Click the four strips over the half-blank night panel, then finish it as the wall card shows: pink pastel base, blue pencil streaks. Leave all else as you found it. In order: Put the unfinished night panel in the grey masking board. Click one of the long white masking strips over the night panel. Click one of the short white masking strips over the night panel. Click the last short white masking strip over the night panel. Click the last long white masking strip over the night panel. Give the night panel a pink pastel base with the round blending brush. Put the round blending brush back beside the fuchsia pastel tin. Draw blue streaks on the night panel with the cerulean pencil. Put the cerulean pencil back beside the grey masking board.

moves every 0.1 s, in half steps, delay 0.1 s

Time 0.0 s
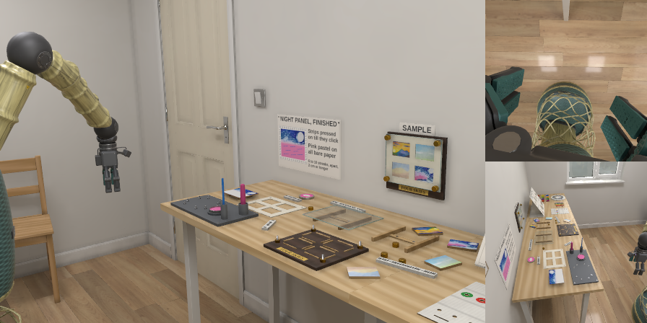C511 R371604688500600500532500405112e353482588

hold
R500494503500496500500
R504486508500488500500
R507476513500480500500
R511466519500472500500
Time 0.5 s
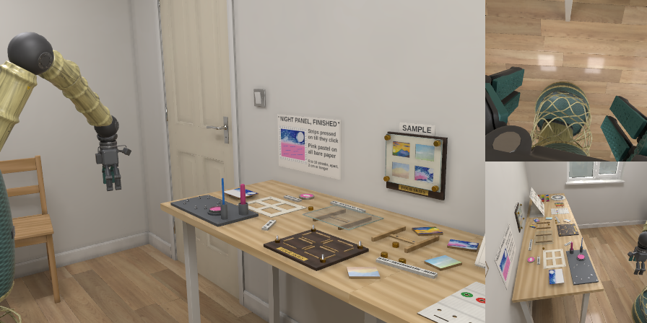C511 R372602689500600500538500407112e353482587

R511460524500466500500
R511458524500464500500
R513458526500464500500e531518494
R513458526500464500500e532520495
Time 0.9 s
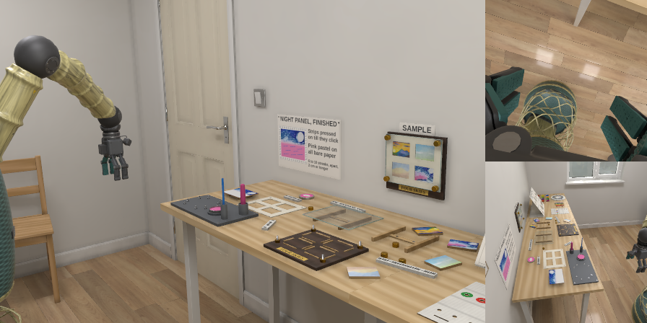C511 R374593694500600500560500420112e358484586

R513458526500462500500
R511460524500464500500
R511464524500464500500
R513470526500464500500
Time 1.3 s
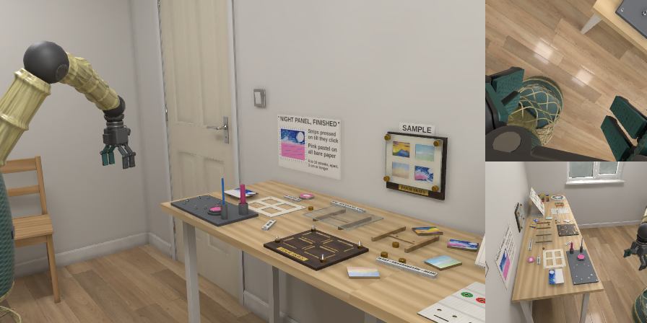C511 R377584700500600500580500439112e364488585

R513480526500464500500
R511488524500464500500e531524512
R511494524500464500500e533528514
R513498526500464500500e526526516
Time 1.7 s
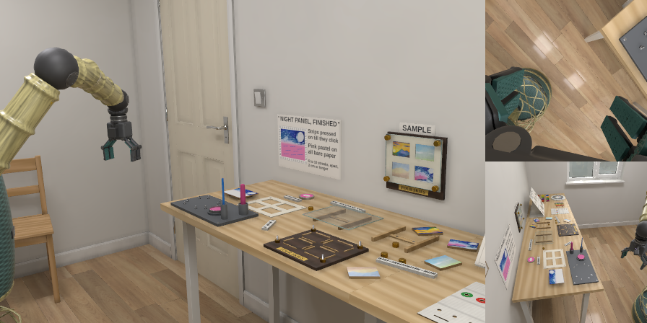C511 R379580705499600500593501464112e370493588

R510500526500464500500e525526517
R510500526501464498500
R512502523501464498500
R514500524500464500500
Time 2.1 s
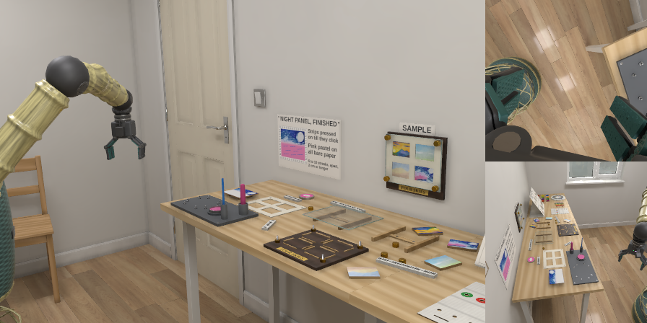C511 R382580710500600500600500491112e375498592

R513500526500464500500
R511500527500462500500e523528519
R511500524500464500500e523530519
R511500524500464500500e520528519
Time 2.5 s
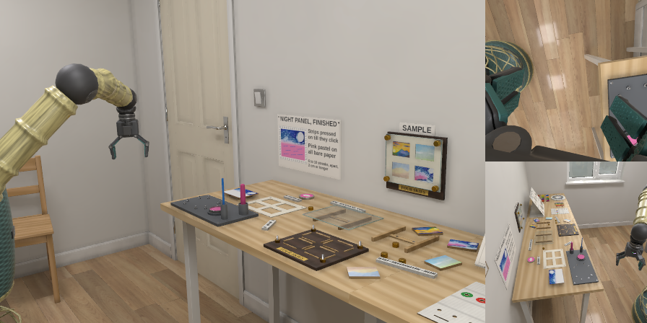C511 R385580716500600500598500519112e380504596

R511500524501464498500
R510500523500466500500
R511500519500472500500
R509500515500480500500
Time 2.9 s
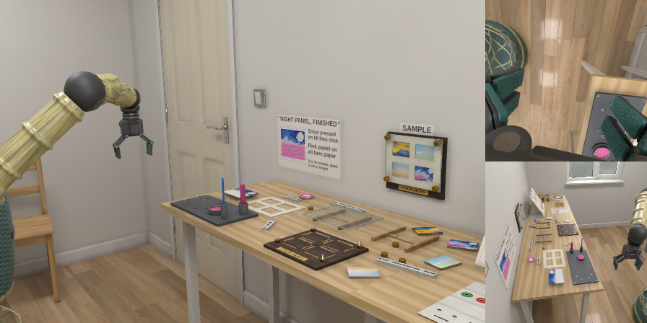C511 R387580721499600500590501544112e383510600

R504500508500488500500
hold
hold
hold
B504500496
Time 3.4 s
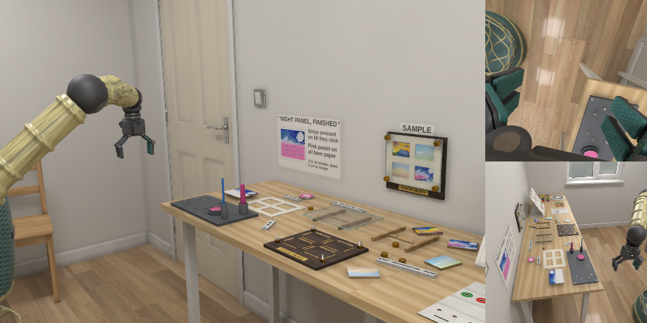C511 R388580722499600500586501551112e384511602

B513500486
B526499473
B538499460
R507502498 B548498451
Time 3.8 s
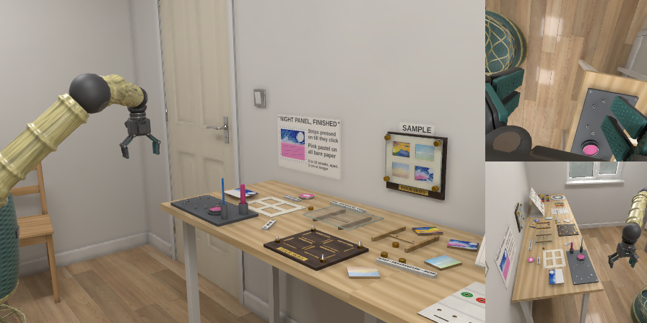C511 R398579719500600500588500547112e389511599

B556497442
B561497437
B563496436
R498500499 B561496436
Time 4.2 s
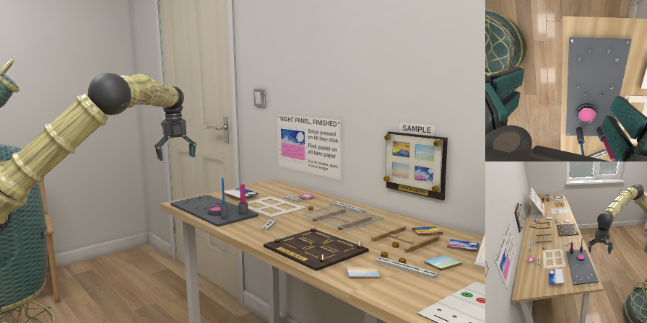C511 R437580699500600500595500531112e408511582

B558497441
B551497450
B542498457
B530499470
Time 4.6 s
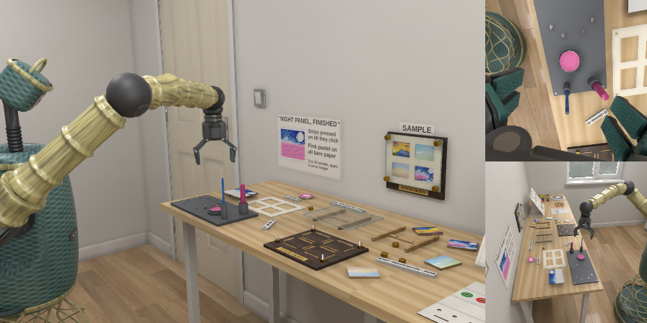C511 R474580671499600500599501514112e425511561

R495496503 B517499483
R495498509 B507499497
B509499512
R499500502 B519500527
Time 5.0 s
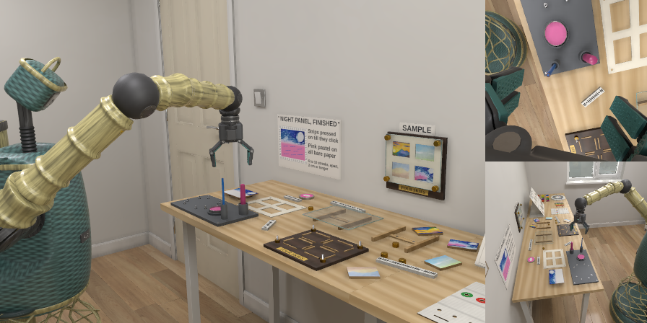C511 R485580661499600500600501508112e430512554

R506504499 B530501542
R505504504500498500500 B538501555
B545502564
B550503572
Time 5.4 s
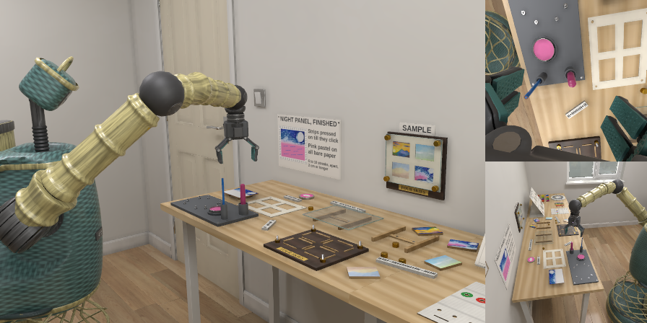C511 R491580679500600500598500519112e448511566

R500502503 B552504575
B552504574
B550503569
B545503561
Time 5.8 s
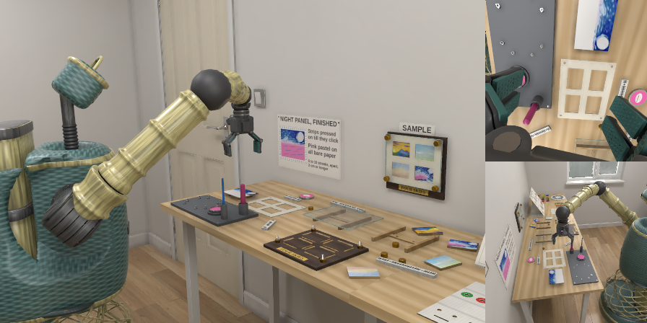C511 R496580715500600500591500541112e478511596

R501500498 B538502552
B529501539
R500498497 B518501524
R499496494
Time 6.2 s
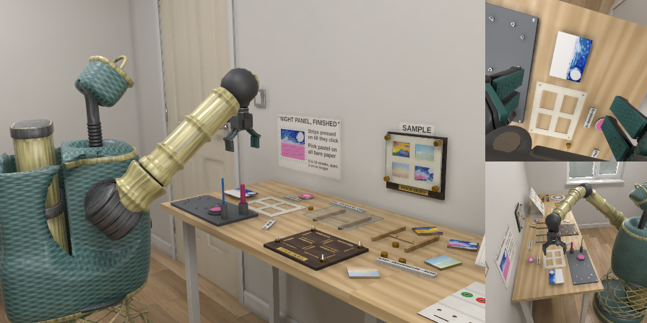C511 R495580741500600500584500554112e496511620

R499496494
hold
hold
hold
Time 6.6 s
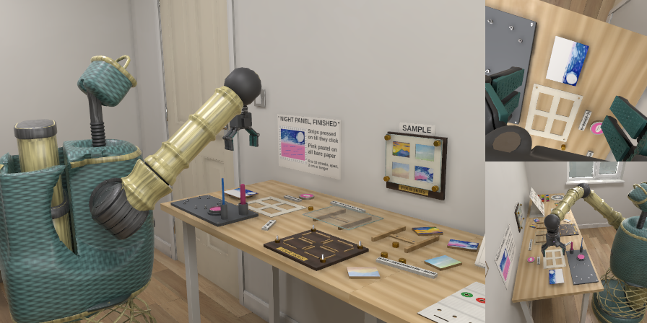C511 R495579743500600500583500556112e498511623

hold
hold
hold
R499504502
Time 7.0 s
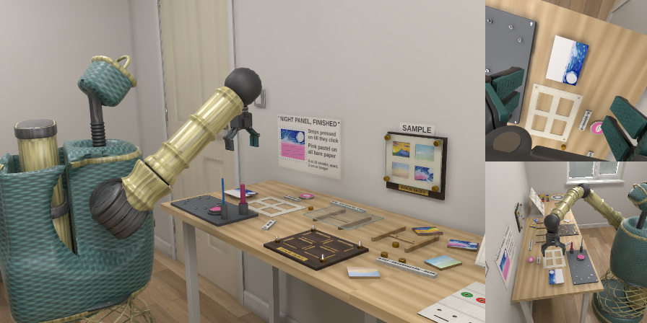C511 R495580743500600500583500556112e498511622

R496522502
R493546505
R491574508500498500500e513524516
R488592511e518532522
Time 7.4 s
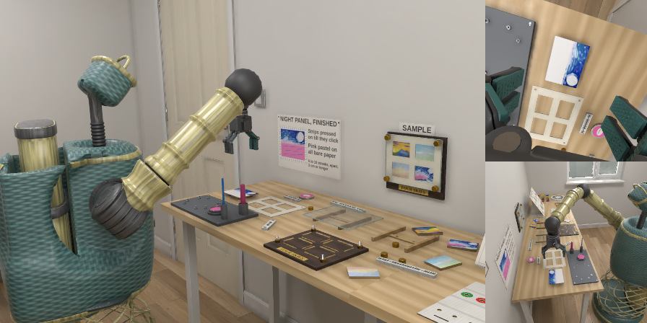C511 R494585743500600500583500556112e498512623

R486602511e517536527
R486596511e513532526
R487578510500498500500e510528523
R492552507e507520516
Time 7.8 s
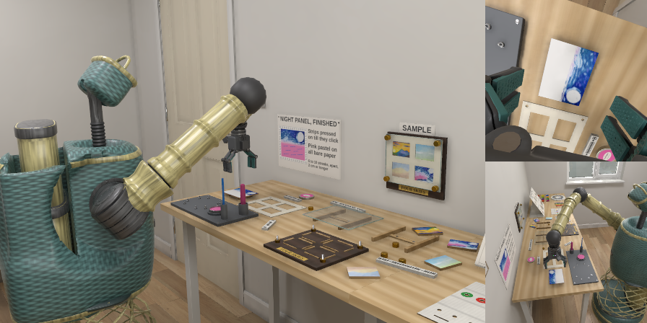C511 R491606746500600500583500556112e501520629

R496528502
R499508502
hold
hold
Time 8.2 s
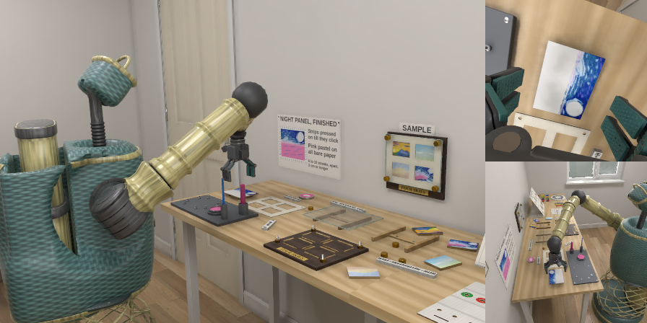C511 R490613747500600500582500557112e502522631

R500518500
R501540498
R501554498
R500556500500498500500e512524510
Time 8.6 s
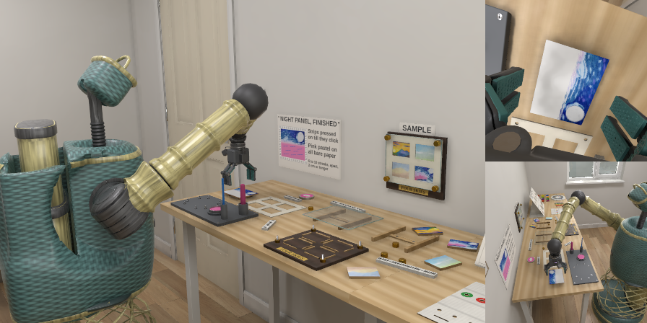C511 R491619747500600500582500557112e503524632

R500548500e511522509
R500534500e506514505
R500516500
R500504500
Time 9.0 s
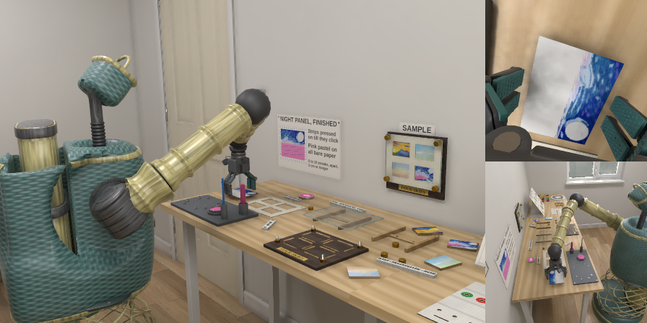C511 R491628747500600500582500558112e505528634

hold
hold
R500500500501500498481
hold
hold
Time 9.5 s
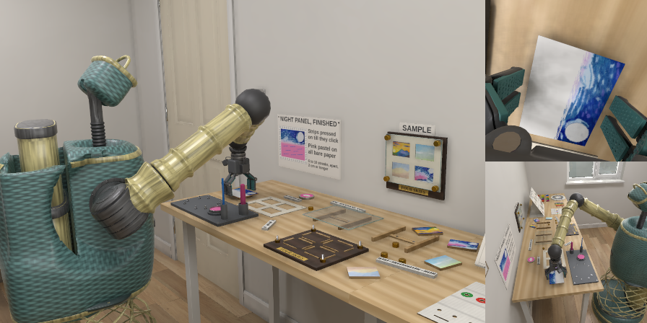C511 R491628747500600500582499558106e505528634

hold
hold
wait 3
R497482497
R491466492
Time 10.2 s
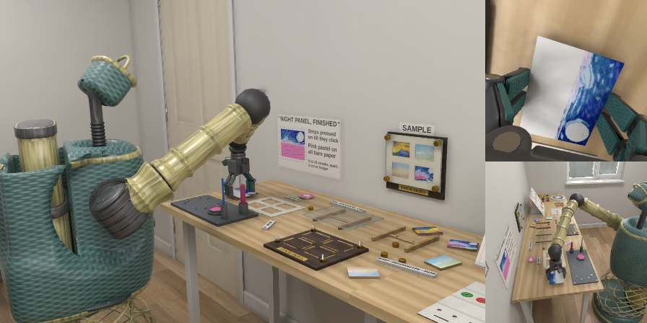C511 R491628747500600500582500558099e505528634

R475462477
R456470462e495470468
R440478447
R432484437499500502500
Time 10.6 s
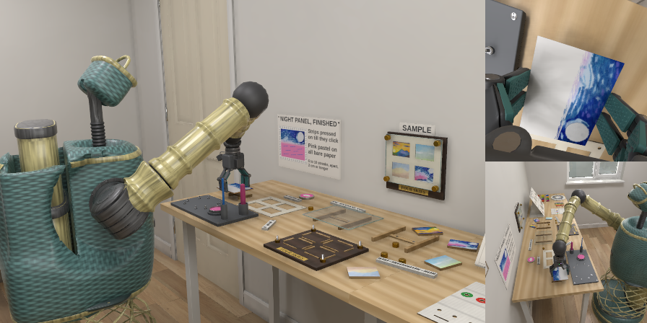C511 R484621741501600501582499558099e503522630

R426490435e490464461
R426498435e491470464
R428506434e488470470
R426510432e486470473
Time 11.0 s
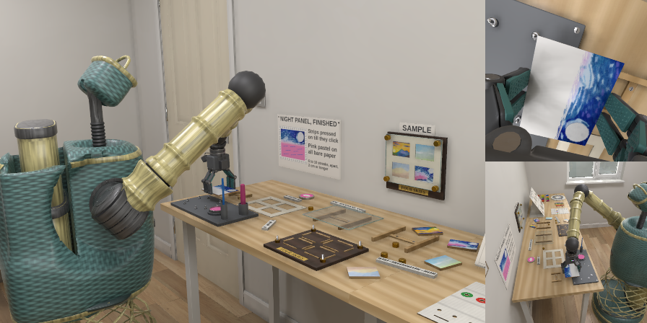C511 R468620726501600501582499558099e500514621

R429512438e485474477
R436514443e485478483
R450512454e489484488
R464508468e493490492
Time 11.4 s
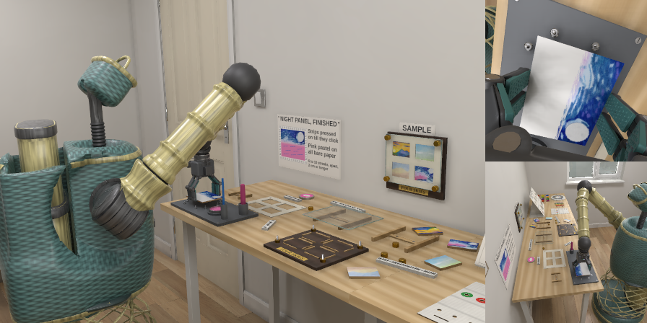C511 R454622713501600501582499558099e497507616

R481504485
hold
hold
hold
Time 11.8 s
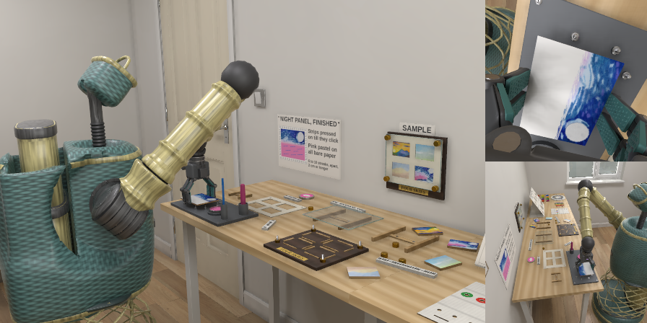C511 R450623710500600500582500558099e496506615

R500500500500504500500
R502498501
R500498503500502500500
hold
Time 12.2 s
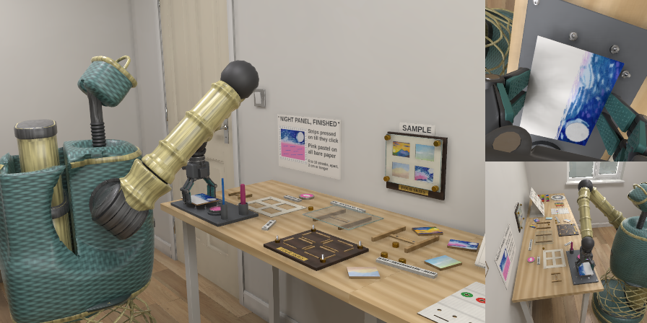C511 R451623710500600500583500556099e495506615

hold
hold
R505502509
R511506519500498500500
R509510518
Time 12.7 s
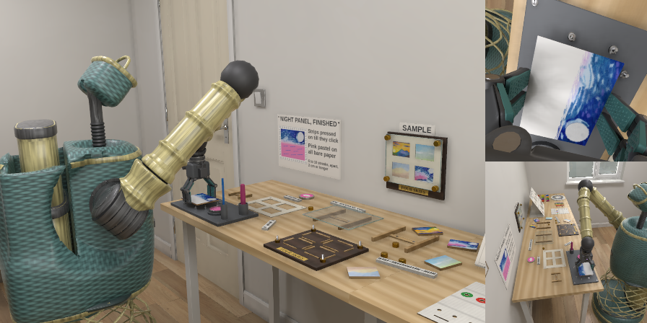C511 R451623711500600500583500556099e495506616

R505514509
R502514504
R502514501
R500512500
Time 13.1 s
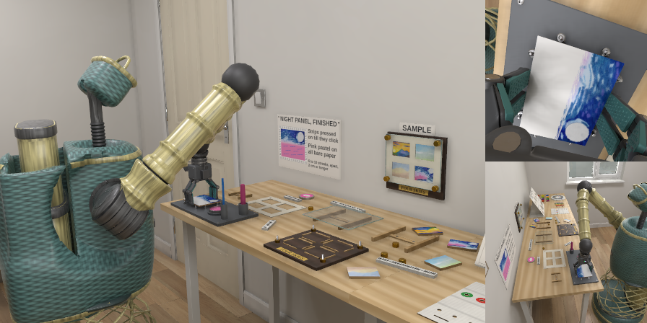C511 R452626714500600500582500557099e496508619

R498510499
hold
hold
hold
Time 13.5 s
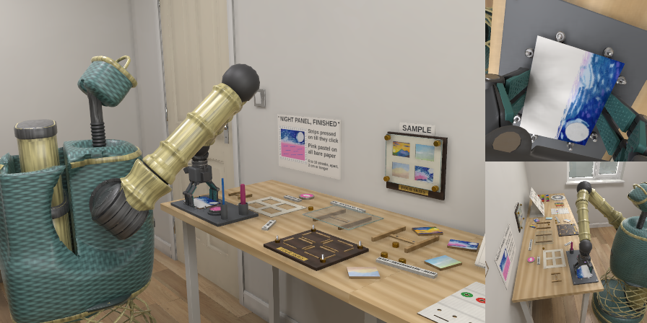C511 R453628714500600500582500557100e496508620

R500500500500500500500
hold
hold
hold
R500500500500500500510
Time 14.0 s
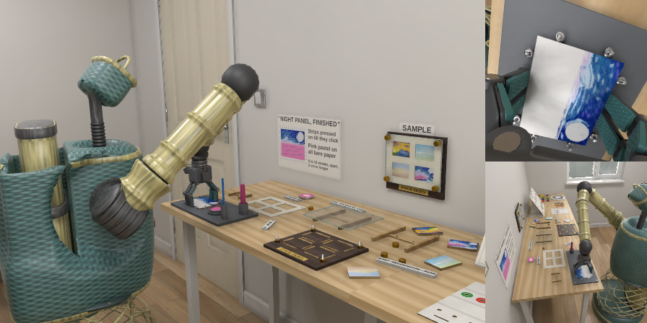C511 R453628714501600500582500557099e496508620

R500500500500500500508
hold
hold
R498498499
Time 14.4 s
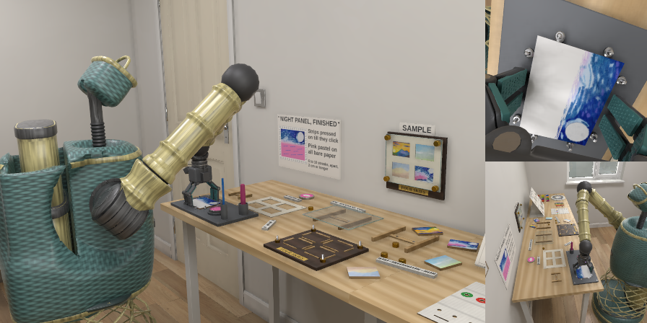C511 R453628714501600500582500557108e496508620

R500482500
R506462499502500501460
R527448496502500501460
R554444490500500500460e520498447
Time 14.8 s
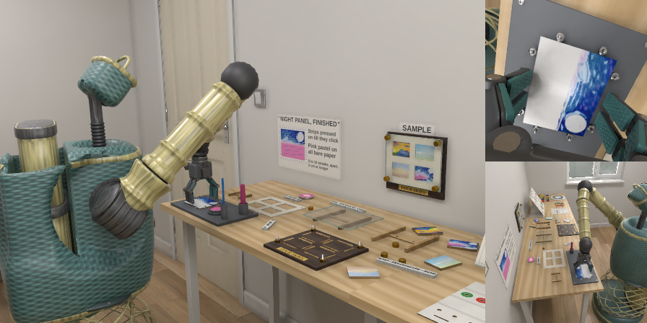C511 R454623714500600500582500557087e495507618

R578454486500502500470e528508440
R596470483e532516441
R605482482e533520444
R606490480e533524450
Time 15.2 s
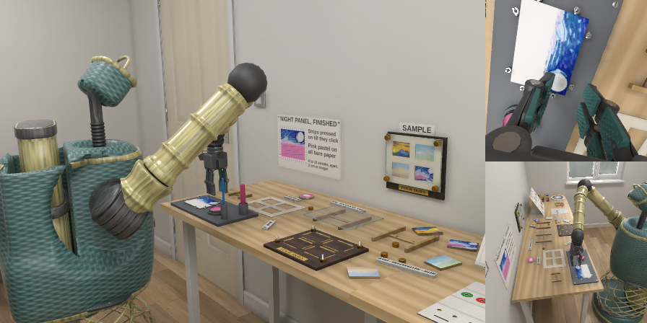C511 R472614710500600501583500556044e501508605

R605494482e529526454
R606498480e527526457
R606500480e526526462
R608500482e525526466
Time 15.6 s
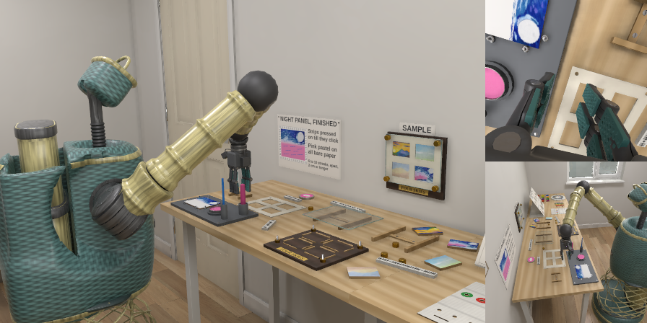C511 R495613706499600501583500556044e508514594

R606500480498502499500e522526469
R603500481e521526474
R606500480e520526475
R605500482e519526480
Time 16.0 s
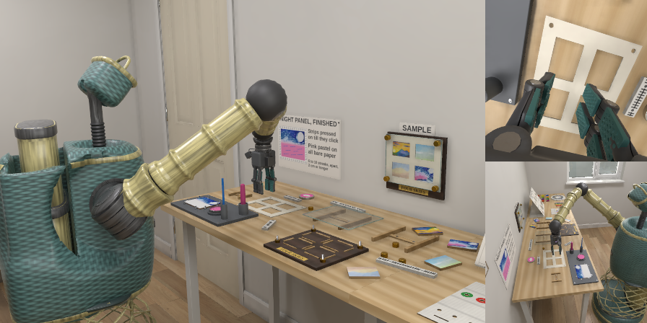C511 R518613702499600500583501555044e513520587

R605500482e518526484
R605500482e517526485
R605500482500502497500e516526490
R608500482e516528493
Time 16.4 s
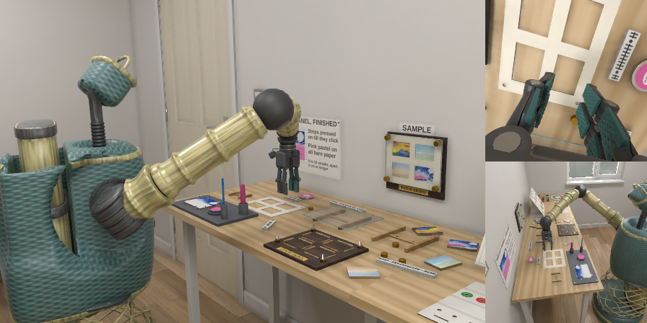C511 R541613698499600500583501555044e518526583

R606500483e517528498
R605504482e516530503
R605506482e517530508
R605510482e517534514
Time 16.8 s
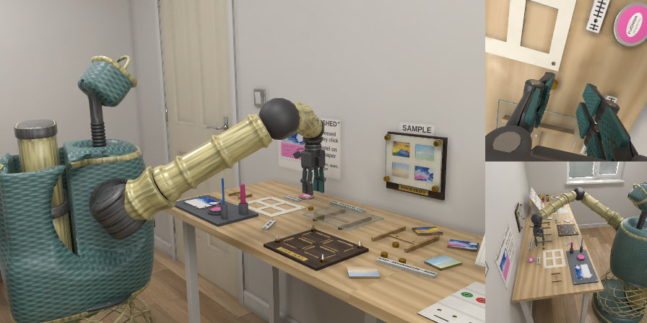C511 R564613693499600500584500555044e522533582

R603512483e516534518
R598516484e516536521
R577514488e513530519
R556512491501502498500
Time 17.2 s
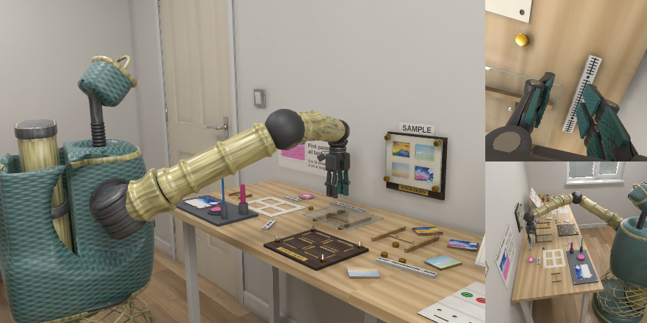C511 R586616689499600500584501555044e525541586

R531508497
hold
hold
hold
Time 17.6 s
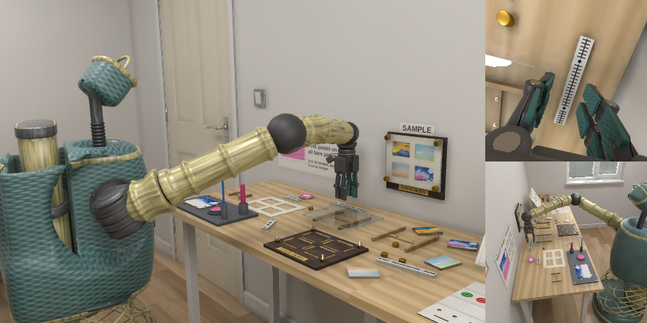C511 R592618688499600501584500554044e527544588

hold
hold
R503512505498498499489
R508526509
R508536509
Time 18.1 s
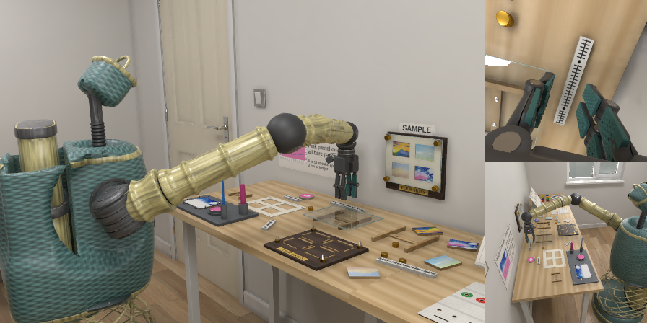C511 R592618689500600500584500554044e527544588

R505534507
R503528503
R502524501
R500514500
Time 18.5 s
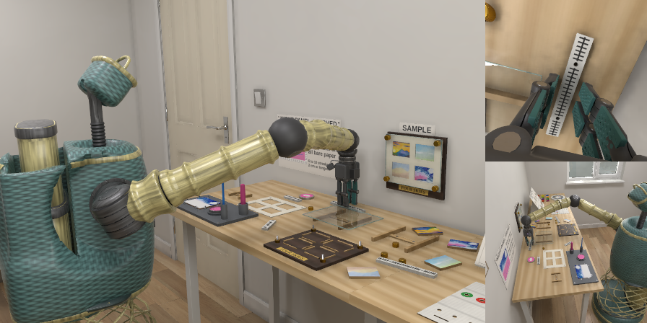C511 R594626690500600500584500555033e528547591

hold
hold
hold
hold
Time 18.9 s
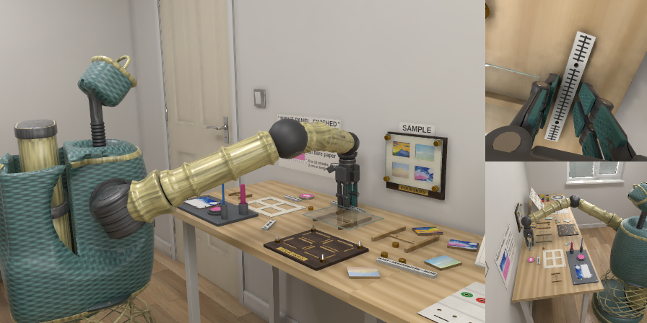C511 R594627690500600500584500555033e528548591

R499500502500500500477
hold
hold
hold
hold
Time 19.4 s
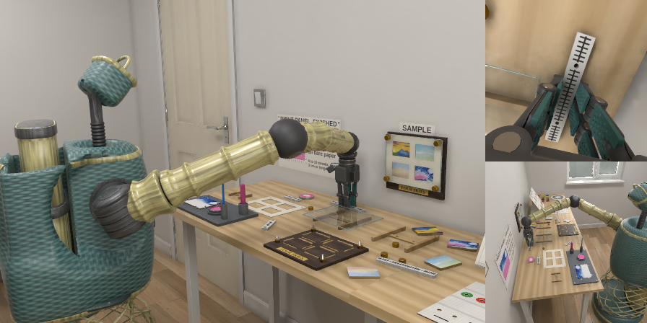C511 R593627690500600500584500555021e528548591

hold
R497480500e499498494
R492458501
R469444506
R442444515
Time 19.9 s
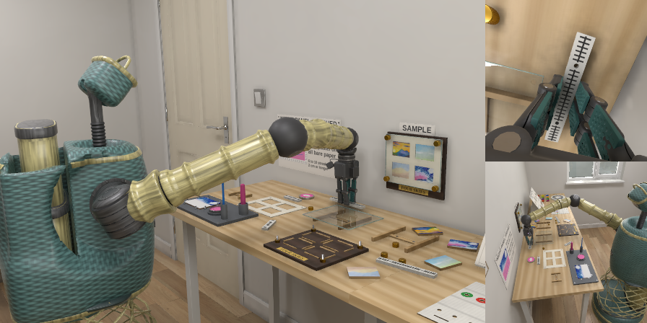C511 R592622690500600500584500555021e528547590

R418456521e481458482
R404470523e484464485
R399484523500498503500
R396490527
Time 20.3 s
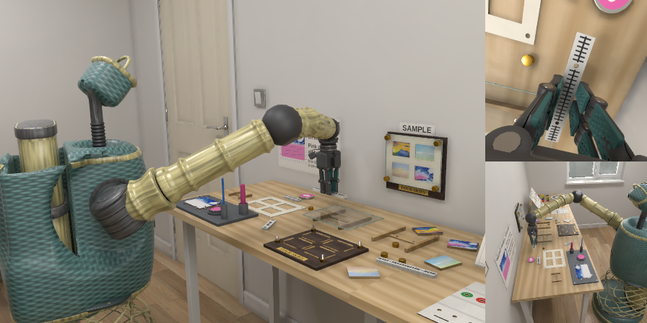C511 R574614695501600500584499555021e524538587

R396494527
R396498527e485472503
R396500527e488478506
R395502525e487478510
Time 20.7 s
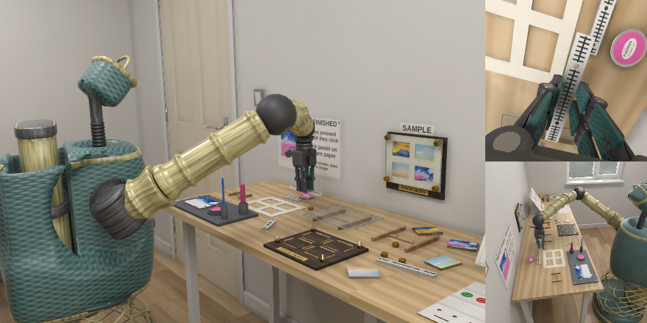C511 R552612700501600500583499555021e520530586

R395500525e483474515
R396498527e482474519
R396500527e481476523
R396500527500498500500e481476526
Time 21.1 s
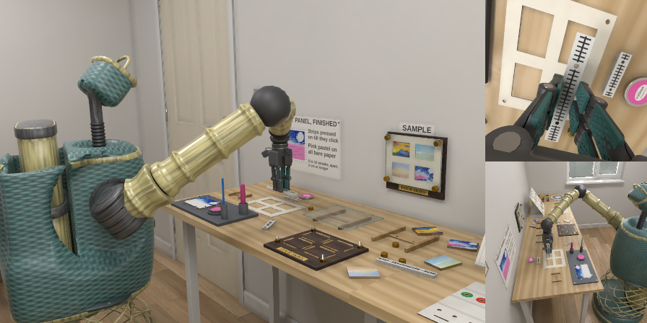C511 R529612706500600500583500555021e516524589

R396500527
R396500527
R397500525e478478534
R397500525e478480536
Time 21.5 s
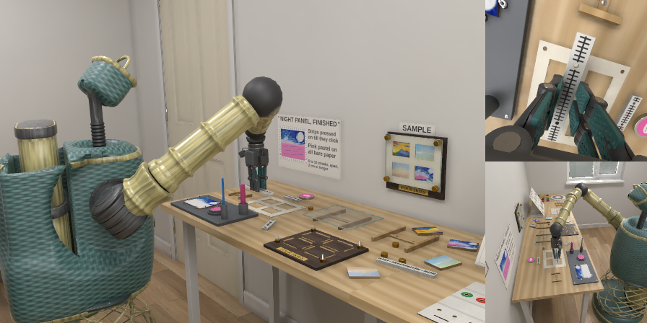C511 R507613711501600500583499556021e511518596

R397500525e476478540
R396502527e472478544
R396504527e472480547
R400506525
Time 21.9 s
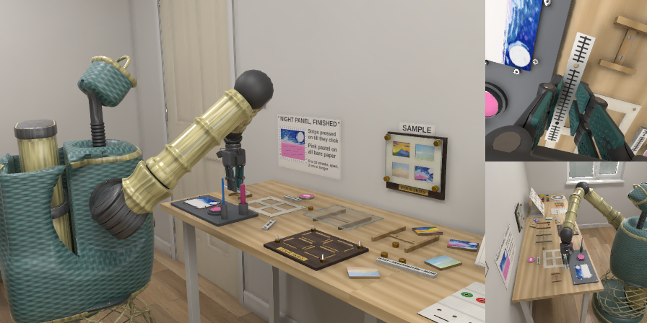C511 R484613717501600500583499556021e505513605

R410510522500498503500
R422514520
R452522512
R475526505e498508522
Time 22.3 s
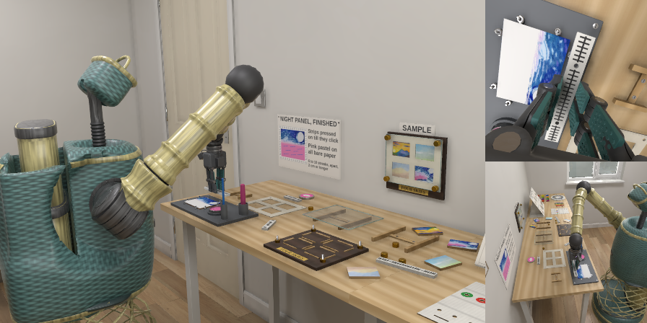C511 R466616721500600500582500557021e499509615

R492518504e504510511
R499508502e502504504
hold
hold
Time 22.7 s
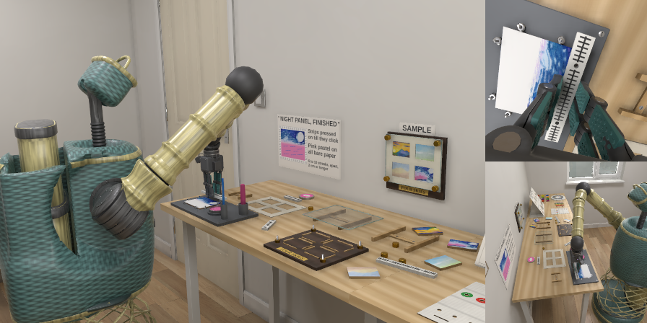C511 R464619722500600500582500557021e499510618

R501508498
R501516498
R500520500
R500518500
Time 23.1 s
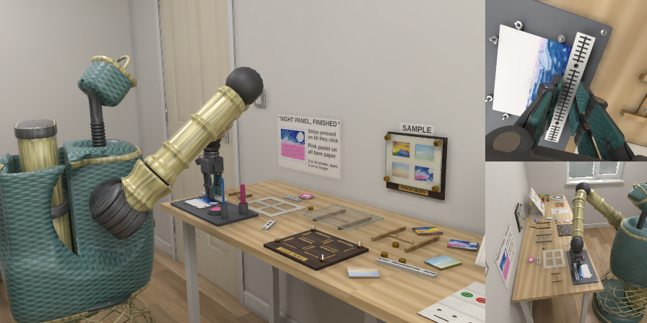C511 R464621722500600500582500557021e499511619

R500518500
R500520500
R500522500e508514506
hold
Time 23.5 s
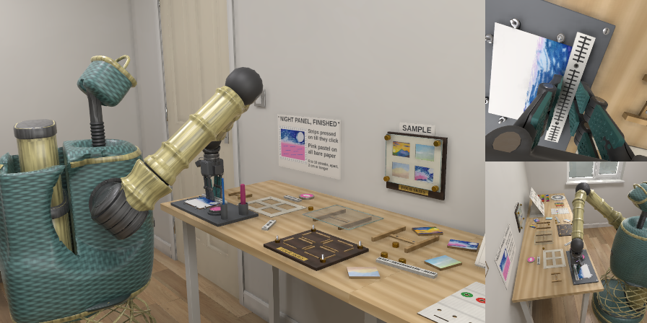C511 R464623722500600500582500557021e499511620

hold
hold
R500508500
R500498500
R500496500
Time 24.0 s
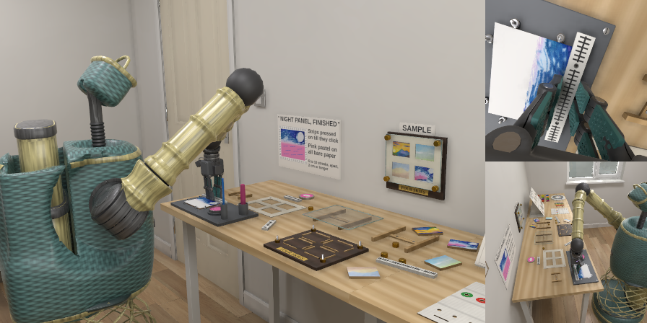C511 R464623722500600500582500557021e499512620

hold
hold
R500500500500500500500
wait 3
R500500500500500500523
hold
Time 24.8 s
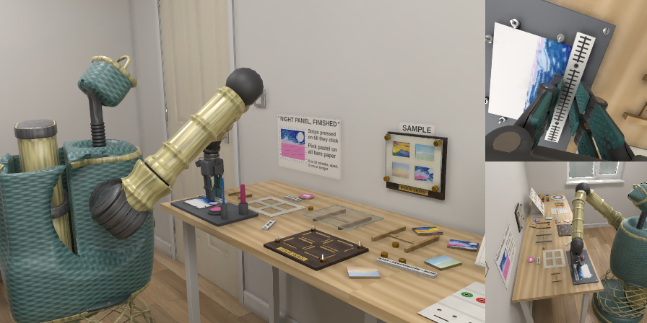C511 R464623722500600500582500557021e499511620

hold
hold
R500492500
R503470500
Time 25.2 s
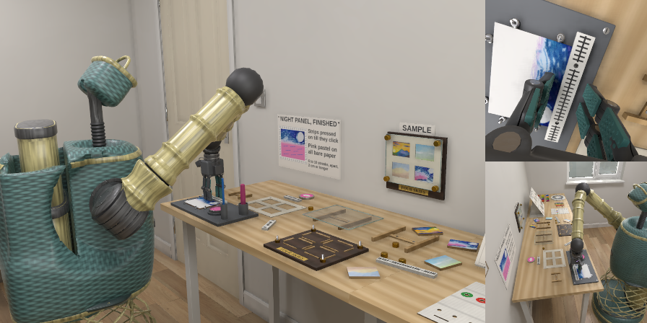C511 R464623722500600500582500557044e499511620

R514456501
R537456502e510500472
R564468503e521512471
R589482505e527520473
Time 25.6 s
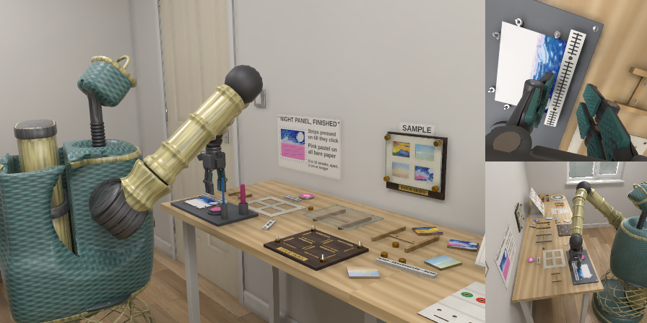C511 R468615722500600500582500557044e499510616

R600492507e529524477
R604498505e529528480
R606498506e529528483
R607500504e527530486
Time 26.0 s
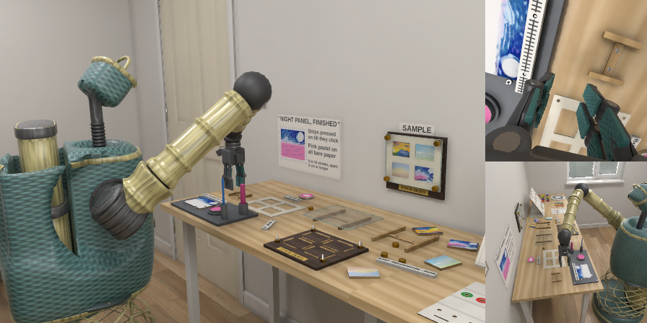C511 R489613723499600500582500557044e505515610

R606500506e524530489
R604502505e523530493
R606504506e523530498
R604508505e522534502
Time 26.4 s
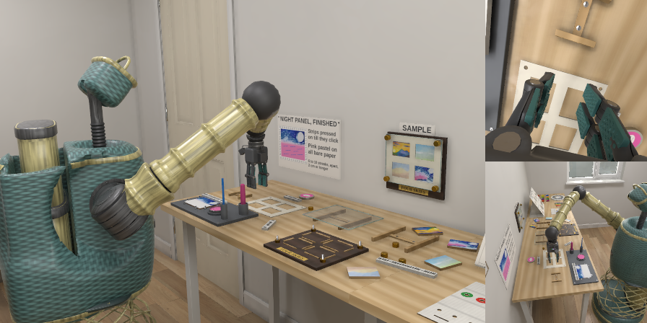C511 R512613724499600500582500557044e511522608

R603512506e521534506
R599514505e519536508
R587516506e517534511
R566516504
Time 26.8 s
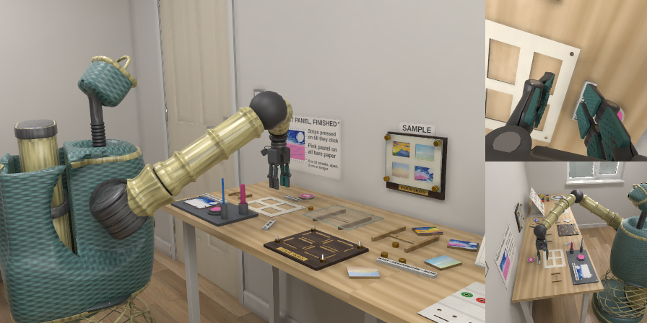C511 R534615725499600500582501557044e516530609

R542510503
R517504501
hold
hold
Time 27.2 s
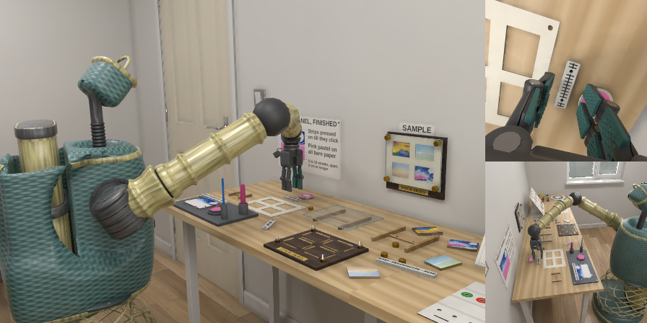C511 R545617726500600500582500557044e518534611

hold
hold
R499512502500500500488
R498524499
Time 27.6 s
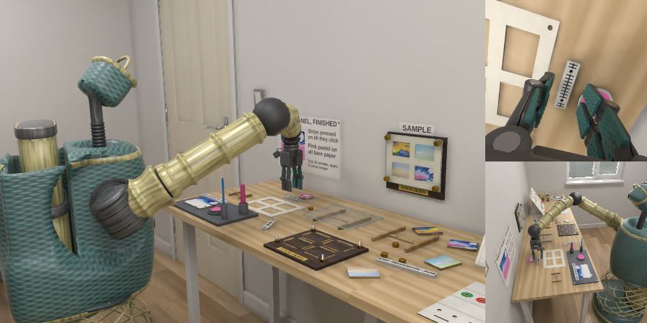C511 R545618726500600500582500557044e518534611

R498534499500498500500
R500536500
R500532500e509518502
R498524499e508516499
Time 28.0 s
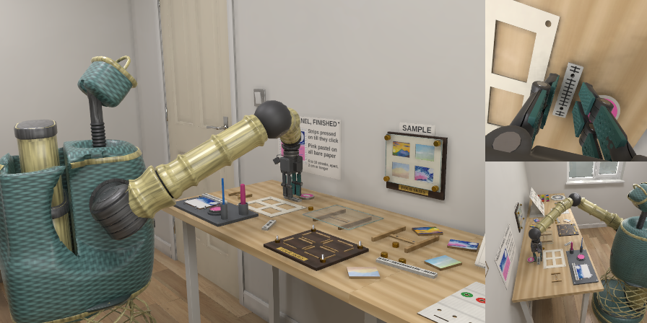C511 R545625725500600500582500557032e519536611

R498512499
hold
R499500502
hold
R500500500500500500478
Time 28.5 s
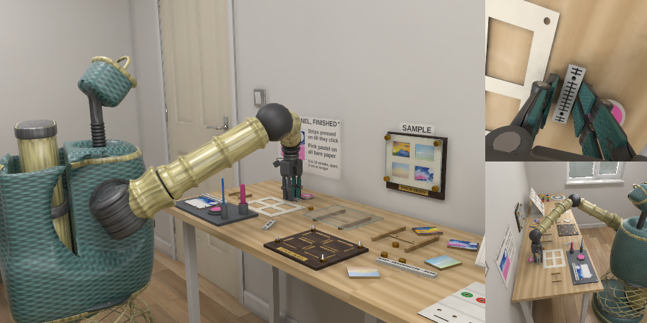C511 R544627725500600500582500557032e520538611

hold
hold
hold
hold
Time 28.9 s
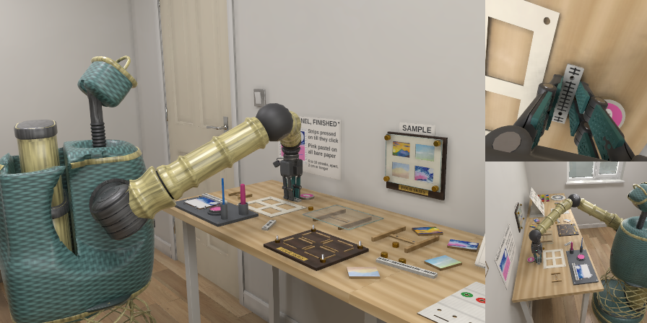C511 R544627725500600500582500557021e520538611

hold
R497476500500502500500
R490454500500504500500
R469444500500512500500
R448452501500522500500e478458495
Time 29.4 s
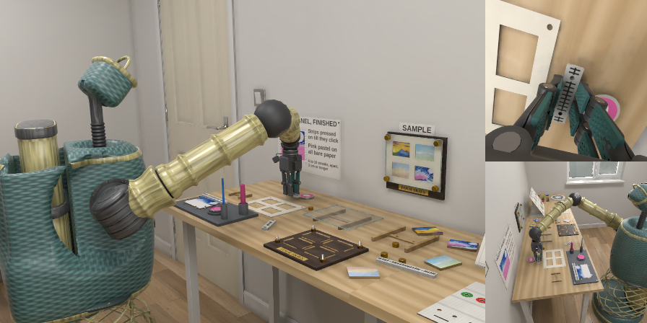C511 R543621725500600500583500555021e519536611

R429462505500532500500e474454497
R418472503500536500500e470452502
R412482504499538502500e468452505
R411490502499540502500e465454508
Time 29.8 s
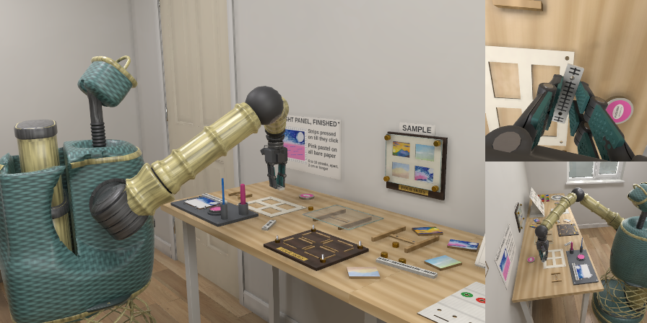C511 R527614726501600500594499534021e513525610

R411494502499540502500e464456509
R411496502502538501500e462456513
R412498504502538501500e459456516
R412498504500538500500e458458517
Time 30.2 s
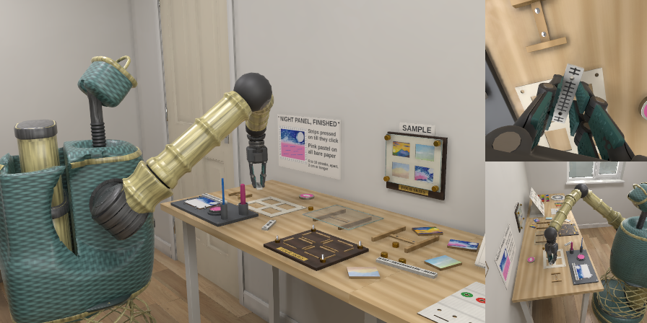C511 R508613726501600500600499505021e505515612

R412500504499540502500
R411500502499540502500
R412498501502538501500
R413498502502538501500e447460521
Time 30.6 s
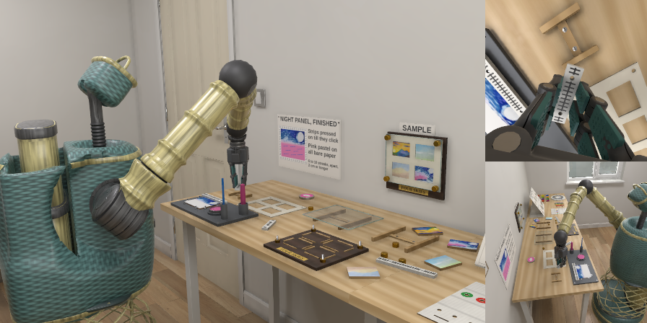C511 R488613727501600500597499475021e494505617

R412500504499540502500e446464526
R414502505499538502500e440464526
R412502504500538500500e436462525
R412502501502540501500
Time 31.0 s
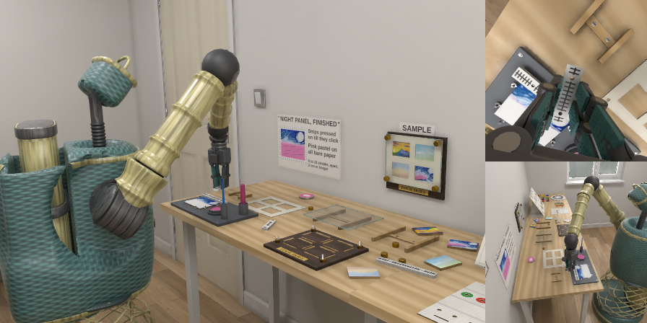C511 R469613728500600500586500448021e481497623

R412504501502540501500
R415506503500538500500
R422508504499532502500
R436510502500528503500e451486522
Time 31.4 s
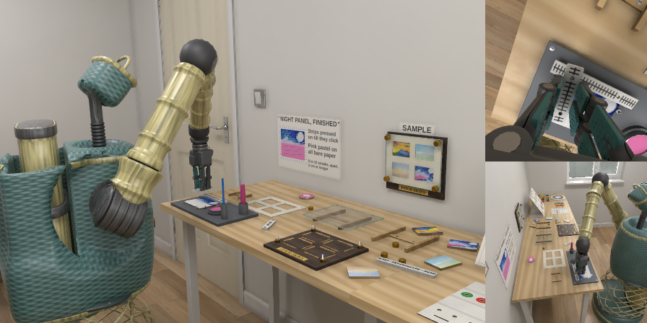C511 R450614728501600500567499426021e464488629

R460520501502518501500e472496519
R479528501500510500500
R492520501
hold
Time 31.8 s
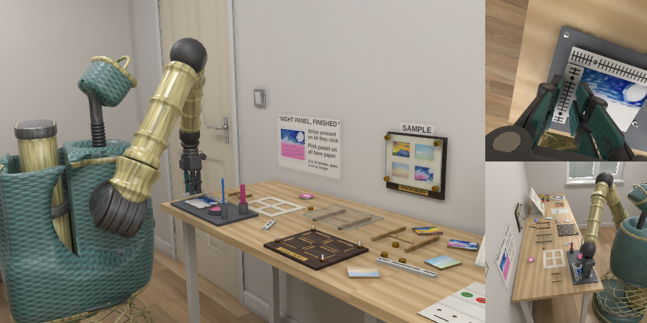C511 R443619729500600500557500418021e456487634

hold
hold
R500508500
R501516498500502500500
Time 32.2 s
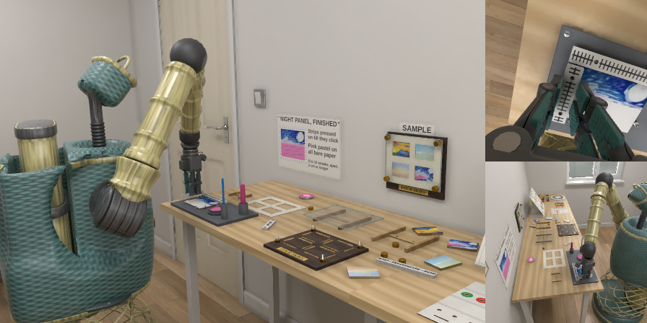C511 R443619729500600500557500418021e456487634

R503518500
R500514500
R500516500
R500518500
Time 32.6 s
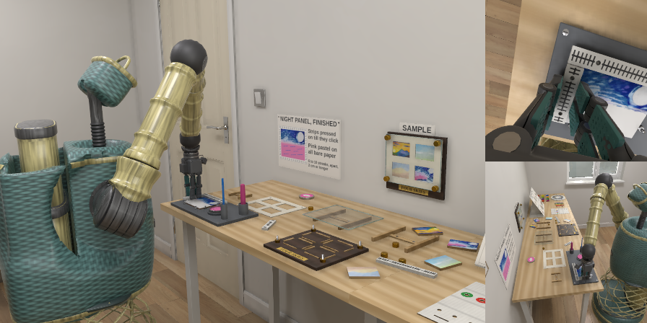C511 R443623728500600500557500418021e456488636

R500520500
R502524501
R502526501
hold
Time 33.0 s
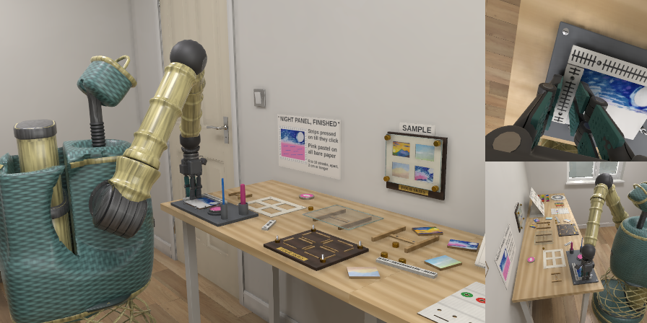C511 R443623728500600500557500418021e456488637

hold
R502518501
R500512500
R500504500
R500498500
R500496500
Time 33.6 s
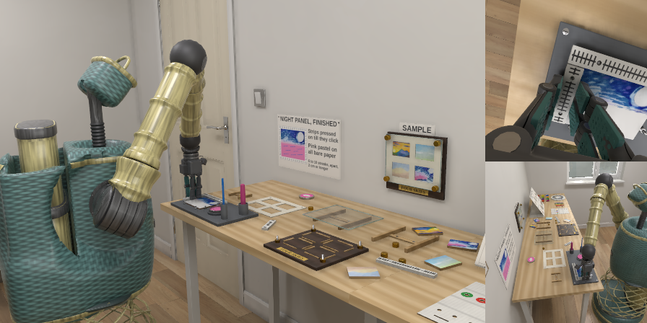C511 R443623728500600500557500418021e456488637

hold
hold
R500500500
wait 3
R500500500500500500523
hold
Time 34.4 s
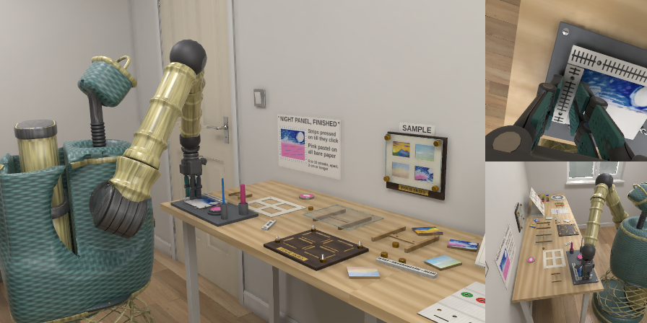C511 R443623728500600500557500418021e455488637

hold
hold
R501492498
R504470498
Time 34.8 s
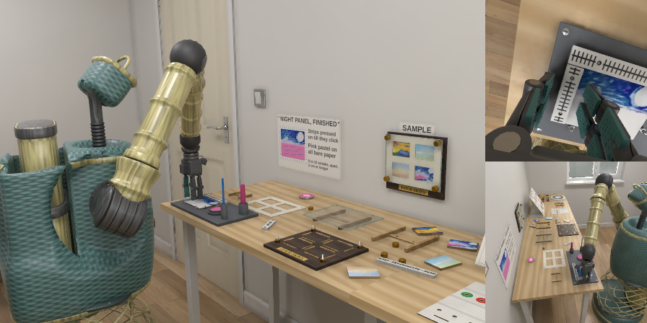C511 R443623728500600500557500418044e455488637

R513456493500498500500
R534458484500494500500
R557470474500492500500
R579486463500490500500e554504446
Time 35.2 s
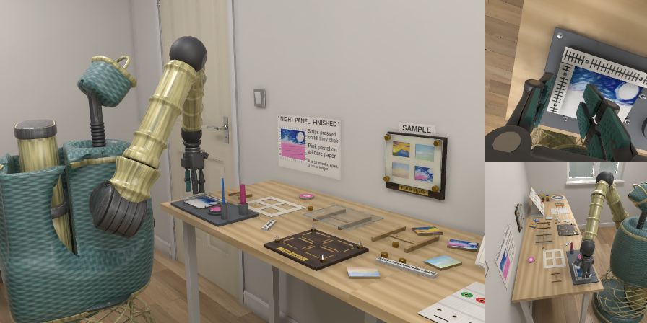C511 R446615727500600500558500419044e457486630

R591496455500488500500e565512442
R596500454500486500500e562514442
R596498454500486500500e557514443
R595498453498486499500e557516443
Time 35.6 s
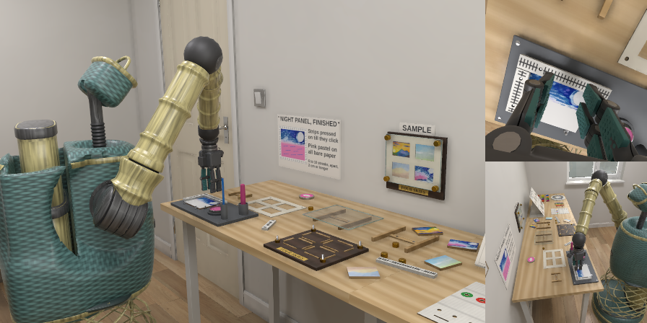C511 R465614718500600500565501424044e470488618

R596498454498488499500
R596498454500488500500
R596498454498486499500
R596498454500486497500e545524444
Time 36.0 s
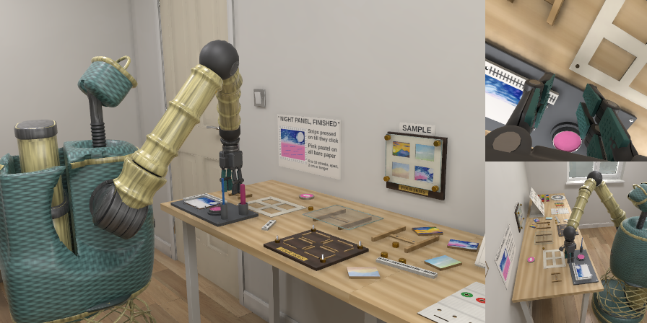C511 R486613708499600500572501431044e482492605

R592498453500486497500e545526441
R591498448500486500500
R585498440500486500500
R574500428498486499500e528518425
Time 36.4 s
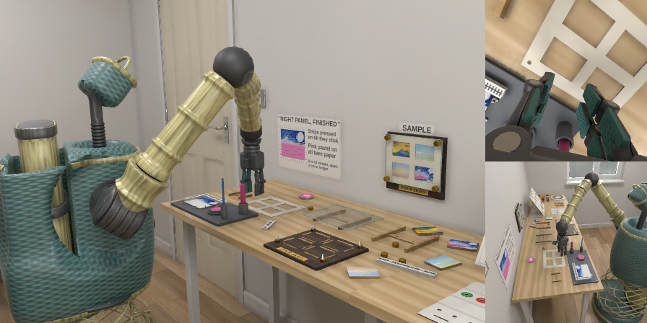C511 R507613697500600500579501439044e492497592

R552498416498486499500e520514415
R527500403498484499500e506506404
R505502396501486498500e494502400
R492504396500486500500e488502397
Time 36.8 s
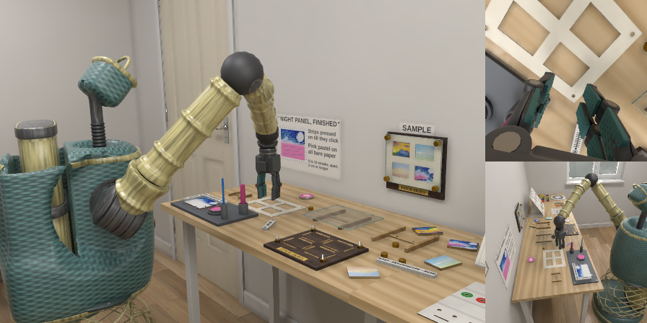C511 R519613679500600500586500449044e497501573

R488510397498486499500e487508402
R487516402498488499500e487512407
R488518413497490500500e489514419
R490514433499492502500
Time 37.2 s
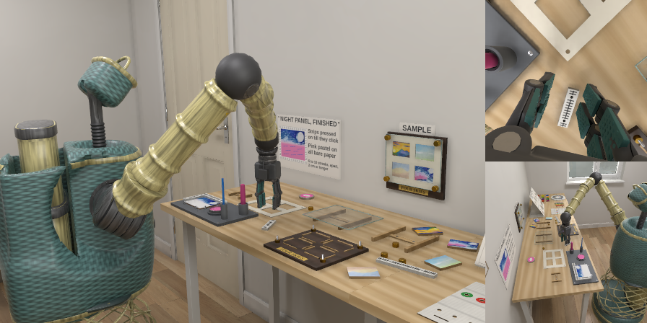C511 R517615656501600501590500457044e494502551

R494512459499494502500
R497504482
hold
hold
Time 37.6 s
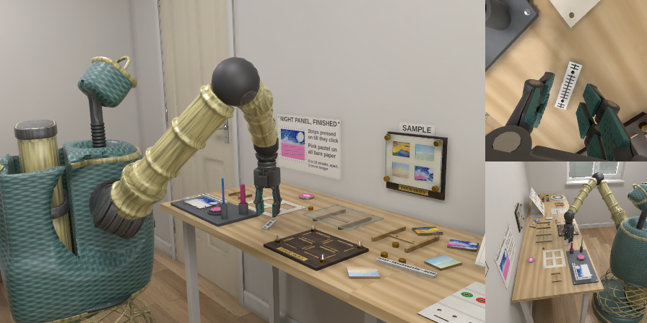C511 R516618646500600501592501462044e493505541

hold
R502512501498502499489
R503526500
R503534500
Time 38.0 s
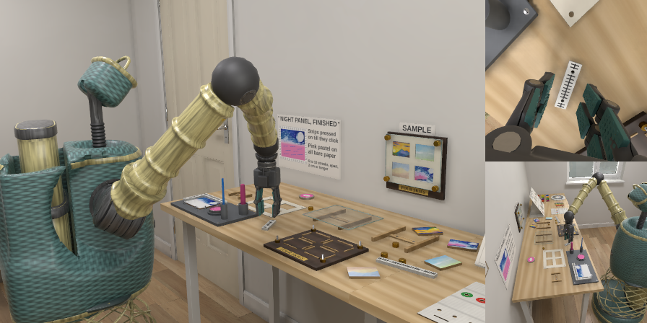C511 R516618646500600500592500461044e493504542

R503534500
R502530501500502500500
R500524500e513510506
R500514500e510508498
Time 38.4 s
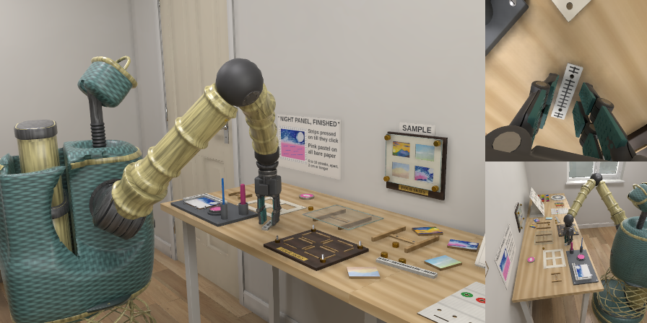C511 R517626646500600500592500460033e495506545

Re504504498
hold
hold
R500498500500500500477
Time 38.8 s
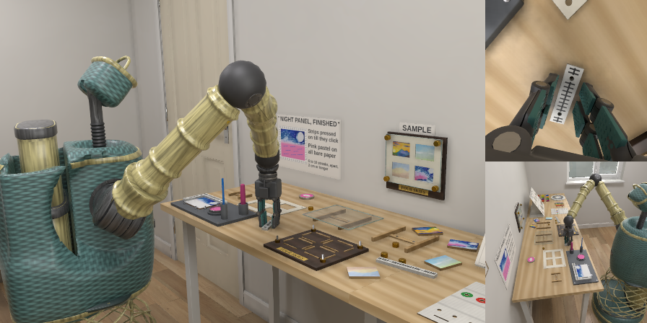C511 R517628646500600500592500460033e497507545

hold
hold
R499500502
hold
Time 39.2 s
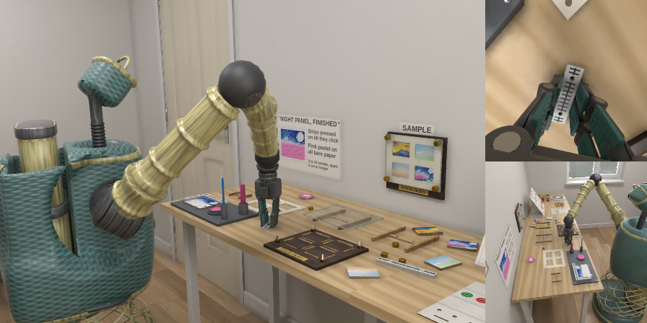C511 R517627646500600500592500460021e497507545

hold
R500478503
R500456510
R502444535500506500500
R504446565500510500500
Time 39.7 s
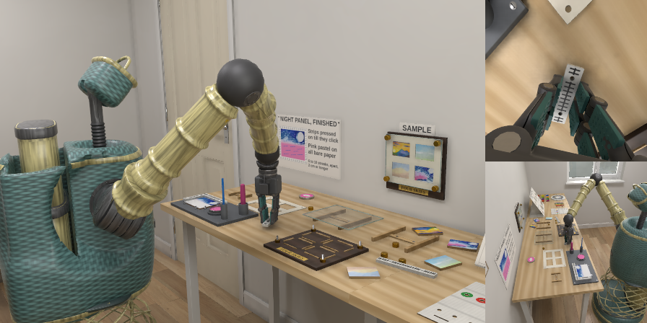C511 R517623647500600500592500460021e495505544

R507458590500512500500e504480575
R507472603500514500500e513486593
R510486608500516500500e512490603
R509492610501516498500e510494606
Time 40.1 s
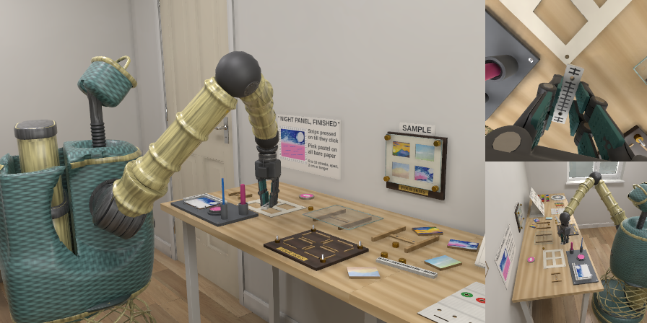C511 R518613664500600499588500452021e495501560

R502498612503516500500e505498605
R493500607503518500500e499498602
R466502593501520498500e485492591
R437500575501520498500
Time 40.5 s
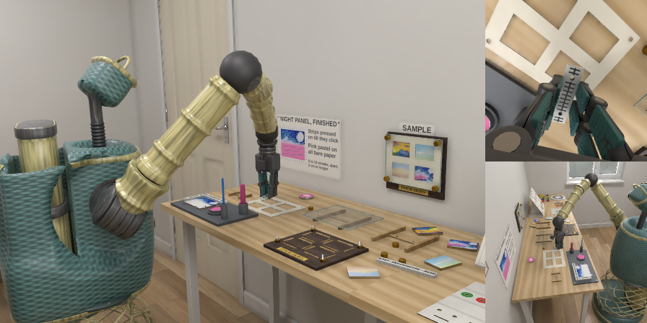C511 R518613688500600499581500441021e496500583

R411498546501520498500
R396498524503518500500
R388500507502516501500e450462521
R389502500500516503500e451466517
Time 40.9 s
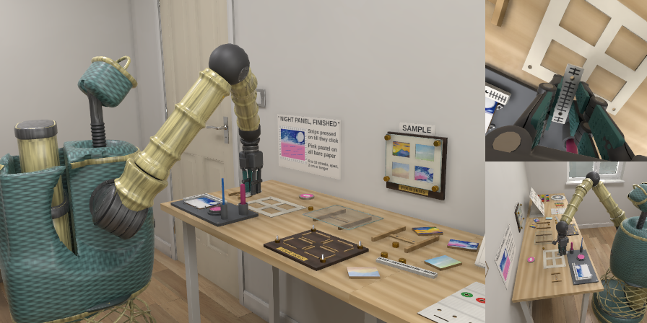C511 R500613700501600500571499430021e487493597

R390504499500516503500e445466520
R392506497500516500500e443468523
R400508496500514500500
R414514498500512503500
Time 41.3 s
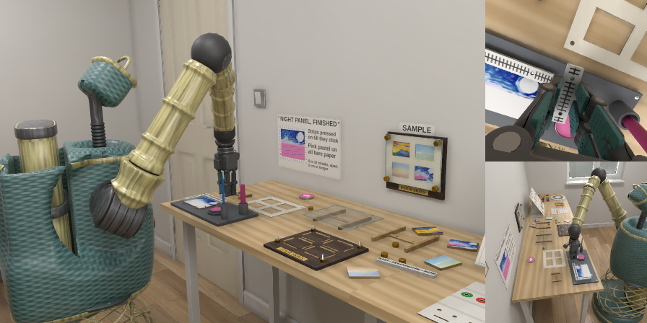C511 R477613700501600500562499422021e474485602

R443522497500508503500
R470530499
R490520500
R498508499500500500500
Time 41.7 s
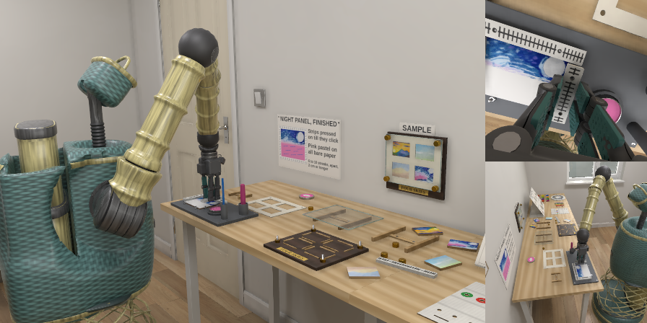C511 R463618700500600500558500418021e467482607

hold
hold
R500506500500502500500
R500514500
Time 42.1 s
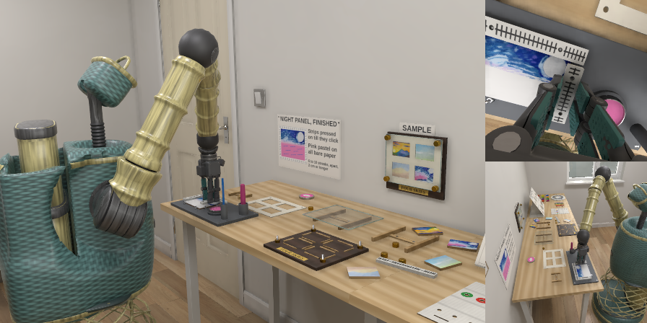C511 R463619699500600500557500418021e466482608

R500516500500502500500
R500514500
R500512500
R500518500e507506511
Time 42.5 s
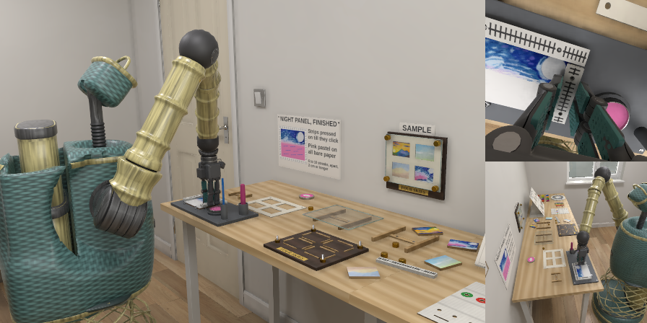C511 R463622699500600500556500417021e466483610

R500526500
R500532500
hold
hold
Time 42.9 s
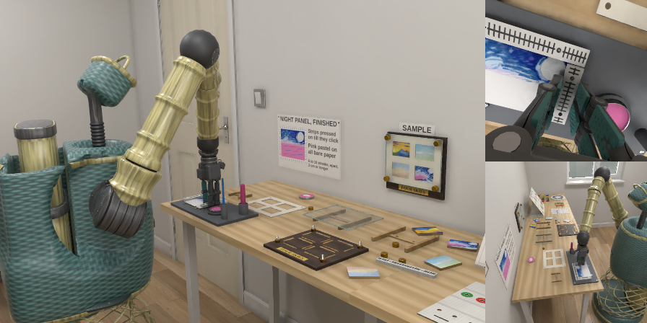C511 R463623699501600501556500417022e467483611

hold
R499506502
R499498502
R499496502
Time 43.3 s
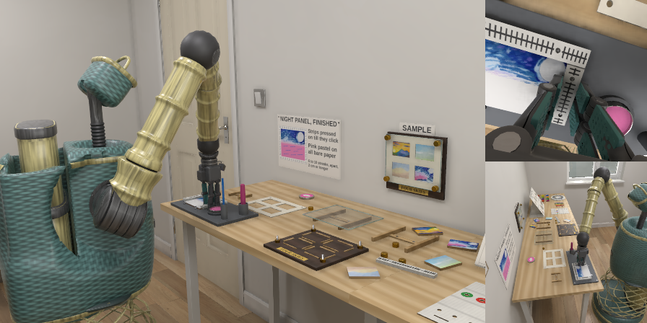C511 R463624699500600501556500417021e467484611

hold
hold
R500500500500500500500
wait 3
R500500500500500500523
hold
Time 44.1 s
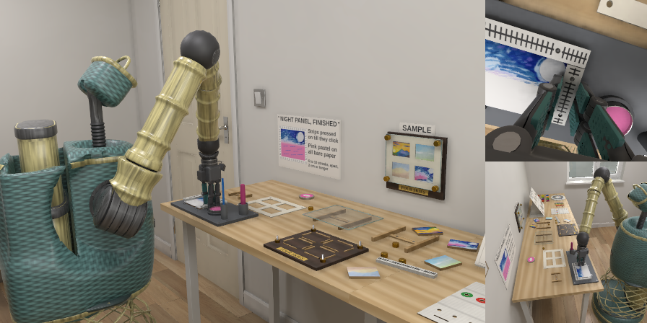C511 R463624699500600501556501417021e467483611

hold
hold
R499490502
R499468502497500500500
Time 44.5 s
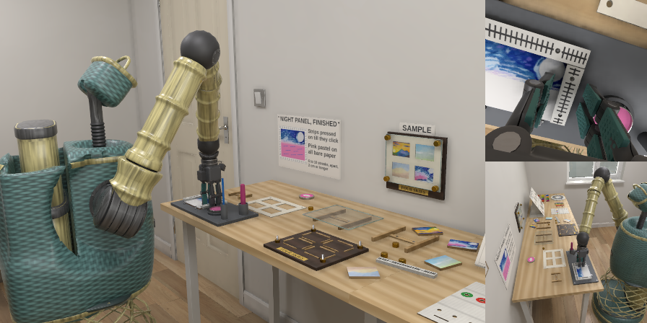C511 R463624699500600501556501417044e467483611

R498444499497500500540
R500420500500500500540e492484447
R500404500500500500540e491484438
R501394498500500500540e488482439
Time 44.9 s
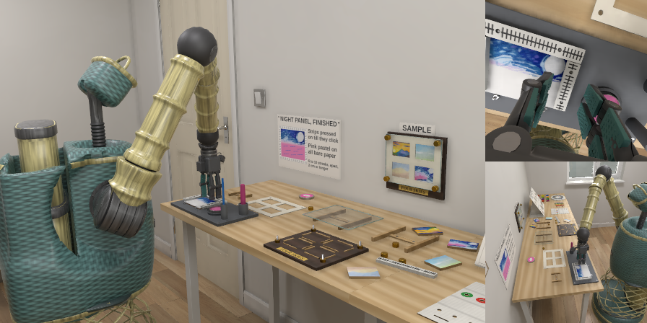C511 R463612699500600500556500417056e465481604

R507396495500504500532e484482441
R519400482500510500500e484486438
R536410468500516500500e487490430
R552428452500524500500e519506420
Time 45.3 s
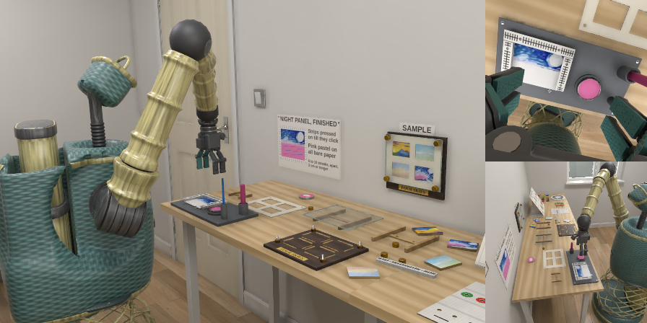C511 R465590698500600500553500415112e462477590

R565448439499530502500e531514417
R575466432499532502500e542524416
R577476431498534499500e533524421
R578480429498536499500e511514429
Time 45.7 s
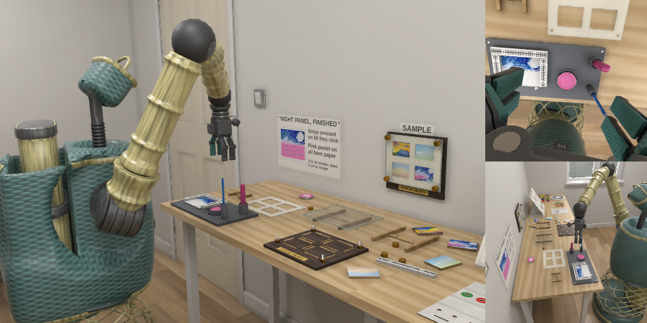C511 R478577685500600501535501406112e468480571

R578482429498536499500e510514431
R578482429498536499500e524526426
R580484426498536499500e517526431
R580484426498536499500e502516440
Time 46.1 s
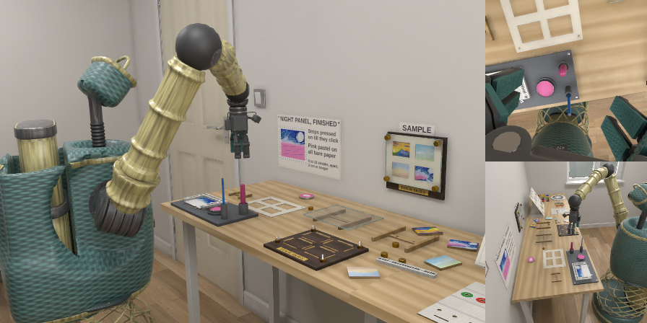C511 R495573670500600501509501400112e472484555

R575480430498534499500e515528437
R577482431498534499500e519534438
R584486429500536500500e506524448
R578482429498536499500e493512458
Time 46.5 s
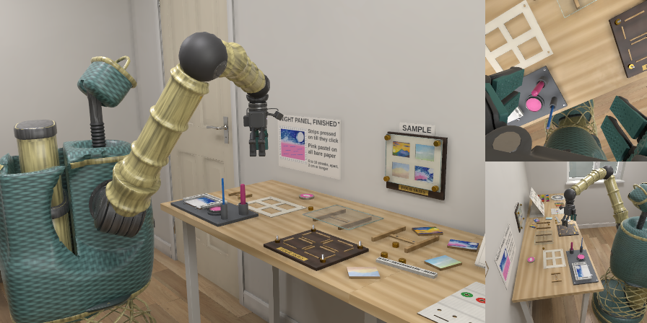C511 R512569654500600500483500402112e475491541

R575478430498536499500e491508464
R578482429498536499500e491508470
R581484429498534499500e493508474
R578482429498534499500e495508478
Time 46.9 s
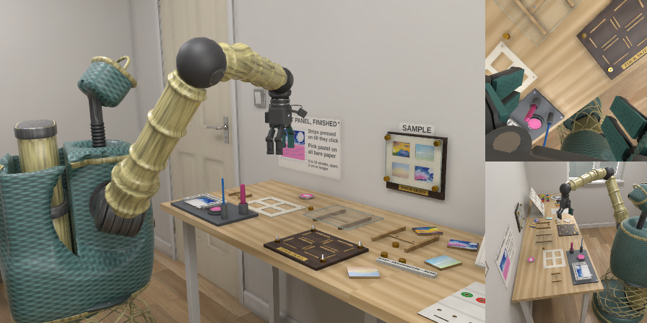C511 R530565638499600501457500410112e474494532

R578480429498536499500e495506481
R578480429498536499500e499506486
R579482431498534499500e500506490
R577482434498534499500e502504494
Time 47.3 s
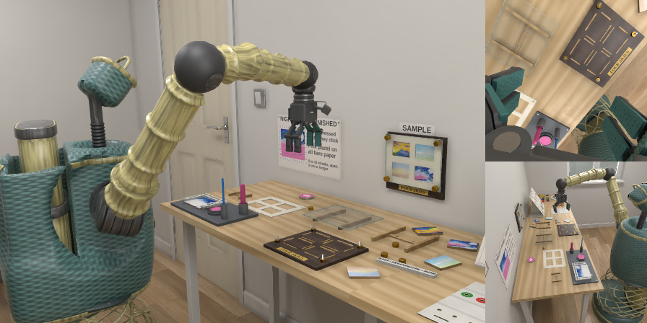C511 R547561622499600501435500424112e473496527

R566482440498530499500e503502497
R551486453497522497500e503502500
R534492471498516496500
R516496490
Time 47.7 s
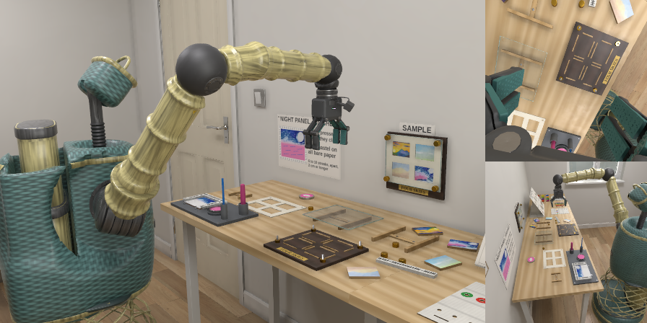C511 R561558609499600500420500440112e474497525

hold
hold
hold
hold
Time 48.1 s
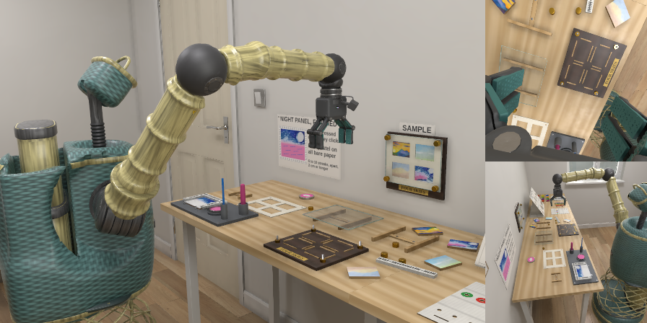C511 R563557608500600500418500443112e474497525

hold
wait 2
R509514486500500500460
R521530471500498500460
R535550451500496500460
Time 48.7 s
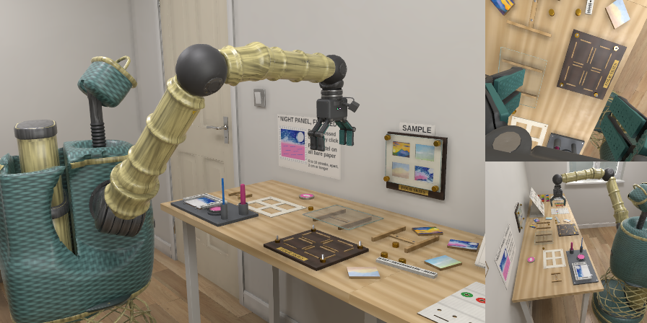C511 R564559606501600500418501443104e474497525

R542562439500494500460e523540465
R545568431500494500472e526546459
R549570429500494500500e525544463
R549570429500494500500e524542468
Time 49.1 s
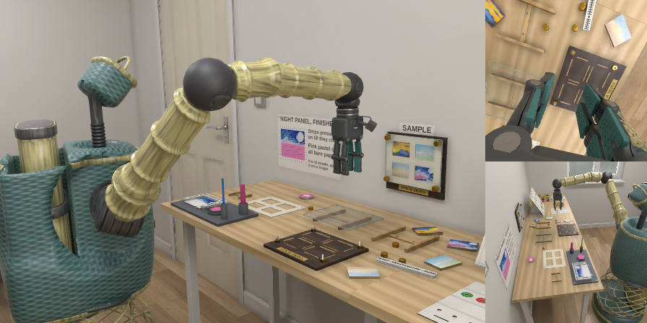C511 R574573592500600500420500439044e479505518

R547570430e522544469
R547568430498496499500e521544471
R547570430498494499500e521544474
R548570431500494500500e522544476
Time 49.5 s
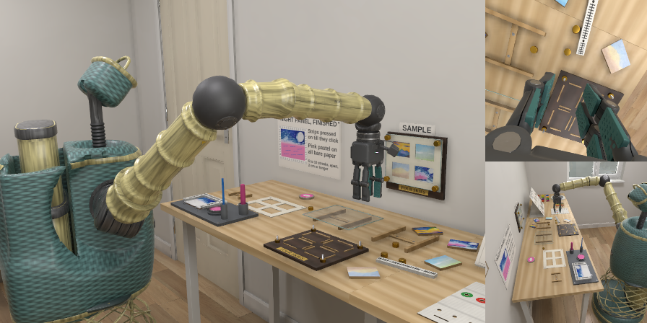C511 R584588576500600500423500436044e484515511

R548570431500494500500e523546478
R548568431498494499500e524544480
R547570430498494499500e522544482
R545568431498494499500e521542486
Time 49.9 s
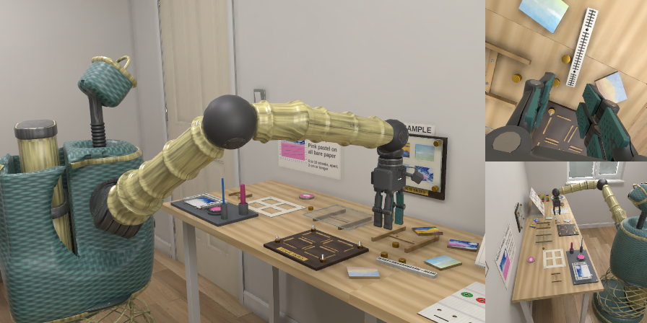C511 R595604561499600500426500433044e489525506

R544564436e522542489
R536548449500496497500
R525532466
R511514483
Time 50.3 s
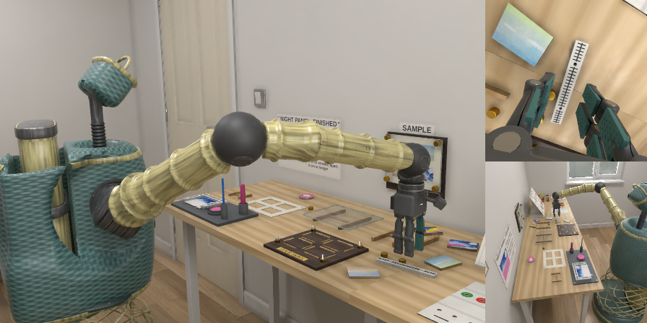C511 R604616548500600500428500430044e494534504

hold
hold
hold
hold
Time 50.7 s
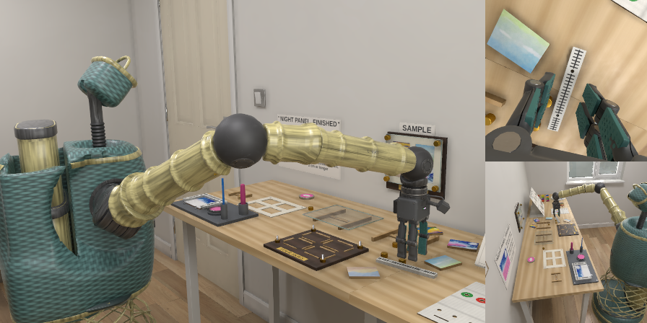C511 R605618547500600500428500430044e494535504

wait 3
R497518503500500500490
R496538502
R497546500
R497540500
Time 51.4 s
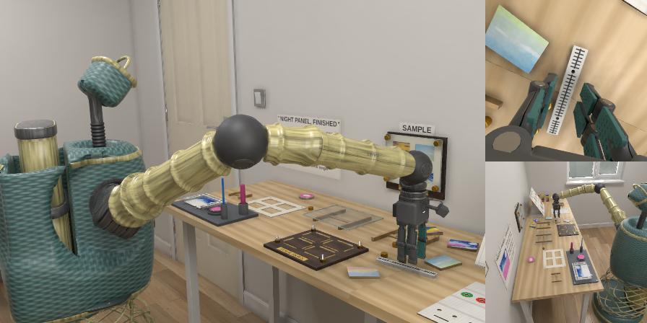C511 R604621547500600500428500430033e495536504

R496520502
R499504502500500500500
hold
hold
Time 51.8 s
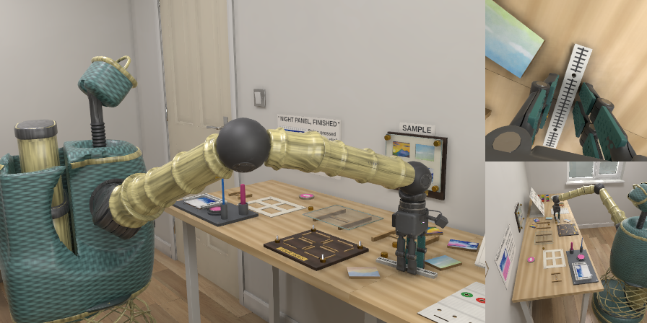C511 R604627547500600500428500430034e496537504

R499498502500500500476
hold
hold
hold
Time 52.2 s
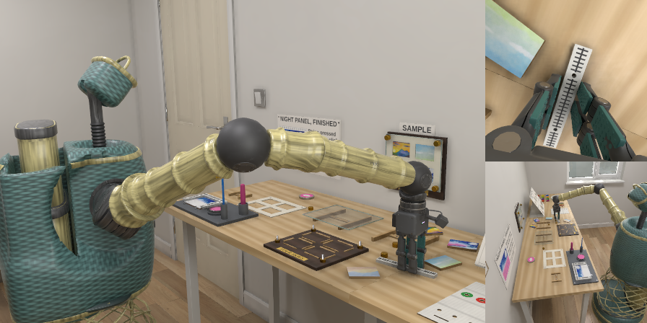C511 R604627547500600500428500430021e496537504

hold
hold
R499478502e495500496
R497454503e490490497
R490440515500494500500e489480501
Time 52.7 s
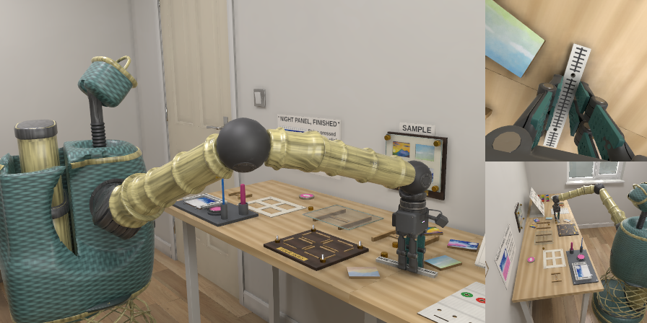C511 R604626547500600500428500430021e496537503

R481440536500488500500e488474506
R467456563500478500500e489476507
R455474582499470502500e492480509
R450490591499466502500e496482512
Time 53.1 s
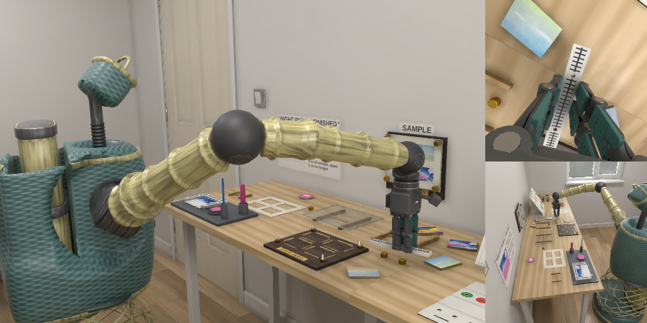C511 R600614554500600500435501424021e493532504

R449494595500466500500e499482514
R448496597502466501500e502484517
R446496598502464501500e506486521
R448500597502464501500e510486523
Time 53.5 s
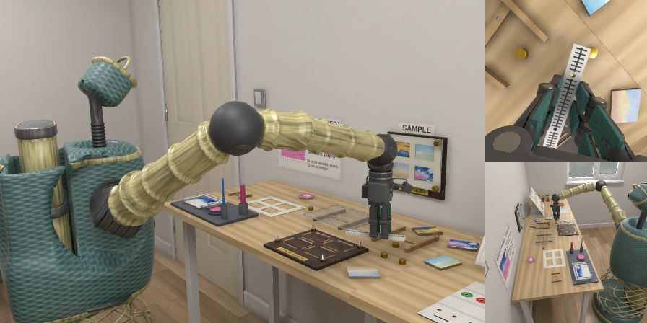C511 R589612574500600499456500410021e492528507

R448500597502464501500e511486527
R448498597502464501500e512486530
R448498597502466501500e514486534
R448500597500466500500e515484538
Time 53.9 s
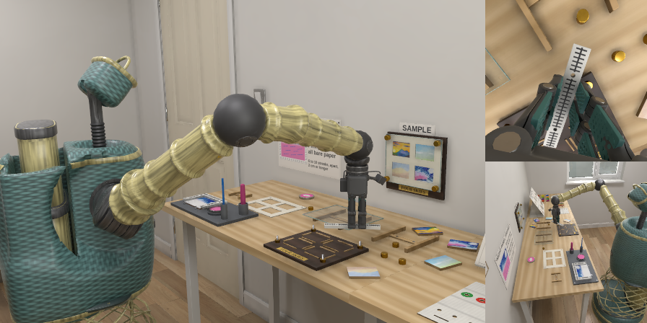C511 R578612595500600500482500402021e495524513

R449500595500466500500e516486541
R449498595502464501500e518486545
R448498597502464501500e518486548
R450500596502466501500e520488552
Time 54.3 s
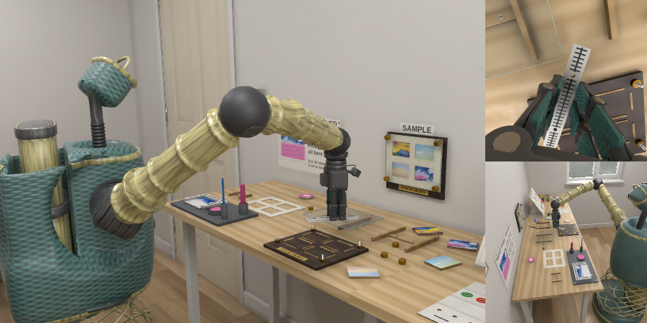C511 R567612616500600499508499400021e498521523

R449500595502466501500e518488554
R449500595502464501500e519488556
R449500595501466498500e519490559
R449500595501466498500e519492562
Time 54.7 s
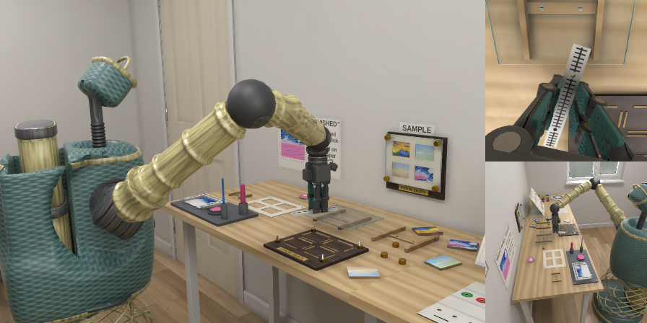C511 R556613637500600499534500406021e502517535

R448498597502464501500e520494565
R449498598502464501500e519494569
R454500589502468501500e517496565
R472500554502480501500e510500539
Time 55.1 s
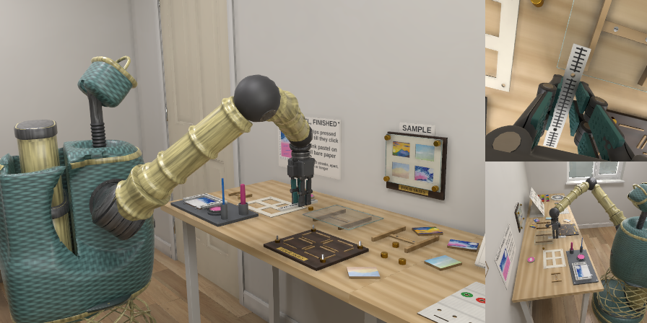C511 R544613658500600500558499418021e506516550

R491500518e504502511
Re501502498
hold
hold
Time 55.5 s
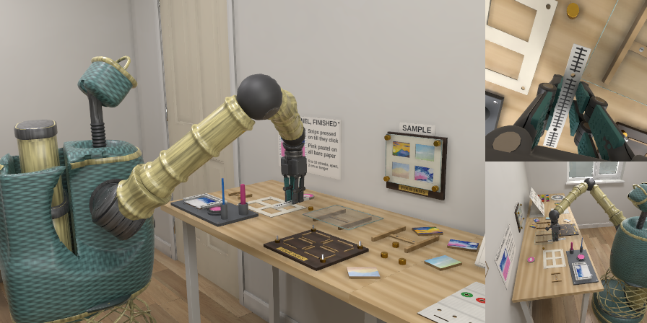C511 R540613664500600500565501424021e507515555

hold
hold
R501500498
hold
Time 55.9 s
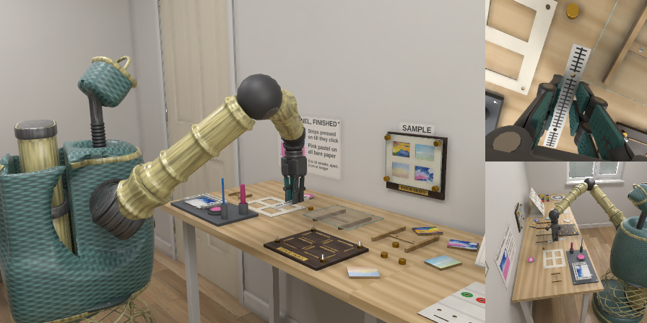C511 R541613665500600500565500424021e507515555

hold
hold
R477498541498486499500
R456498580498470499500e511498566
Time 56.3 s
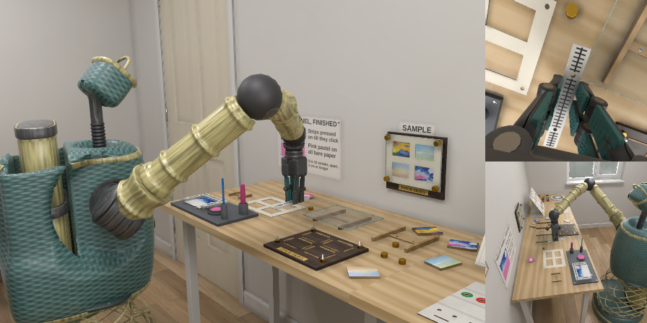C511 R540613665500600500566500424021e507515555

R446500598498466499500e515504579
R448502597502466501500e514506578
R449500595502464501500e510506580
R446500595502464501500e508508579
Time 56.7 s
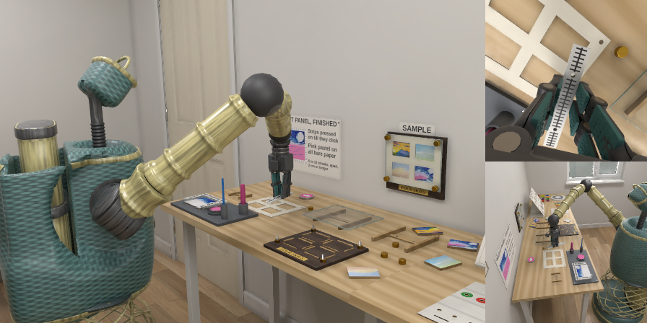C511 R529613685500600499583500444021e510515571

R441500591500464500500e504506578
R436500582503464500500e502506571
R428500570503462500500e498504560
R419500555502462501500e495502550
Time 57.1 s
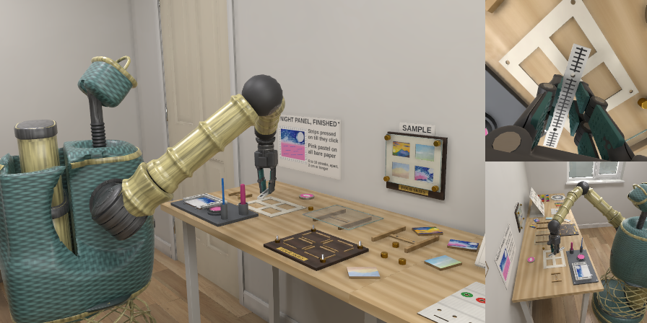C511 R516613704500600500595500468021e511516588

R409500539500462500500e493500541
R403500524500462500500e492496529
R397498509500464500500e491492521
R395498500502466501500e490490515
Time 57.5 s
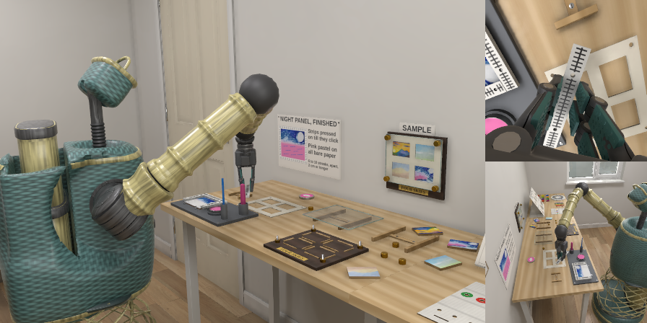C511 R496613712501600500600499497021e509516598

R391500494500464503500e489490517
R393500493499464502500e486490520
R393500493499466502500e487492523
R391502492499466502500e487492528
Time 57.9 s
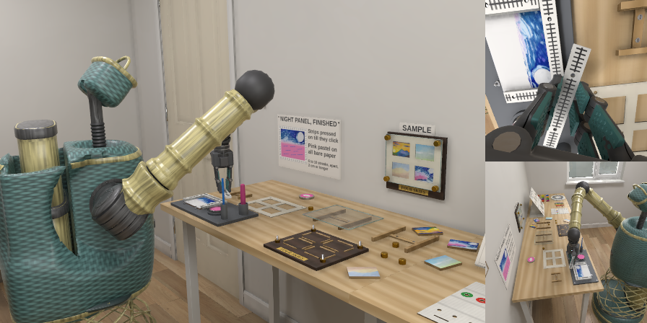C511 R473613711501600500597499523021e506513602

R393504493499466502500e486492533
R394506494499466502500e485494537
R403510493499468502500e487498538
R418514493502474501500e488500537
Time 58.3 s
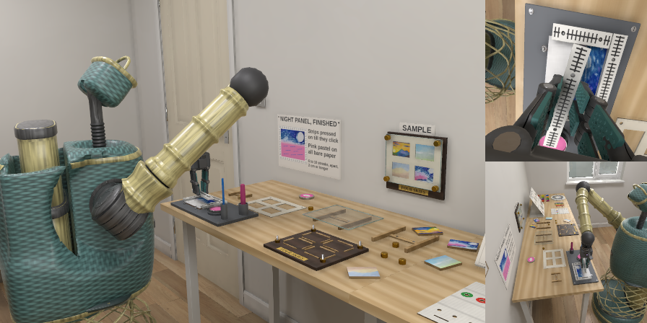C511 R449614709501600500588500547021e502511610

R448522497502484501500
R476528498499492502500
R492518501499496502500
R497506500
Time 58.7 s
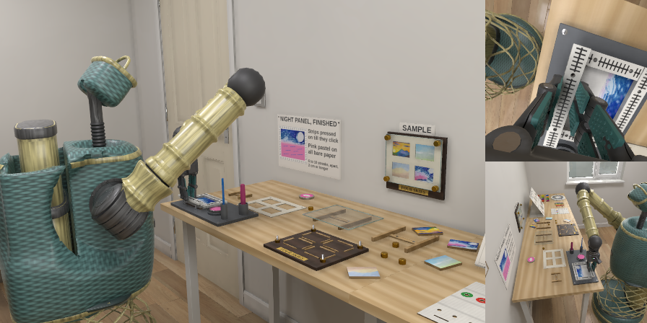C511 R440619709500600500582500557021e500512617

hold
hold
R500508500500502500500
R498516499
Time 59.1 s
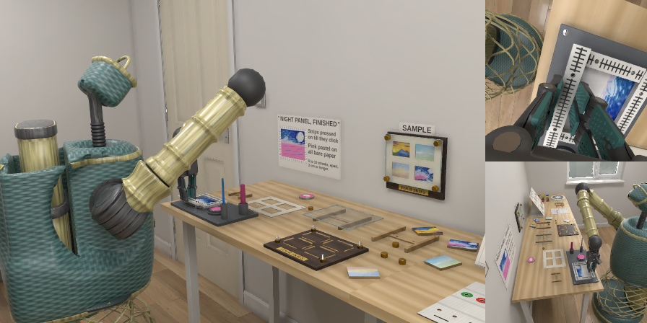C511 R439619709500600500582500557021e500512617

R498518499
R500514500
R500516500
R499518502
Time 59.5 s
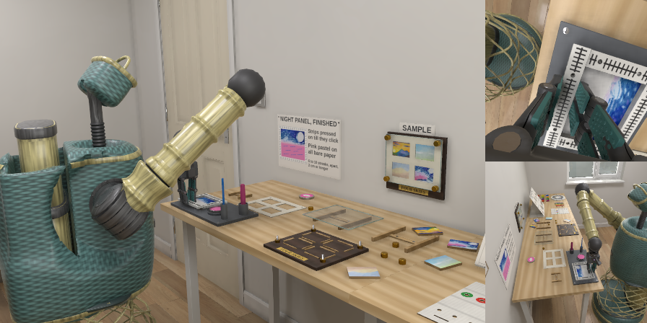C511 R439622708500600500583500556021e500512618

R499518502e505512507
R499524502
R499526502
hold
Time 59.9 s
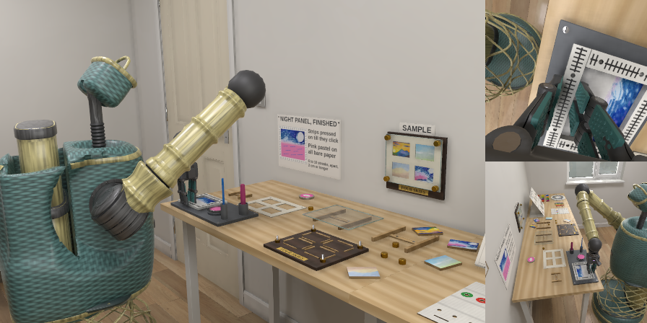C511 R439623708500600500583500556021e500513619

hold
R499518502
R499510502
R499504502
R499498502
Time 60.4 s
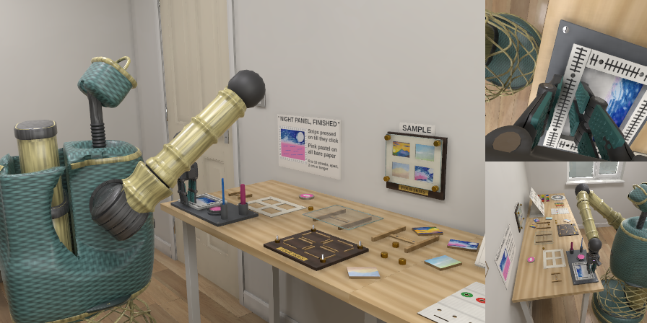C511 R439623708500600500583500556021e500513619

R499496502
hold
hold
R500500500
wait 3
R500500500500500500523
hold
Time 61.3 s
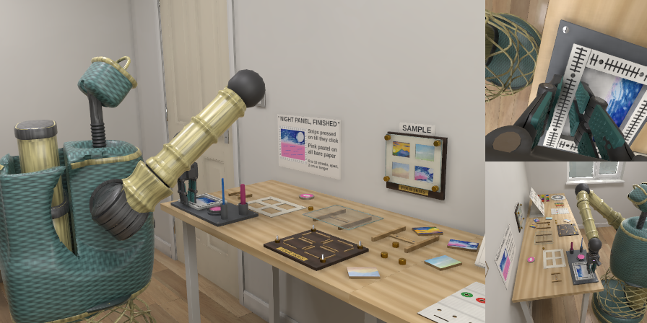C511 R439623708500600500583500556021e500513618

hold
hold
hold
hold
R500490500
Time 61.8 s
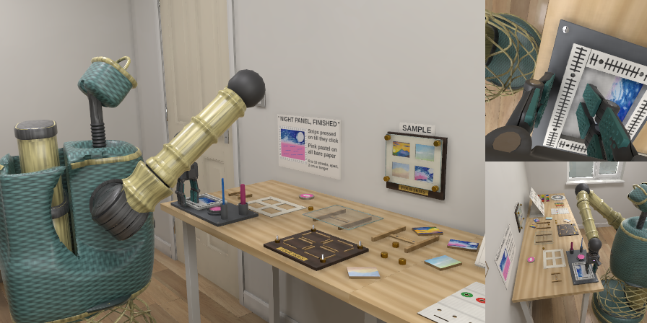C511 R439623708500600500583500556044e500513618

R500468500500502500500
R504452498500506500496
R512452494500514500500e497484469
R520462491500522500500
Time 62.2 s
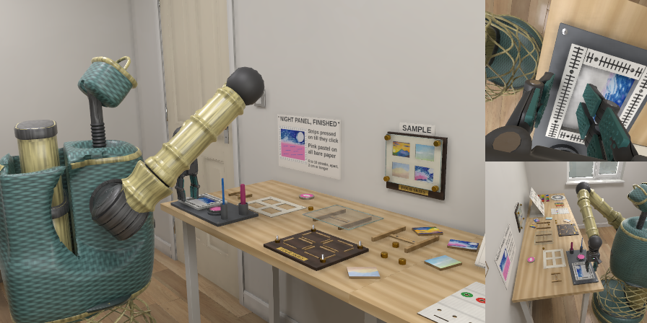C511 R440617708500600500584500555044e499510615

R530472486500530500500
R534478484500536500500
R537480483500538500500e494482459
R538480482500538500500e493484461
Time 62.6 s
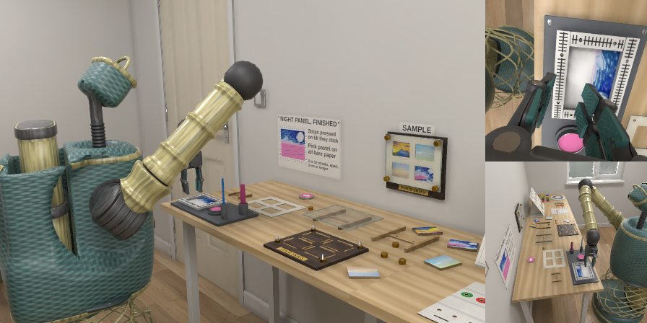C511 R446610705500600500593500536040e498506607

R538480482500538500500e490482461
R535480482500540500500e486480463
R537480483500538500500e486480463
R538482482498538499500e486480466
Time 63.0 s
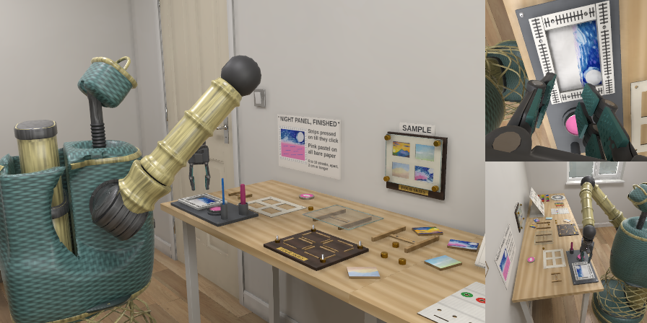C511 R454606702500600501600500507040e496502598

R538480482498538499500
R535480482500538500500
R535480482500538500500
R535480482500538500500e484484469
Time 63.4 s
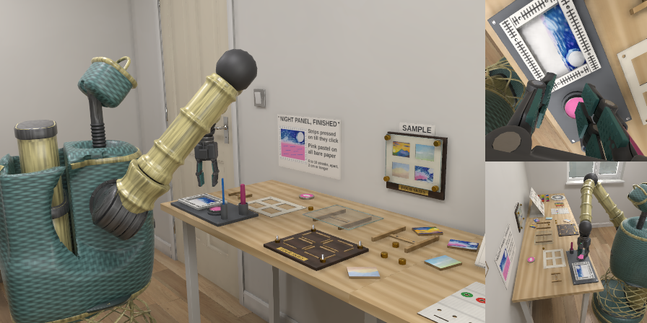C511 R462602698500600500598500478040e493498590

R537480483500540500500e484486469
R538480482498540499500e483484471
R536480481498538499500
R535480482500538500500
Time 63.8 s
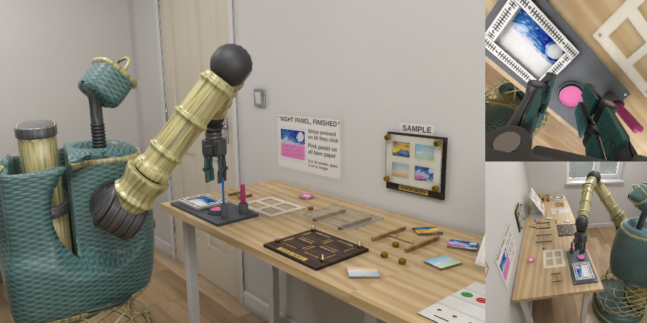C511 R470597694500600500587500451040e489494583

R537482483500538500500
R538480482500536500500
R540482476500534500500e487490469
R547486464500528497500e494496459
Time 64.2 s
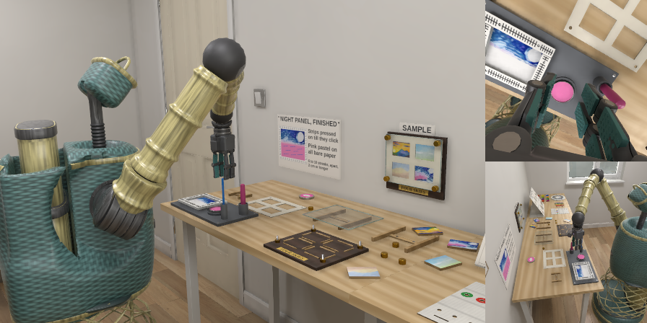C511 R478593690499600500570501428040e485491577

R556490447498520499500e501504444
R557494443500512500500e505512437
R546498450e507512447
R531500466e506510464
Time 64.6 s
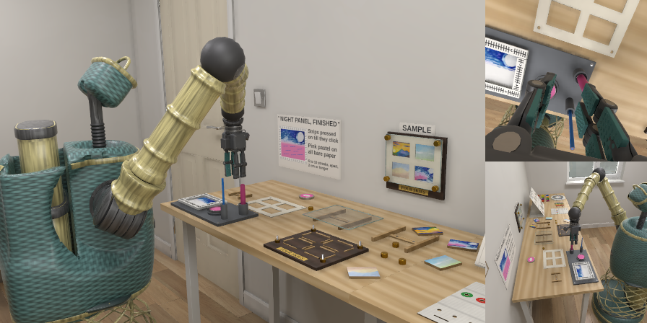C511 R490591679500600500557501418040e485492566

R513500484
R503500497
hold
hold
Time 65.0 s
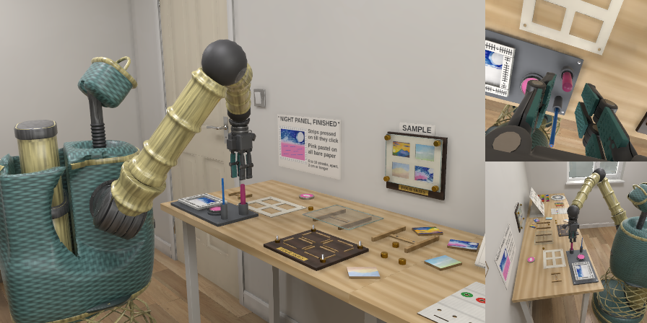C511 R494591675500600500557501418040e486493561

R502518501
R503538503500500500494
R503556503
R502562501e521514522
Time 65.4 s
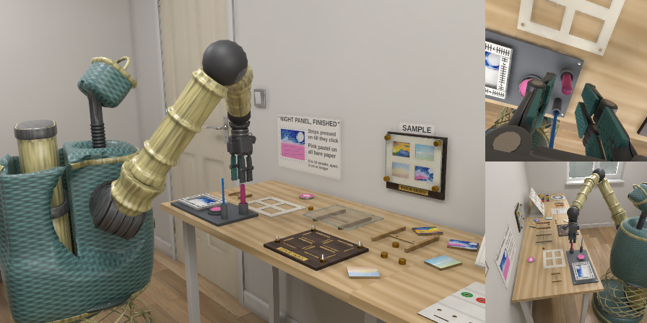C511 R494595675500600500557500418039e487494562

R500554500e519514518
R500540500e513510516
R500518500
hold
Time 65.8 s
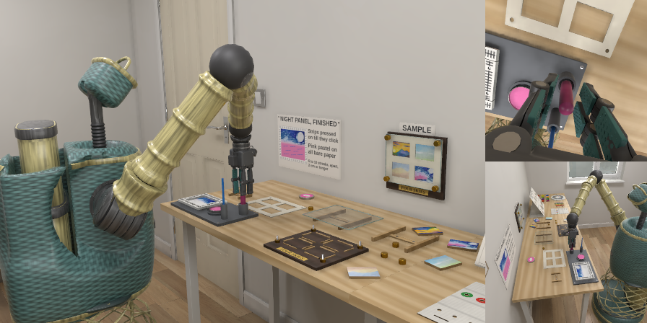C511 R495606675500600500557500418034e490496566

R500500500
R500500500500500500466
hold
hold
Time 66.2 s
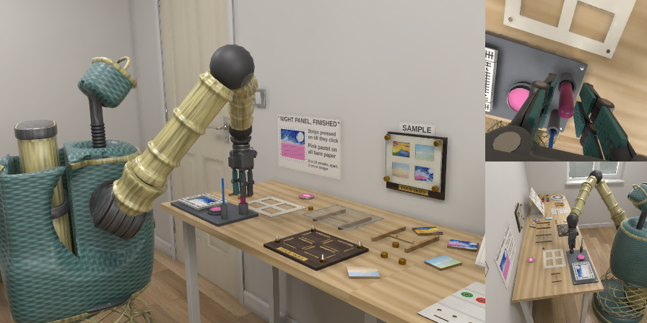C511 R495607675500600500557500418030e491496567

hold
hold
hold
R499478502
R499456502
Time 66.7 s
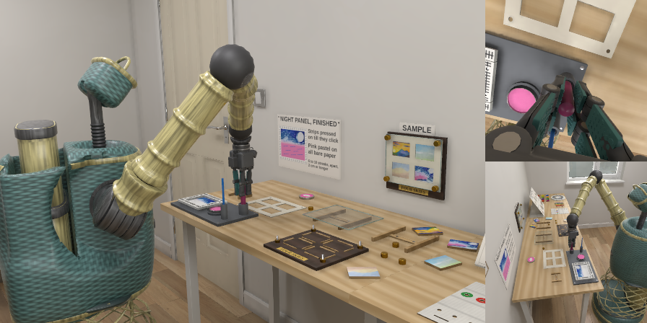C511 R494607675500600500557500418015e491496567

R497440500e485490480
R494440501e485490483
R478462505e483488496
R457486512e483486512
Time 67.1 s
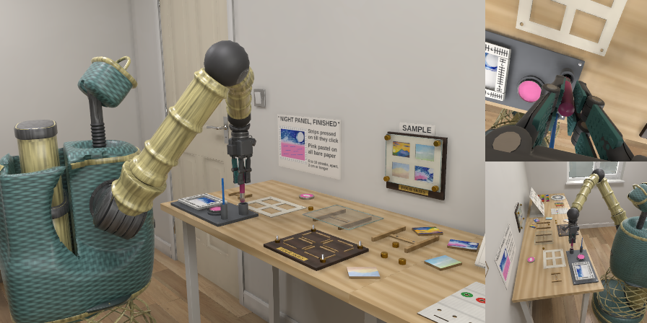C511 R493595675500600500557500418015e487494563

R434504518e479482526
R420516523e477478538
R427530526e485484547
R448540530e496492553
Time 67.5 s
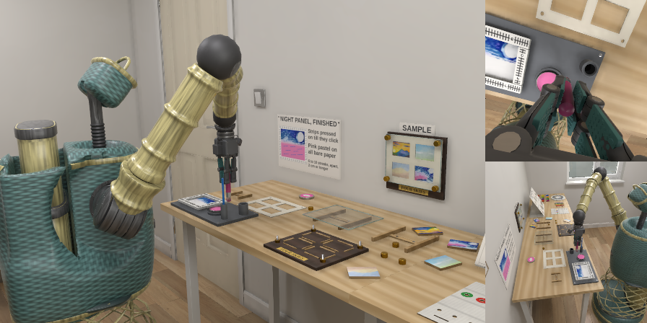C511 R479596679501600500557500418015e483490568

R470542524e502500545
R484534510e506504528
R489518486e501502496
R488506467e496498473
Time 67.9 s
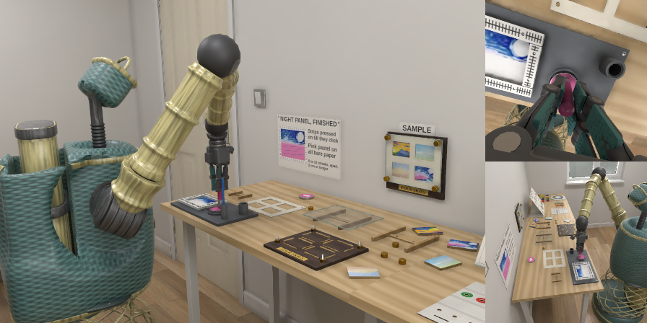C511 R473604683500600500557500418015e482489577

R476504475e491494485
R466504498e488492511
R475504524e494496533
R497504536e505504538
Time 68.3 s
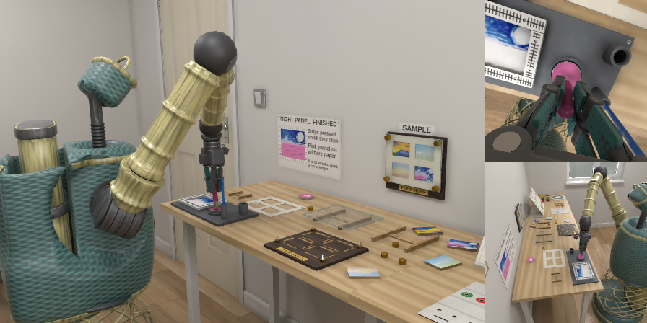C511 R467604680501600500557500418015e480487575

R525504523e516512515
R537504502e518514491
R526504477e510508472
R502504466e497498469
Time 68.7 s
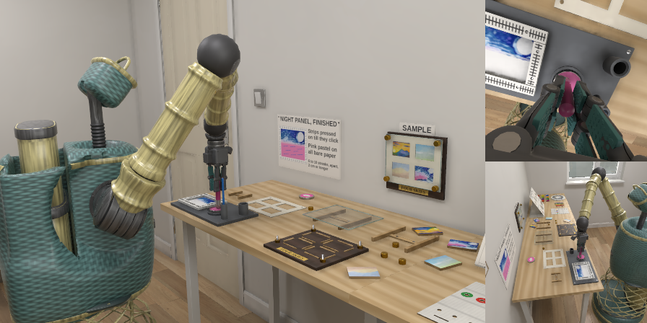C511 R472604683499600500557501418015e482489578

R478504477e487490487
R464504497e484488513
R477504522e492494532
R495500537e503502538
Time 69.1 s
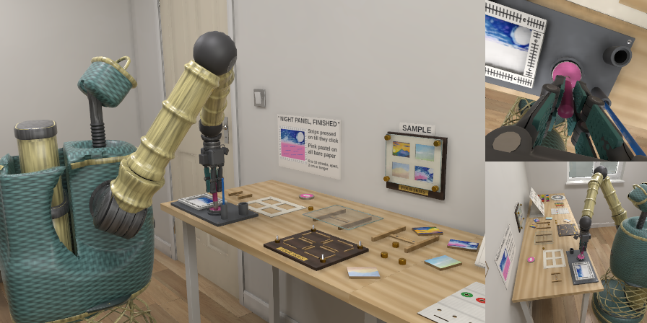C511 R467604680501600500557500418015e480487575

R500486531e504504521
R494472521e496498505
R479472526e486492520
R463486545e482490545
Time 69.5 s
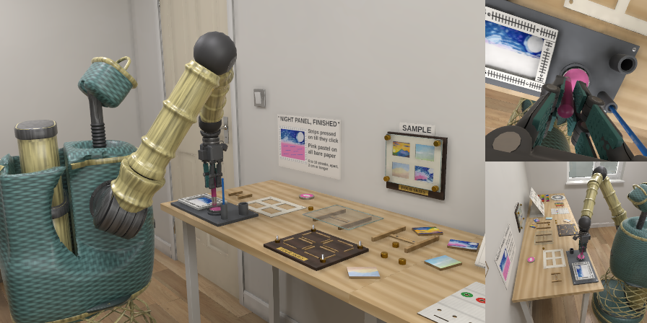C511 R466600686500600500557500418015e479487580

R454498560e478490565
R451502561e479494570
R461512545e486498558
R479526526e496504540
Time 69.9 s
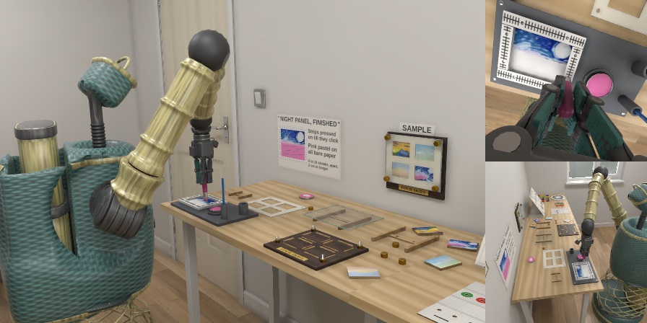C511 R456600698500600500557500418015e475485592

R492532509e503506525
R498530499e506506515
R500518497
hold
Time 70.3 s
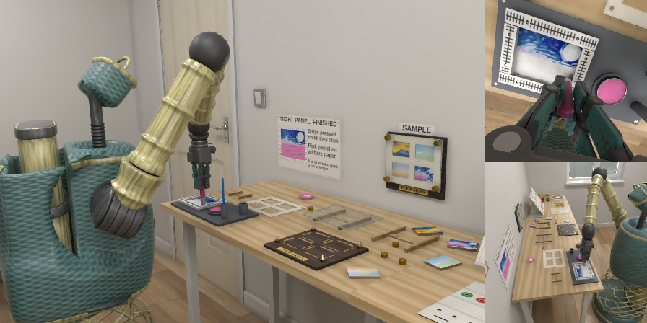C511 R455606700500600500557500418015e475485599

hold
R492506491
R484506487
R475506503
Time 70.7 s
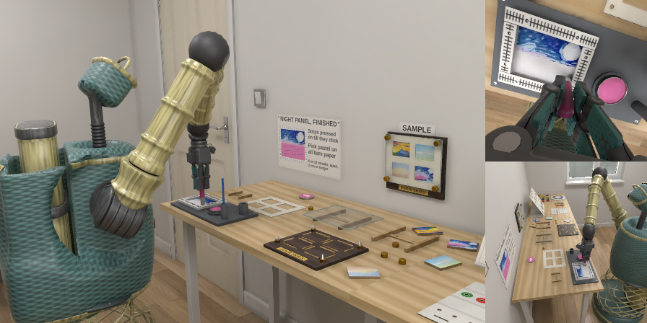C511 R454606699500600501557501418015e474485598

R469506529
R465506549e487506554
R461506558e489508558
R459506560e486508558
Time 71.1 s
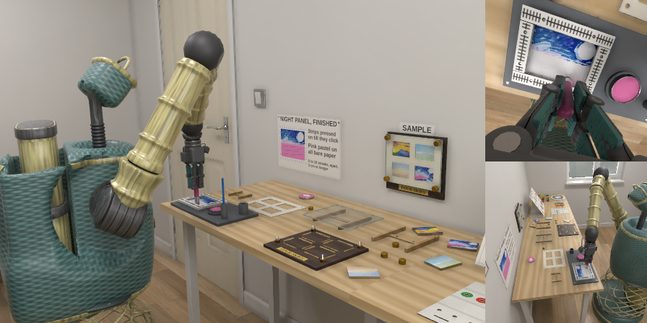C511 R447606706501600499557499418015e470484605

R459506557e485508557
R462506554e484508551
R471506546e489510542
R497506536e502512530
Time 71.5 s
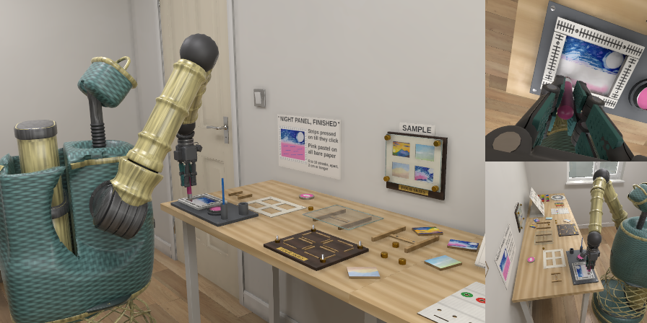C511 R439607717501600499557499418015e466485617

R521506525e514512514
R534506499e520508488
R534506471e518498465
R536504449e515492453
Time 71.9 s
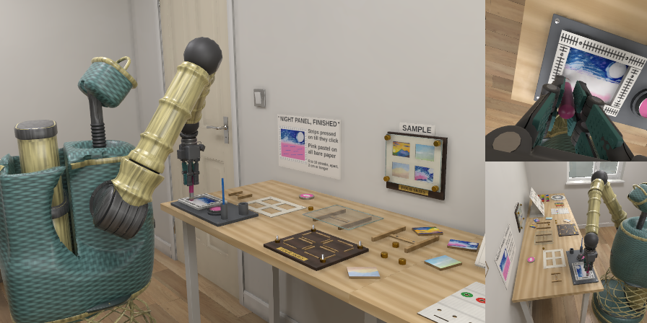C511 R443607720499600500557501418015e468488620

R542504442e517494447
R543504440e520496444
R541504440e518498445
R538504446e516498451
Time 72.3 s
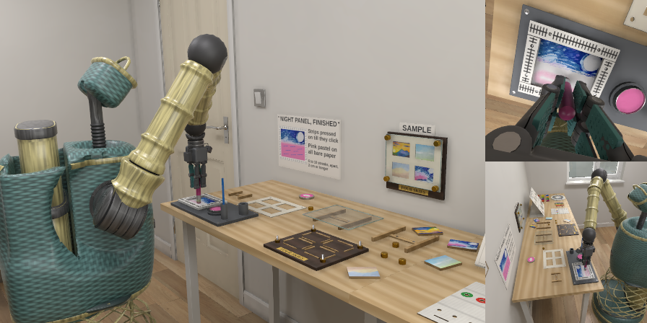C511 R451607708499600501557501418015e473486608

R532504457e514500460
R532502482e514506483
R530502511e511510509
R506502533e499506533
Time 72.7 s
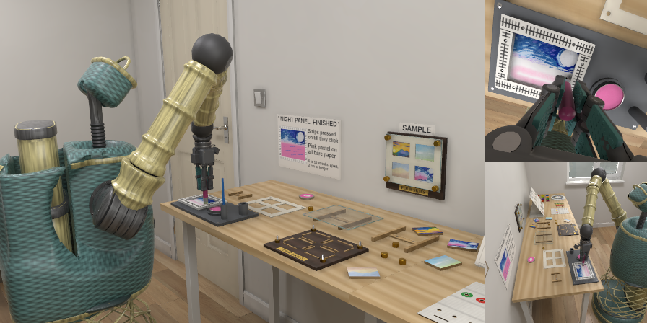C511 R458607701499600501557501418015e477487599

R482504542e486500546
R466504552e479500555
R461502558e479504558
R461502558e479506558
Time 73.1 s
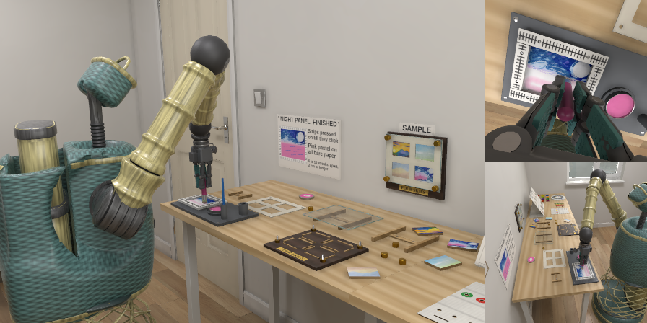C511 R455607711500600500557500418015e475488608

R459502557e480506556
R463502552e483506550
R469502544e486506540
R475502521e488504521
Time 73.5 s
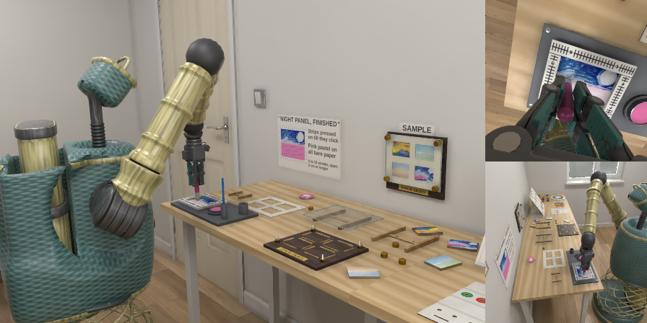C511 R446608722500600499557499418015e470489620

R483502496e494498501
R500502474e506496479
R520502460e517496463
R536502449e523496452
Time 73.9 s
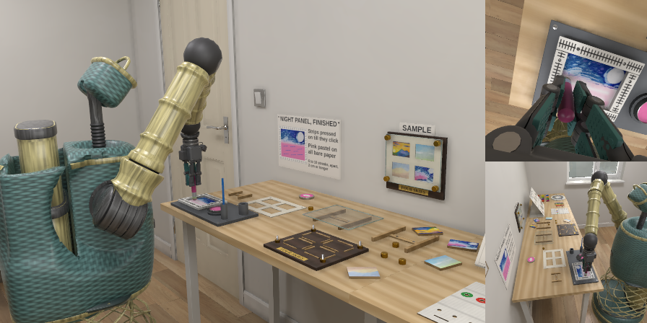C511 R445608721500600501557501418015e468488621

R541502443e523496449
R539502442e521496445
R539502442e520498444
R536502446e516500451
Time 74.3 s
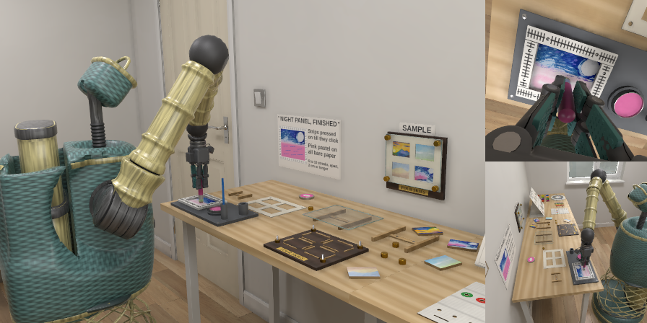C511 R453608709500600501557501418015e474487609

R530502457e511500460
R517502475
R506502492
hold
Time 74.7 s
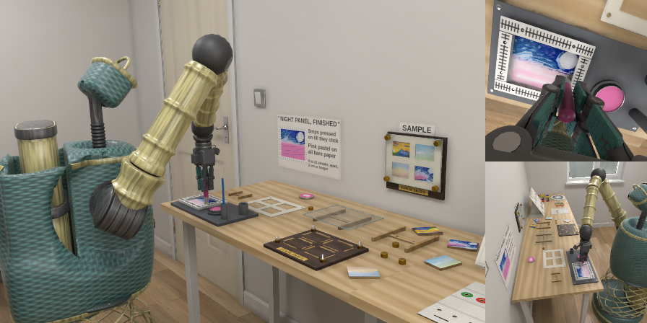C511 R458608701500600501557501418015e477487600

hold
R499482504
R498466506
R500464497
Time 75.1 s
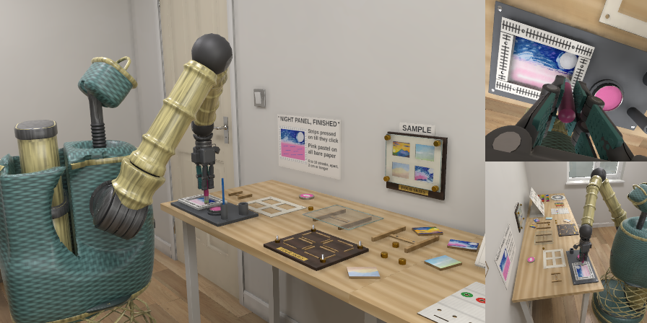C511 R458605702500600500557500418015e476487600

R508474481
R525488456e513502449
R537500435e521506432
R537508432e521508432
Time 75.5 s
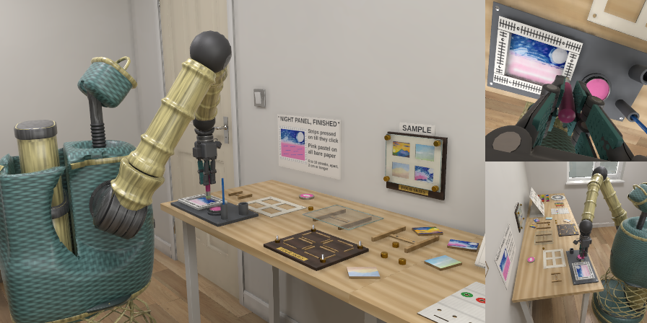C511 R462601695500600500557500418015e476486592

R531512443e516508446
R519522464e509506474
R511528480e507506498
R522520492e511508499
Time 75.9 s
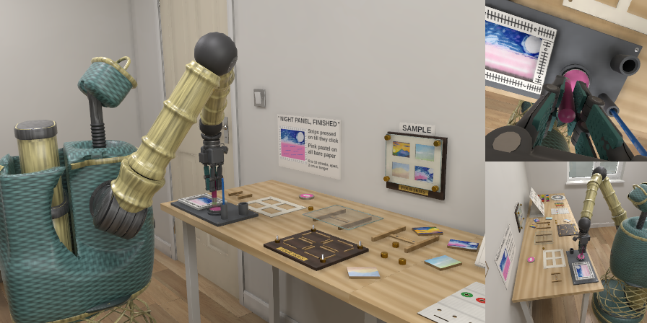C511 R468605685500600500557501418015e480487580

R533508491e514510489
R523504475e507506475
R502504463e494498469
R476504475e486490489
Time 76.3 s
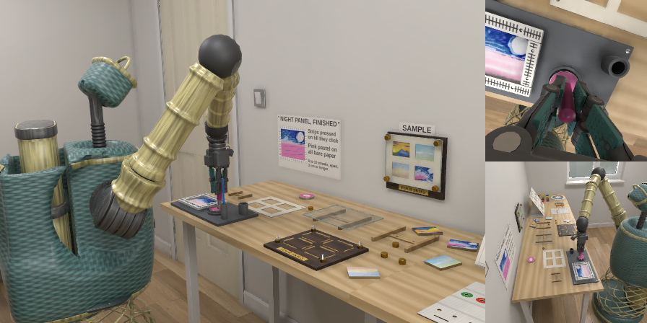C511 R472606681499600501557501418015e483489577

R464506499e485490516
R477506525e492494535
R497506536e505504538
R521506525e516512518
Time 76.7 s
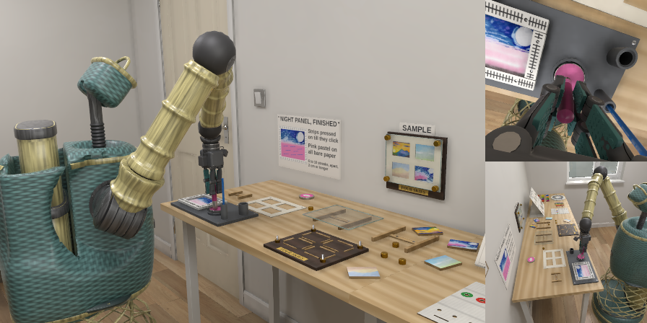C511 R467606682501600499557499418015e479487578

R536504503e519514492
R523504478e509506474
R501506464e494498469
R476506475e486492489
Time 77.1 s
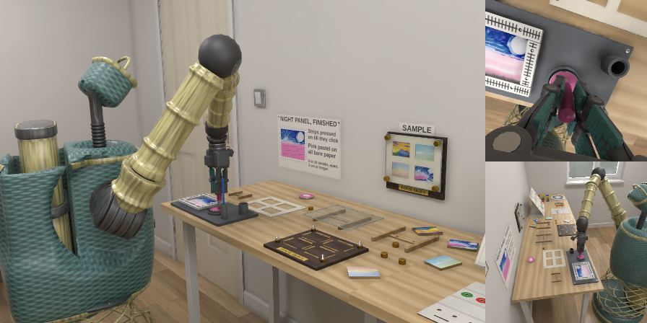C511 R472606681499600501557501418015e483489577

R466506498e486490514
R475506524e492494535
R491502539e504504539
R499488533e505504522
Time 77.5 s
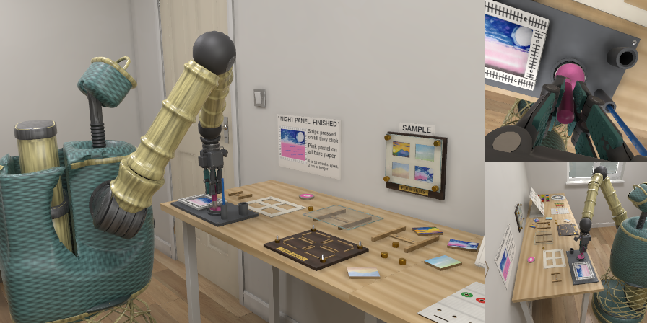C511 R467606682501600500557499418015e479487578

R495472525e498498506
R480474530e488492521
R471488549e485492550
R465498569e485496570
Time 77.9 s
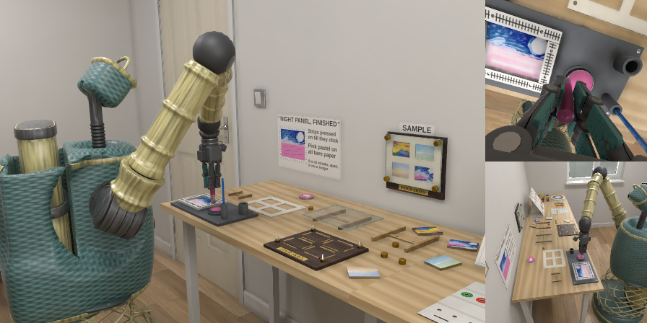C511 R465602689500600500557500418015e479487582

R462500572e485498575
R471512551e491502559
R483526527e497504542
R495532509e503508525
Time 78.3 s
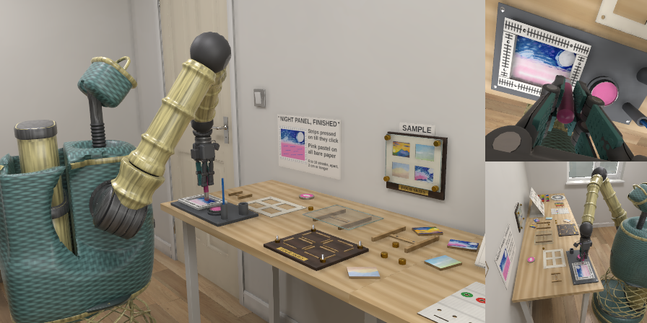C511 R458604701500600500557500418015e476486597

R499530502e505506517
R500518500e504504508
hold
hold
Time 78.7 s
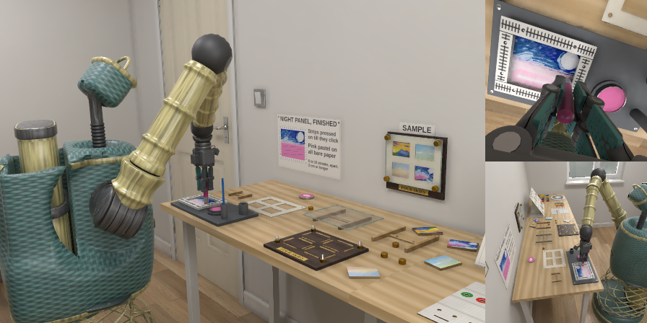C511 R458608702500600500557500418015e476487601

R509506502
R515506507
R502506523
R484506539
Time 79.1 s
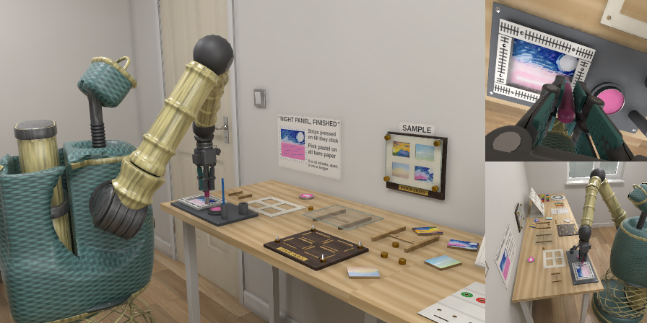C511 R459608703499600500557500418015e477488601

R467508553e482504555
R459506557e485506557
R459506560e483508559
R461506558e482508557
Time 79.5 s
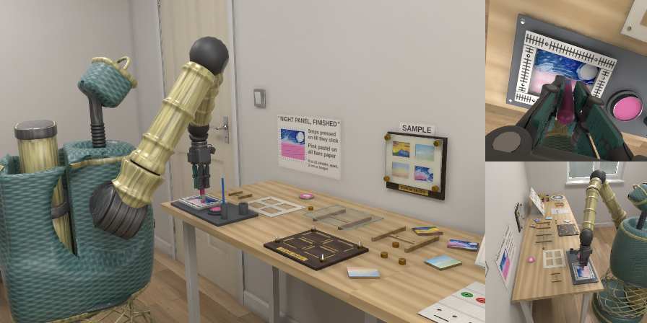C511 R452609714500600499557499418015e474488612

R463504552e483508550
R466504542e486508540
R469504516e486500520
R472504490e488494498
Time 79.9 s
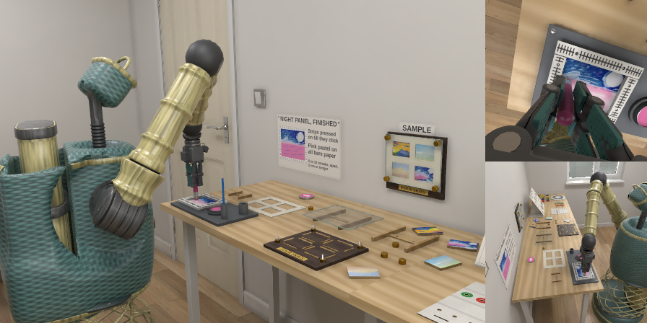C511 R445609724500600500557499418015e469489623

R491504470e502492478
R514504457e517496463
R534504448e525498453
R541504443e524498448
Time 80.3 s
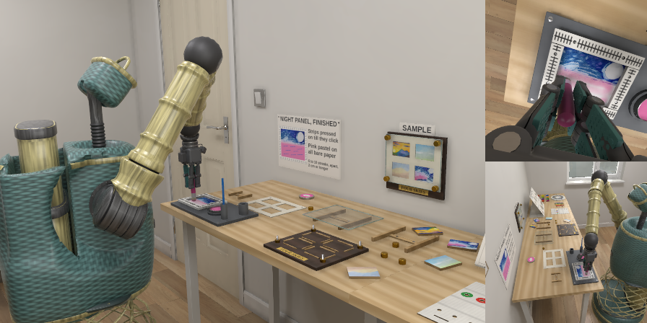C511 R445609717500600501557501418015e469487619

R541504440e521496445
R539504442e519496448
R537504445e517498450
R529504454e511498458
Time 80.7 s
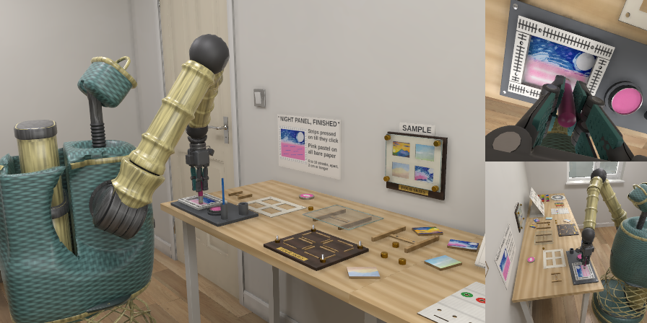C511 R453609705500600501557501418015e474487606

R505504463e500496472
R479504475e488490490
R466504504e483494517
R465504531e484500541
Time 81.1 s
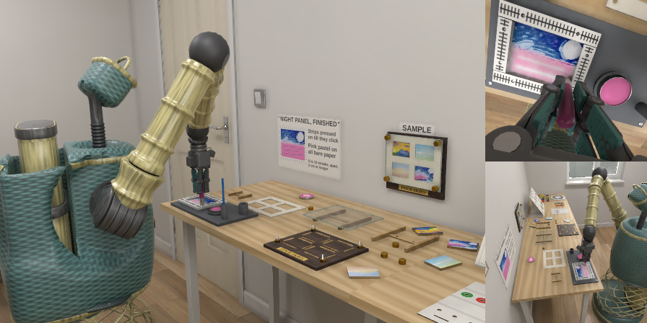C511 R453610698500600501557501418015e474485599

R464504551e486504556
R461504558e485506560
R459504560e482506560
R461504558e483508556
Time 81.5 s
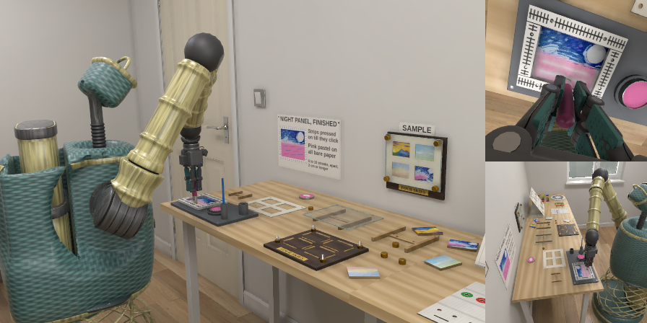C511 R445610709501600499557499418015e470485610

R462502554e483508550
R469502544e484508541
R489502532e496508527
R509502518e510508510
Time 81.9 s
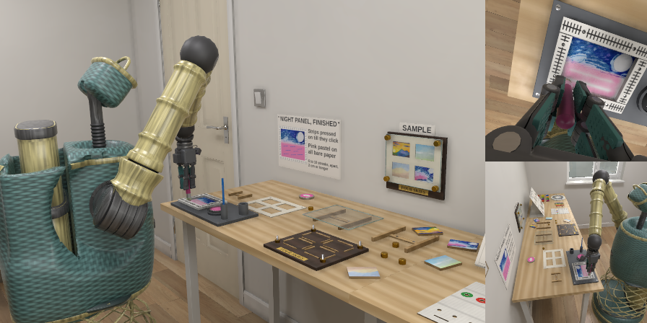C511 R438610719500600499557499418015e466487621

R525502492e514504486
R531502468e516498464
R535502451e519494454
R538502443e522494448
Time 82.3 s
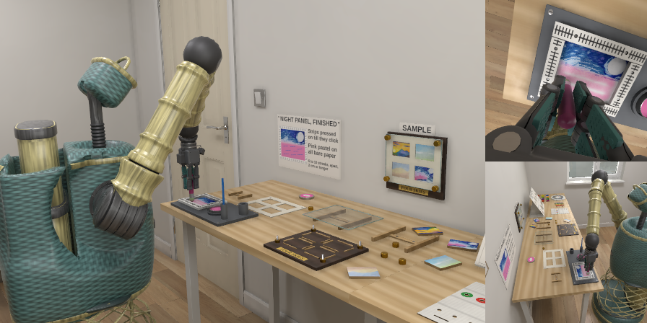C511 R443610716500600501557501418015e468487619

R539504442e521496445
R539504442e520498444
R538502446e517498450
R531502456e513500459
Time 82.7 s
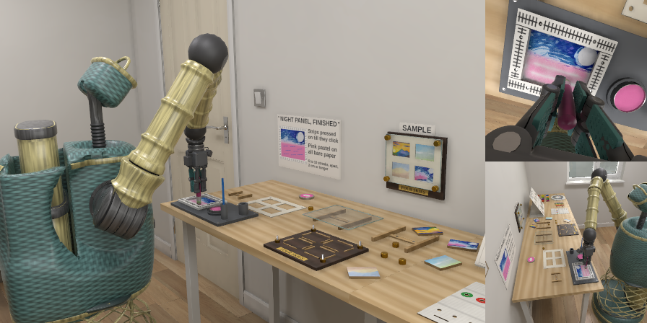C511 R452610704499600501557501418015e473486606

R517502475
hold
hold
R498482506
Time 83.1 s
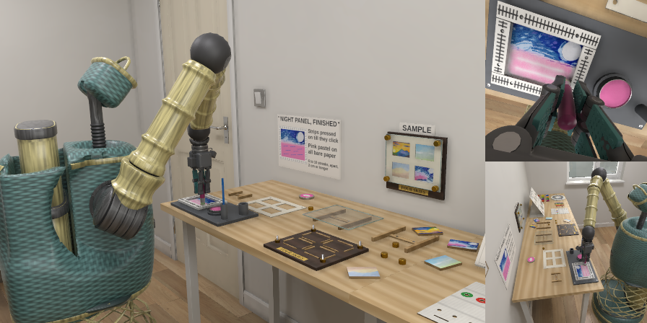C511 R455610699500600501557501418015e475486600

R498466506
R503464497
R513476484
R533488462e518504453
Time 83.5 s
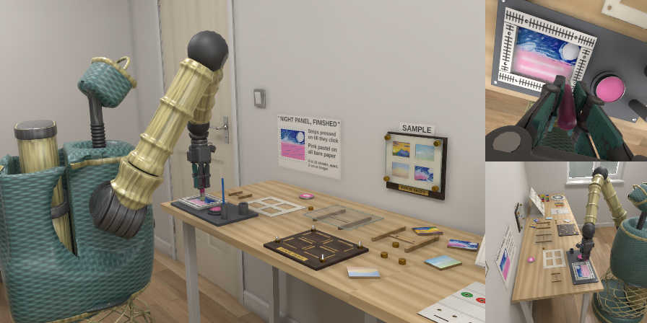C511 R455604699500600500557500418015e474485597

R548498444e526510436
R549508439e525510438
R543514450e519510451
R527522470e513508477
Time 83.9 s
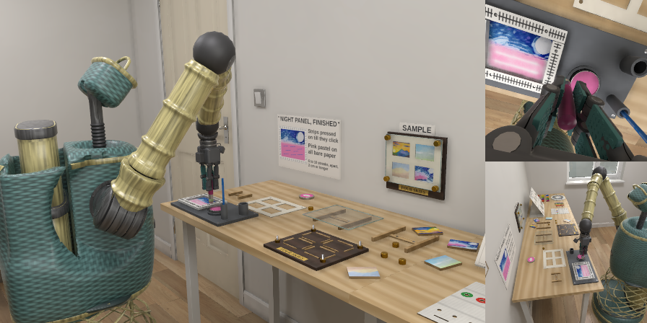C511 R465605687499600501557501418015e479486585

R517528485e508508499
R522520492e511508499
R532506490e513510487
R526504475e507504475
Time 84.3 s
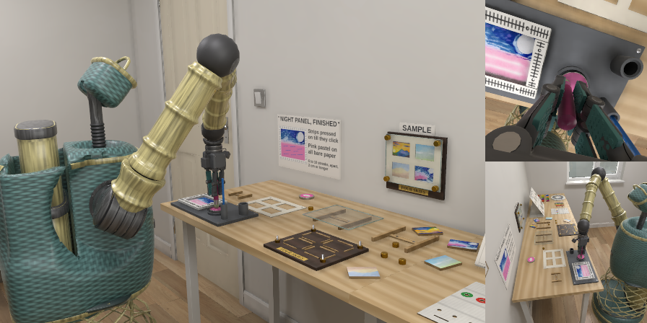C511 R470609684499600500557501418015e482488581

R503504464e497498469
R476504475e486492489
R463504498e484490513
R475504524e494496533
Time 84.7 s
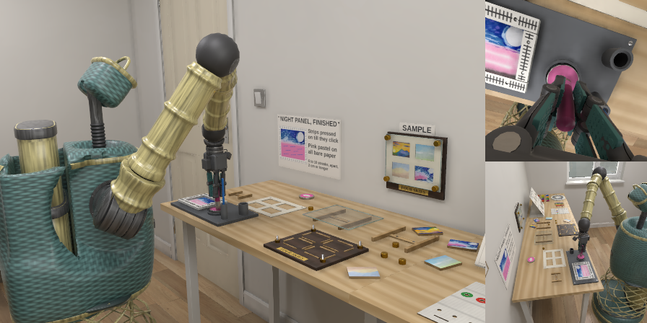C511 R469609679501600501557500418015e481488576

R495504537e505504538
R521504525e513510519
R534504502e516512493
R526504477e509506474
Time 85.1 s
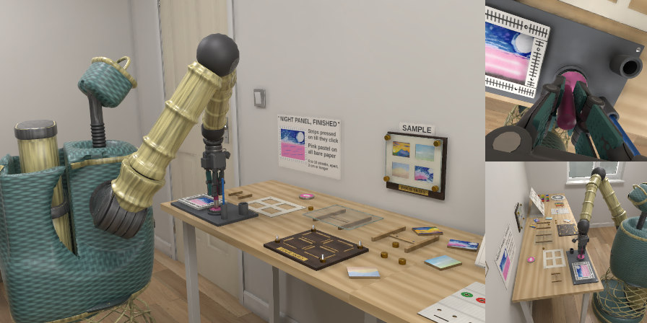C511 R470609684499600500557500418015e481488582

R503504464e497498469
R476504475e486492489
R463504498e483490515
R475504524e492496535
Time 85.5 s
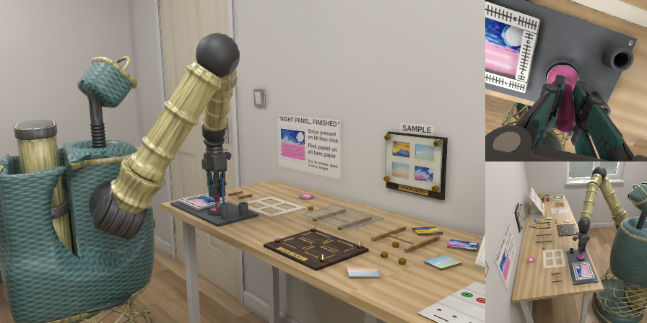C511 R469609679501600501557500418015e481488576

R494502539499500502500e504502539
R499486533e504502521
R492472522
R477474528
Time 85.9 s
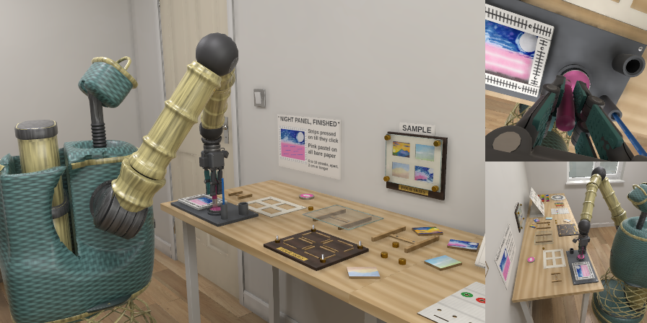C511 R467607685500600499557500418015e480488582

R462488544
R451496561e480492563
R447500562e481496567
R462514544e489500555
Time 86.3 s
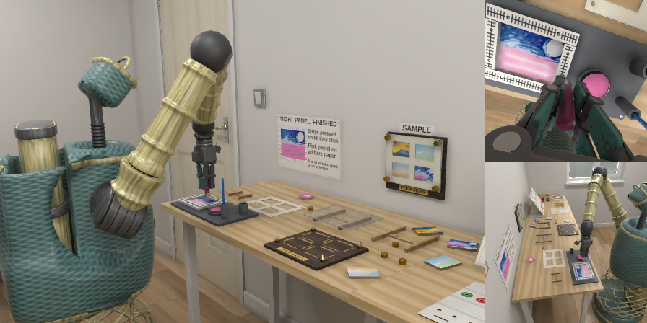C511 R458604695500600499557499418015e476485591

R478526524
R492532509
R499530502
R501518498
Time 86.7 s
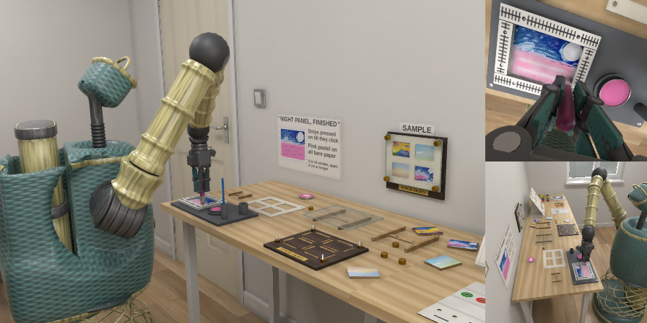C511 R454610700500600500557500418015e474486601

hold
hold
hold
R486506517
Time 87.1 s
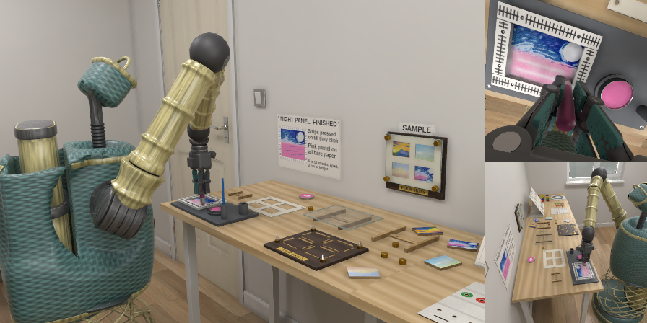C511 R455611700500600500557500418015e475486601

R474506535e489504542
R464506551e487506554
R462506557e486506556
R462506557e482506557
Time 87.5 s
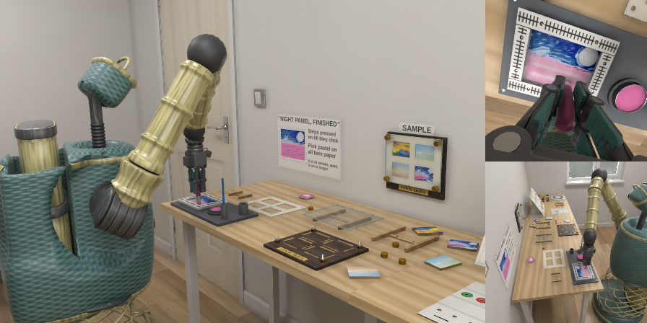C511 R449611707501600499557499418015e472486609

R462506557e482508555
R464506551e484508549
R469504542e486506540
R474504520e488502521
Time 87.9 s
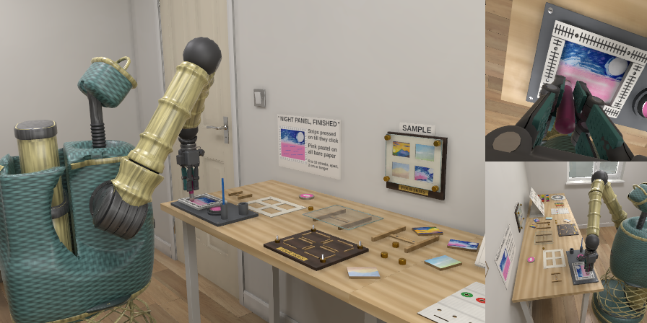C511 R441611719500600499557499418015e468488620

R481504498
R500504474
R519504461
R534504448
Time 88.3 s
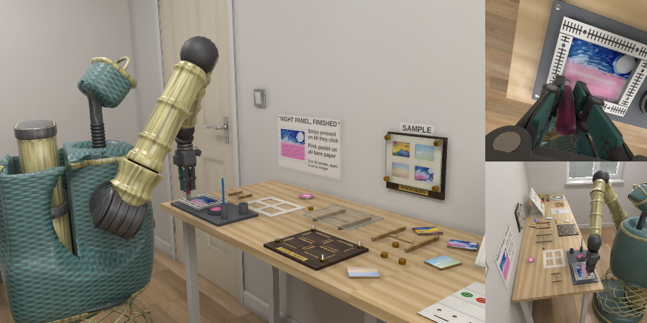C511 R439612717500600501557500418015e466487621

R539504442e526496446
R541502440e528498443
R541502440e523498444
R536502446e517498450
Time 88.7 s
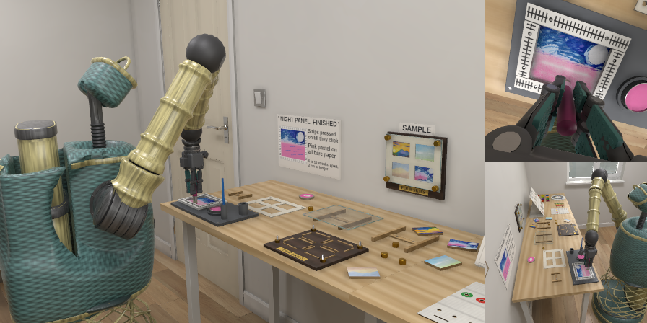C511 R448612705500600501557501418015e471486610

R532502457
R534502484
R530502511
R508502532
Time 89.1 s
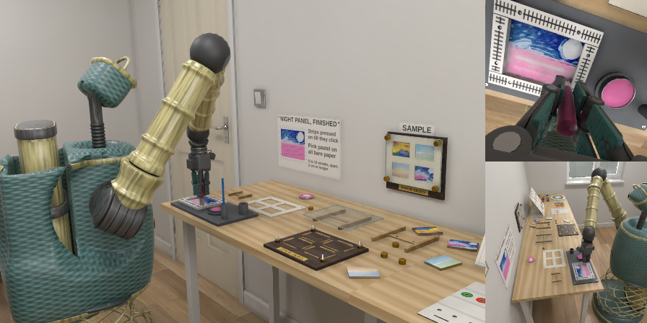C511 R455612699499600500557501418015e475486601

R483502543e489502545
R466504552e484504554
R462504557e482504557
R461504558e479506558
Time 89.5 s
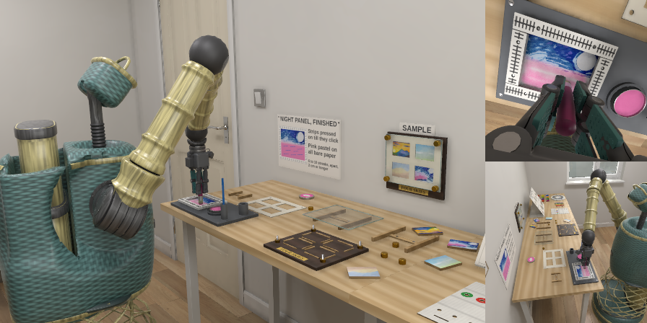C511 R451612708500600499557499418015e474487609

R461504558e480508556
R462504554e483508550
R471504546e484508541
R489502530e495508525
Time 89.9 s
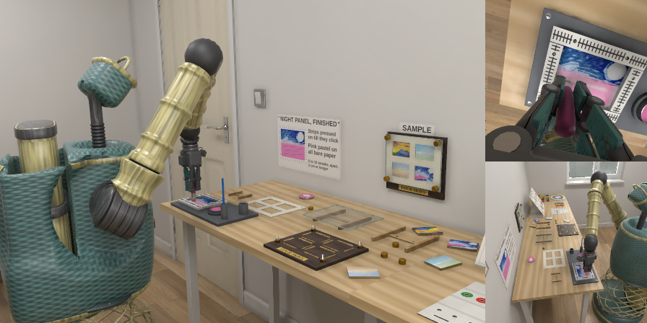C511 R443612720500600499557499418015e469489622

R506504515
R522504489
R531504468
R536504449e521494452
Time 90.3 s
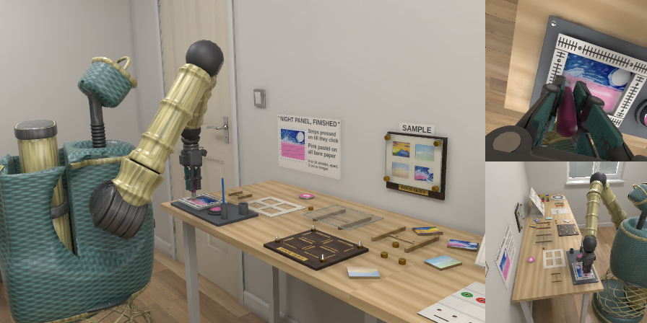C511 R445612721499600500557500418015e469490624

R539504442e523496446
R542502442e523496444
R541502443e520496447
R537502448e516496451
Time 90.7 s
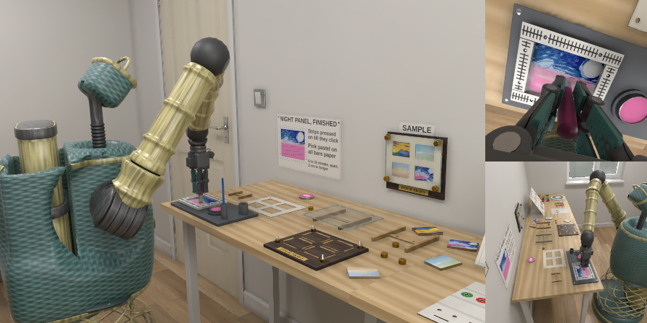C511 R453613709500600501557501418015e474488612

R531502456e513498459
R516502474
R505502491
R500502500
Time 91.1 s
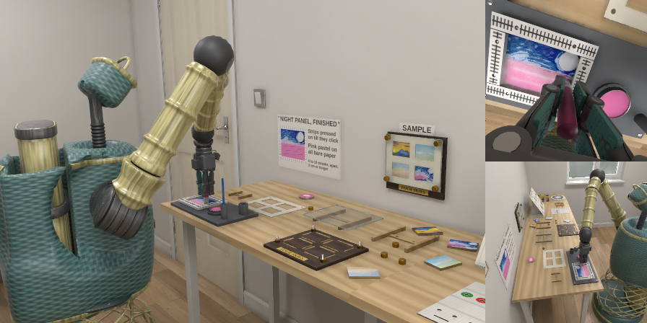C511 R458613701500600501557501418015e477488603

hold
R500498500
R497482503
R496466505
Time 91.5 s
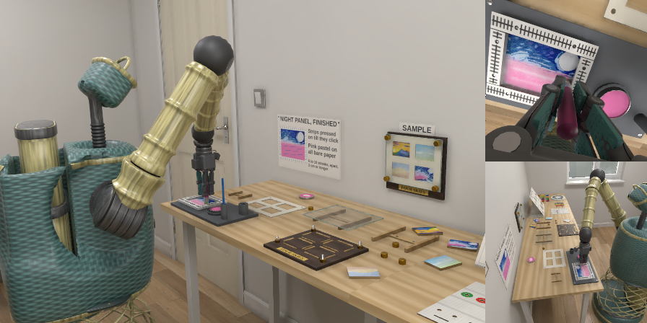C511 R458613702500600500557500418015e477488603

R500464497
R509476482
R525490456e516502446
R537498435e524506429
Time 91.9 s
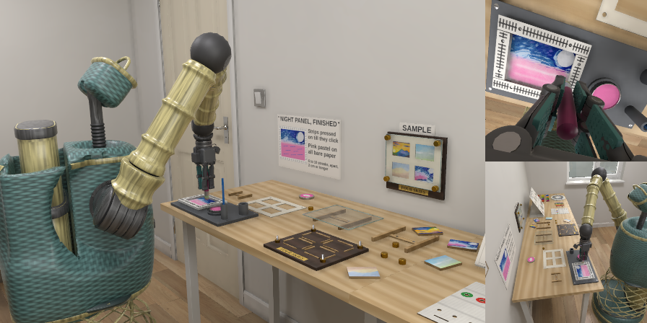C511 R459606699500600500557500418015e476486598

R538506431e520506431
R532514441e513504446
R519524464e510504475
R511528483
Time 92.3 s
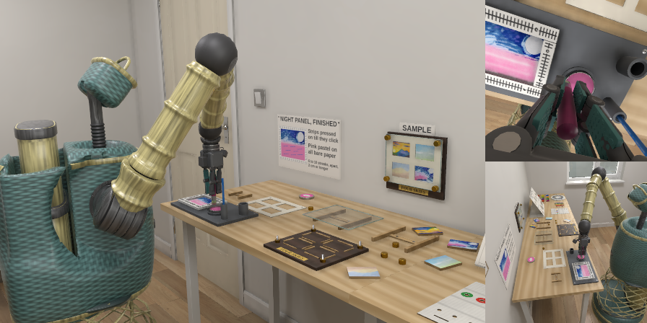C511 R467608686500600500557500418015e480487584

R522520492
R533506491
R523504475
R501504464
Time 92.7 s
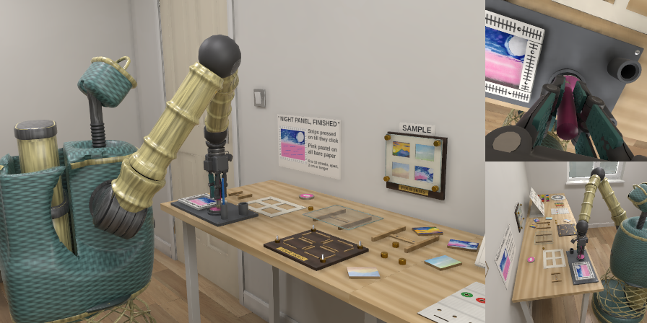C511 R472611683499600500557500418015e483489582

R476504475e490494487
R463504498
R475504524
R497504539
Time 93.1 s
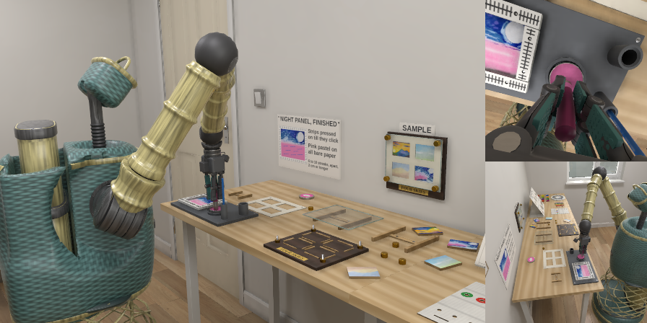C511 R468611680501600500557499418015e480487579

R523504526
R534504502
R523504478e513508472
R502504466e501502467
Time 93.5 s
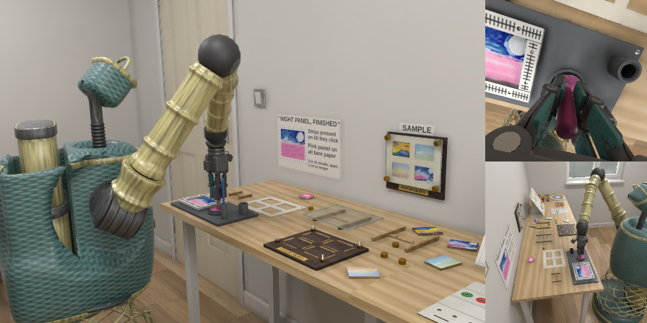C511 R472611683500600500557500418015e482489582

R478504477e490492487
R463504498
R474504525
R494502539
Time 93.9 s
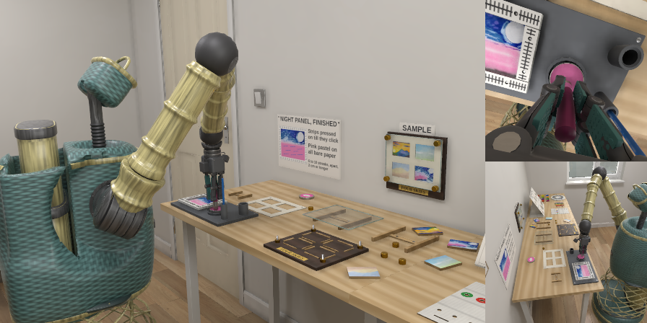C511 R467611680501600500557499418015e481488579

R502488532
R494472523
R481472533e492496517
R471486551e492498545
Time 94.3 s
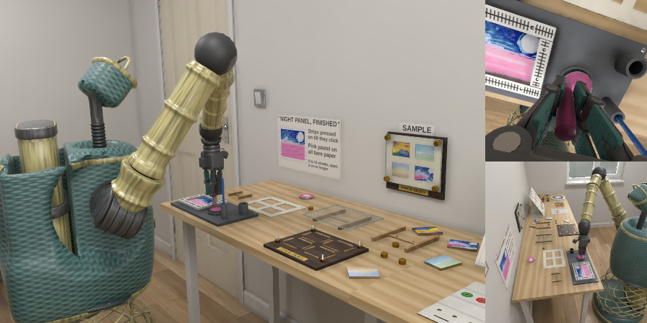C511 R467608686500600500557500418015e480487584

R466498568e489500568
R462502569e486500574
R471514551
R485526529
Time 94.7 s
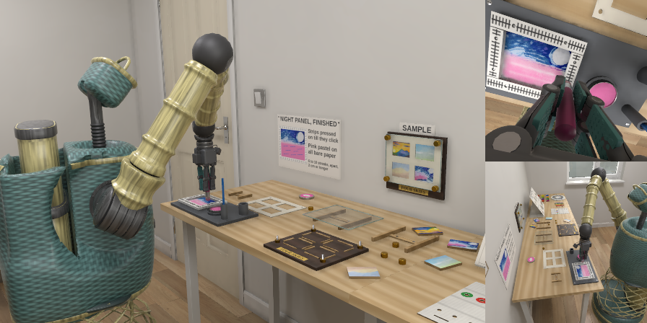C511 R459607700500600499557499418015e477487597

R494532511
R499530502
R501518498
hold
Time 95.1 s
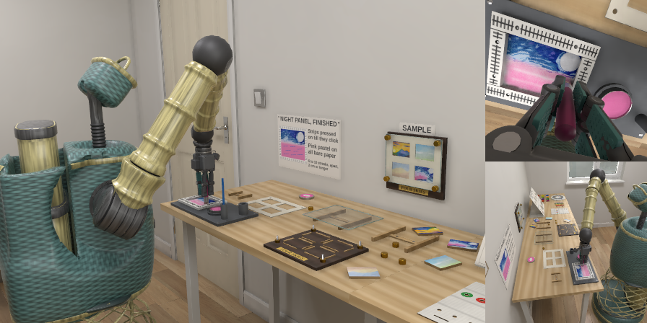C511 R458613702500600500557500418015e476488604

hold
R488506518
R475506537e490504541
R464506551e487506551
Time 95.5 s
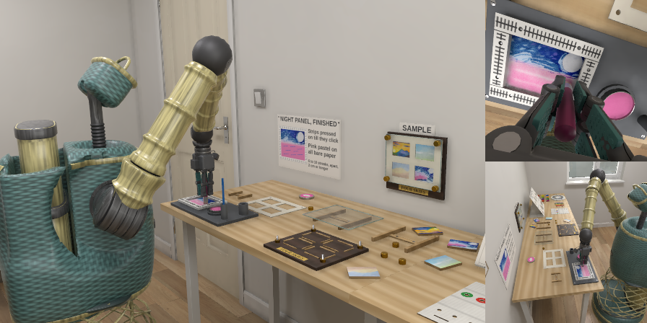C511 R456613704500600500557500418015e476488606

R462504554e483506556
R460504555e480506556
R462504557e480508553
R464504551e482508547
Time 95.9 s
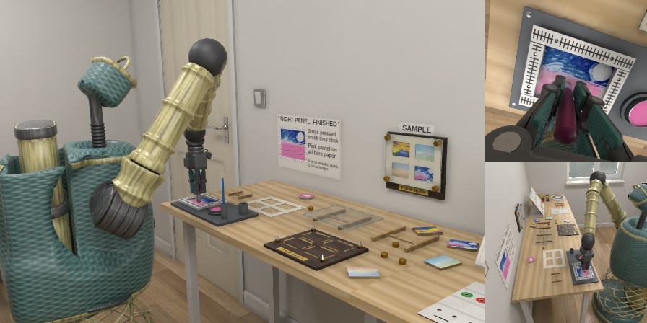C511 R448614716500600499557499418015e472489617

R472504544e486508540
R490502531e495508525
R509502515e507508508
R522504492e514502486
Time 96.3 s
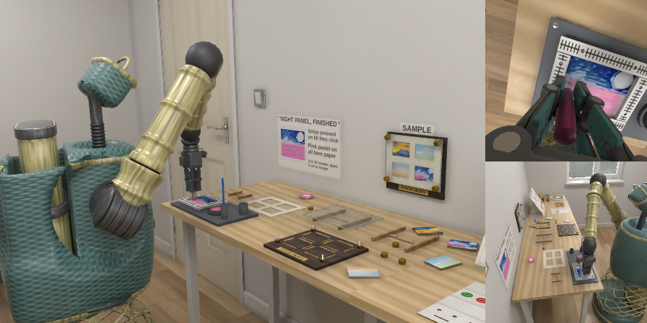C511 R444614724500600499557499418015e469491626

R529504467e518496465
R537504448e521492452
R539504442e522492448
R542502442e521494445
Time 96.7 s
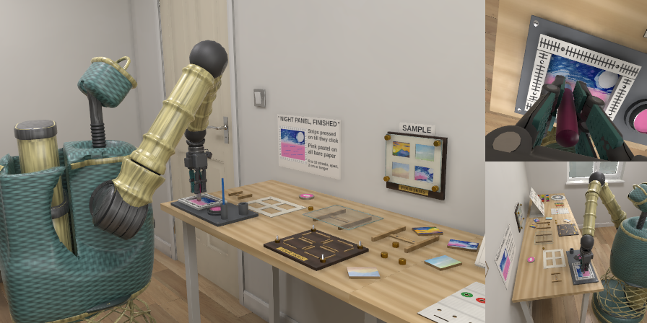C511 R450614716500600500557501418015e473490620

R542502442e520496444
R536502446e517498450
R527502455
R499502460
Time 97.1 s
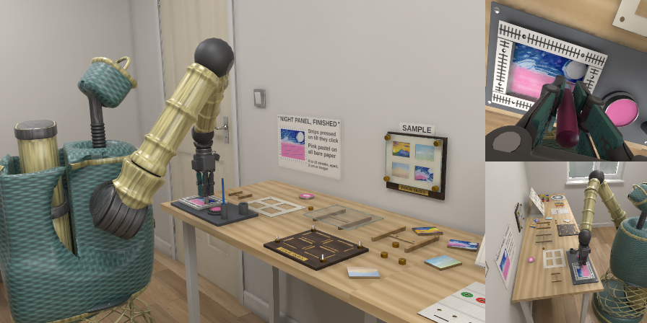C511 R459615705500600501557501418015e477489608

R468502469
R458502497
R463504527e487500538
R465504549e490506551
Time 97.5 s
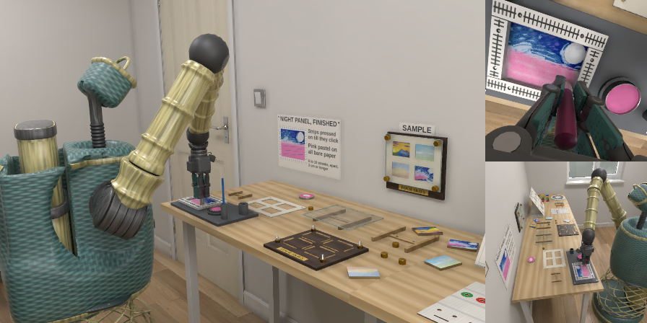C511 R453615701501600500557500418015e474487605

R462504557e485508557
R457504560e482508557
R459504560e480508556
R464504554e483508550
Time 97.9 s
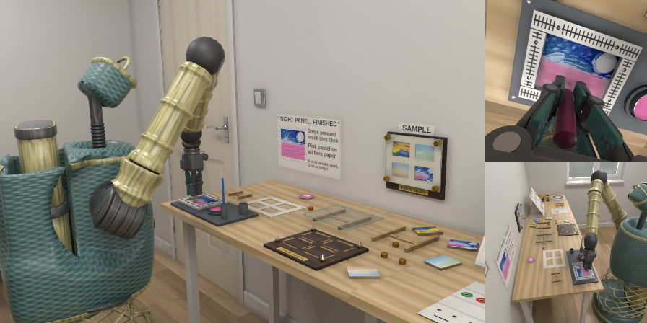C511 R445615713500600499557499418015e470488617

R472502544e486508540
R495502535e497510526
R520502524e511510512
R531502497e517504488
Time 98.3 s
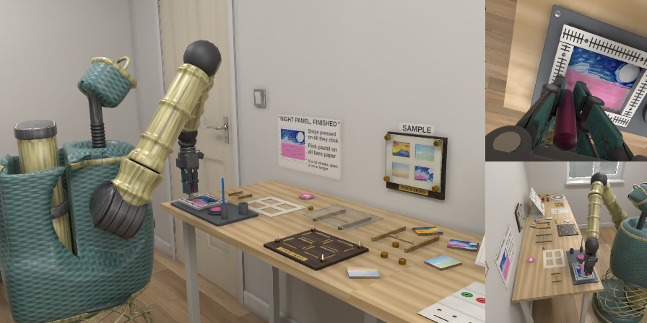C511 R441615722500600499557499418015e468490626

R532502470e518496465
R536504449e518494453
R540502445e522494448
R541502443e523494444
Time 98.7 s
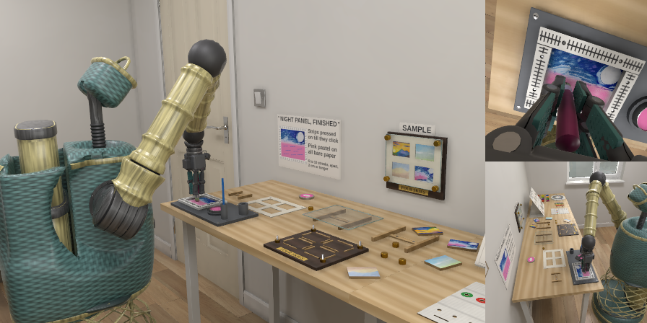C511 R449616715500600500557500418015e472490620

R539502442e520496447
R536502446e517496450
R530502457e513498462
R517502475
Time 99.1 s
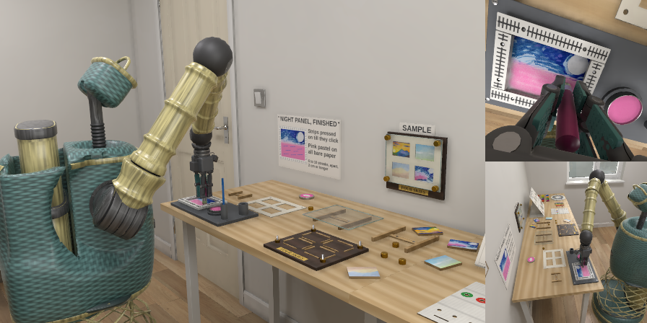C511 R457616703500600501557501418015e476489608

hold
hold
R497484503
R498466506
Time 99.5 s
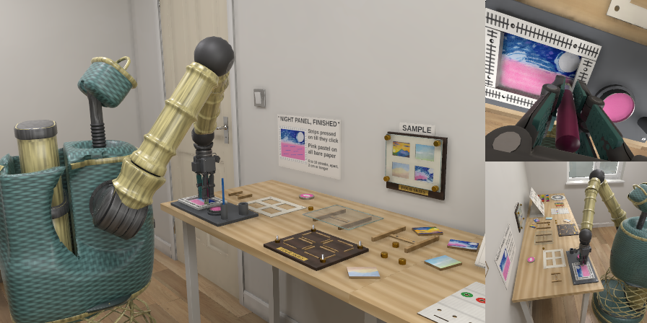C511 R458615702500600500557500418015e478489604

R504458501
R518466491
R538474472e520504450
R558476457e527508432
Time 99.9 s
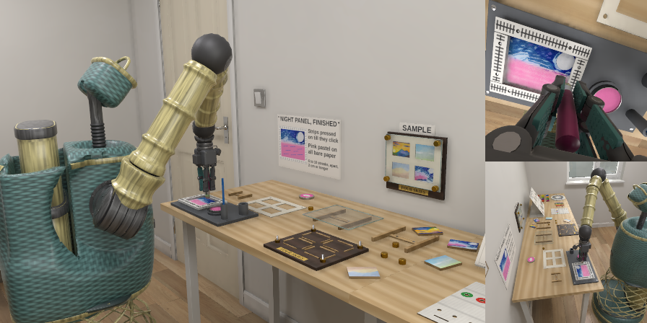C511 R461608700500600500557500418015e476487600

R571476444e527510422
R575478442e526510421
R579482441e525514422
R581488442e522518425
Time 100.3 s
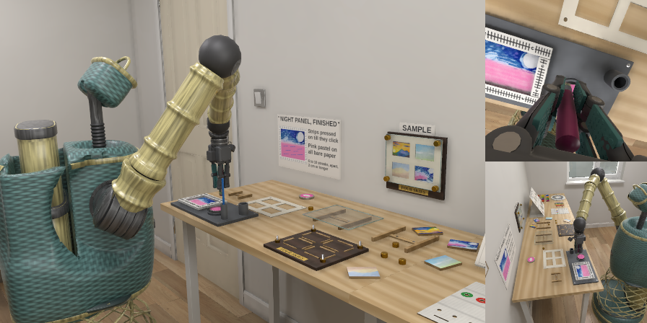C511 R476603689500600500557501418015e483489584

R577494444e521520432
R569500450e518518443
R549514465
R529528480
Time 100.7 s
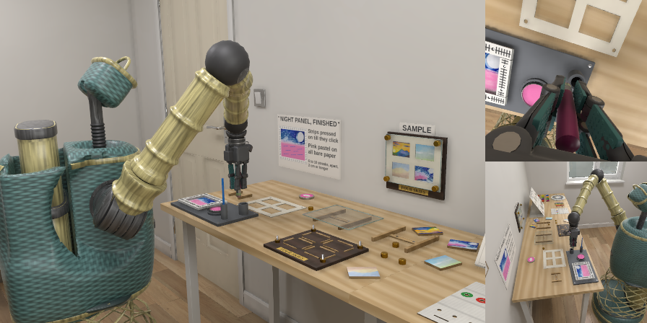C511 R492602677499600500557501418015e488494568

R513538493
R504542498
R500540500e514510514
R497534500
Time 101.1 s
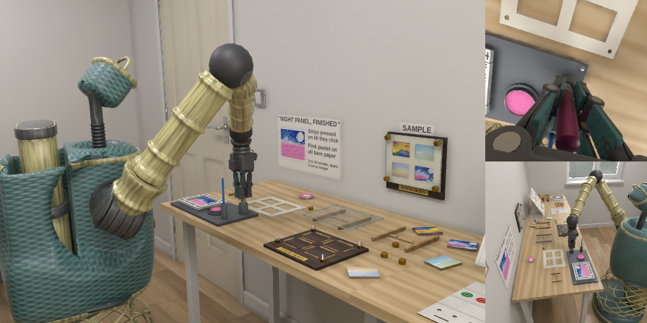C511 R495610675500600500557500418015e490495568

R500522500
hold
hold
hold
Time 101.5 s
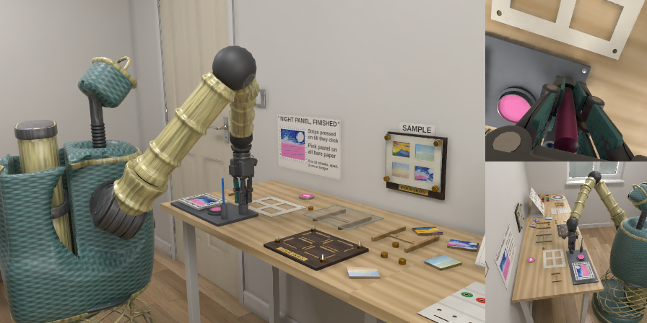C511 R495615675500600500557500418015e492497570

R499498502500500500521
hold
hold
hold
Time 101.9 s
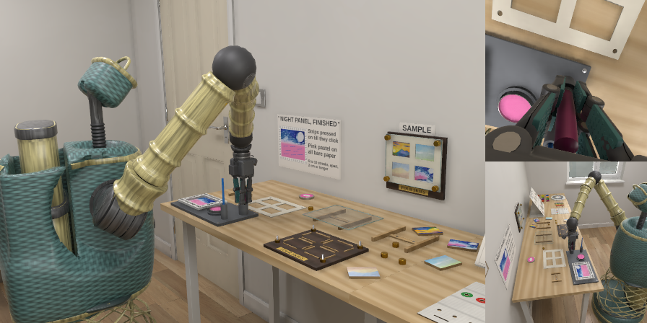C511 R495614675500600499557500418015e492497570

hold
hold
hold
hold
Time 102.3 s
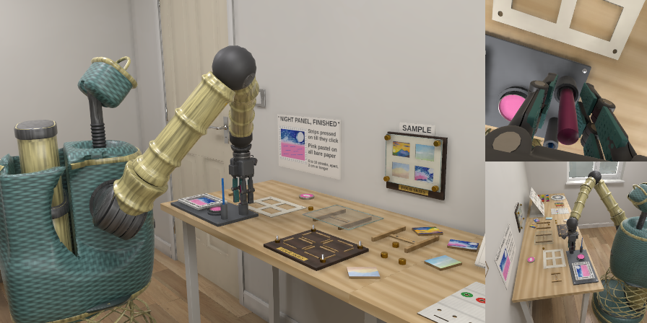C511 R495614675500600500557500418036e492497570

R498490499
R497472497
R486466491
R471478482e484488472
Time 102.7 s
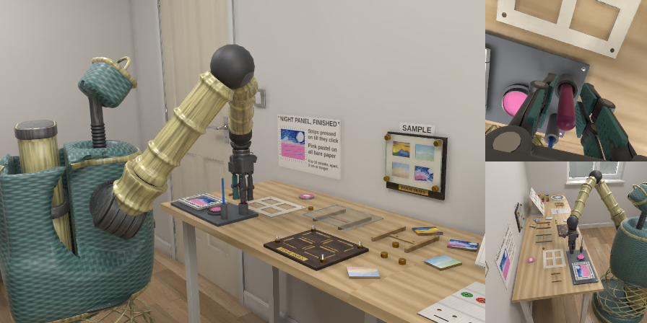C511 R494610675500600500557500418036e491496569

R459490472e483490471
R449496464500500500500e478488470
R448500466e479488472
R456502472e482490478
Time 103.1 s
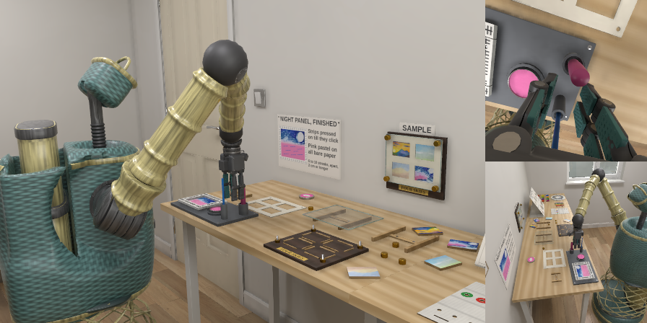C511 R485608668500600500557500418036e487493563

R471502482
R488500490
hold
R500500500
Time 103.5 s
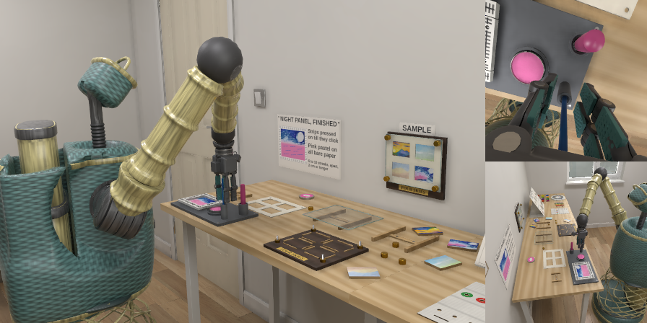C511 R480609665500600500557500418036e483492560

hold
R499500502500500500464
hold
hold
hold
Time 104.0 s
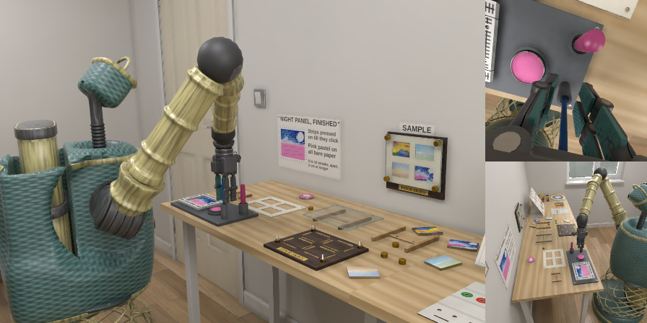C511 R479609665500600500557500418024e483492560

hold
hold
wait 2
R500480500
R500458500
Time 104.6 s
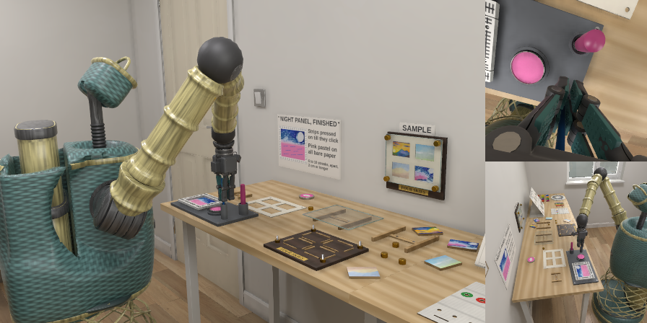C511 R479608665500600500557500418006e484492560

R500440500e486494473
R499434502e486494473
R495446509
R491464518
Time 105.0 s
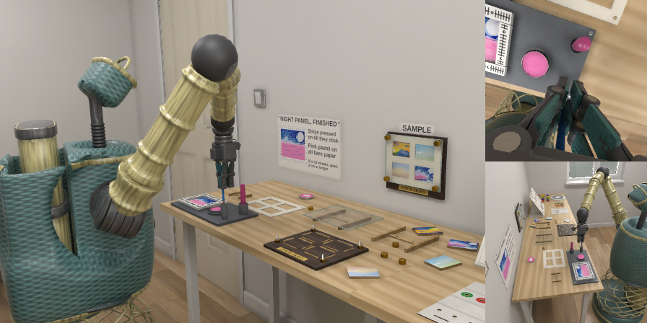C511 R479596665500600500557500418006e480490554

R479486539
R467502556e495486563
R456512573e497486583
R450516581e493486595
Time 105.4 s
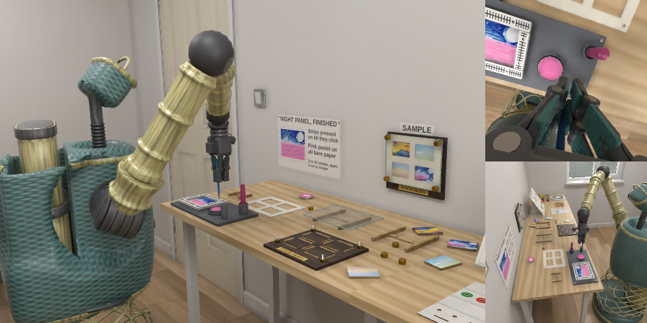C511 R474593674500600499557499418006e478487562

R447522581e489486599
R447526581e488490598
R448528577e486496594
R452530569e488500585
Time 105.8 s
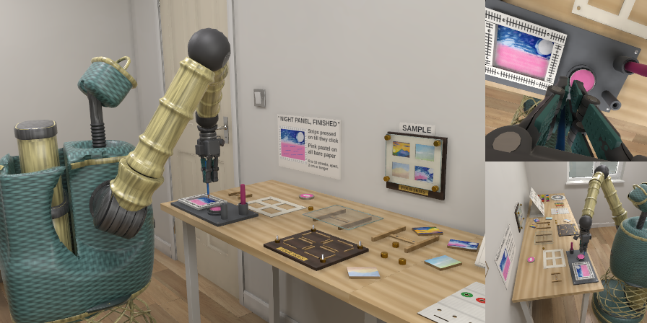C511 R463598692500600499557499418006e476484583

R467534548e494504565
R481538526e500506544
R494534508
R497526503
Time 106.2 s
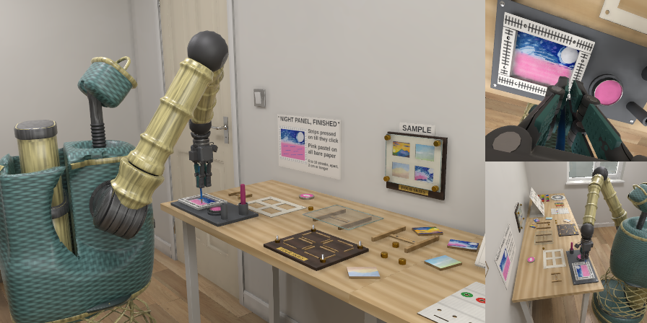C511 R456606701500600500557500418006e474485599

R499512502
hold
hold
R490506515
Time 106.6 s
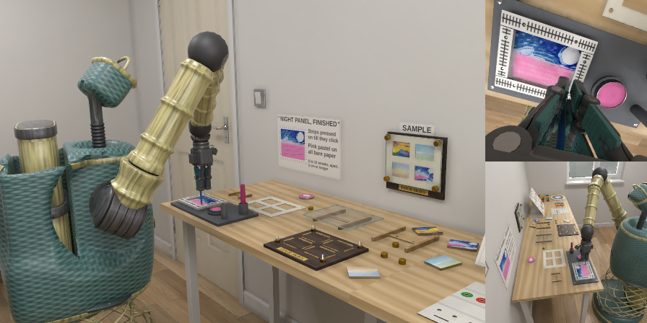C511 R456608701500600500557500418006e474485601

R478506531
R474506538
R477506535e493504531
R481498526e498504519
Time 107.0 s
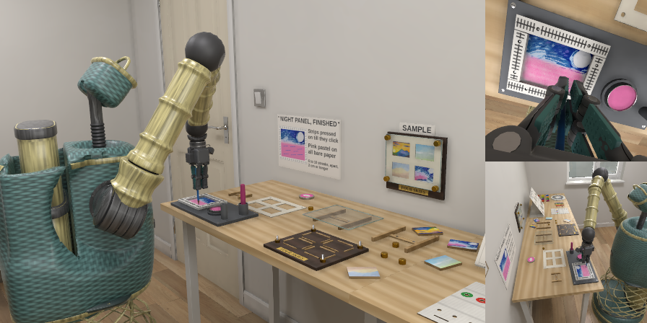C511 R452608707500600499557499418006e471485606

R484492523e496500512
R485498521e493500518
R485508521e493504528
R483510525e492504529
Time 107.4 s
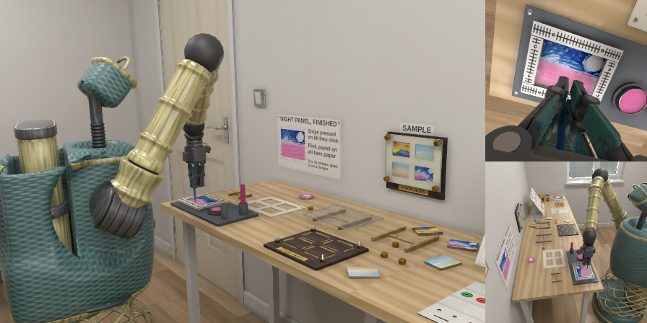C511 R449608711500600500557500418006e470486611

R479506529e490504531
R479506532e489504530
R480504530e491504526
R483496525e493502518
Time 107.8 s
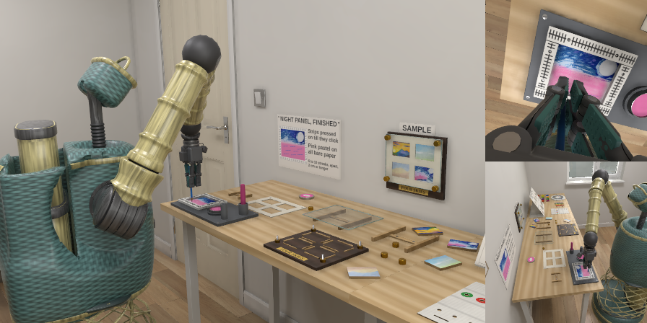C511 R445608718500600499557499418006e468486618

R488490518
R500490513
R512496507
R516508500
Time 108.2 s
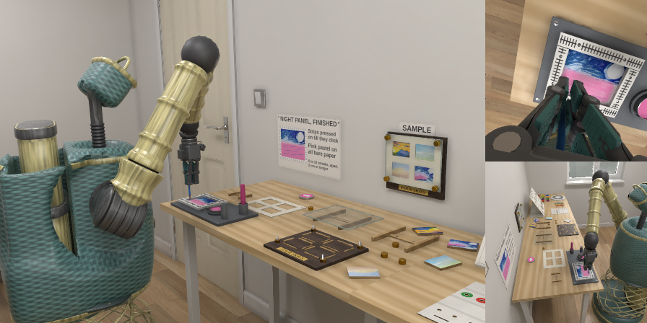C511 R443606721500600500557500418006e467487620

R513514490
R515510479
R518504471
R521504468e513500472
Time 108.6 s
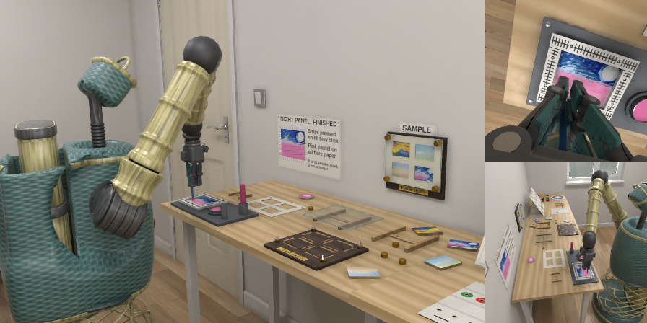C511 R446608718500600500557501418006e468487619

R521504471e513500474
R519496474e509496474
R516490477e505494475
R514498480e505498478
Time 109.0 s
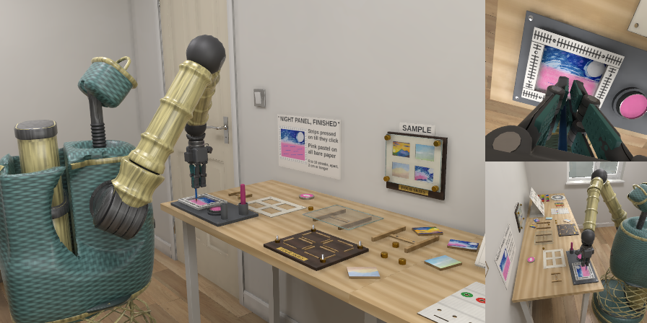C511 R451608712500600500557500418006e471487612

R515510479e508500483
R517512475e509500482
R520504472e510498475
R521504468e509498474
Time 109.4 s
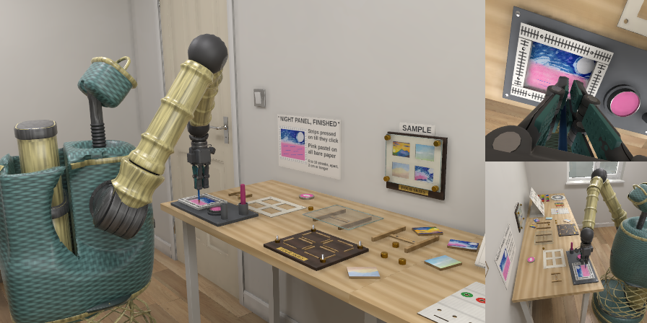C511 R454608708499600500557501418006e473486608

R518504471e507498475
R512504482
hold
hold
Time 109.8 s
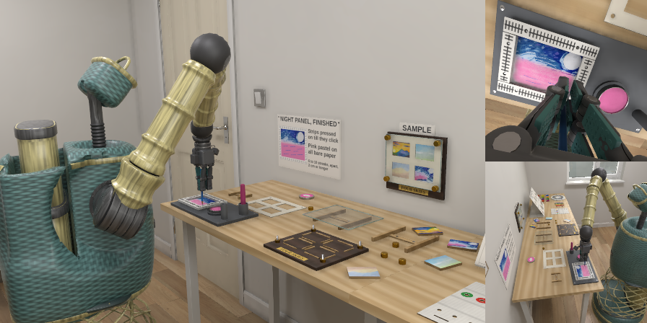C511 R457608703499600501557501418006e475486602

hold
R505496494
R509492489
R507492503
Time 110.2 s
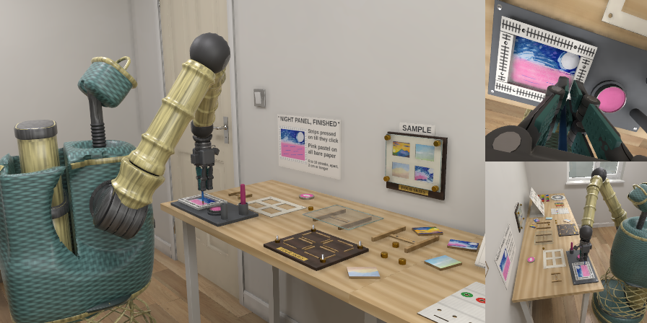C511 R458608702500600500557500418006e475486602

R503496518
R500508523
R492514519
R485512521
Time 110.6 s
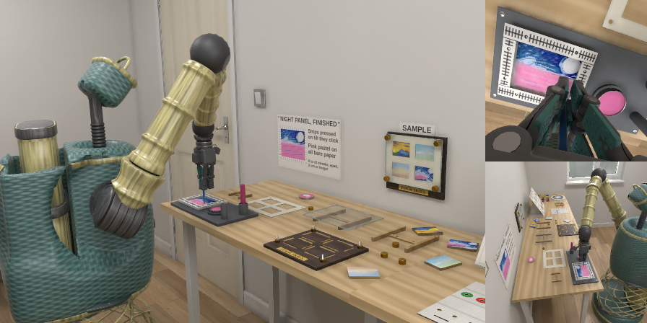C511 R459608705500600500557500418006e475486603

R480506528
R478506531e495506529
R479506532e497508526
R481498526e495504519
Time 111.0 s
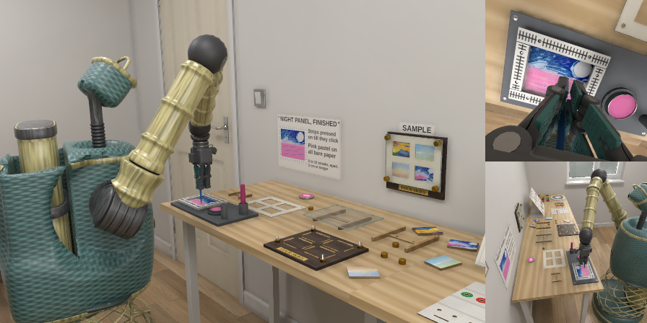C511 R455608710500600499557499418006e473487610

R483492525e493500515
R485498521e493500518
R485510521e494504526
R483512525e492506529
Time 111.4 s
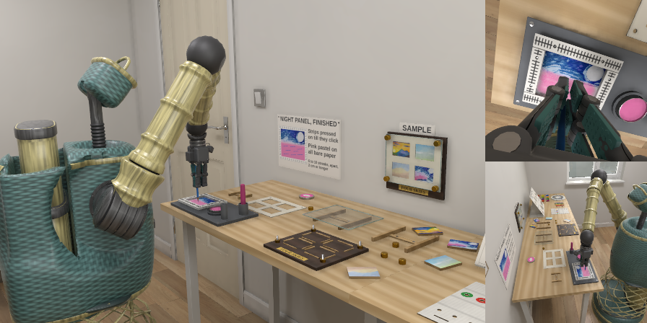C511 R451608715500600500557500418006e471487614

R479506529e489504530
R478506531e490504528
R479504529e491504526
R484496526
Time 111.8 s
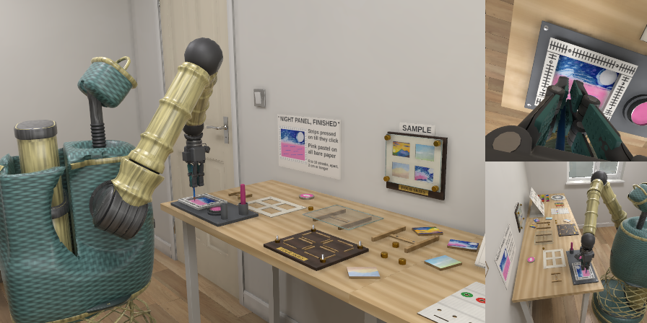C511 R447609721500600499557499418006e469488620

R489488520
R501490511
R511496509
R514508501
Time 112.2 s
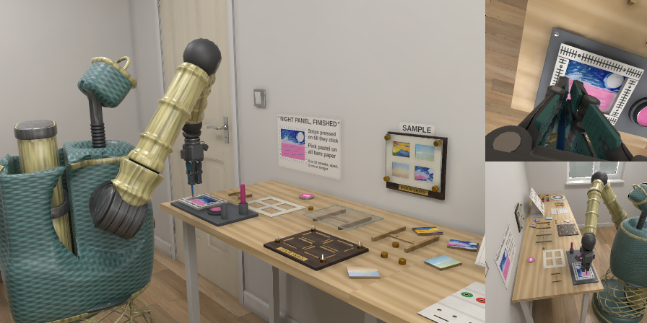C511 R446607725500600500557500418006e468488623

R512514489
R513510477
R520504472
R522504469e515500471
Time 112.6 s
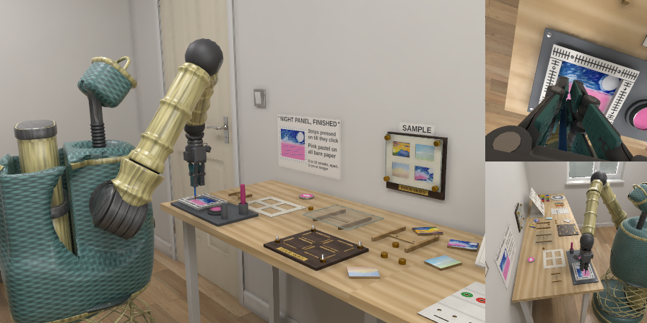C511 R449609722500600500557501418006e469489622

R522502469e515500471
R518496471e509496474
R515490476e505494475
R514498480
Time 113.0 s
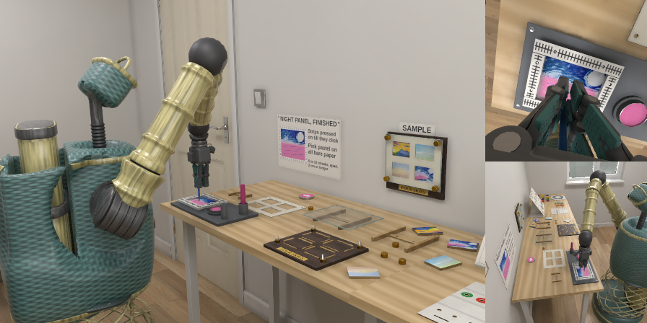C511 R453608716500600500557500418006e472488615

R515510479
R517510475
R521504471
R522504469
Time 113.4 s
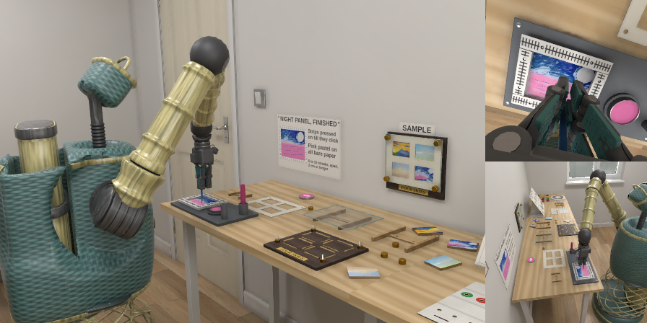C511 R457609711500600500557501418006e474488610

R520502472e511500473
R516496477e507500475
R512488482e502496478
R505488491e501496486
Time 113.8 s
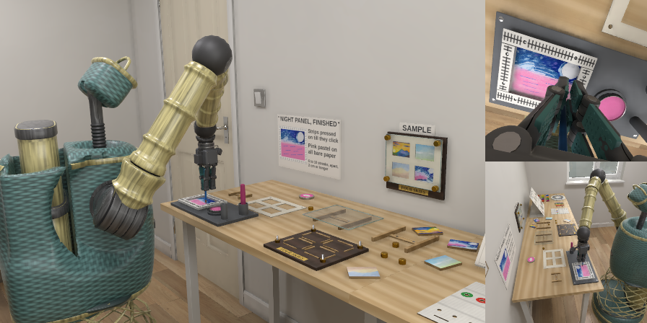C511 R461609706500600500557500418006e476488605

hold
hold
hold
R500480500
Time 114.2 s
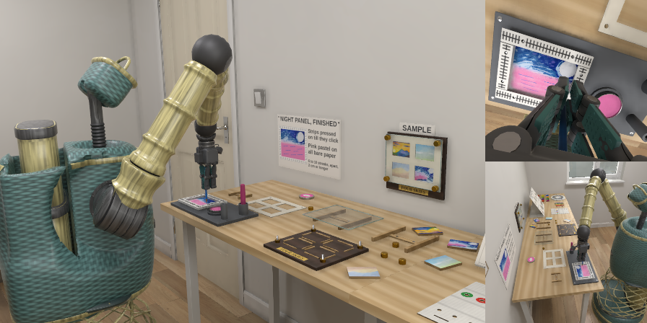C511 R461608705500600500557500418006e476487603

R501462496
R509458479
R518464458e505494440
R529464436e511498416
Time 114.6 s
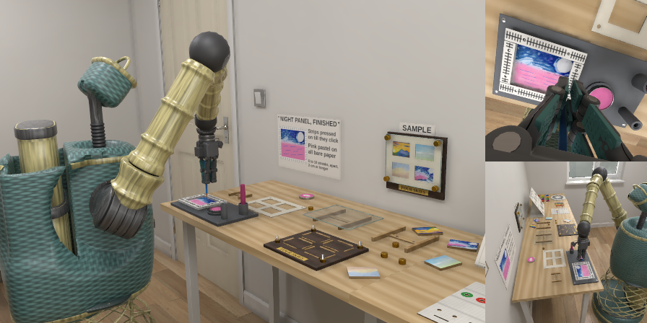C511 R462600702500600500557500418006e475486598

R537462419e509500399
R542464410e507502393
R541470407e506506391
R541482407e508512395
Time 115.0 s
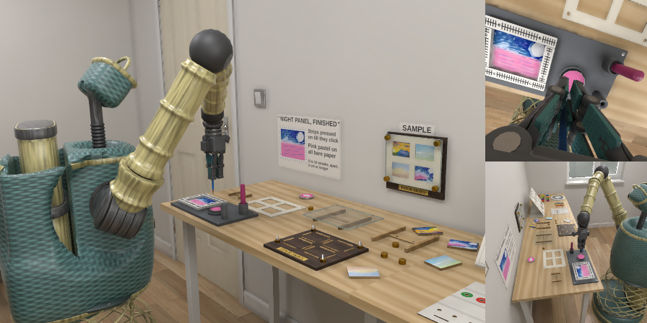C511 R471593684500600501557501418006e477486577

R541494412e506516404
R534506427e506516425
R523516449e505514453
R511530473e507510485
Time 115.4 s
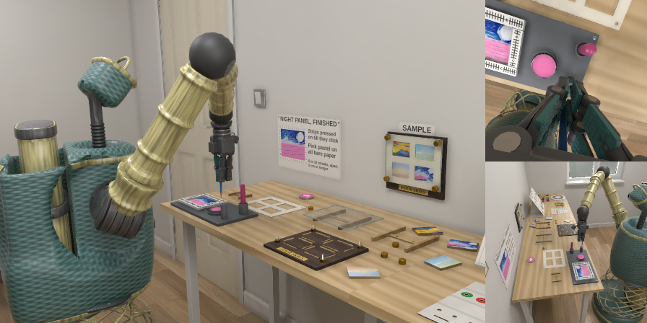C511 R478592667500600501557501418006e479489556

R505544491e511506509
R500556500e515506523
R499562502e519508528
R500554500
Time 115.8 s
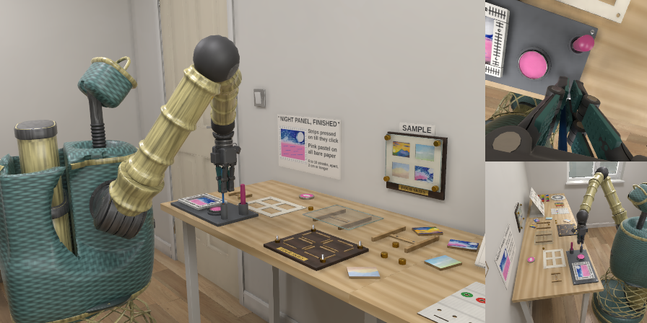C511 R480602665500600500557500418006e481491556

R500540500
R499520502
R500506500
hold
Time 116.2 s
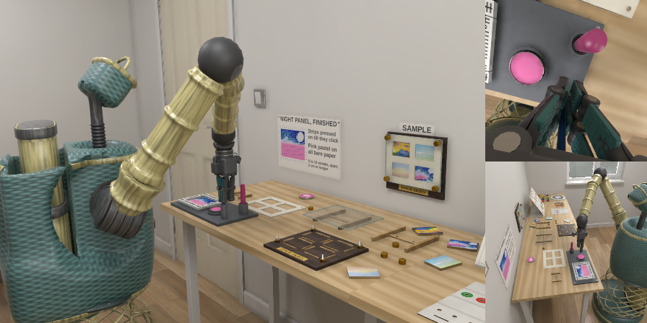C511 R480610665500600500557500418006e484492560

hold
R499500502500500500530
hold
hold
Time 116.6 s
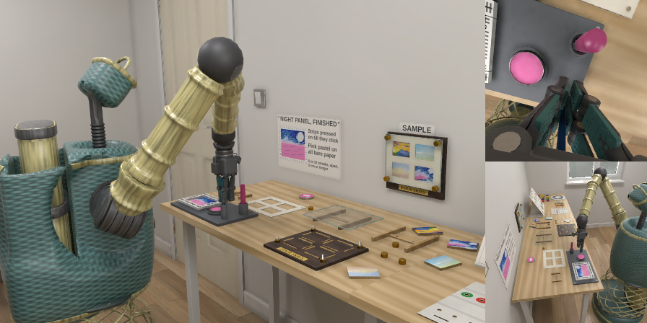C511 R480610665500600500557500418013e484492560

hold
R500496500500500500523
R500480500
R500462500
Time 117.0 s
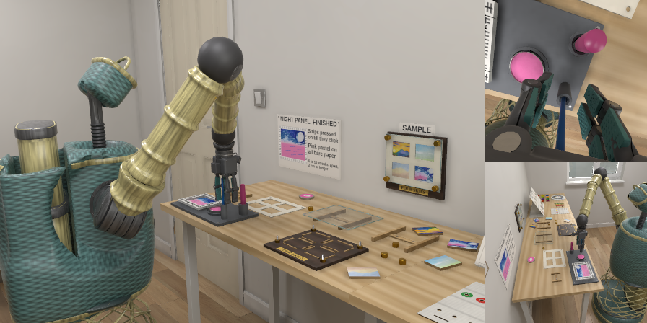C511 R480609665500600500557500418058e484492560

R500438500e486496470
R499422502e482494465
R497412503e477490468
R495408506500500500540e475488474
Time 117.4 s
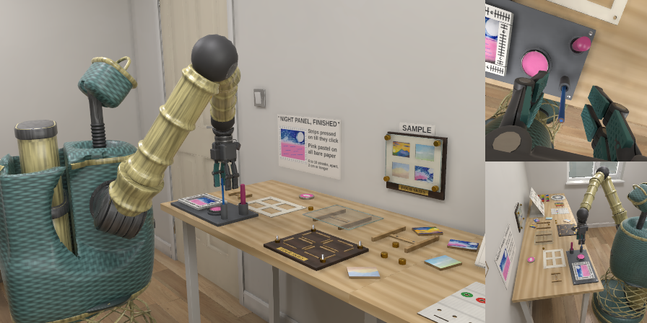C511 R479595665500600500557500418060e480490554

R490412515500500500540e475486490
R487422523500500500540e475484505
R485442524497500500539e481486513
R488462518
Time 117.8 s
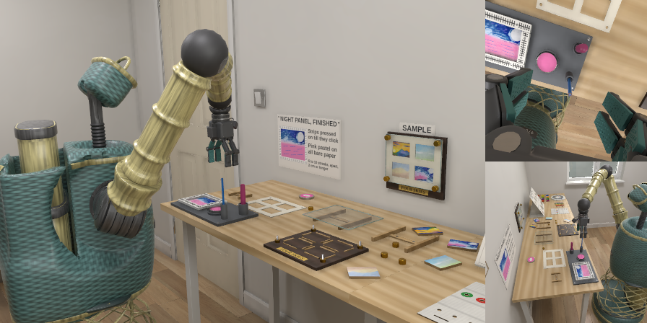C511 R477577668500600500557500418106e475487551

R492482509500500500500
R497494503
hold
hold
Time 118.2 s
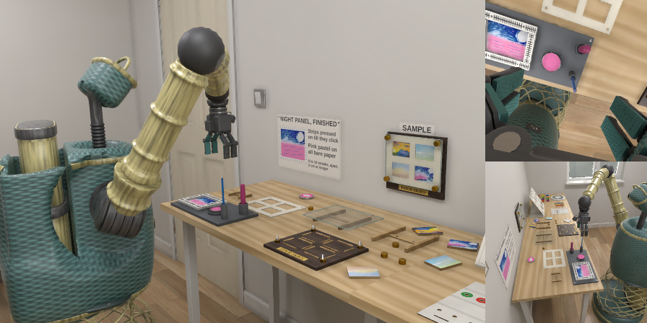C511 R476573670500600500557500418112e473486553

hold
hold
hold
hold
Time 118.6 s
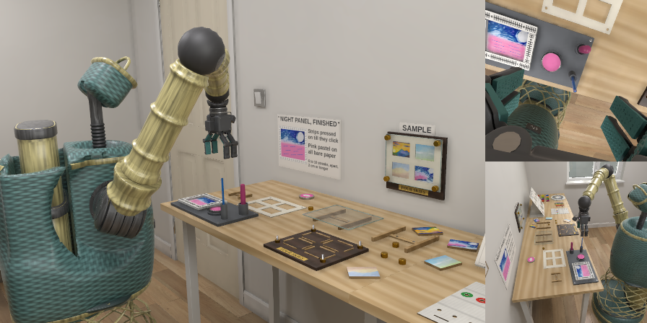C511 R476573670500600500557500418112e473486553

hold
hold
hold
hold
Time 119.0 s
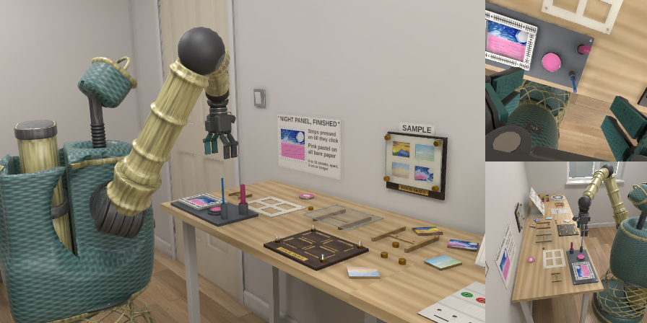C511 R476573670500600500557500418112e473486553

done
